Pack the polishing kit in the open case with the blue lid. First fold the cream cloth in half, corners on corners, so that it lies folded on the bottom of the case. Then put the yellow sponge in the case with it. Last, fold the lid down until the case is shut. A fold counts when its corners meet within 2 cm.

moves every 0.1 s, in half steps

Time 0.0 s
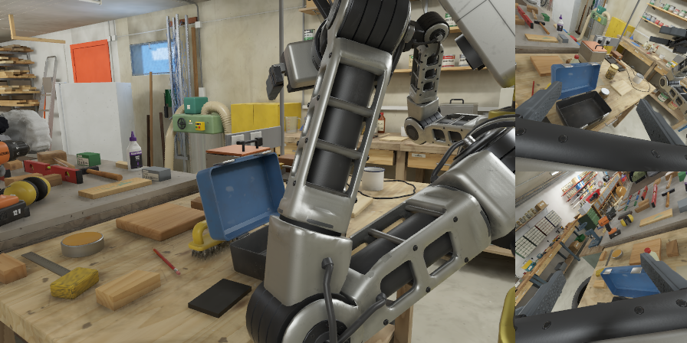C512 R547481487403522504512539591110e616528522 L519500397489526596598485515110e509554331

L500500500500500500493
R495516511499504496500 L499514513503506501500
R486540526501510490500 L495536532507516503491
R477564542499514484500 L489556553511526502500
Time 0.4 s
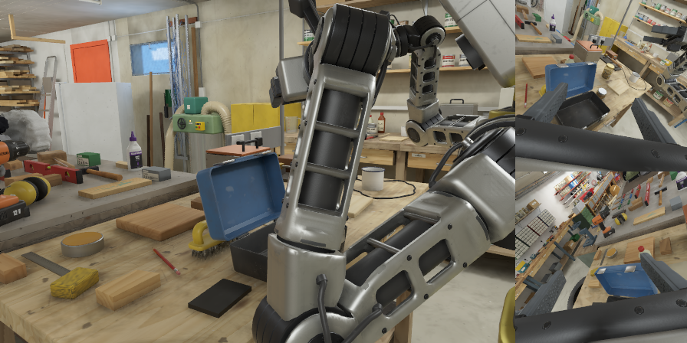C512 R545487490404527508519538591110e617530523 L519505402496523597599485507094e510560335

R472580552498516479500 L488570565512532504491
R473588557500520478500 L490576569515534504500
R473590557500520478500 L490576569516534506490
R472588555499520477500 L488576568516534506500
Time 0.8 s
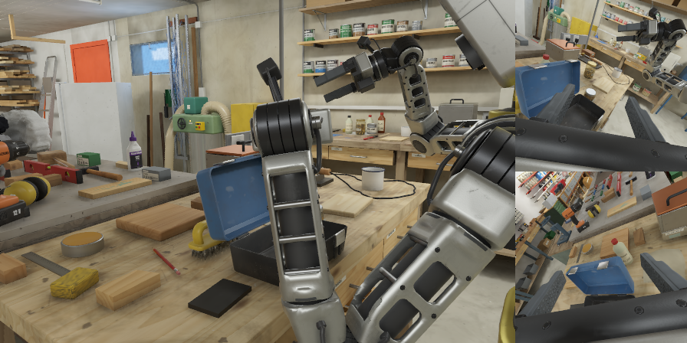C512 R539505502412542521537534587110e621536523 L516521417521512597597489480075e521581351

R472588555499520477500 L488578568513534506491
R474588555500520478500 L489578567513534506500e547538553
R474588555498520479500 L490576564513534506494e537526552
R474586555497520478500 L489568560513530506500
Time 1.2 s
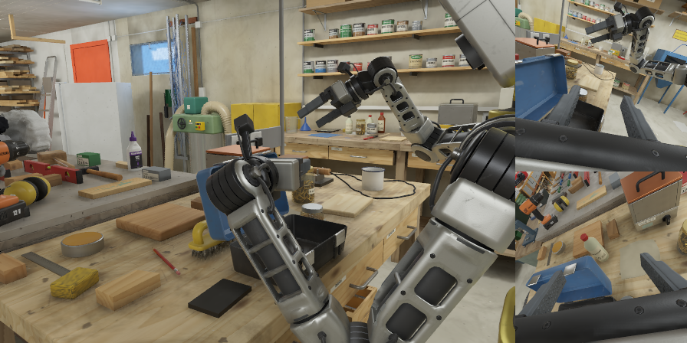C512 R534522513422554532552528580110e622541522 L514535429542504591591495458060e532590362

R473586554499520477500 L490558547511524505500
R473586554500520478500 L494538530508516504500
R473586554500520478500
R475586553500520478500 L499502503
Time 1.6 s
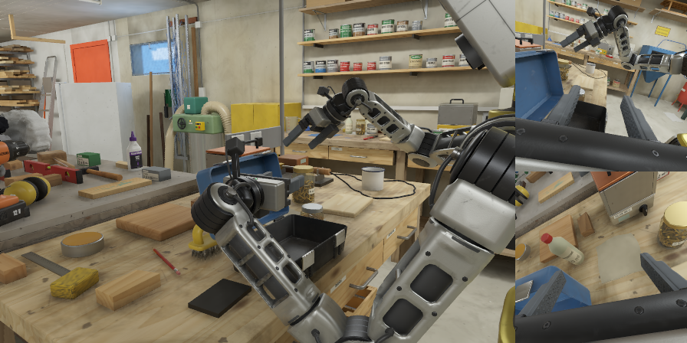C512 R527543526440568543569517570110e618545521 L513544437553500584584500447060e533591367

R475586553500520478500
R476586554499520477500
R476584554499520477500
R479574548499518481500
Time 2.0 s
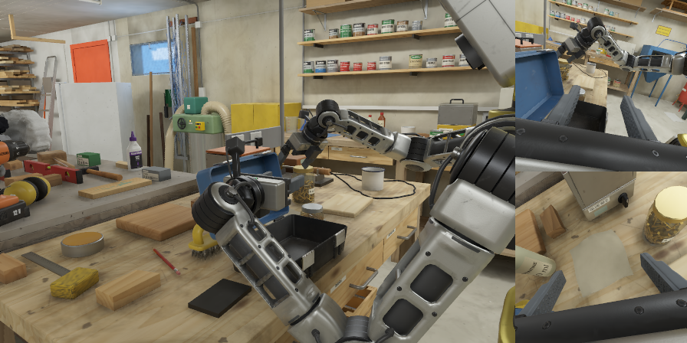C512 R522562538459577550581505559110e611547518 L513544437553500585585500447060e533591367

R482560538500514486500
R489538524501510490500
hold
hold
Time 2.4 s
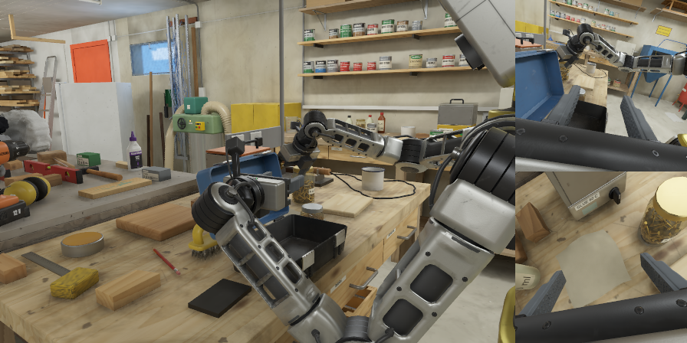C512 R520568542467579552584500554110e606548515 L513544437553500585585500447060e533591367

hold
R500504500498502501484
R502522503494510499500
R506544508491520497477
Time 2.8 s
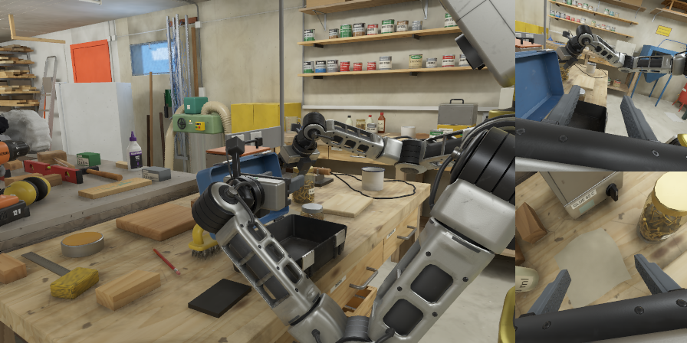C512 R520571542470580551587501550080e606549515 L513544436553500585585500447060e533591367

R508562512487526494500e484506491
R511570512486532493479e482500491
R511572512487532494500e478508486
R509572511487528494496
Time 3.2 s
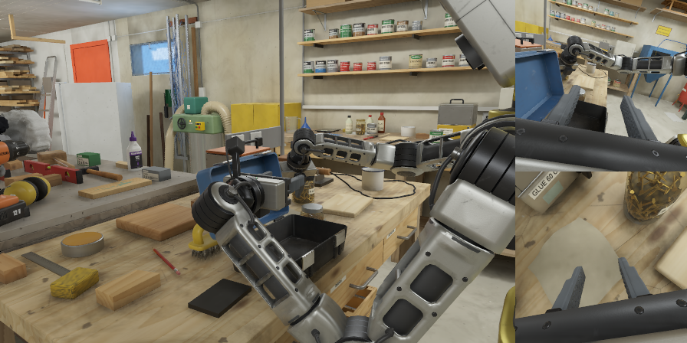C512 R523586545485587548596500529045e602550513 L513544436553500585585500447060e533591367

R506566506491520497500
R502552503494510499500
R503542501
R500534500
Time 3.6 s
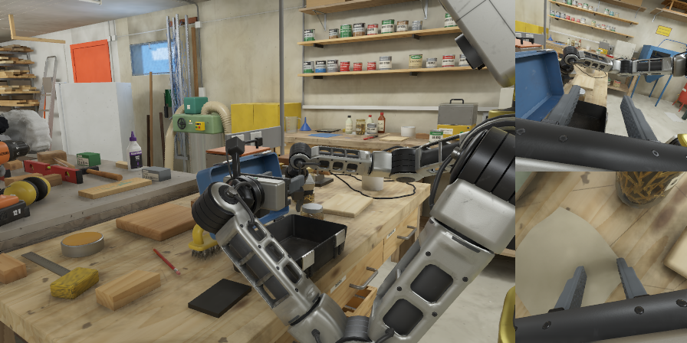C512 R523597546489588545598500522046e600554510 L513544437553500585585500447060e533591367

R500520500
R500514500
hold
hold
R500512500497500499492
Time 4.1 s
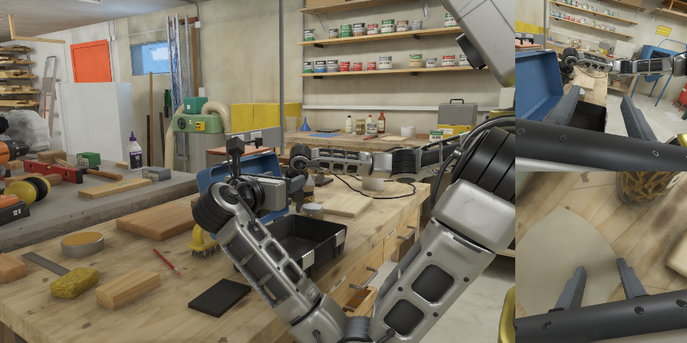C512 R523597546489588546598500522046e600554510 L513544436553500585585500447060e533591367

R500510500497500499490
R500510500500500500494
R500508500500500500490
hold
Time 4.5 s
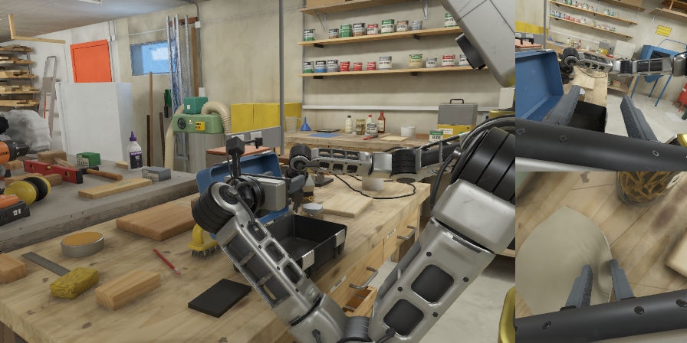C512 R523597546489588546598500522026e600554510 L513544436553500585585500447060e533591367

R500510500497500499493
hold
R501510502498500501493
R500508500
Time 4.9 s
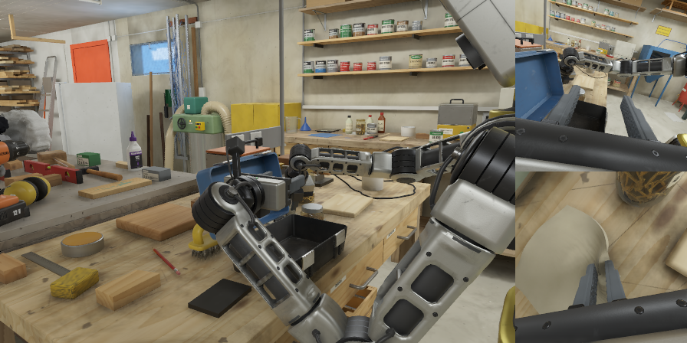C512 R523597546489588546598501522013e600554510 L513544436553500585585500447060e533591367

R500510500499500498493
hold
hold
hold
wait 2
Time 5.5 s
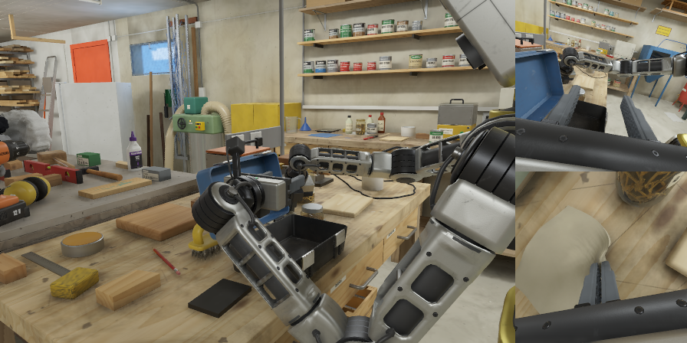C512 R523597546490588546598500522004e600554510 L513544436553500585585500447060e533591367

R496480501497496499500
R490448499497490499500
R484418498497486499500
R487410494496482498500
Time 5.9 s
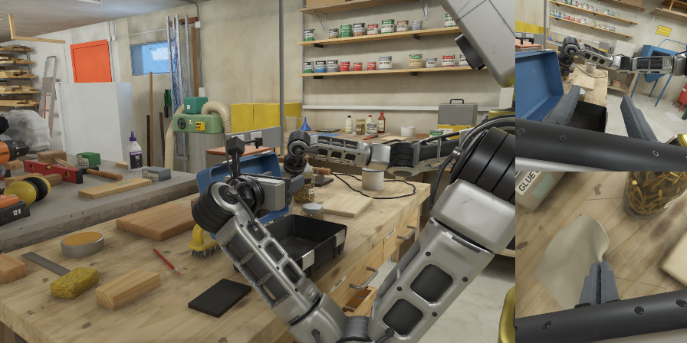C512 R521585545487589543596500529003e599550511 L513544436553500585585500447060e533591367

R488410489493476497500
R492416484491470494500
R495424477493466493500
R500436474494464492500
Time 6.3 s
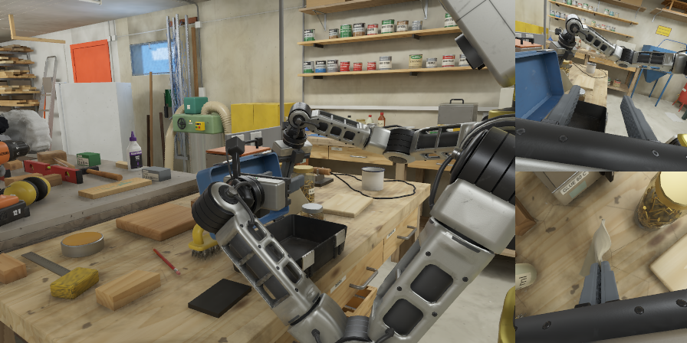C512 R519568541482592535586498550003e597540513 L513544436553500585585500447060e533591367

R501446473494464492500
R504452473492464491500
R503454472492464491500
R503454472493464493500
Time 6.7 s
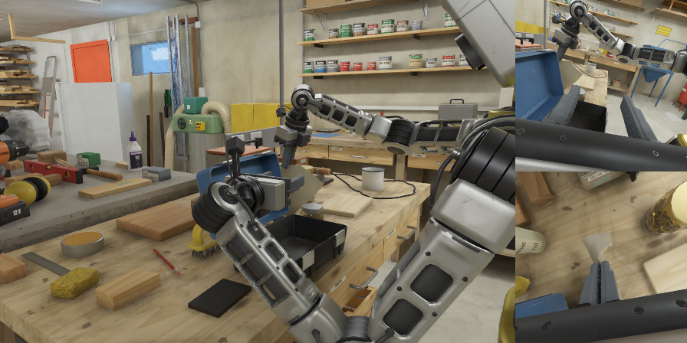C512 R520557535480595525570496572003e597535513 L513544437553500585585500447060e533591367

R503454469494464492500
R505456471494464492500
R503458469494464492500
R505460468493464490500e493466497
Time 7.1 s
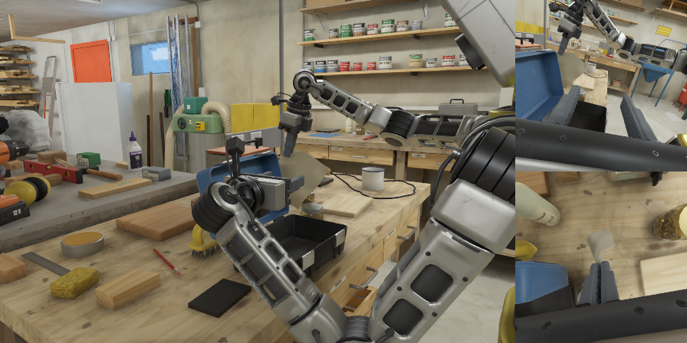C512 R521548529480597515547496588003e596529513 L513544437553500585585500447060e533591367

R507462464495464489500e499456498 Le502498499
R507466464498464489500e502454499
R507470464499464491500e504456499
R509470463499464491500e506454498
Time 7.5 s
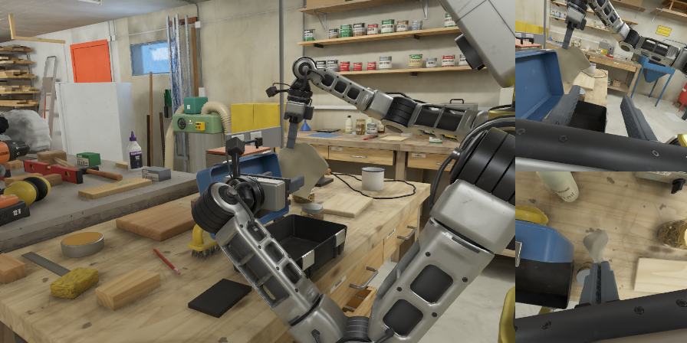C512 R522541521484598509522495597003e596520513 L513544437553500585585500447060e533591367

R511472462498464489500e504456495
R510476460499464488500e502458492
R508478458501464490500e502458492
R510480457501464490500e503460491
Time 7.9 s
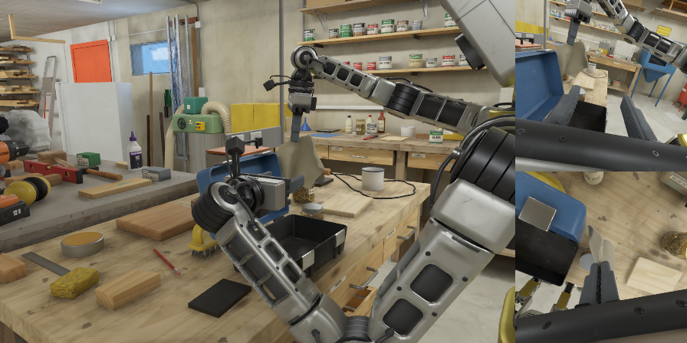C512 R524536512490599505494494600003e596510511 L513544437553500585585500447060e533591367

R512480456503464491500e502460489
R511482455503464491500e501460487
R511486455503464491500e500460486
R511488455503464491500e501460483
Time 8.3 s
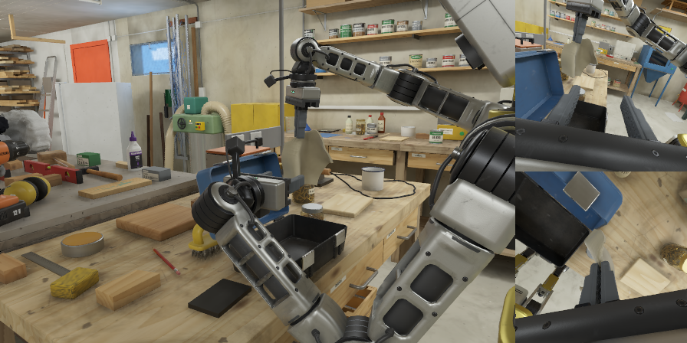C512 R527532503496600506467493594003e597502509 L513544437553500585585500447060e533591367

R511490455505464489500e501460480
R511492452505464489500e501462480
R512492453506464491500e501464480
R512492453506464491500e497474481
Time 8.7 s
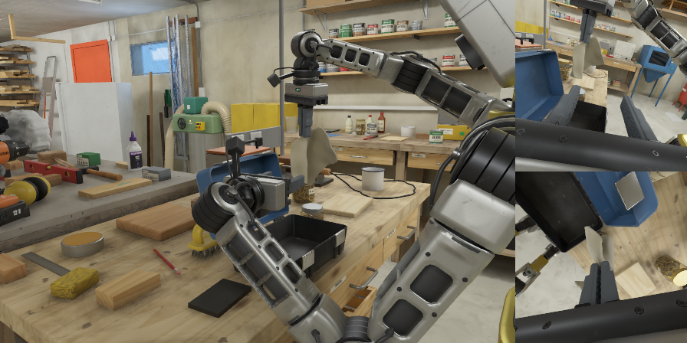C512 R529530493500599510443492582003e597493505 L513544437553500585585500447060e533591367

R511492452506464491500e495472477
R511492452505464489500e495474477
R512492453505464489500e493474476
R511492455506466491500e495472474
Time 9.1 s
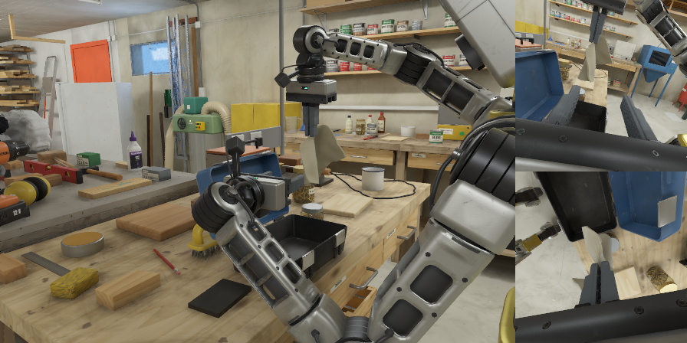C512 R532529482504599515422494563003e596488500 L513544437553500585585500447060e533591367

R510492453506466491500e492476474
R511492452506464491500e493474471
R511492452505464489500e495472467
R511492455506466491500
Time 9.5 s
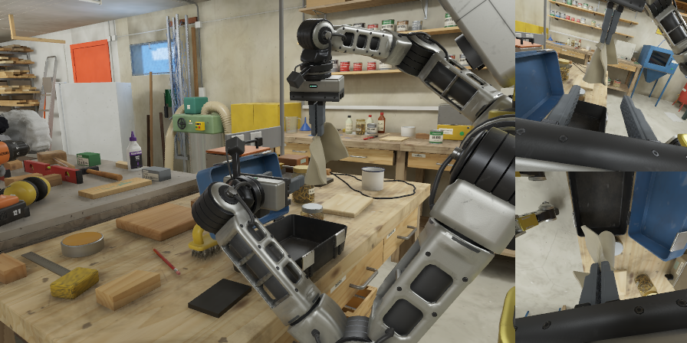C512 R534527472506597521409497540003e595482493 L513544437553500585585500447060e533591367

R508494461504470492500
R506494470503476493500e496486479
R503496483502486496500
hold
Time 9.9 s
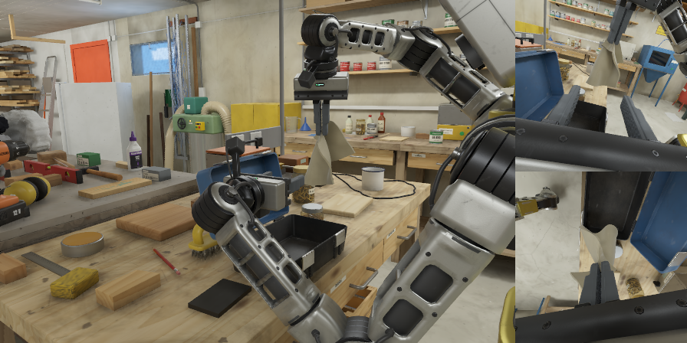C512 R535526467507597525403500526003e594479489 L513544436553500585585500447060e533591367

hold
hold
hold
hold
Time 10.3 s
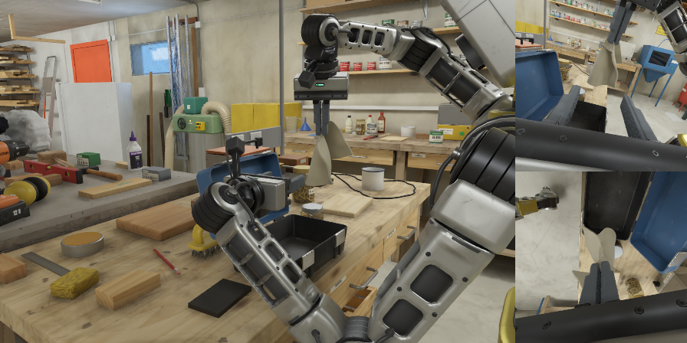C512 R535526467507597525403500526003e594479489 L513544436553500585585500447060e533591367

hold
hold
hold
hold
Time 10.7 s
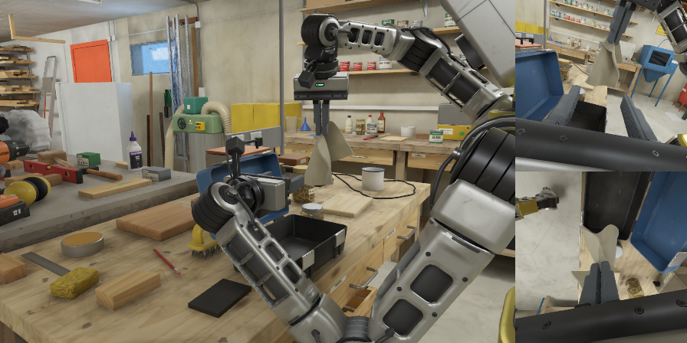C512 R535526467507597525404500526003e594479489 L513544436553500585585500447060e533591367

hold
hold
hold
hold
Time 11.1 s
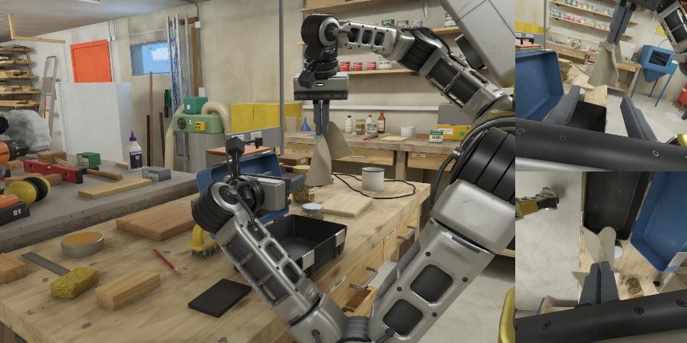C512 R535526467507597525404500526003e594479489 L513544437553500585585500447060e533591367

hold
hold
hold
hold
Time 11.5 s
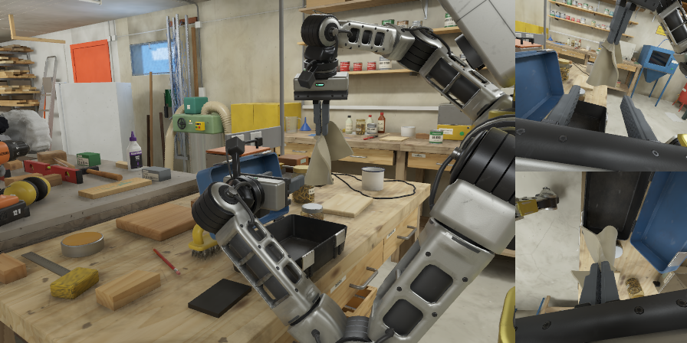C512 R535526467507597525404500526003e594479489 L513544437553500585585500447060e533591367

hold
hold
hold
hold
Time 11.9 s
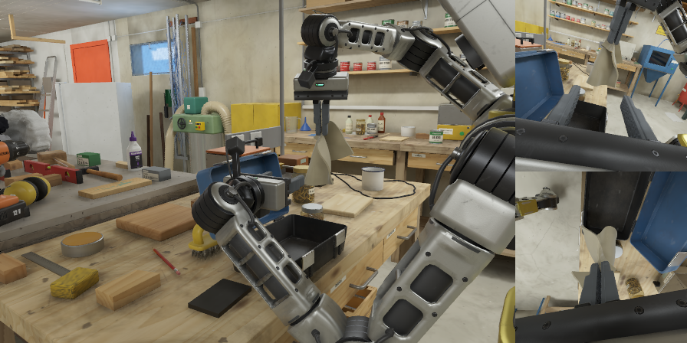C512 R535526467507597525404500526003e594479489 L513544437553500585585500447060e533591367

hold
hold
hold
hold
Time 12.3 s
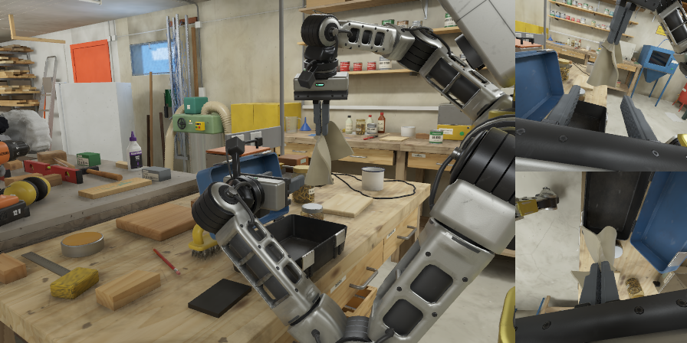C512 R535526467507597525404500526003e594479489 L513544437553500585585500447060e533591367

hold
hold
L524508518507494496497
L550518536514484493500
L574524550521478491497e623548519
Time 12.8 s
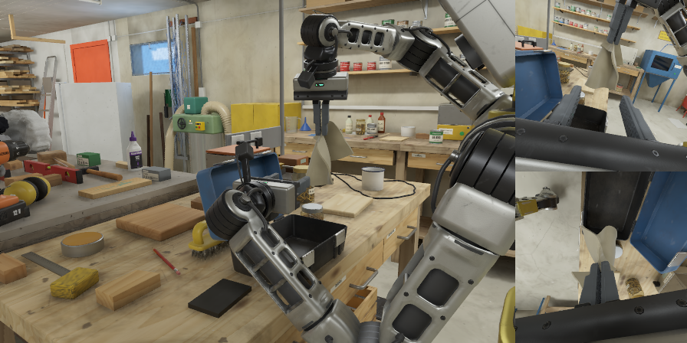C512 R535526467507597525404500526003e594479489 L518546440548495587587500452057e541595368

L574522550522476490500e635540519
L548512533514484493500e581520492
L517504511e511506462
Le474498450
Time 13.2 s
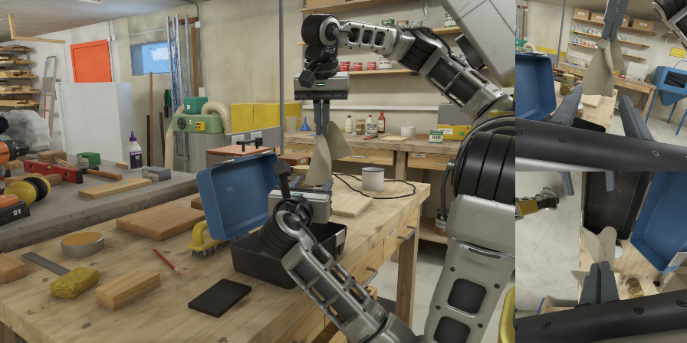C512 R535526467507597525404500526003e594479489 L528549447537483591593501462054e558600366

L499500498500500500500e467496450
L506502506502498499497e479496449
L537512526511488495500e535506470
L561518546516482492500e591514500
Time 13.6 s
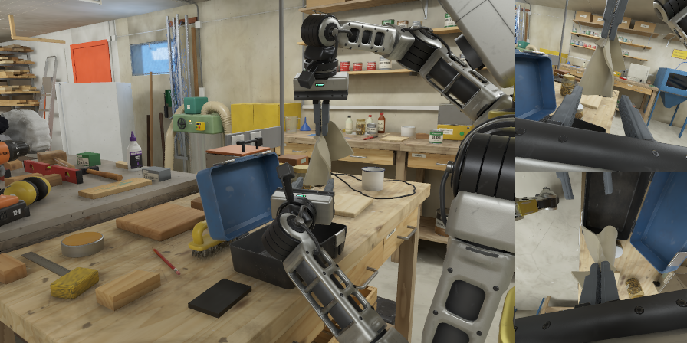C512 R535526467507597525404500526003e594479489 L531550450534480592594501465054e557600357

L557508553514484493500
L535496553508490497500
L519494547
L513492537
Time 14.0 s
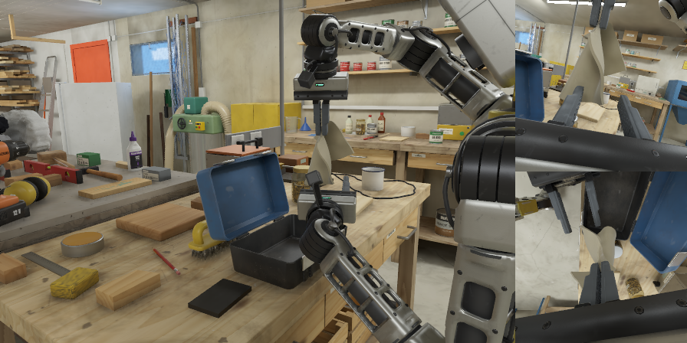C512 R535526467507597525404500526003e594479489 L540550461525472593596500474051e568601363

L507494522
hold
hold
hold
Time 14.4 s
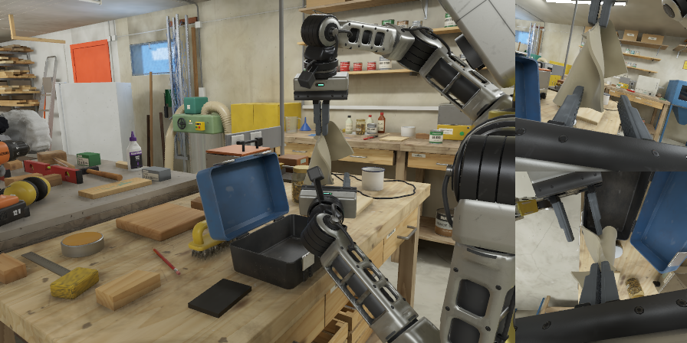C512 R535526467507597525404500526003e594479489 L541549463526472593596500473051e568601365

hold
hold
L500500500500500500463
hold
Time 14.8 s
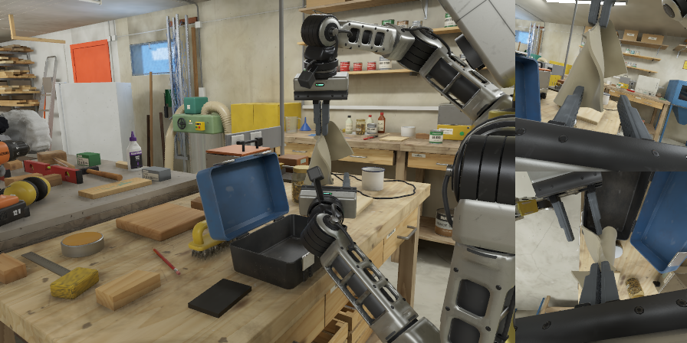C512 R535526467507597525404500526003e594479489 L541549463526473593596500473050e568601365

hold
hold
L500500500500500500486
L499500498
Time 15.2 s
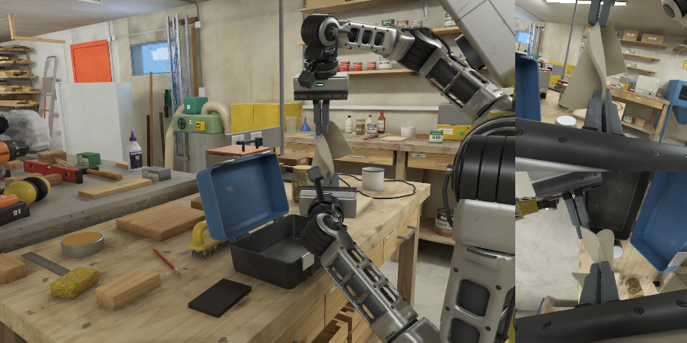C512 R535526467507597525404500526003e594479489 L541549463526473593596500473002e568601365

hold
hold
L501500502
hold
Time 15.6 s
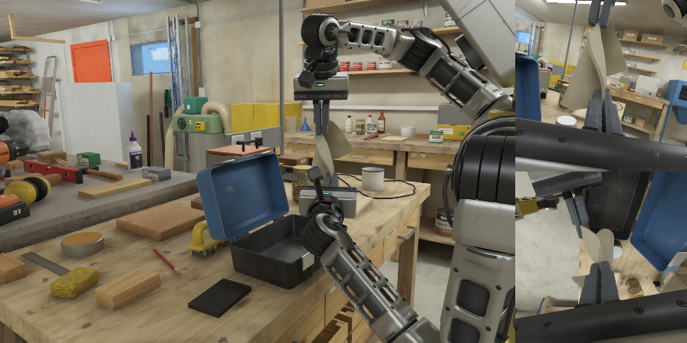C512 R535526467507597525404500526003e594479489 L541549463526473593596500473002e567601365

hold
hold
hold
hold
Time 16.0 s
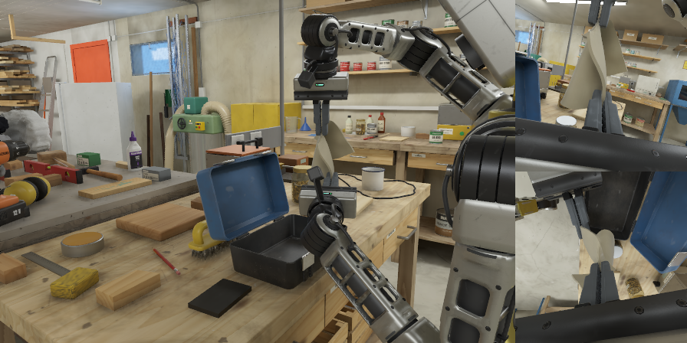C512 R535526467507597525404500526003e594479489 L541549463526473593596500473002e567601365

hold
hold
hold
hold
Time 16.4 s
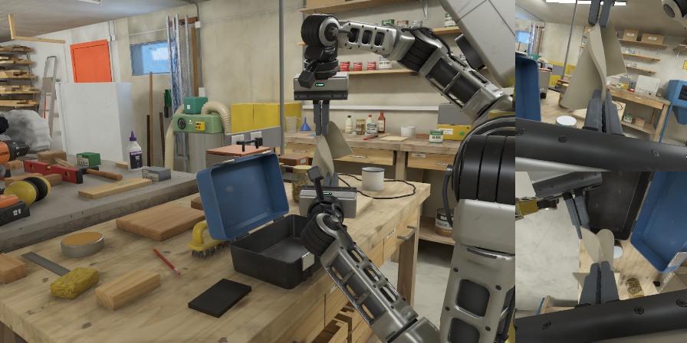C512 R535526467507597525404500526003e594479489 L541549463526473593596500473002e567601365

hold
hold
hold
hold
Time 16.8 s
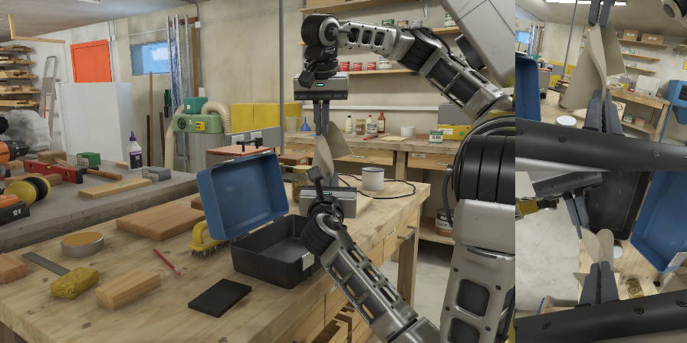C512 R535526467507597525404500526003e594479489 L541549463526473593596500473002e567601365

hold
hold
hold
hold
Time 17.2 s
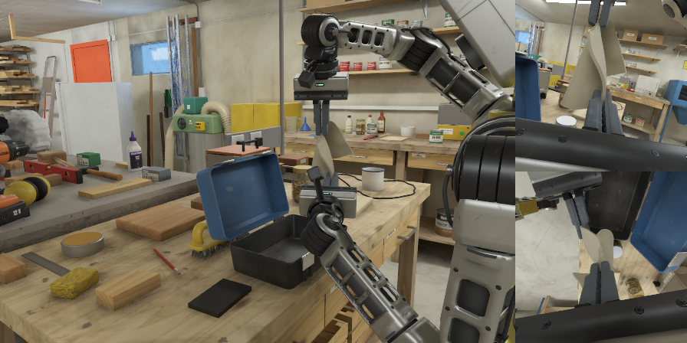C512 R535526467507597525404500526003e594479489 L541549463526473593596500473002e567601365

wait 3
R500498500500500500523
R500496500500500500540 L500498500
R500494500500500500533
R501496502498502501500 L499496498
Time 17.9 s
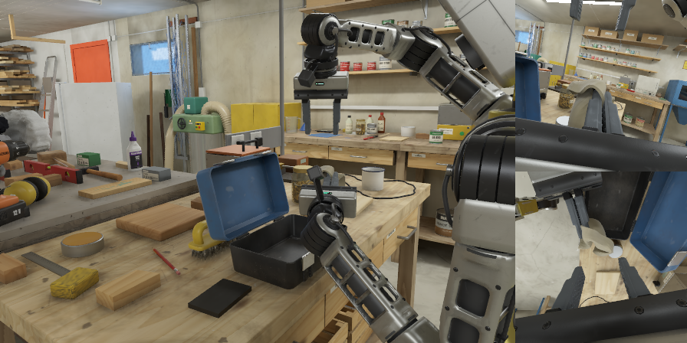C512 R535525467507597525404500526050e594479489 L541549463526473593596500473002e567601365

R506498508491504504500 L495494496493506504500
R513498516481506508500 L491490497484512513500
R518498524473510510500 L488486496479516519500
R520498527469512511500 L486484493477520520500
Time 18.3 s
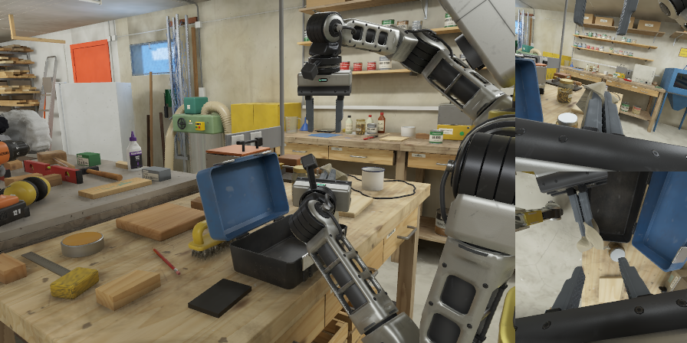C512 R538525470502599513405498531050e600481496 L539547463534484593594504466002e556599366

R520498527467512512500 L484484491474520519500
R520500527466512513500 L483484489473520520500e404462518
R518500524466510513500 L483484489474520522500
R516504521467510515500 L483484489476520521500
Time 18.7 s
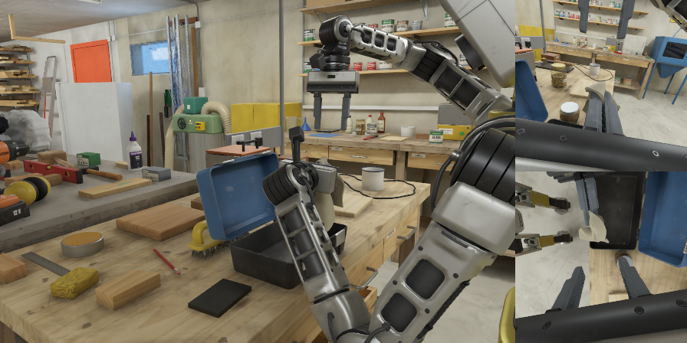C512 R542525476493599488408498540050e611487508 L536543461548507587587510451002e535591369

R512506514468510517500e554534541 L482484488476520521500
R509510511468510517500e550534536 L482484488474522519500
R506512506468508517500 L482484488476522521500
R505514504468506517503 L482484488476520521500
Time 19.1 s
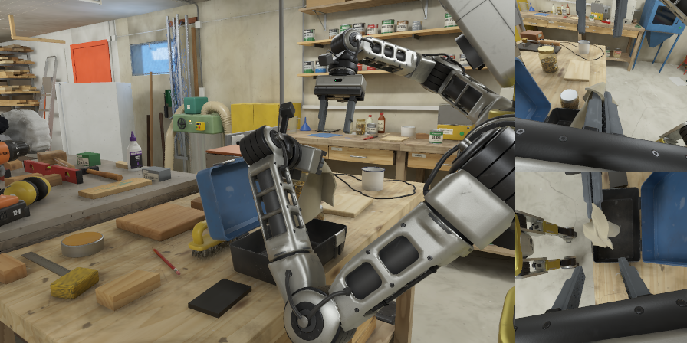C512 R544526478481593468411497546050e622495517 L533540458557528577578512438002e519578374

R503516501468506517500 L482484488475520524500
R503516498467506519500 L482484488477520523500
R501518494468506521500 L482484488478520524500e455424515
R500520493467506519500 L482486488478522524500e453414502
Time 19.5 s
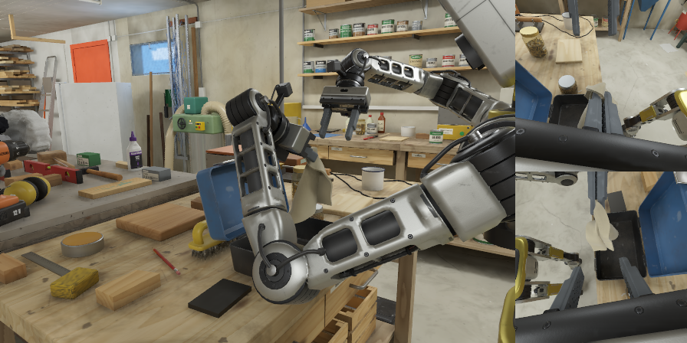C512 R544530478465577446414497551053e632506522 L528537455561553559564512424002e508563379

R497522492469506518500 L482484488481522525500e456408495
R497522492470506520503 L482486488482522524500e465410497
R499520491468506521500 L484486487483522525500e474414500
R499520491468506521500 L485484488484522527500e481414501
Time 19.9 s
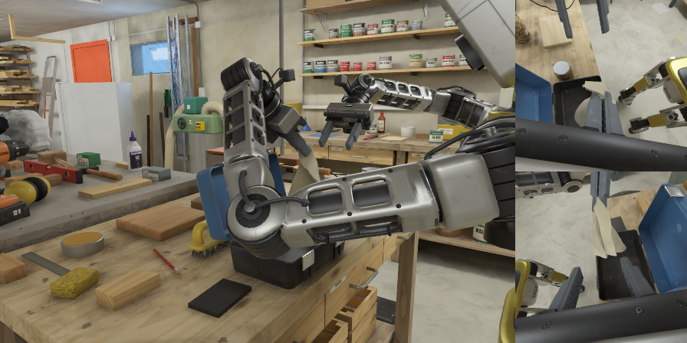C512 R544535476452557433417497556056e640516525 L524534453558571540548510413002e500543378

R497522492468506521500 L486486490486522529500e488416503
R497522492468504521500 L486488490487522528500e493422504
R498520494468504521500 L488488489488524529500e499428506
R498520494470506520503 L489486491490524528500e503428508
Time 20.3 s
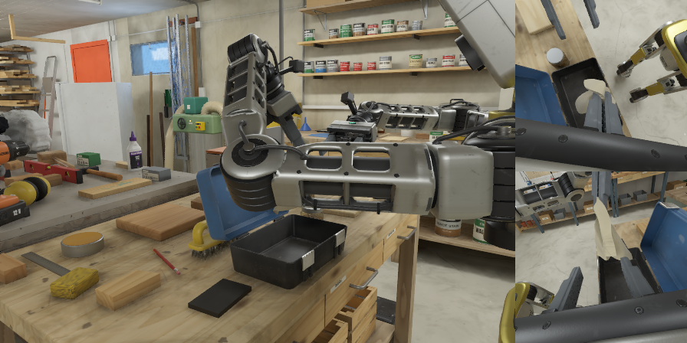C512 R544539474444535425419497559056e646527525 L522531451548584525533510406002e499526379

R501520494470506520500 L490486492493524529500e505428504
R501520494470506520500 L491490494493524529500e508434502
R499518496473504518500 L491492494495524529500e511436498
R501512497481504515500 L492490496497526528500e513438494
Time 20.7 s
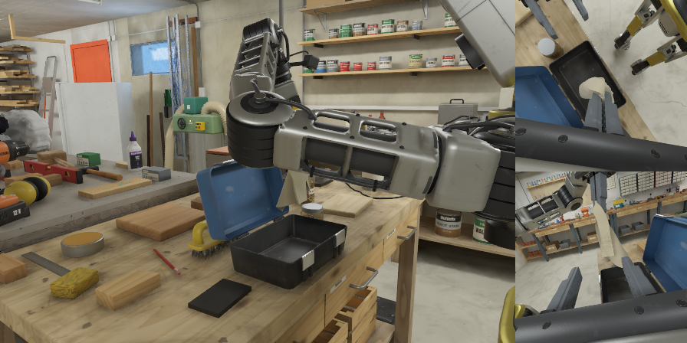C512 R544543473437506423422500563059e650536524 L520528449530595512511509401002e500512380

R499506498489502509500 L492488496497526528500e516438494
L493490497497526528500e517444496
R500500500 L493490497498526530500e518446495
L493490497500526529500e521446491
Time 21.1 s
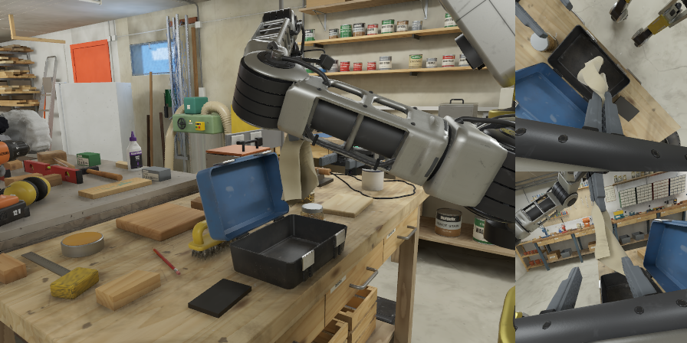C512 R543544473436500423423500564059e650538523 L518526448510599506490507401002e504499379

L493488497499526527500e522446490
L492488498499524527500e525448491
L494490499498522526500e518464495
L496492498498518518500e512482499
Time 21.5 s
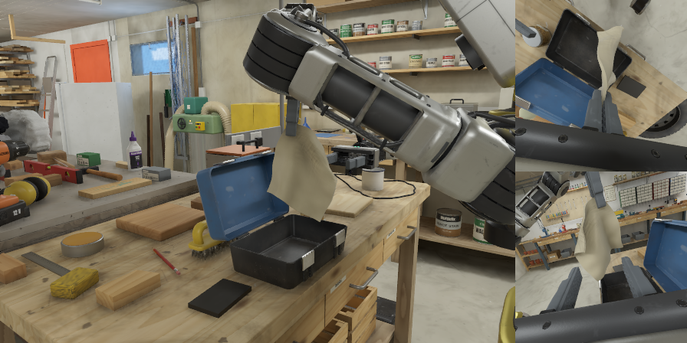C512 R544544473436500423423500564059e650538523 L516524447491599505471502404002e508489377

L497496499499510510500
hold
hold
hold
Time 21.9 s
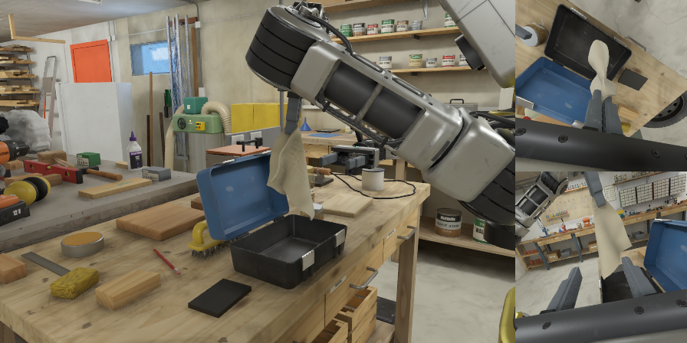C512 R544544473436500423423500564059e650538523 L516523447487599505467500406002e509488377

hold
hold
hold
hold
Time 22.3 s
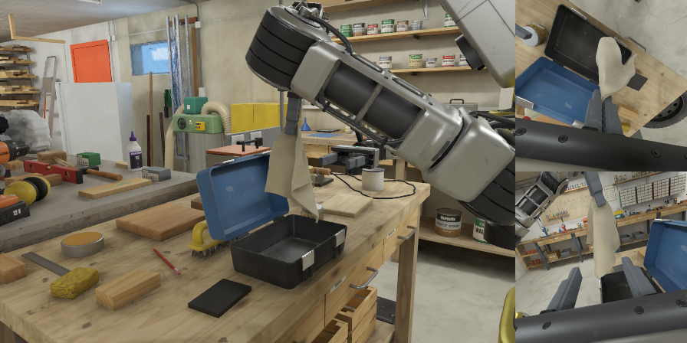C512 R544544473436500423423500564059e650538523 L516523447487599505467500406002e509488377

hold
hold
hold
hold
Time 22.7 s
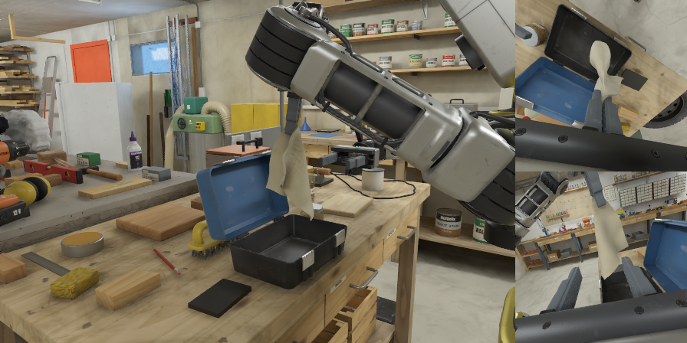C512 R544544473436500423423500564059e650538523 L516523447487599505467500406002e509488377

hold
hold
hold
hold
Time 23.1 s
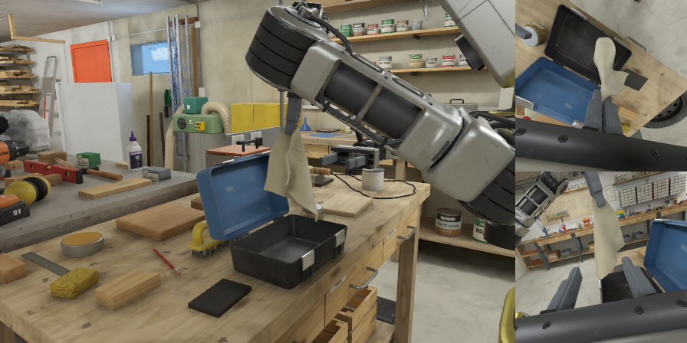C512 R544544473436500423423500564059e650538523 L516523447487599505467500406002e509488377

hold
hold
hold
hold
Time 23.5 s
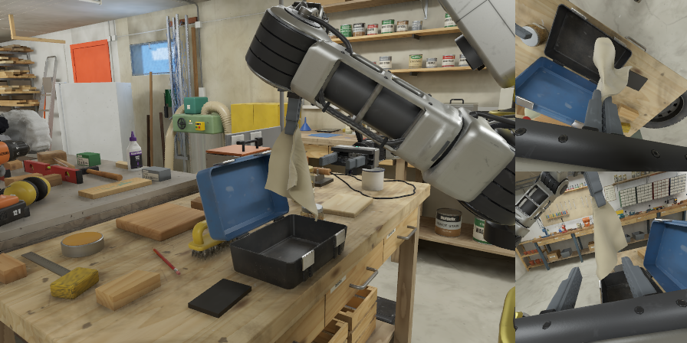C512 R544544473436500423423500564059e650538523 L516523447487599505467500406002e509488377

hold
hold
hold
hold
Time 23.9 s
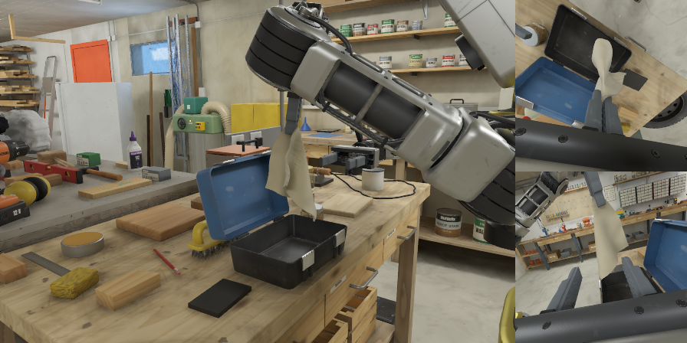C512 R544544473436500423423500564059e650538523 L516523447487599505467500406002e509488377

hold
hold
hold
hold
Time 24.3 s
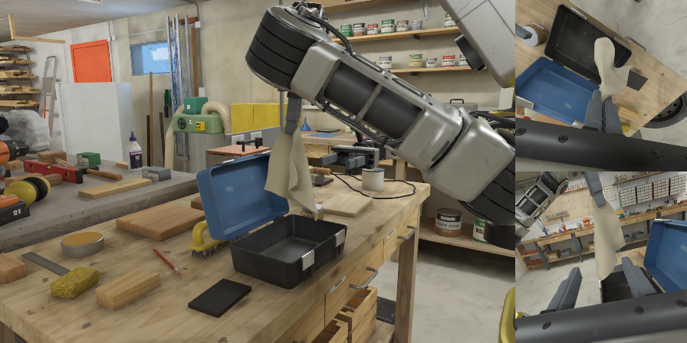C512 R544544473436500423423500564059e650538523 L516523447487599505467500406002e509488377

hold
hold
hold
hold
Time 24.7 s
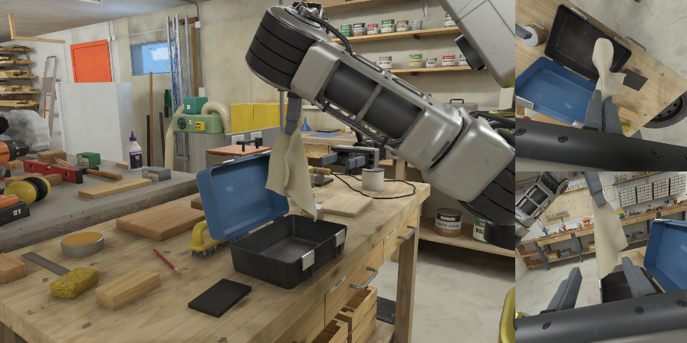C512 R544544473436500423423500564059e650538523 L516523447487599505467500406002e509488377

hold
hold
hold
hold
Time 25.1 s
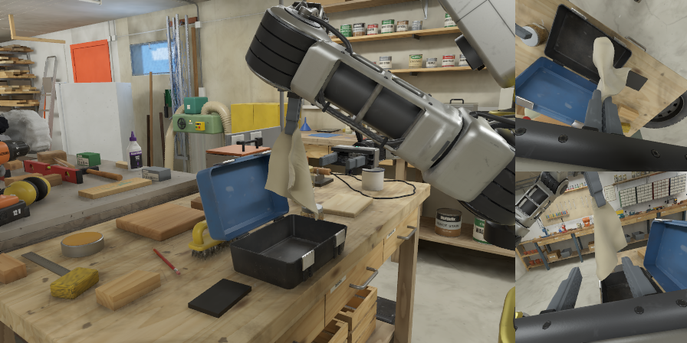C512 R544544473436500423423500564059e650538523 L516523447487599505467500406002e509488377

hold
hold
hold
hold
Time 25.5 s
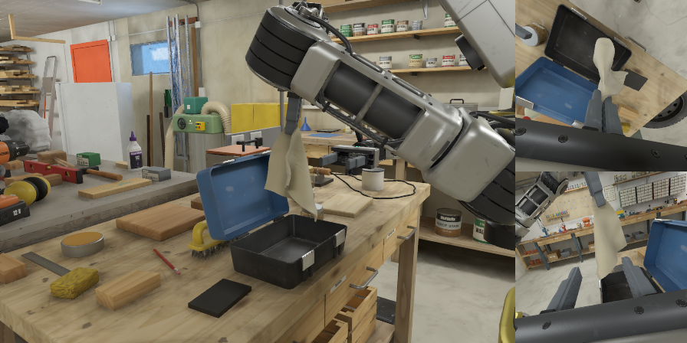C512 R544544473436500423423500564059e650538523 L516523447487599505467500406002e509488377

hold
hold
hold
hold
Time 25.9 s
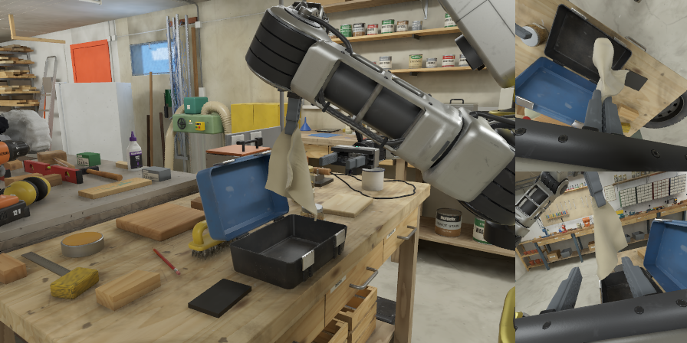C512 R544544473436500423423500564059e650538523 L516523447487599505467500406002e509488377

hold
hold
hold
L500500500502486499500
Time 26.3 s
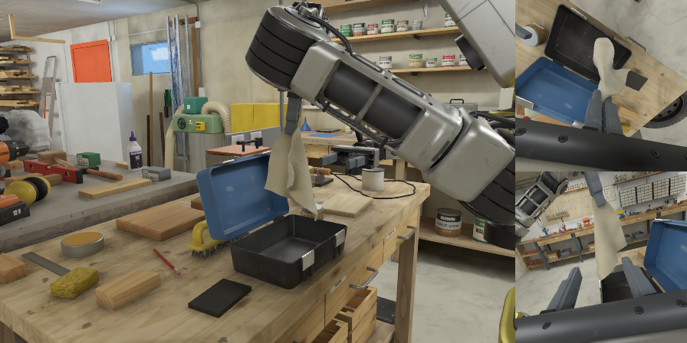C512 R544544473436500423423500564059e650538523 L516523447487599505467500406002e509488377

L500500500502472499500
L500500500504464499500
L500500500506458498500
L499500498508450497500
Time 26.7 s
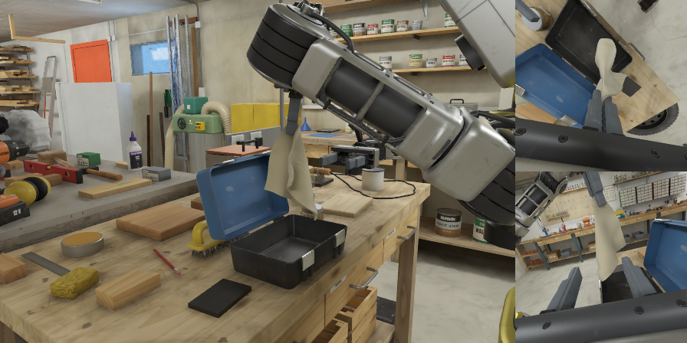C512 R544544473436500423423500564059e650538523 L516523447487599505492504400002e510487376

L500500500508446497500
L500500500508440497500
L500500500508436497500e509484496
L500500500509432496500
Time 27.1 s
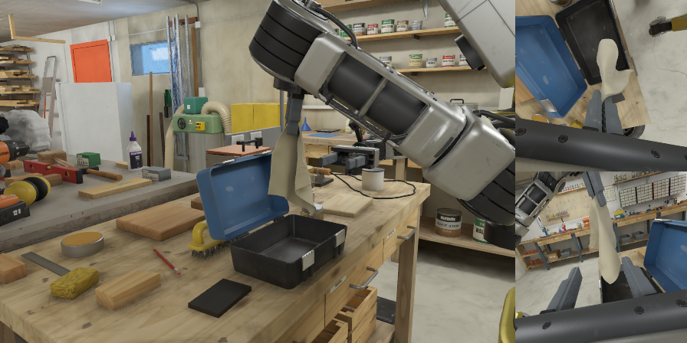C512 R543544473436500423423500564059e650538523 L516523447487599505535509407002e511485376

L500498500509430496500
L500500500509428496500
L500500500509428496500
L500500500509428496500
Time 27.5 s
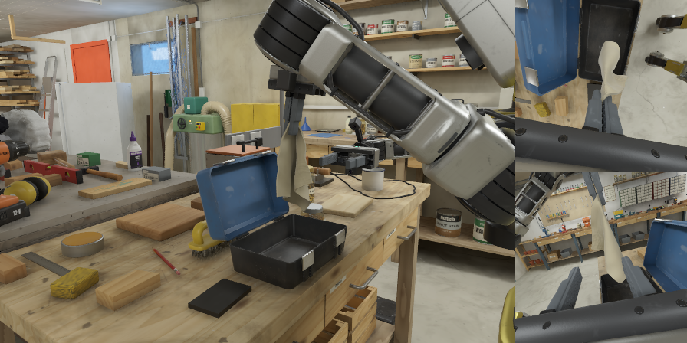C512 R544544473436500423423500564059e650538523 L516523447487599505577513438002e512483375

L500500500509428496500e512482497
L500500500509430496500
L502500499508434497500
L500500500508438497500
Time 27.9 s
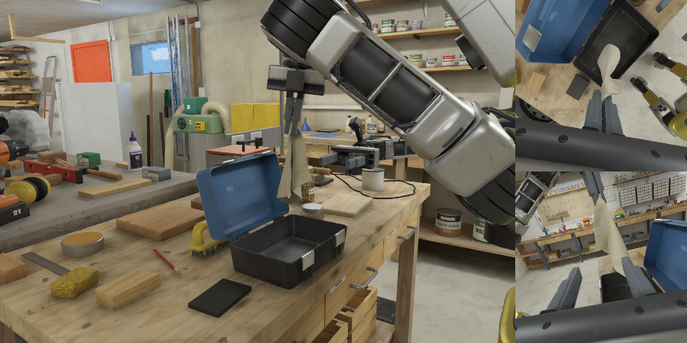C512 R544544473436500423423500564059e650538523 L516523447487599505598513484002e514480374

L501500502508442497500
L500500500506448498500
L500500500506454498500
L500500500506460498500
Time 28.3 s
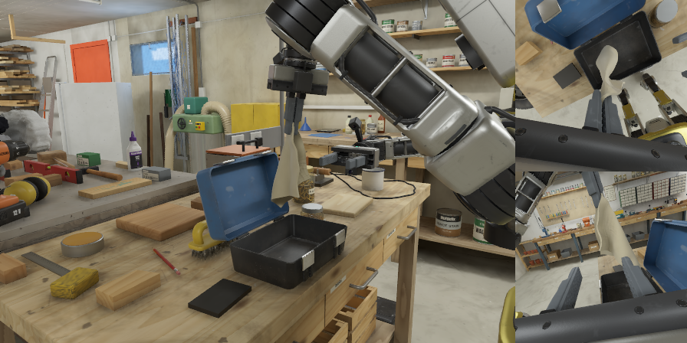C512 R544544473436500423423500564059e650538523 L516523447487599505596511524002e516478374

L500500500504466499500
L500498500502480499500
hold
hold
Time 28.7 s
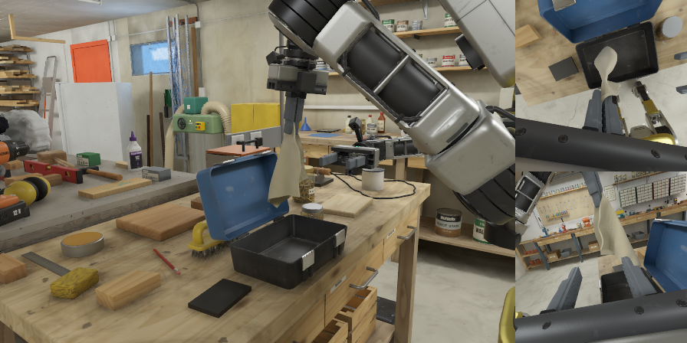C512 R544544473436500423423500564059e650538523 L516523447487599504592510539002e516477374

hold
hold
hold
hold
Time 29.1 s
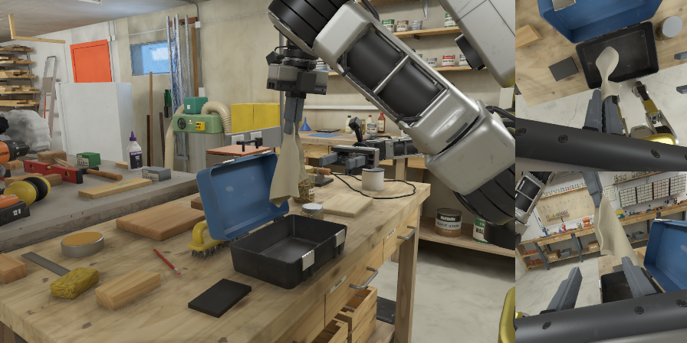C512 R544544473436500423423500564059e650538523 L516523447487599504592510539002e516477374

hold
hold
hold
R490502485495506503500
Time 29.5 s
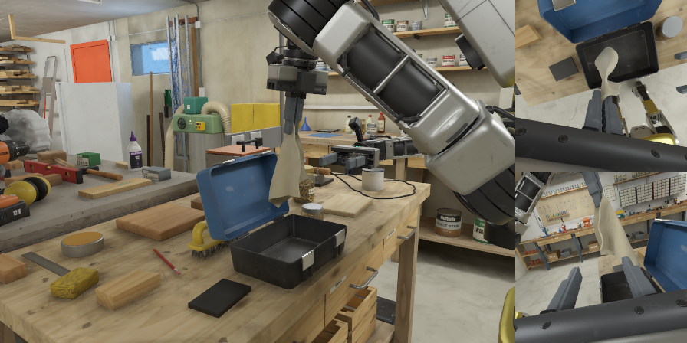C512 R543544473436500423423500564059e650538523 L516523447487599504592510539002e516477374

R479506468491514508496
R470506455490520514500
R465508451488524515497
R463508448487526516500
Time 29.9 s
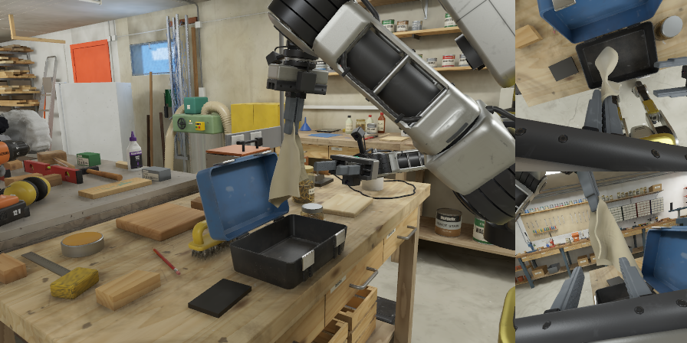C512 R537546463426487435434499575052e647548522 L516523447487599504592510539002e516477374

R463508448487526516500
R461506449486524514500
R459504453487522513500
R460498462493514507500
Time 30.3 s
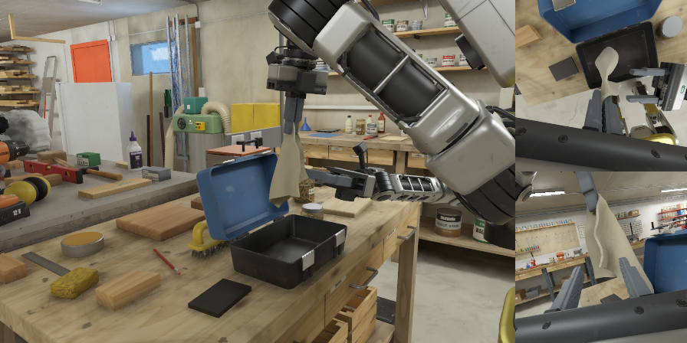C512 R528547452418473450448500585052e639571511 L516523447487599504592510539002e516477374

R464492471498506504497
R467490479498502501497
R471490481500500500497
R482494488
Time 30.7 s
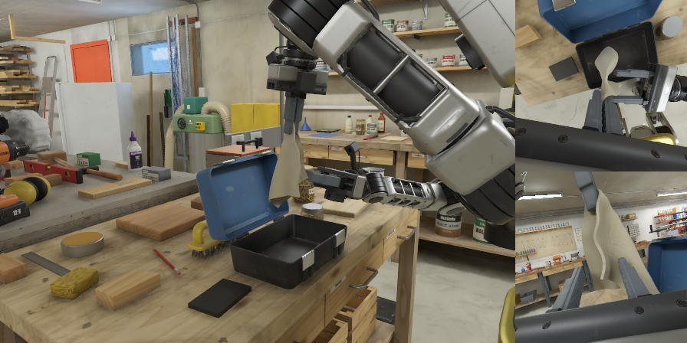C512 R521544448417472451449500586049e630576507 L516523447487599504592510539002e516477374

R495498496500500500500
hold
hold
hold
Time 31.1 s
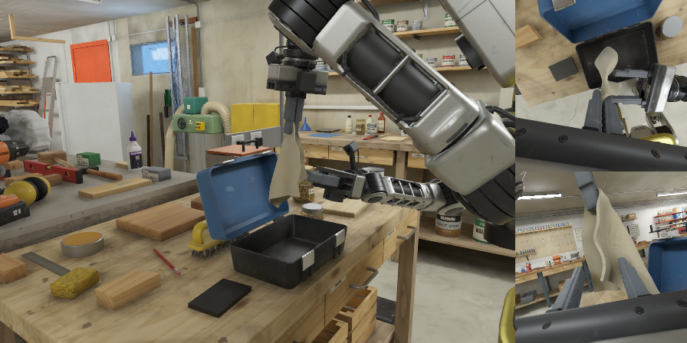C512 R521544448417472451449500586049e629576506 L516523447487599504592510539002e516477374

hold
hold
R500500500500500500465
hold
hold
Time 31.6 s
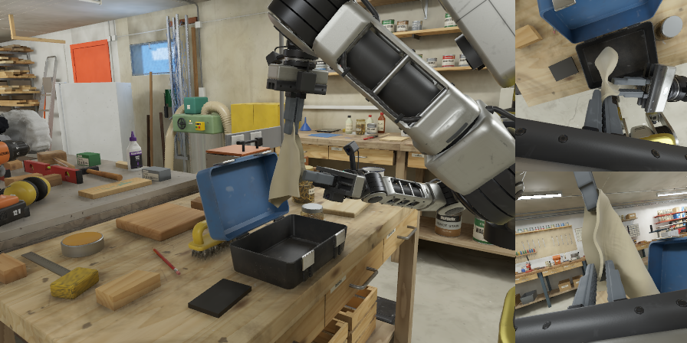C512 R521544448417472451449500586014e629576506 L516523447487599504592510539002e516477374

hold
R500500500500500500486
hold
R501500502
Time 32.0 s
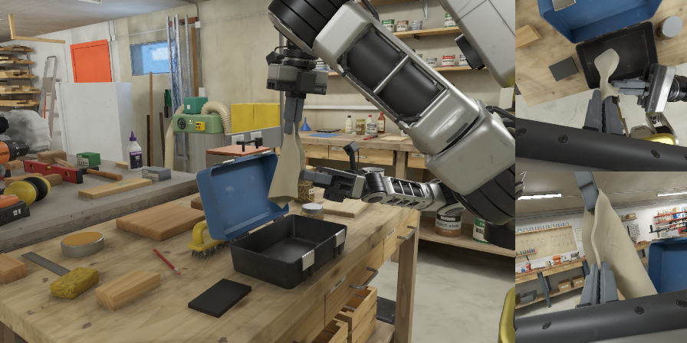C512 R521544448417472451449500586002e629576506 L516523447487599504592510539002e516477374

R500500500
hold
hold
hold
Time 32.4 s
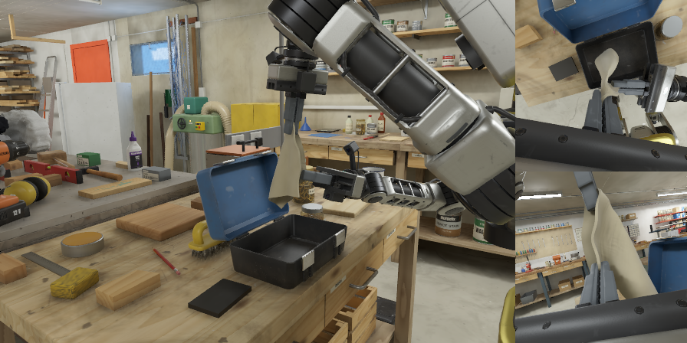C512 R521544448417472451449500586002e629576506 L516523447487599504592510539002e516477374

hold
hold
hold
hold
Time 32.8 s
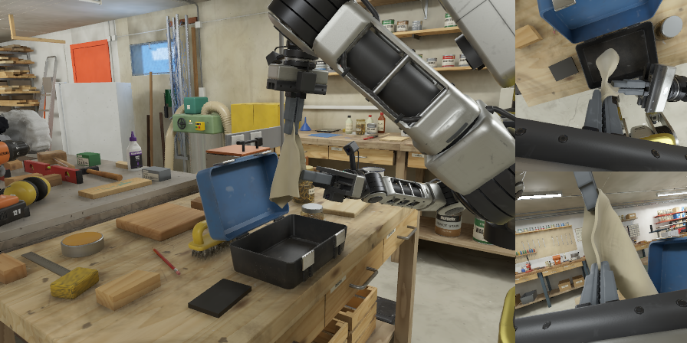C512 R521544448417472451449500586002e629576506 L516523447487599504592510539002e516477374

hold
hold
hold
hold
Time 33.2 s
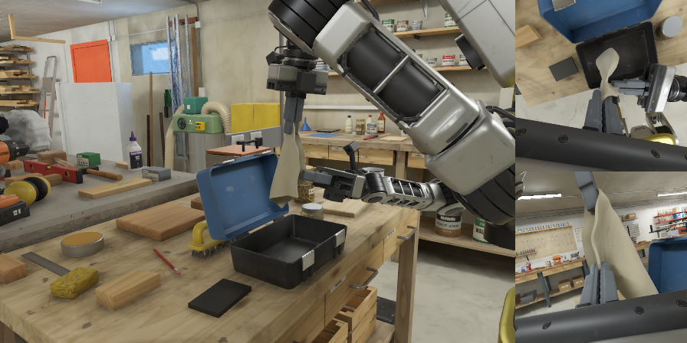C512 R521544448417472451449500586002e629576506 L516523447487599504592510539002e516477374

hold
hold
hold
R499502506505500497500 L497502502504506502500
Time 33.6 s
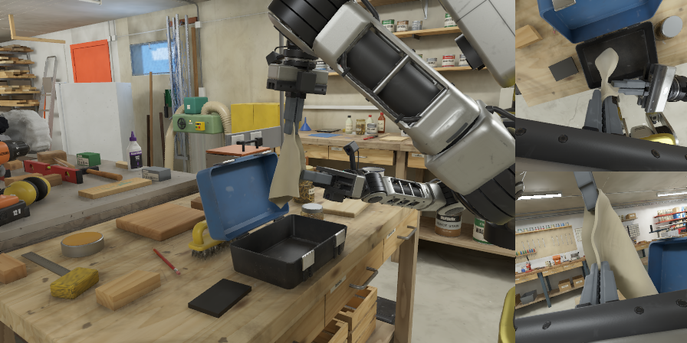C512 R521544448417473451449500586002e629576506 L516523447487599505592510538002e516477374

R498504511512500492500 L492504503505512504500
R497504514517500489500 L491504504505514504500
R498504516518500488500 L491506504508516504500e496502486
R498506518520500487500 L488508503509520506500
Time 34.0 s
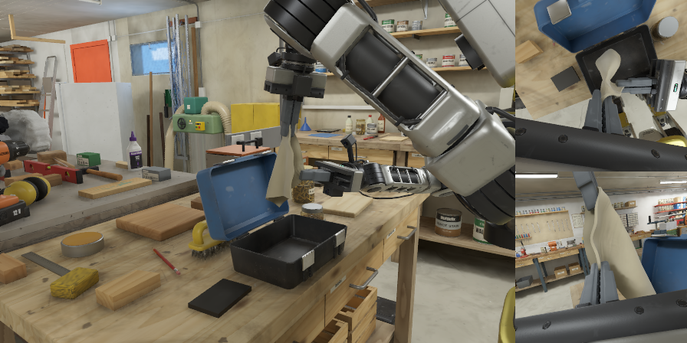C512 R521545451416485448449494586002e629565514 L514524448484598511595512528002e515478371

R496508519522500486500 L484508501509522506500
R496508522523500485500 L481512501509524506500
R496508522525500483500 L481516501509526506500
R497508524528500481500 L481520501511526505500
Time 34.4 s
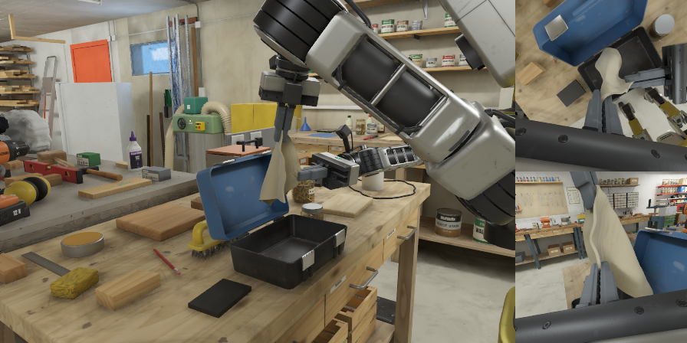C512 R520547455415502447448486584002e628546522 L511527448483597520598515513002e512481366

R496508527527500480500 L481524501512528507500
R494508528530500480500 L481530501512528507500
R494508528530500480500 L481532501510530508500
R496508527530500480500 L482536502511530509500
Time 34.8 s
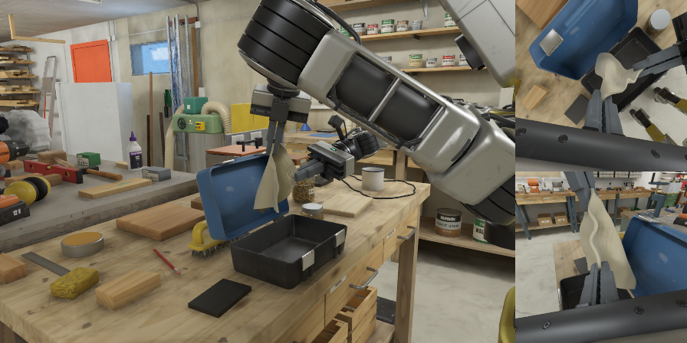C512 R519549461417525450445477580002e625519524 L506533449484594531598519494002e508487360

R496510527532500479500 L484538506513530508500
R494510528532500479500 L487538509512530507500
R494510528532500479500 L487538509512530507500
R495510529530500480500 L491536511512528507500
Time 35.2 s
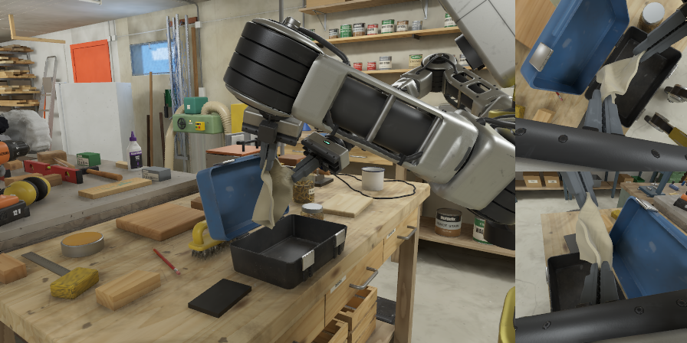C512 R518551467423550460440467573002e620492515 L503542451487589544592527472002e504495355

R496508527528500481500 L492534513512526507500e491524487
R497506524523500485500 L493528512509522506500
R498506518518500488500 L494522509506518506500
R499506513515500490500e486474471 L497516509506516506500
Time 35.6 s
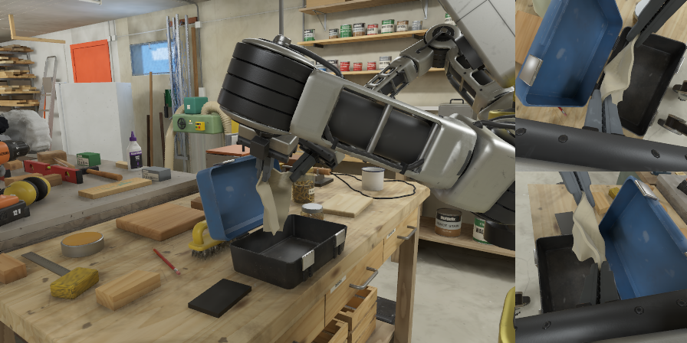C512 R517552471429563468436463568002e614477501 L502547453490586550586532461002e502500353

R499506513515500490500e492488484 L499516510508516504500
R498506516517500489500e491492487 L498518511507516503500
R497506517517500489500e489490483 L498520511505516504500
R497506517518500488500e487488480 L496520512506518506500
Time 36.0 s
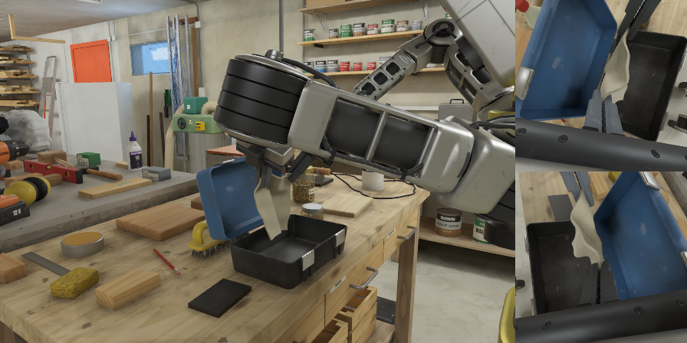C512 R517554475435572477433460562002e612474498 L501552455494583556579538452002e501503353

R499508517518500488500e486490478 L496520512508518504500
R498506516517500489500e486492483 L498516511508516504500
R497506514513502491500e488494486 L499514510505514504500
R498504508509500496500e492496491 L500508507504508502500
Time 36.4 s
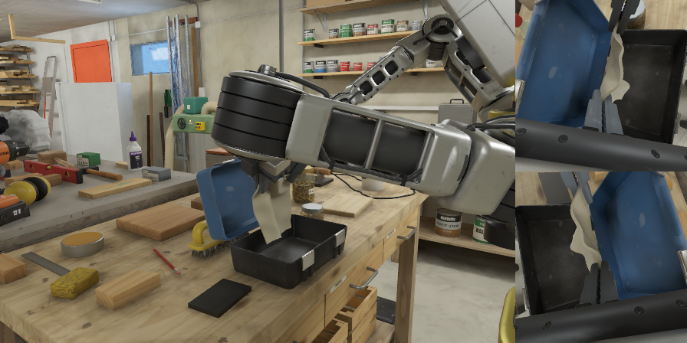C512 R516555478440579485430458558002e609472494 L501555457498580560573542446002e500507353

R501502504503500498500
hold
R500500500500500500500
R499500498
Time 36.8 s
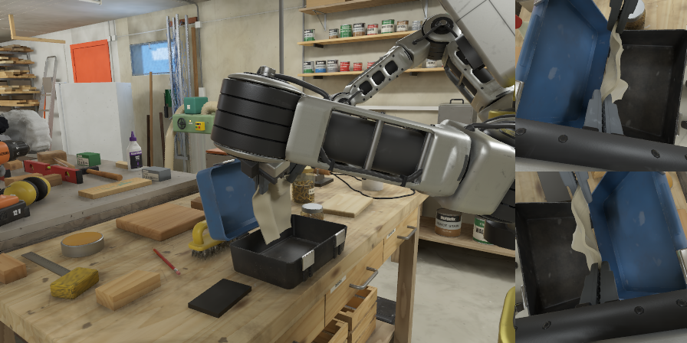C512 R516555479441580486430458558002e609472494 L501555458499580560572543445002e499508352

hold
hold
hold
hold
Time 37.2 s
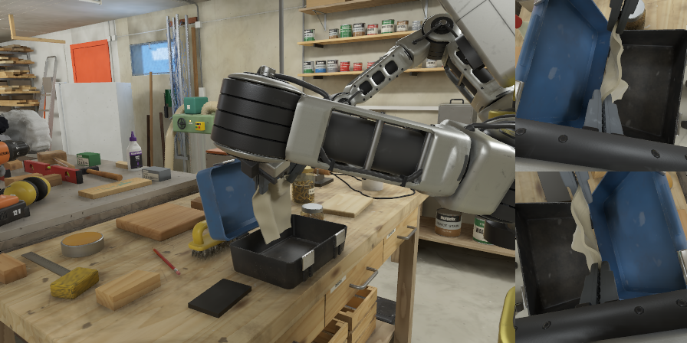C512 R516555478441579486430458558002e609472494 L501555458499580560572543445002e499508352

hold
hold
hold
hold
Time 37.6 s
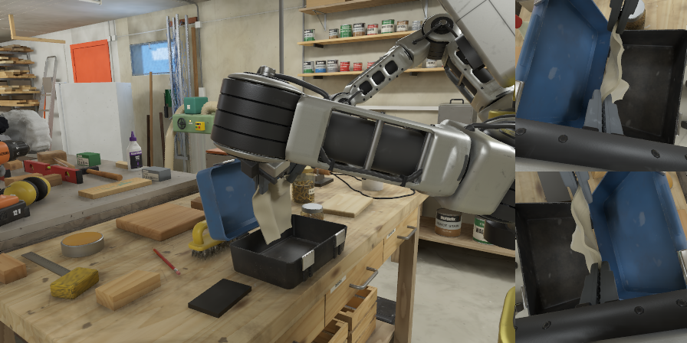C512 R516555478441579486430458558002e609472494 L501555458499580560572543445002e499508352

hold
R497520502499500498500 L494520502496500498500
R493542504497500495500 L486542504494500494500
R492552506496500493500 L483554507494500492500
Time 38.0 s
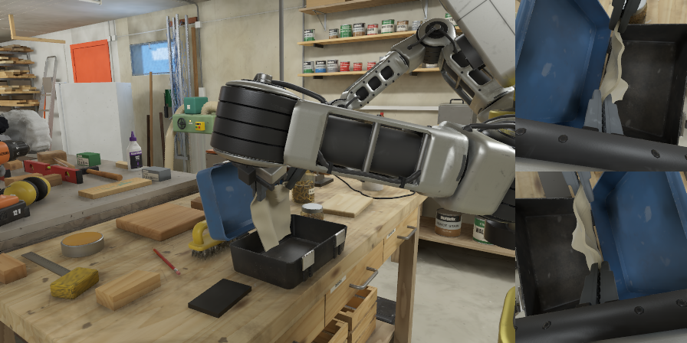C512 R515561479443581485429461559002e606475495 L499561458501581558573539444002e499509354

R494550502493500493500 L487552502494500492500
R508544490492500491500 L503542491492500491500
R522534483493500490500 L520534480492500491500
R536520474493500490500 L535520470492500491500
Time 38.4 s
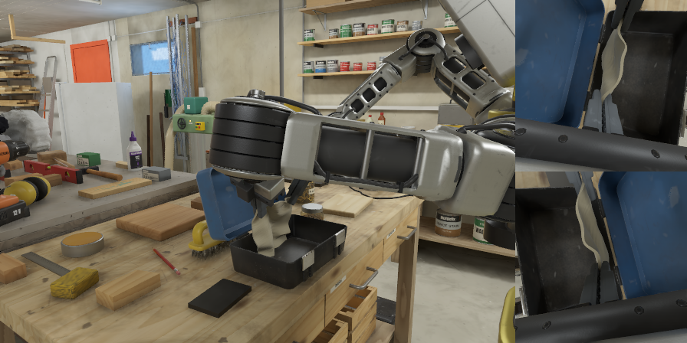C512 R518569477448583481427469560002e603480498 L501569456506584554576531442002e498514355

R543508467493500490500 L543510464493500490500
R544508466492500488500 L547508462492502488500
R543514467492500488500 L548514464489502488500e503496479
R539522469489498488500 L544522466489500488500e502500489
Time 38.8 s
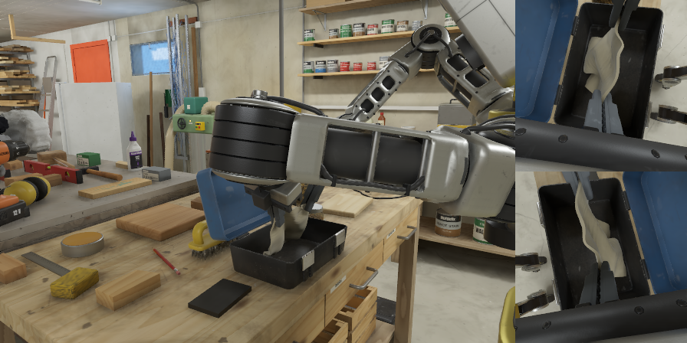C512 R527572469455586476425478562002e605477497 L511572448513586548577521440002e498514350

R537530473489498488500 L541528471489500488500e501504490
R531536477489500488500 L534534475491500487500
R522538483491500487500 L526538481491500487500
R516540487493500490500 L519540485492500488500
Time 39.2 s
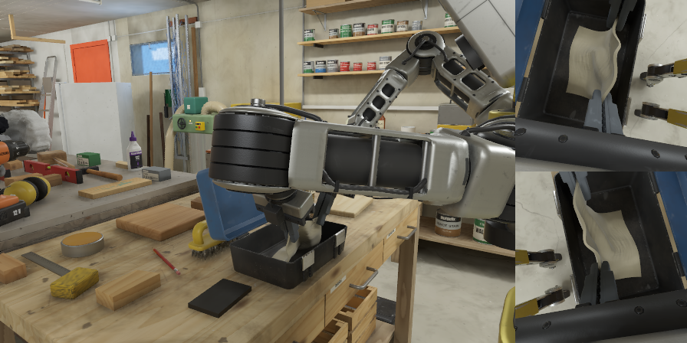C512 R533578465462588470423488563002e603481499 L517578443520588543579511440002e498516349

R510538493494500492500 L512538489493500493500
R505524497 L507524496
L502508499
hold
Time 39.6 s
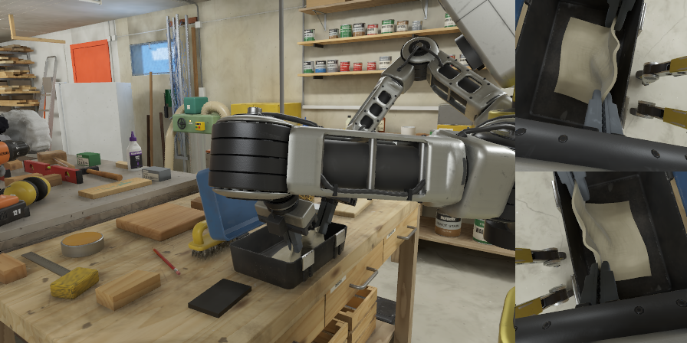C512 R534584464465588468423493563002e601484500 L518584442523588541579507440002e498518350

hold
R489504512 L489502512
R478506524501498502500 L478506524503500501500
R471512532502498503500 L471512532504498502500
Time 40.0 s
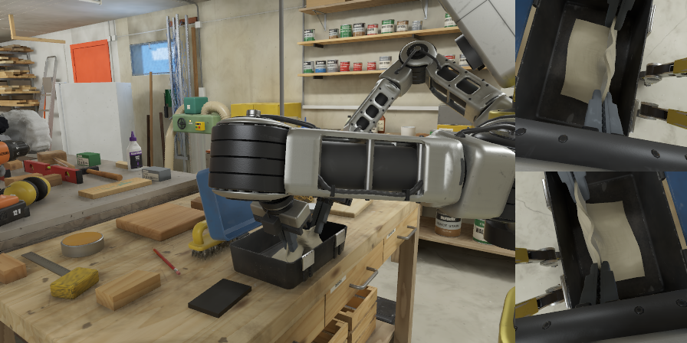C512 R531585468465588468422491562002e600486502 L515585445523588542579508440002e497519352

R471516532503498505500 L470518534505498504500
R472522530503498505500 L472524533503498505500
R476528528503498505500 L477528530503498505500
R484530523502498503500 L481528522503498505500
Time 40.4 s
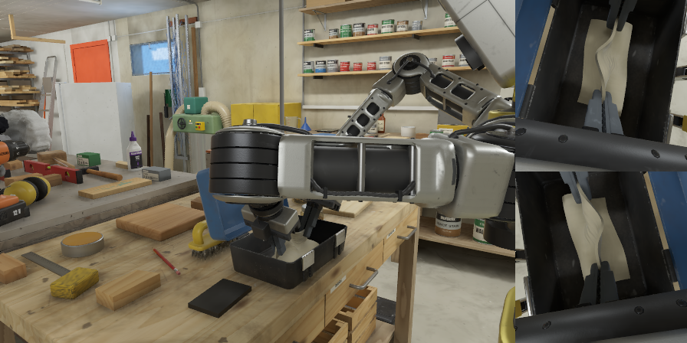C512 R526589473463588469422488561002e598493505 L510589451520588544580512441002e497522358

R489524517502498503500 L488526515504498502500
R494514509 L496516508
hold
hold
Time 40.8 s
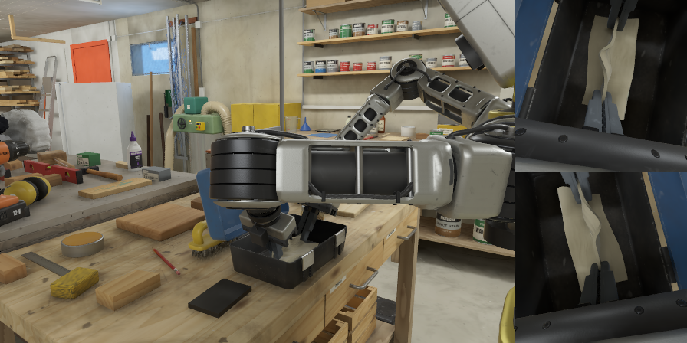C512 R524592475461587470422486560002e597496506 L509593453518587546580514442002e497524359

hold
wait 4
R498498504
R494498506
R493498507
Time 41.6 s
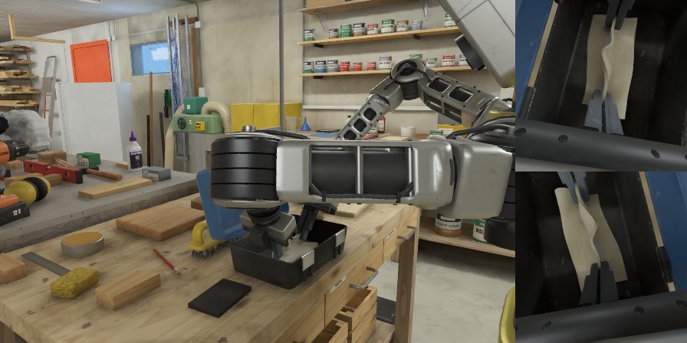C512 R524592476462587470422486560002e597496506 L509592453518587546580514442002e497524359

R493496507
R496496505
hold
hold
hold
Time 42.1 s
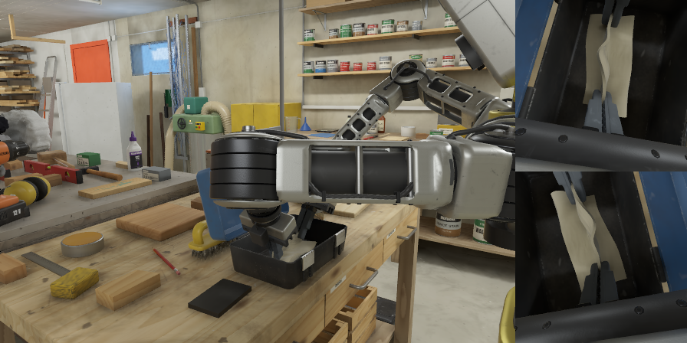C512 R523592477461587470422486560002e598497507 L509592453518587546580514442002e497524359

R495500503500500500513 L495498503500500500513
R491498508500500500528e501512509 L490498507500500500528e504492509
R488498511e502516511 L487498509e499494510
R489496509e504514509 L488494508
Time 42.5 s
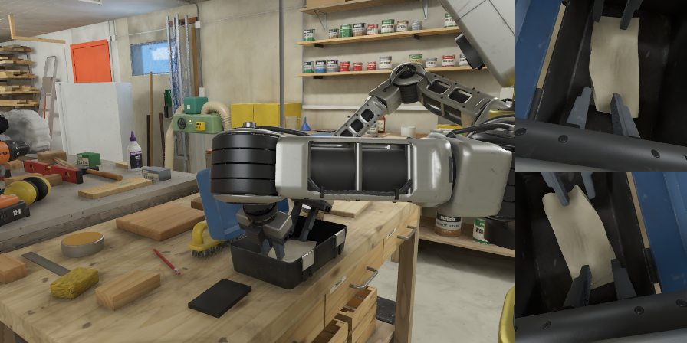C512 R521591479462587470422486560030e598499508 L507592455518587546580514442030e497523361

R498476504e516500509 L494476499
R510456501e528484510 L502454492500498500509
R520442501498502501500e540478514 L508438487502494499500
R528438503498506501500e554482520 L510434486502488496519
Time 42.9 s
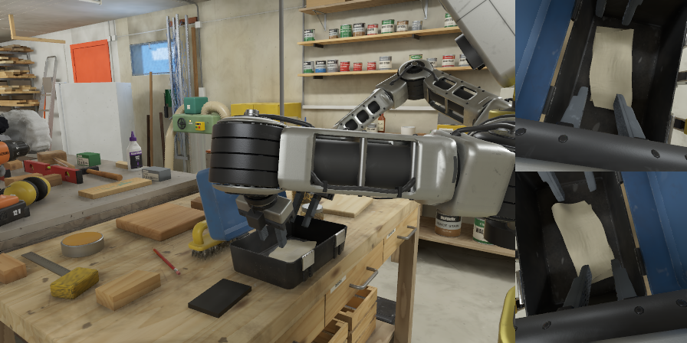C512 R524582479461587470422486561030e603497510 L507582453518587547582513445053e497519358

R543440507496514501500e573486526 L512440489502478492500
R557442513492522503500e590490531 L514448493502472489520
R564446517489528505500e602498531 L517456496505468489500
R570452518489532505500e610512528 L515462497505468489520
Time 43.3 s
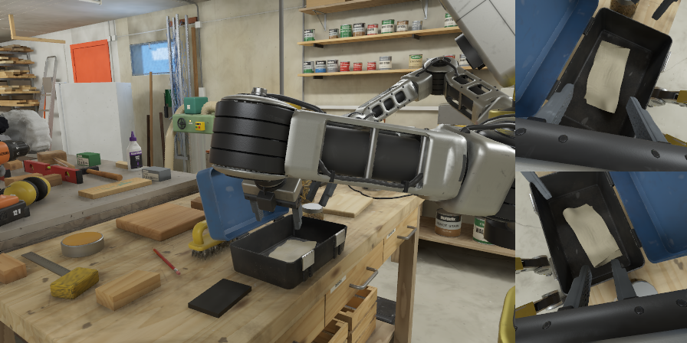C512 R536569482453584472435488575030e622494516 L510571451513584552593508463092e498513352

R570454518488532503500e616528526 L513466498506468487500
R570452518488532503500e614542520 L513468498506468487512
R571454520488532503500e611554512 L511474498503472491500
R571454520489532505500e608562503 L509478499503480493500
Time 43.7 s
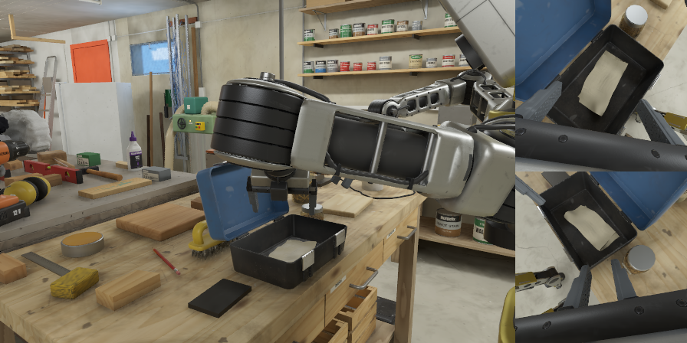C512 R551559486444580478455493589030e647503521 L513565451508581557599501484110e500509349

R569454521489534505500e604560494 L504488499502488496500
R569454521489532502500
R560462518491526501500
R544472512492520503500
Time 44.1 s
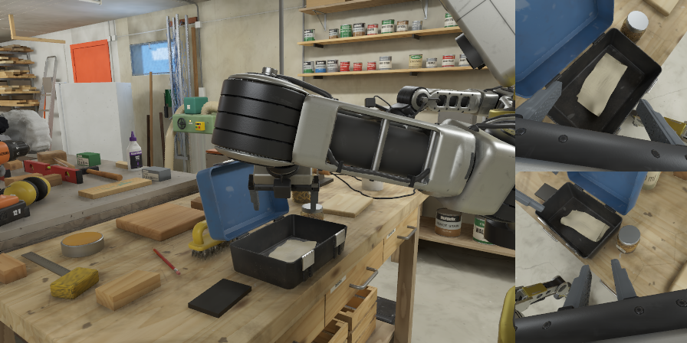C512 R564551490438577484473498596030e667515518 L513564451507581559599501488110e500508348

R523486506
R508496502
R500500500499500498500
hold
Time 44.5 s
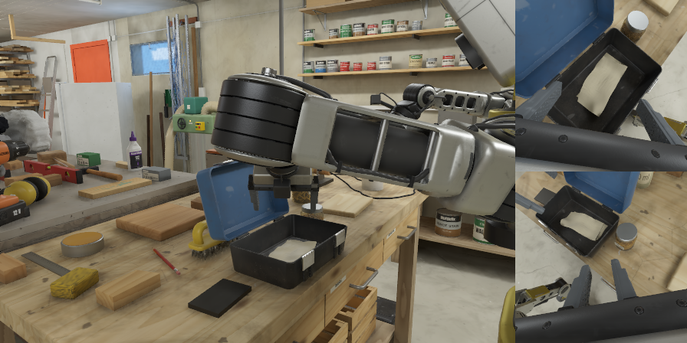C512 R567549491437576486478500598030e671518517 L513564451507581558599500488110e500508348

L502504503499502498478
L502520518497506499500
L504538536496510501460
L508556552496512501465
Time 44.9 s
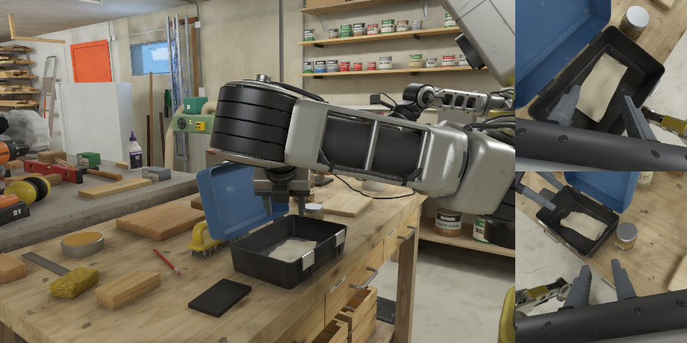C512 R567549491437576486478500598030e670518517 L514569456510582556598500483053e499510353

L509564561494514502461
L508568562494516502500
L508568559496516501488
L507566543498512501500
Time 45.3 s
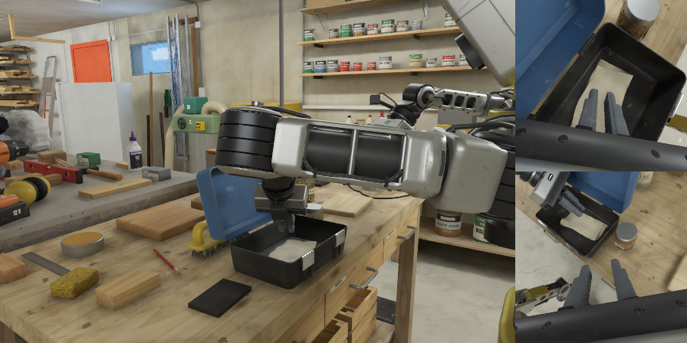C512 R567549491437576486478500598030e670517517 L516582468515584551596499473011e498517370

L505560526498506501500
L501550509
L499542503
L502524506
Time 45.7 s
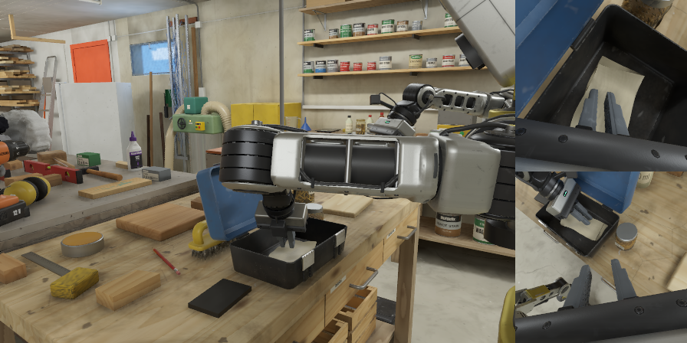C512 R567549491437576486478500598030e670518517 L516594471516585550595499470011e498523376

L504508514
L506500516
L508500516e505494518
L506498516
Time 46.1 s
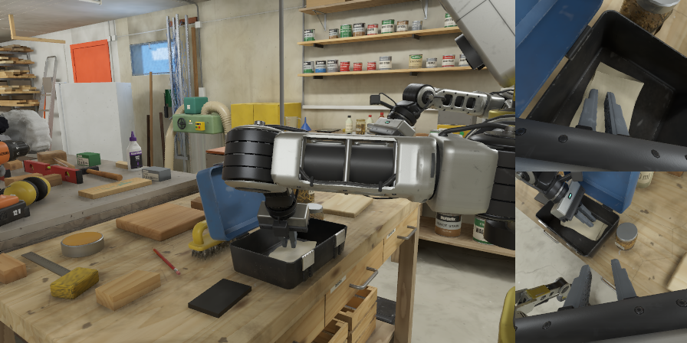C512 R567549491437576486478500598030e670518517 L518595475516585550595500470011e499524379

L506498516
L506500516
L508502516
L507500517
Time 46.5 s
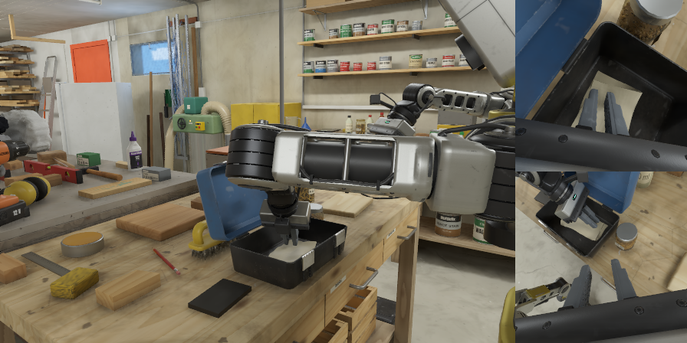C512 R567549491437576486478500598030e670518517 L519595478516585550595499470011e500524383

L506496516
L503476508
L500452500500500500518
L497434481503498501500
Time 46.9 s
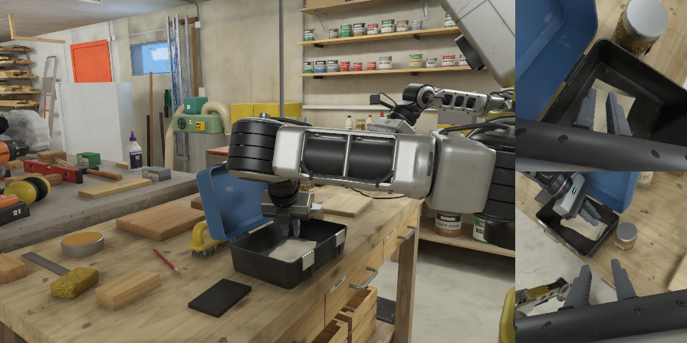C512 R567549491437576486478500598030e670518517 L519590480516585550595499470016e500521384

L492430459503494501540
L485434438504488499531
L482438423505486497535
L481442417505486497500e498466398
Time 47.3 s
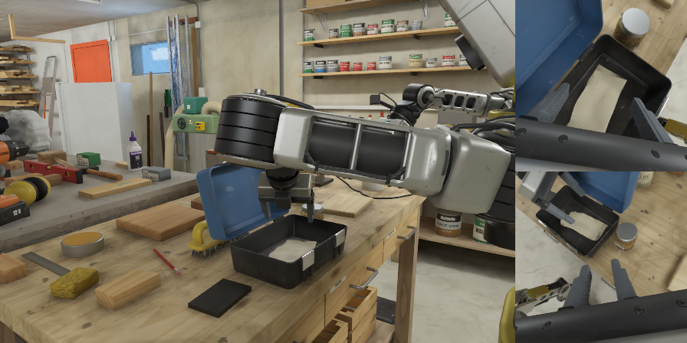C512 R567549491437576486478500598030e670518517 L516574465512583555598500479091e498513368

L482444418504486499520
L484452429504488499500
L488462446503492498500
L492480469502496499500
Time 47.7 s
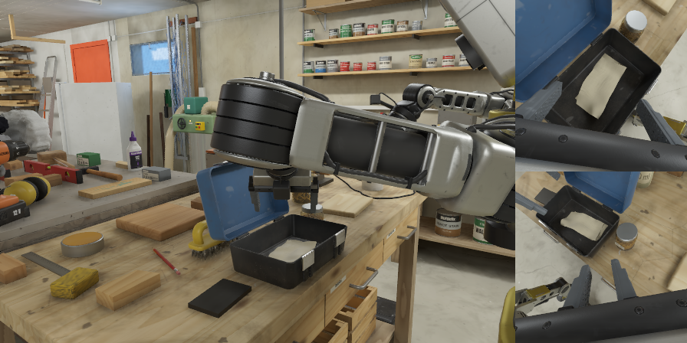C512 R567549491437576486478500598030e670518517 L513564451508581559599500486109e499509350

L498494489
hold
hold
L471490495500488500500
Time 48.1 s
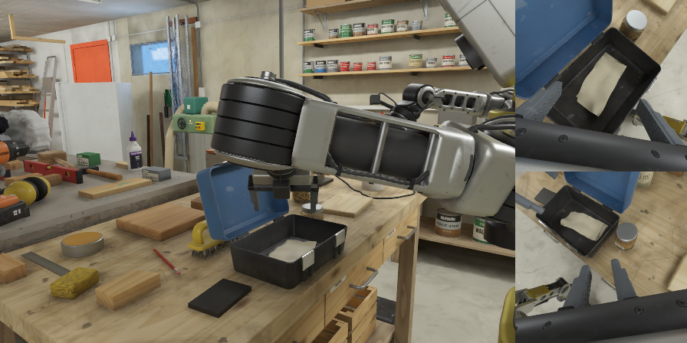C512 R567549491437576486478500598030e670518517 L513564451508581558599500487109e500509348

L440480489500476500500
L417472483501470502500
L407468480502466503500
L400466480504462502500e508488480
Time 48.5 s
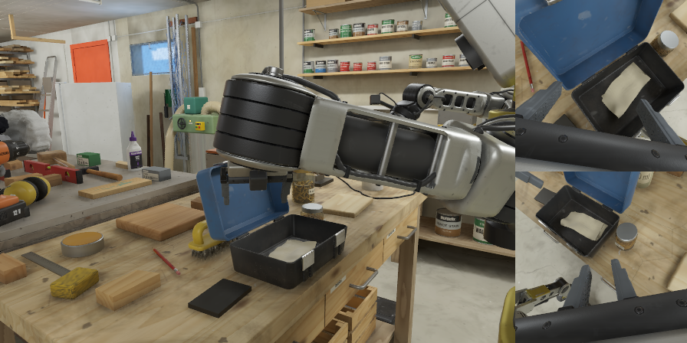C512 R567549491437576486478500598030e670518517 L495557447493580560599501511109e501508343

L400468480503462501500
L400472480501462502500
L401480477502462503500
L401488477502462503500
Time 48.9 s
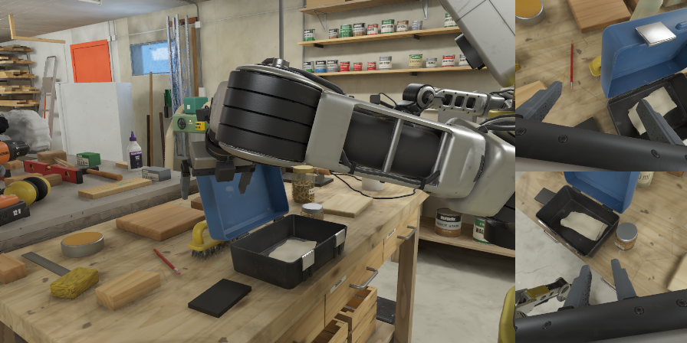C512 R567549491437576486478500598030e670518517 L473552442475579556592502538109e502507341

L401496477502462503500
L404504478504464502500e498498511
L402512476504464502500
L402520476502462503500
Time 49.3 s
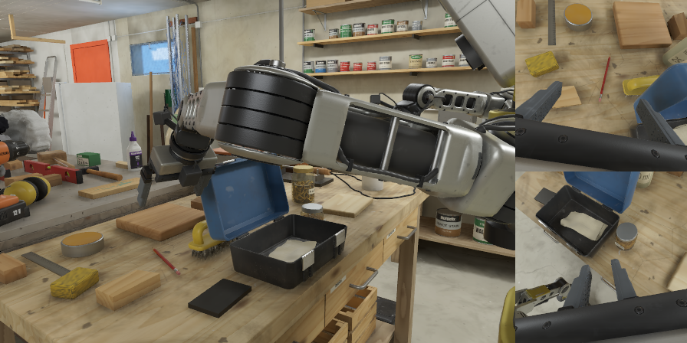C512 R567549491437576486478500598030e670518517 L452553437460577549578501562109e501507343

L402530476502462503500
L402538476502462503500
L403544473502462503500
L404546475504462502500
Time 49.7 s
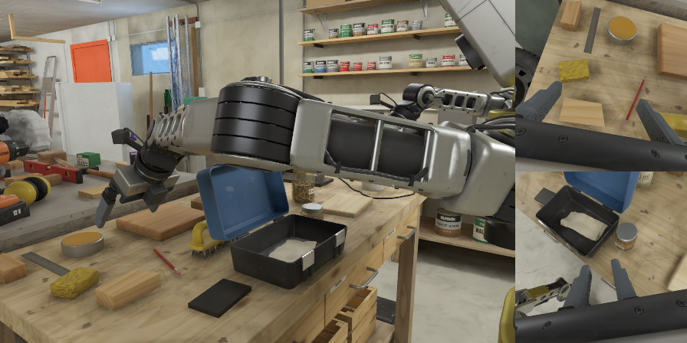C512 R567549491437576486478500598030e670518517 L434561433448576539561502579109e499510350

L407544475503464501500
L421538478501470502500
L438530483502476503500
L466518492501486502500e498508530
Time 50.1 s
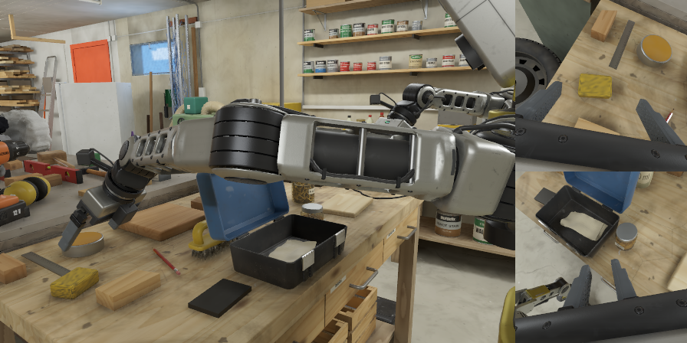C512 R567549491437576486478500598030e670518517 L415569427439575526540500592109e497516360

L489506498
hold
hold
L486526504501494502500
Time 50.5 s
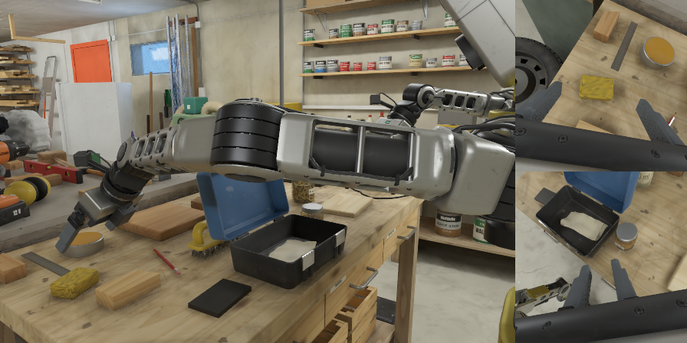C512 R567549491437576486478500598030e670518517 L415570428438574526539500592109e497516362

L471554510501488502496
L464572514499486503500
L466574513502486503500
L472568509502490503500
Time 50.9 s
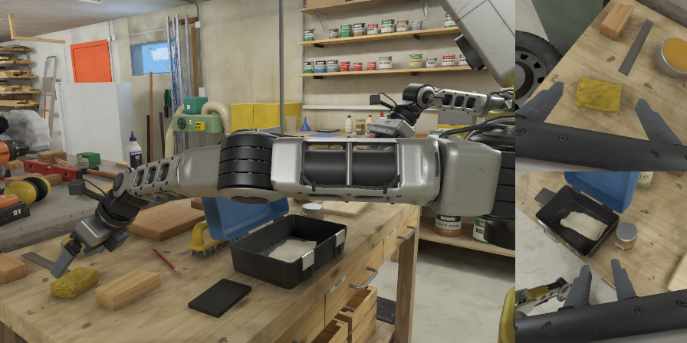C512 R567549491437576486478500598030e670518517 L407585430435573520529500596105e497526373

L478560507
L483550507
L486544504
L493526500
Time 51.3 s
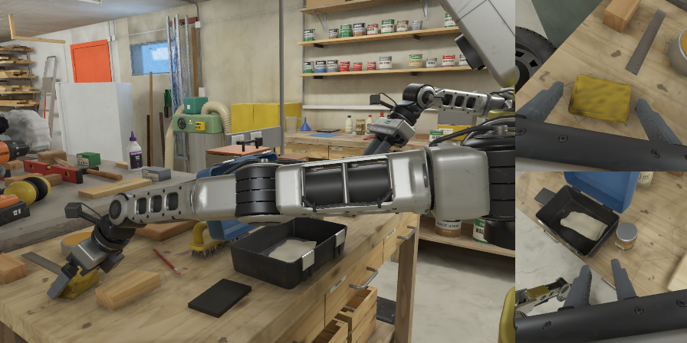C512 R567549491437576486478500598030e670518517 L404594431435573519529500596105e501538385

L500510500
L499500498500498500500
hold
hold
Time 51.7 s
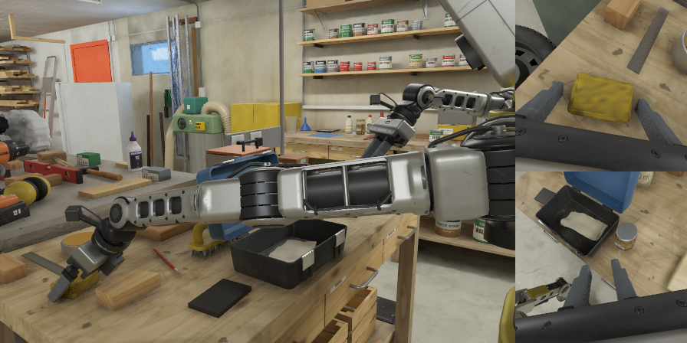C512 R567549491437576486478500598030e670518517 L404596431434573519528500596105e503540388

L500498500500500500460
L500498500500500500460
L500500500500500500460
L500502500500500500489
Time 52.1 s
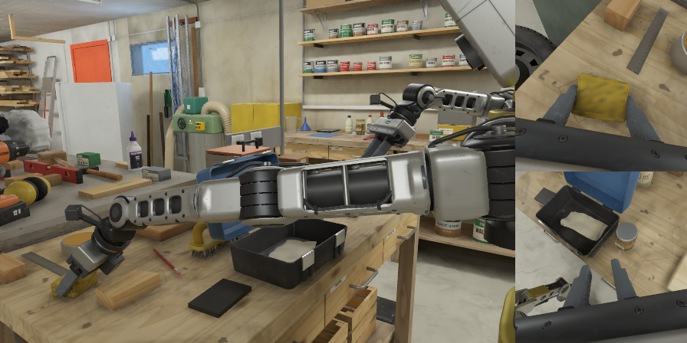C512 R567549491437576486478500598030e670518517 L404595431434573519528500596064e503540388

L500502500
hold
hold
L498500501
L497496502
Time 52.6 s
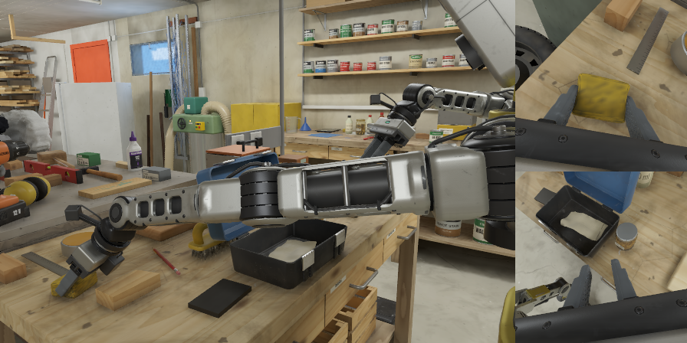C512 R567549491437576486478500598030e670518517 L404595431434573519528500596064e503540389

L501484502
L511474498
L515468490
L521458491
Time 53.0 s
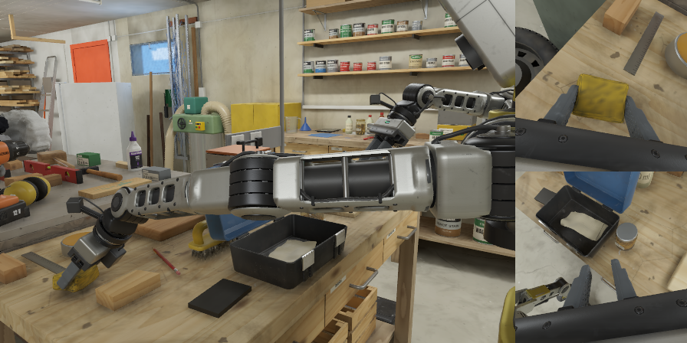C512 R567549491437576486478500598030e670518517 L406591431434573519528500596064e499533380

L524444493
L524442493
L523450495
L515470497
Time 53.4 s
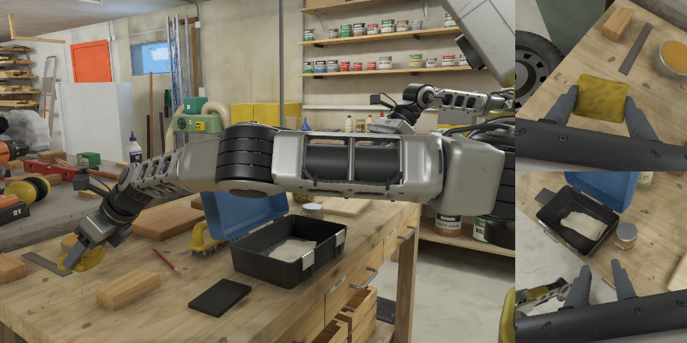C512 R567549491437576486478500598030e670518517 L410581429434573519528500596064e497522370

L504488499
hold
hold
L531494496500506500500e501474468
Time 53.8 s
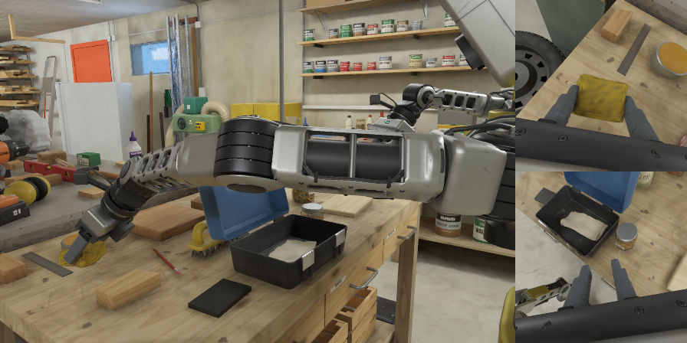C512 R567549491437576486478500598030e670518517 L411578429434573519528500596064e497521369

L565486490500512500500e500458435
L592482483500516500500e504468408
L603480482500518500500e509480405
L607478484500518500500
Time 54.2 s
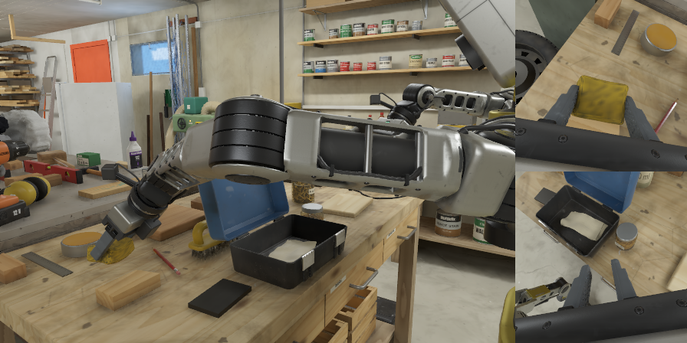C512 R567549491437576486478500598030e670518517 L429575426436573526538500593064e498514352

L610476485500518500500
L610476485501518497500
L608478486501520497500
L609480495499518498500e518494452
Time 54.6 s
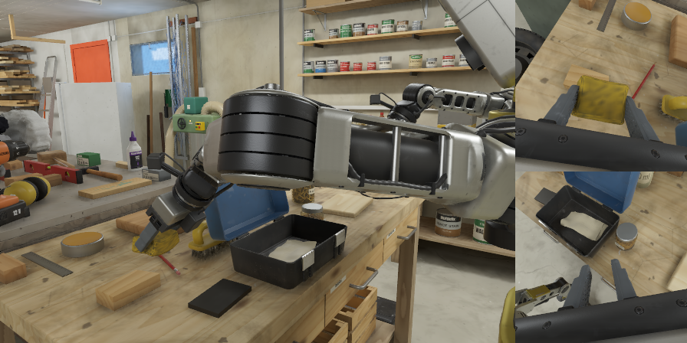C512 R567549491437576486478500598030e670518517 L452569423441573534550500587064e502512336

L611482505500516500500e513490470
L610486521500514500500e505486497
L605492536499512498500
L596498554499508498500
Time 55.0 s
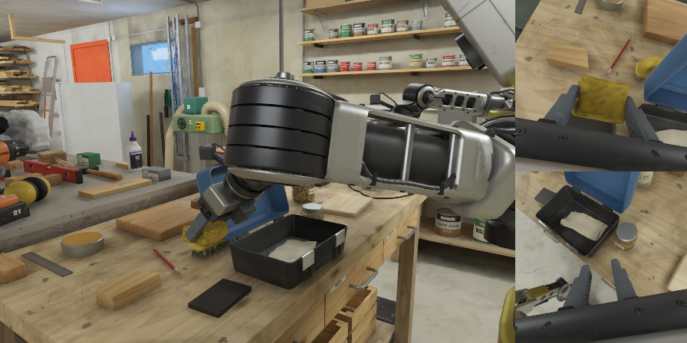C512 R567549491437576486478500598030e670518517 L472566426444573540558500581064e504510335

L590500567500506500500
L582504577e483476600
L574506583e489476613
L569506586e495482616
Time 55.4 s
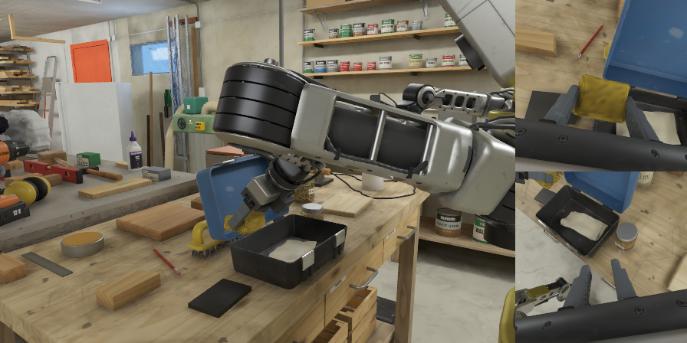C512 R567549491437576486478500598030e670518517 L493567443446573542561500579064e500505355

L568508585e504492618
L564518582e509502612
L556532573e514514601
L537552552
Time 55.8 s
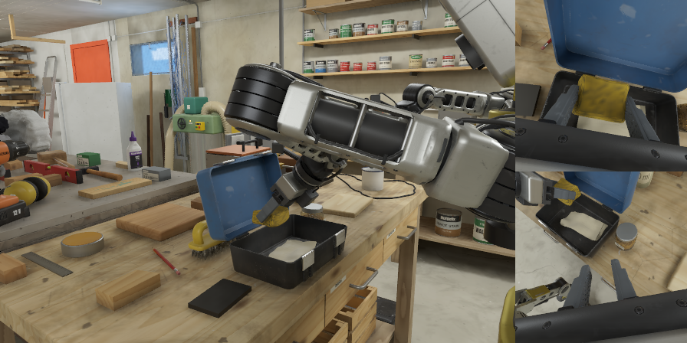C512 R567549491437576486478500598030e670518517 L506571460446573541561500580064e502505379

L518568531
L502574513
L496570508
L492560506e499532513
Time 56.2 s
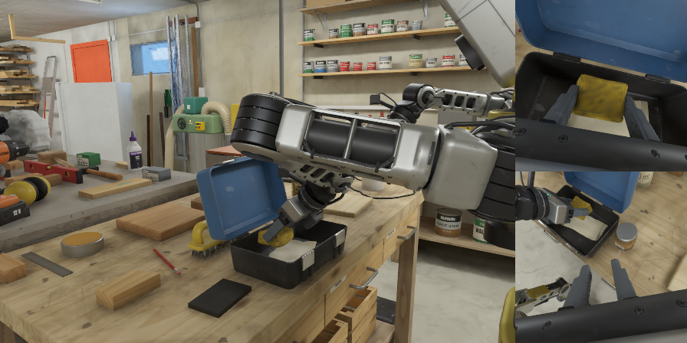C512 R567549491437576486478500598030e670518517 L508586465446573541561500579064e502515387

L493546504500500500530
L497522502
L500500500
L502470496
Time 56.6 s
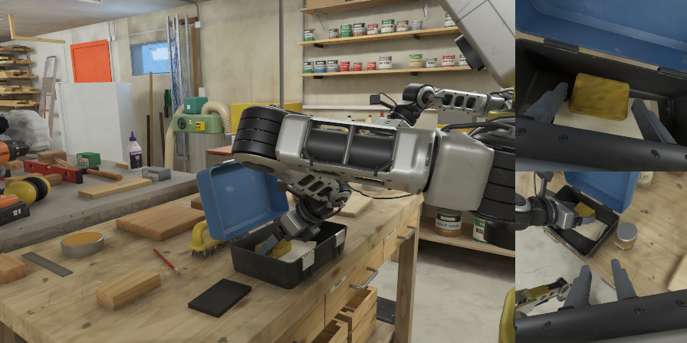C512 R567549491437576486478500598030e670518517 L507592465446573541561500579094e502518389

L507444493
L512428489497504499500
L513422487493506500500e504442478
L512418482488512501500e508436473
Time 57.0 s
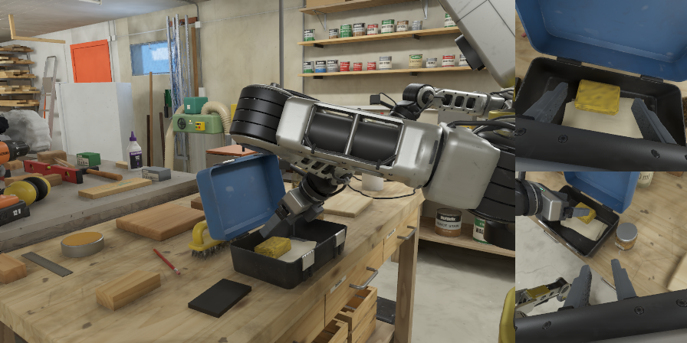C512 R567549491437576486478500598030e670518517 L509577463447574541563502578094e502509385

L511418481482520502500e510438467
L510428479476526504500e510448467
L508438480476526504500e512454471
L505450482481522503500
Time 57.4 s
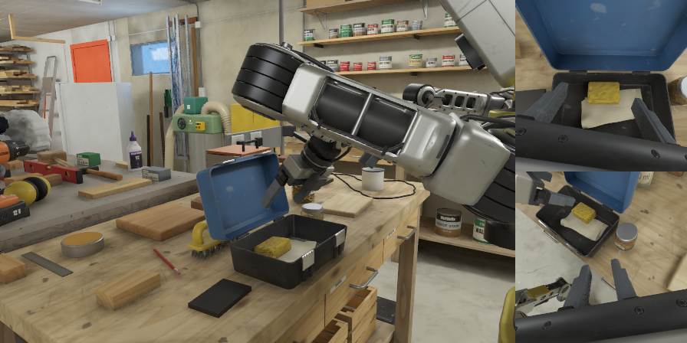C512 R567549491437576486478500598030e670518517 L512562459452579538575514565094e504497378

L504462485485518503500
L502480492489510502500
hold
hold
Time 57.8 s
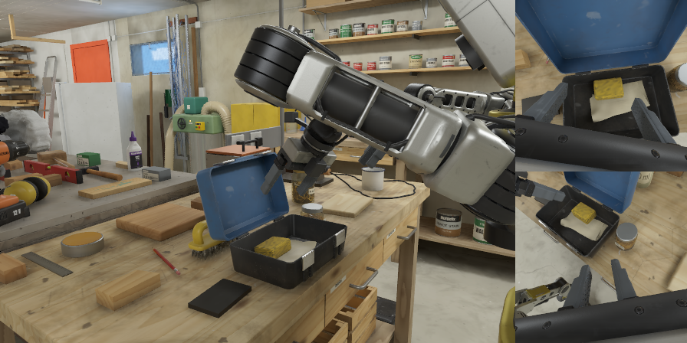C512 R567549491437576486478500598030e670518517 L512556457454581536580520557094e506494375

L500500500
L500498500500500500497
L497492507495508503500
L493482512490518507495
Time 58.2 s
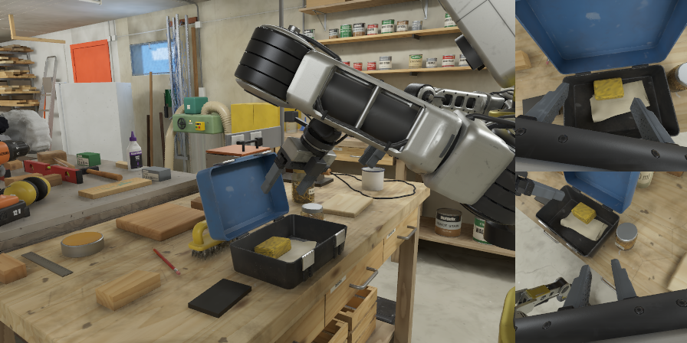C512 R567549491437576486478500598030e670518517 L512556457454581536580522555091e506494375

L492474517487524509500
L491470518483528511496
L492468520481530510500
L492468520482530509495
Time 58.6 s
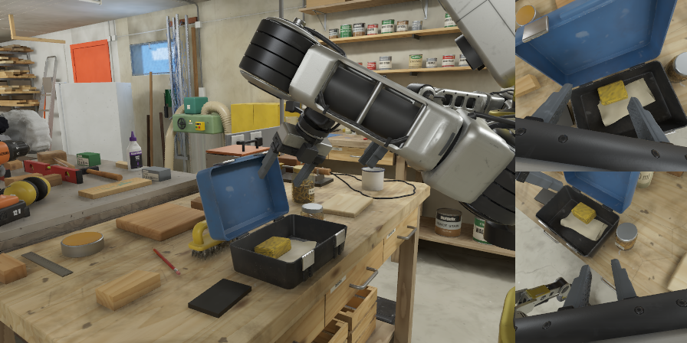C512 R567549491437576486478500598030e670518517 L510550461455582535588533535082e507491376

L492468520483532511500
L489470519482532512496
L487470520482530512500
L487472520483530511496
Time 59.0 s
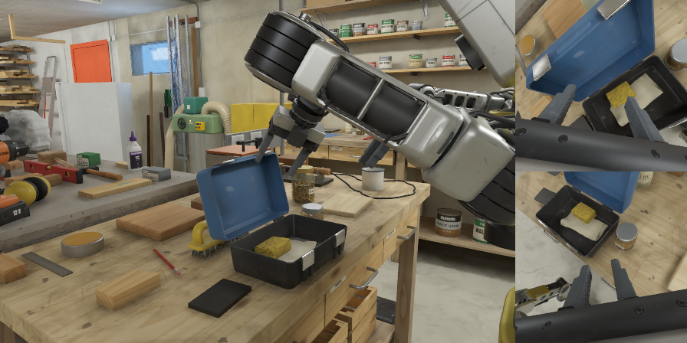C512 R567549491437576486478500598030e670518517 L508543465456583534589544509073e509489379

L486474522483532511500
L482476524482532509497
L479480526482530509500e509494521
L476486525482530509500
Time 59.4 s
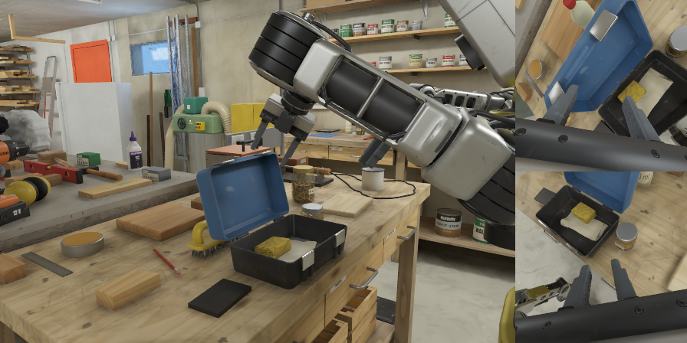C512 R567549491437576486478500598030e670518517 L504538470458584533585549483066e510489382

L468492528482532509500
L462502533481532508500
L452514536481530508500
L451526538483528507500
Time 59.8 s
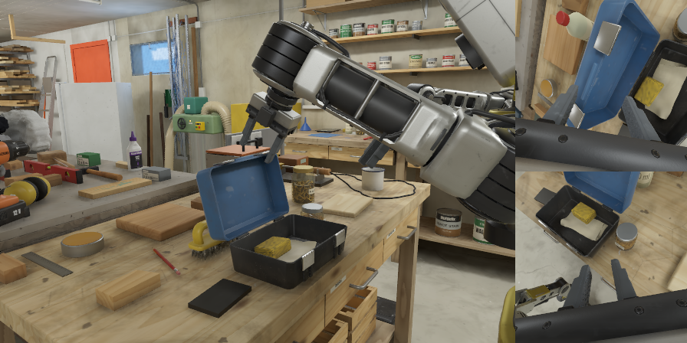C512 R567549491437576486478500598030e670518517 L496538477460586531575550457066e511492389

L457540533488520503500
L464550526494510502500
L471554522
L474552519
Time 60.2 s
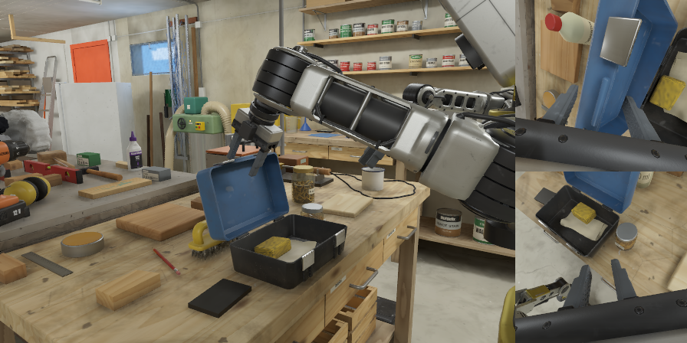C512 R567549491437576486478500598030e670518517 L488548483462588529570548447066e511499395

L478550517
L483544514
L500518500502500503500
L517490486506500506500
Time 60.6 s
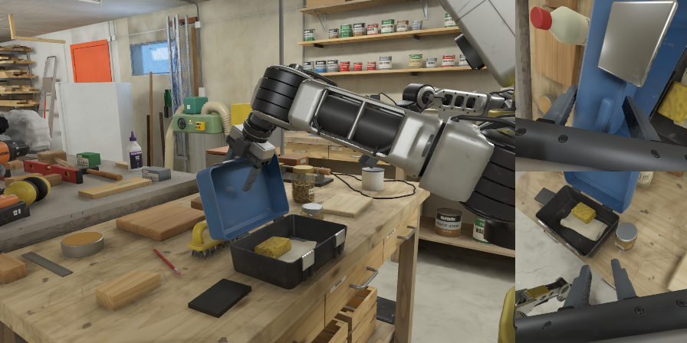C512 R567549491437576486478500598030e670518517 L485556486461587529570549448066e510504398

L534474475508500509497
L539472469508500512497
L542478470508500512500
L539482472507500510500e502468470
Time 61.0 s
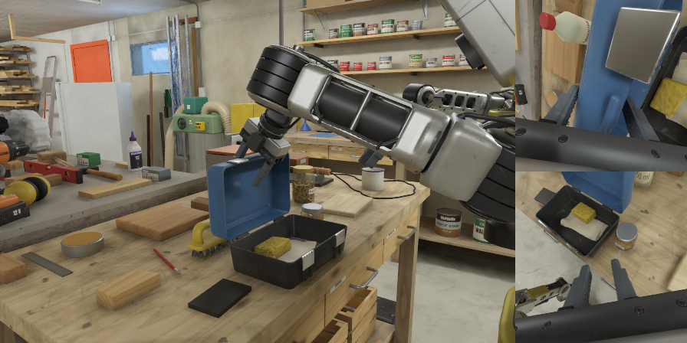C512 R567549491437576486478500598030e670518517 L492551480454582535565557451063e509497390

L524490482506500506500
L510496493
hold
hold
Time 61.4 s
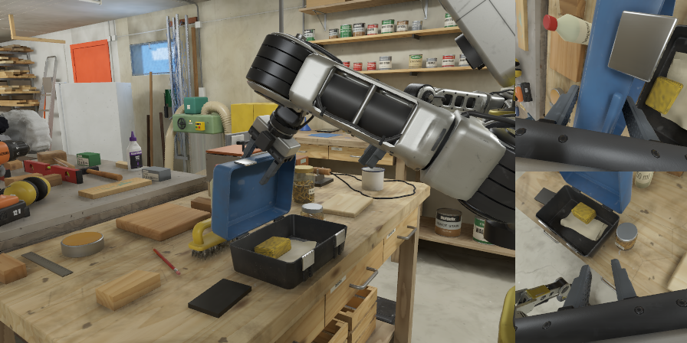C512 R567549491437576486478500598030e670518517 L496550478452580537564561453063e509494387

L519498485502500506503
L539496469507500514505
L553498460512502518500
L554502459513502520500
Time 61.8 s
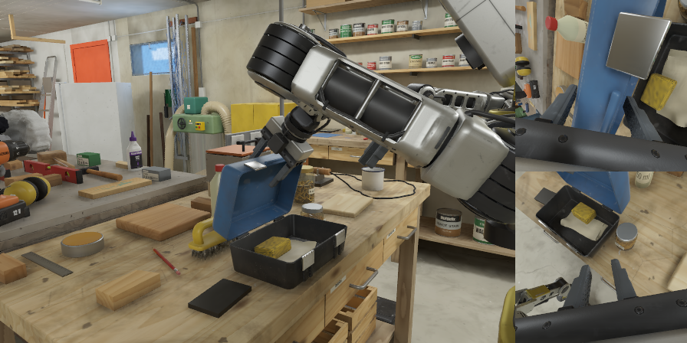C512 R567549491437576486478500598030e670518517 L502549472446573541558568455068e509491384

L553506460516500521500
L552508463516500521505
L551512464515500519500e513488513
L549518462515500519504
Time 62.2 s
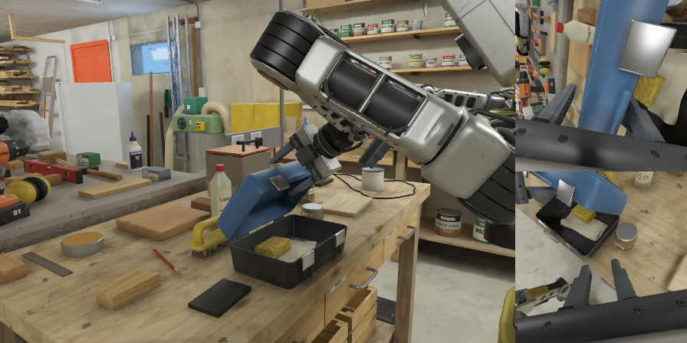C512 R567549491437576486478500598030e670518517 L514551464436559549546581464073e511488384

L548526461512500518500
L546534465510500515505
L539542469507498510500
L536546474504498507505
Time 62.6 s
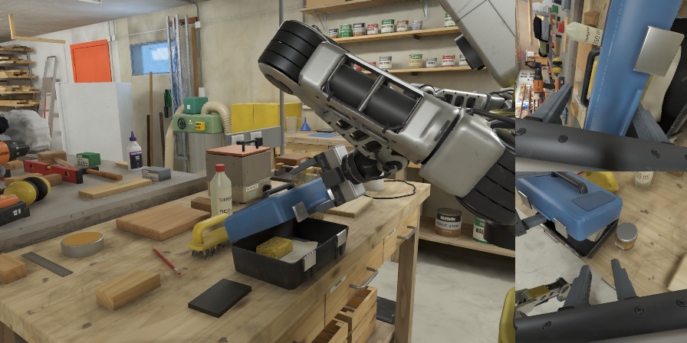C512 R567549491437576486478500598030e670518517 L523558457430547553537588471083e514491393

L527546480502500503500
L521542484501500502505
L522536483e510522534
L526528481500500500508
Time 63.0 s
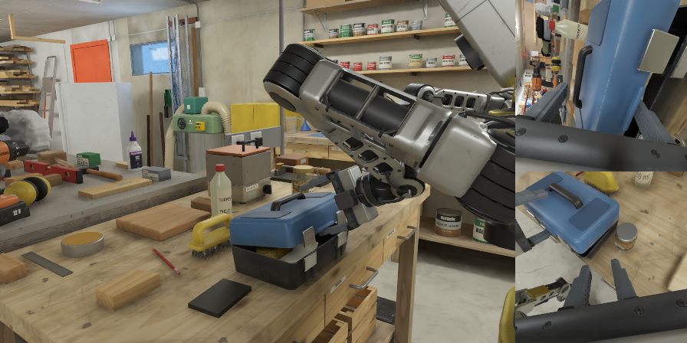C512 R567549491437576486478500598030e670518517 L529567453429544554535590473093e516497402

L529522478497500495500
L528518477491500489506
L517524486485500481500
L503532498482500476500
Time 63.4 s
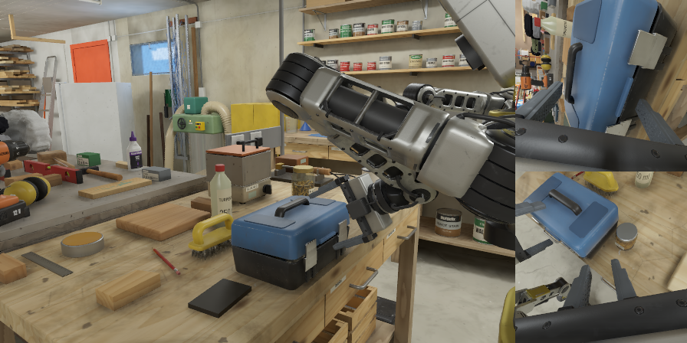C512 R567549491437576486478500598030e670518517 L534571449431550552540586469108e515500403

L497536502483500478500
L497534502487500484500
L498532501
L500526500
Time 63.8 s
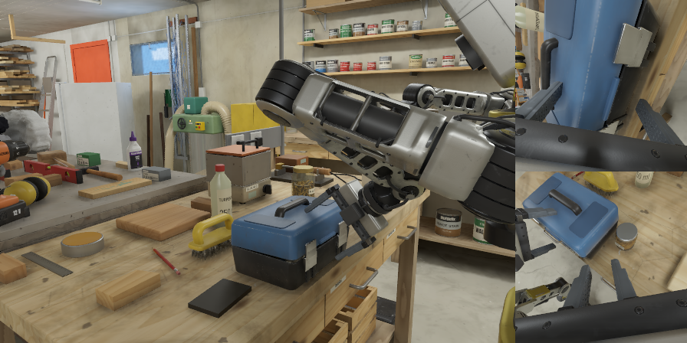C512 R567549491437576486478500598030e670518517 L533579449439564546551577461108e512503400

L499518498499500498500
L499514498
hold
hold
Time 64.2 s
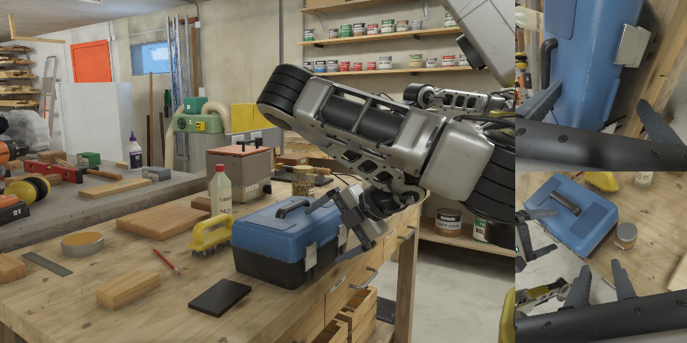C512 R567549491437576486478500598030e670518517 L533579449438563547550578462109e512504401

L507486493
L513456487
L507424481e500442457
L498410475e498434439
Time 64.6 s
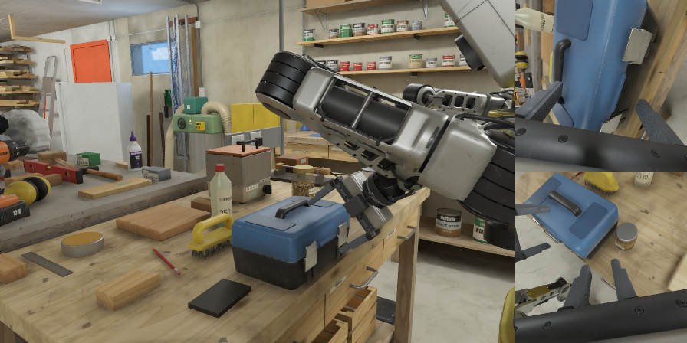C512 R567549491437576486478500598030e670518517 L535571447439565546551576460108e512498396

L487408470e492438419
L479412468
L478424474
L482442481
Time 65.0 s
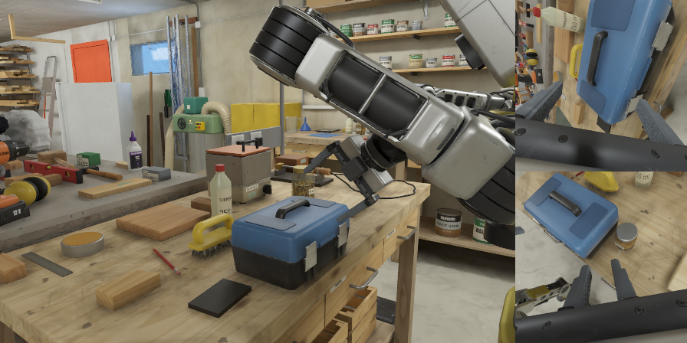C512 R567549491437576486478500598030e670518517 L532554441439565546551576460108e510487378

L491470489
L496490498
hold
hold
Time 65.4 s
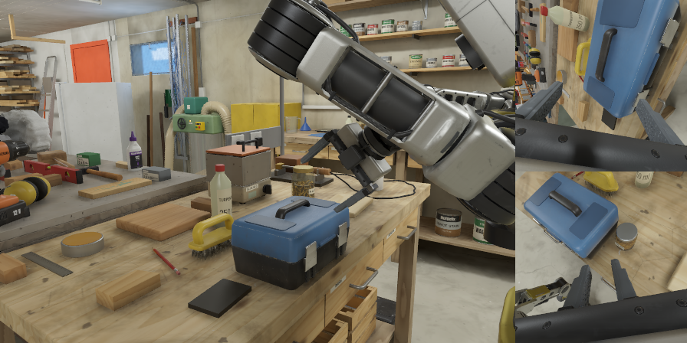C512 R567549491437576486478500598030e670518517 L530548439440565546551576460108e510485373

hold
hold
hold
hold
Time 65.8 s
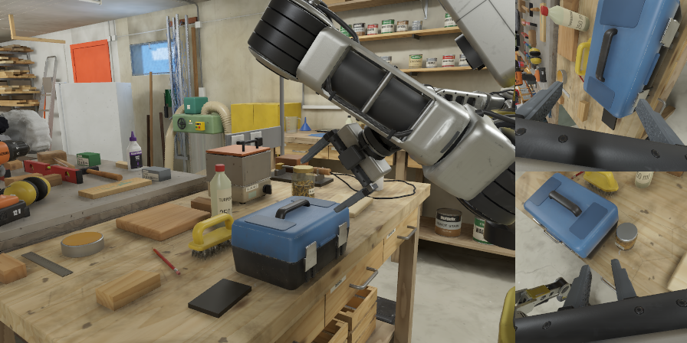C512 R567549491437576486478500598030e670518517 L530548439439565546551576460108e510485374

hold
hold
hold
hold
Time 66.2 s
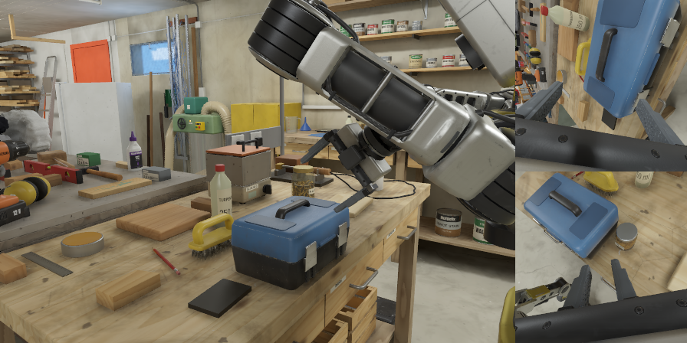C512 R567549491437576486478500598030e670518517 L530548439439565546551576460108e510485374

done
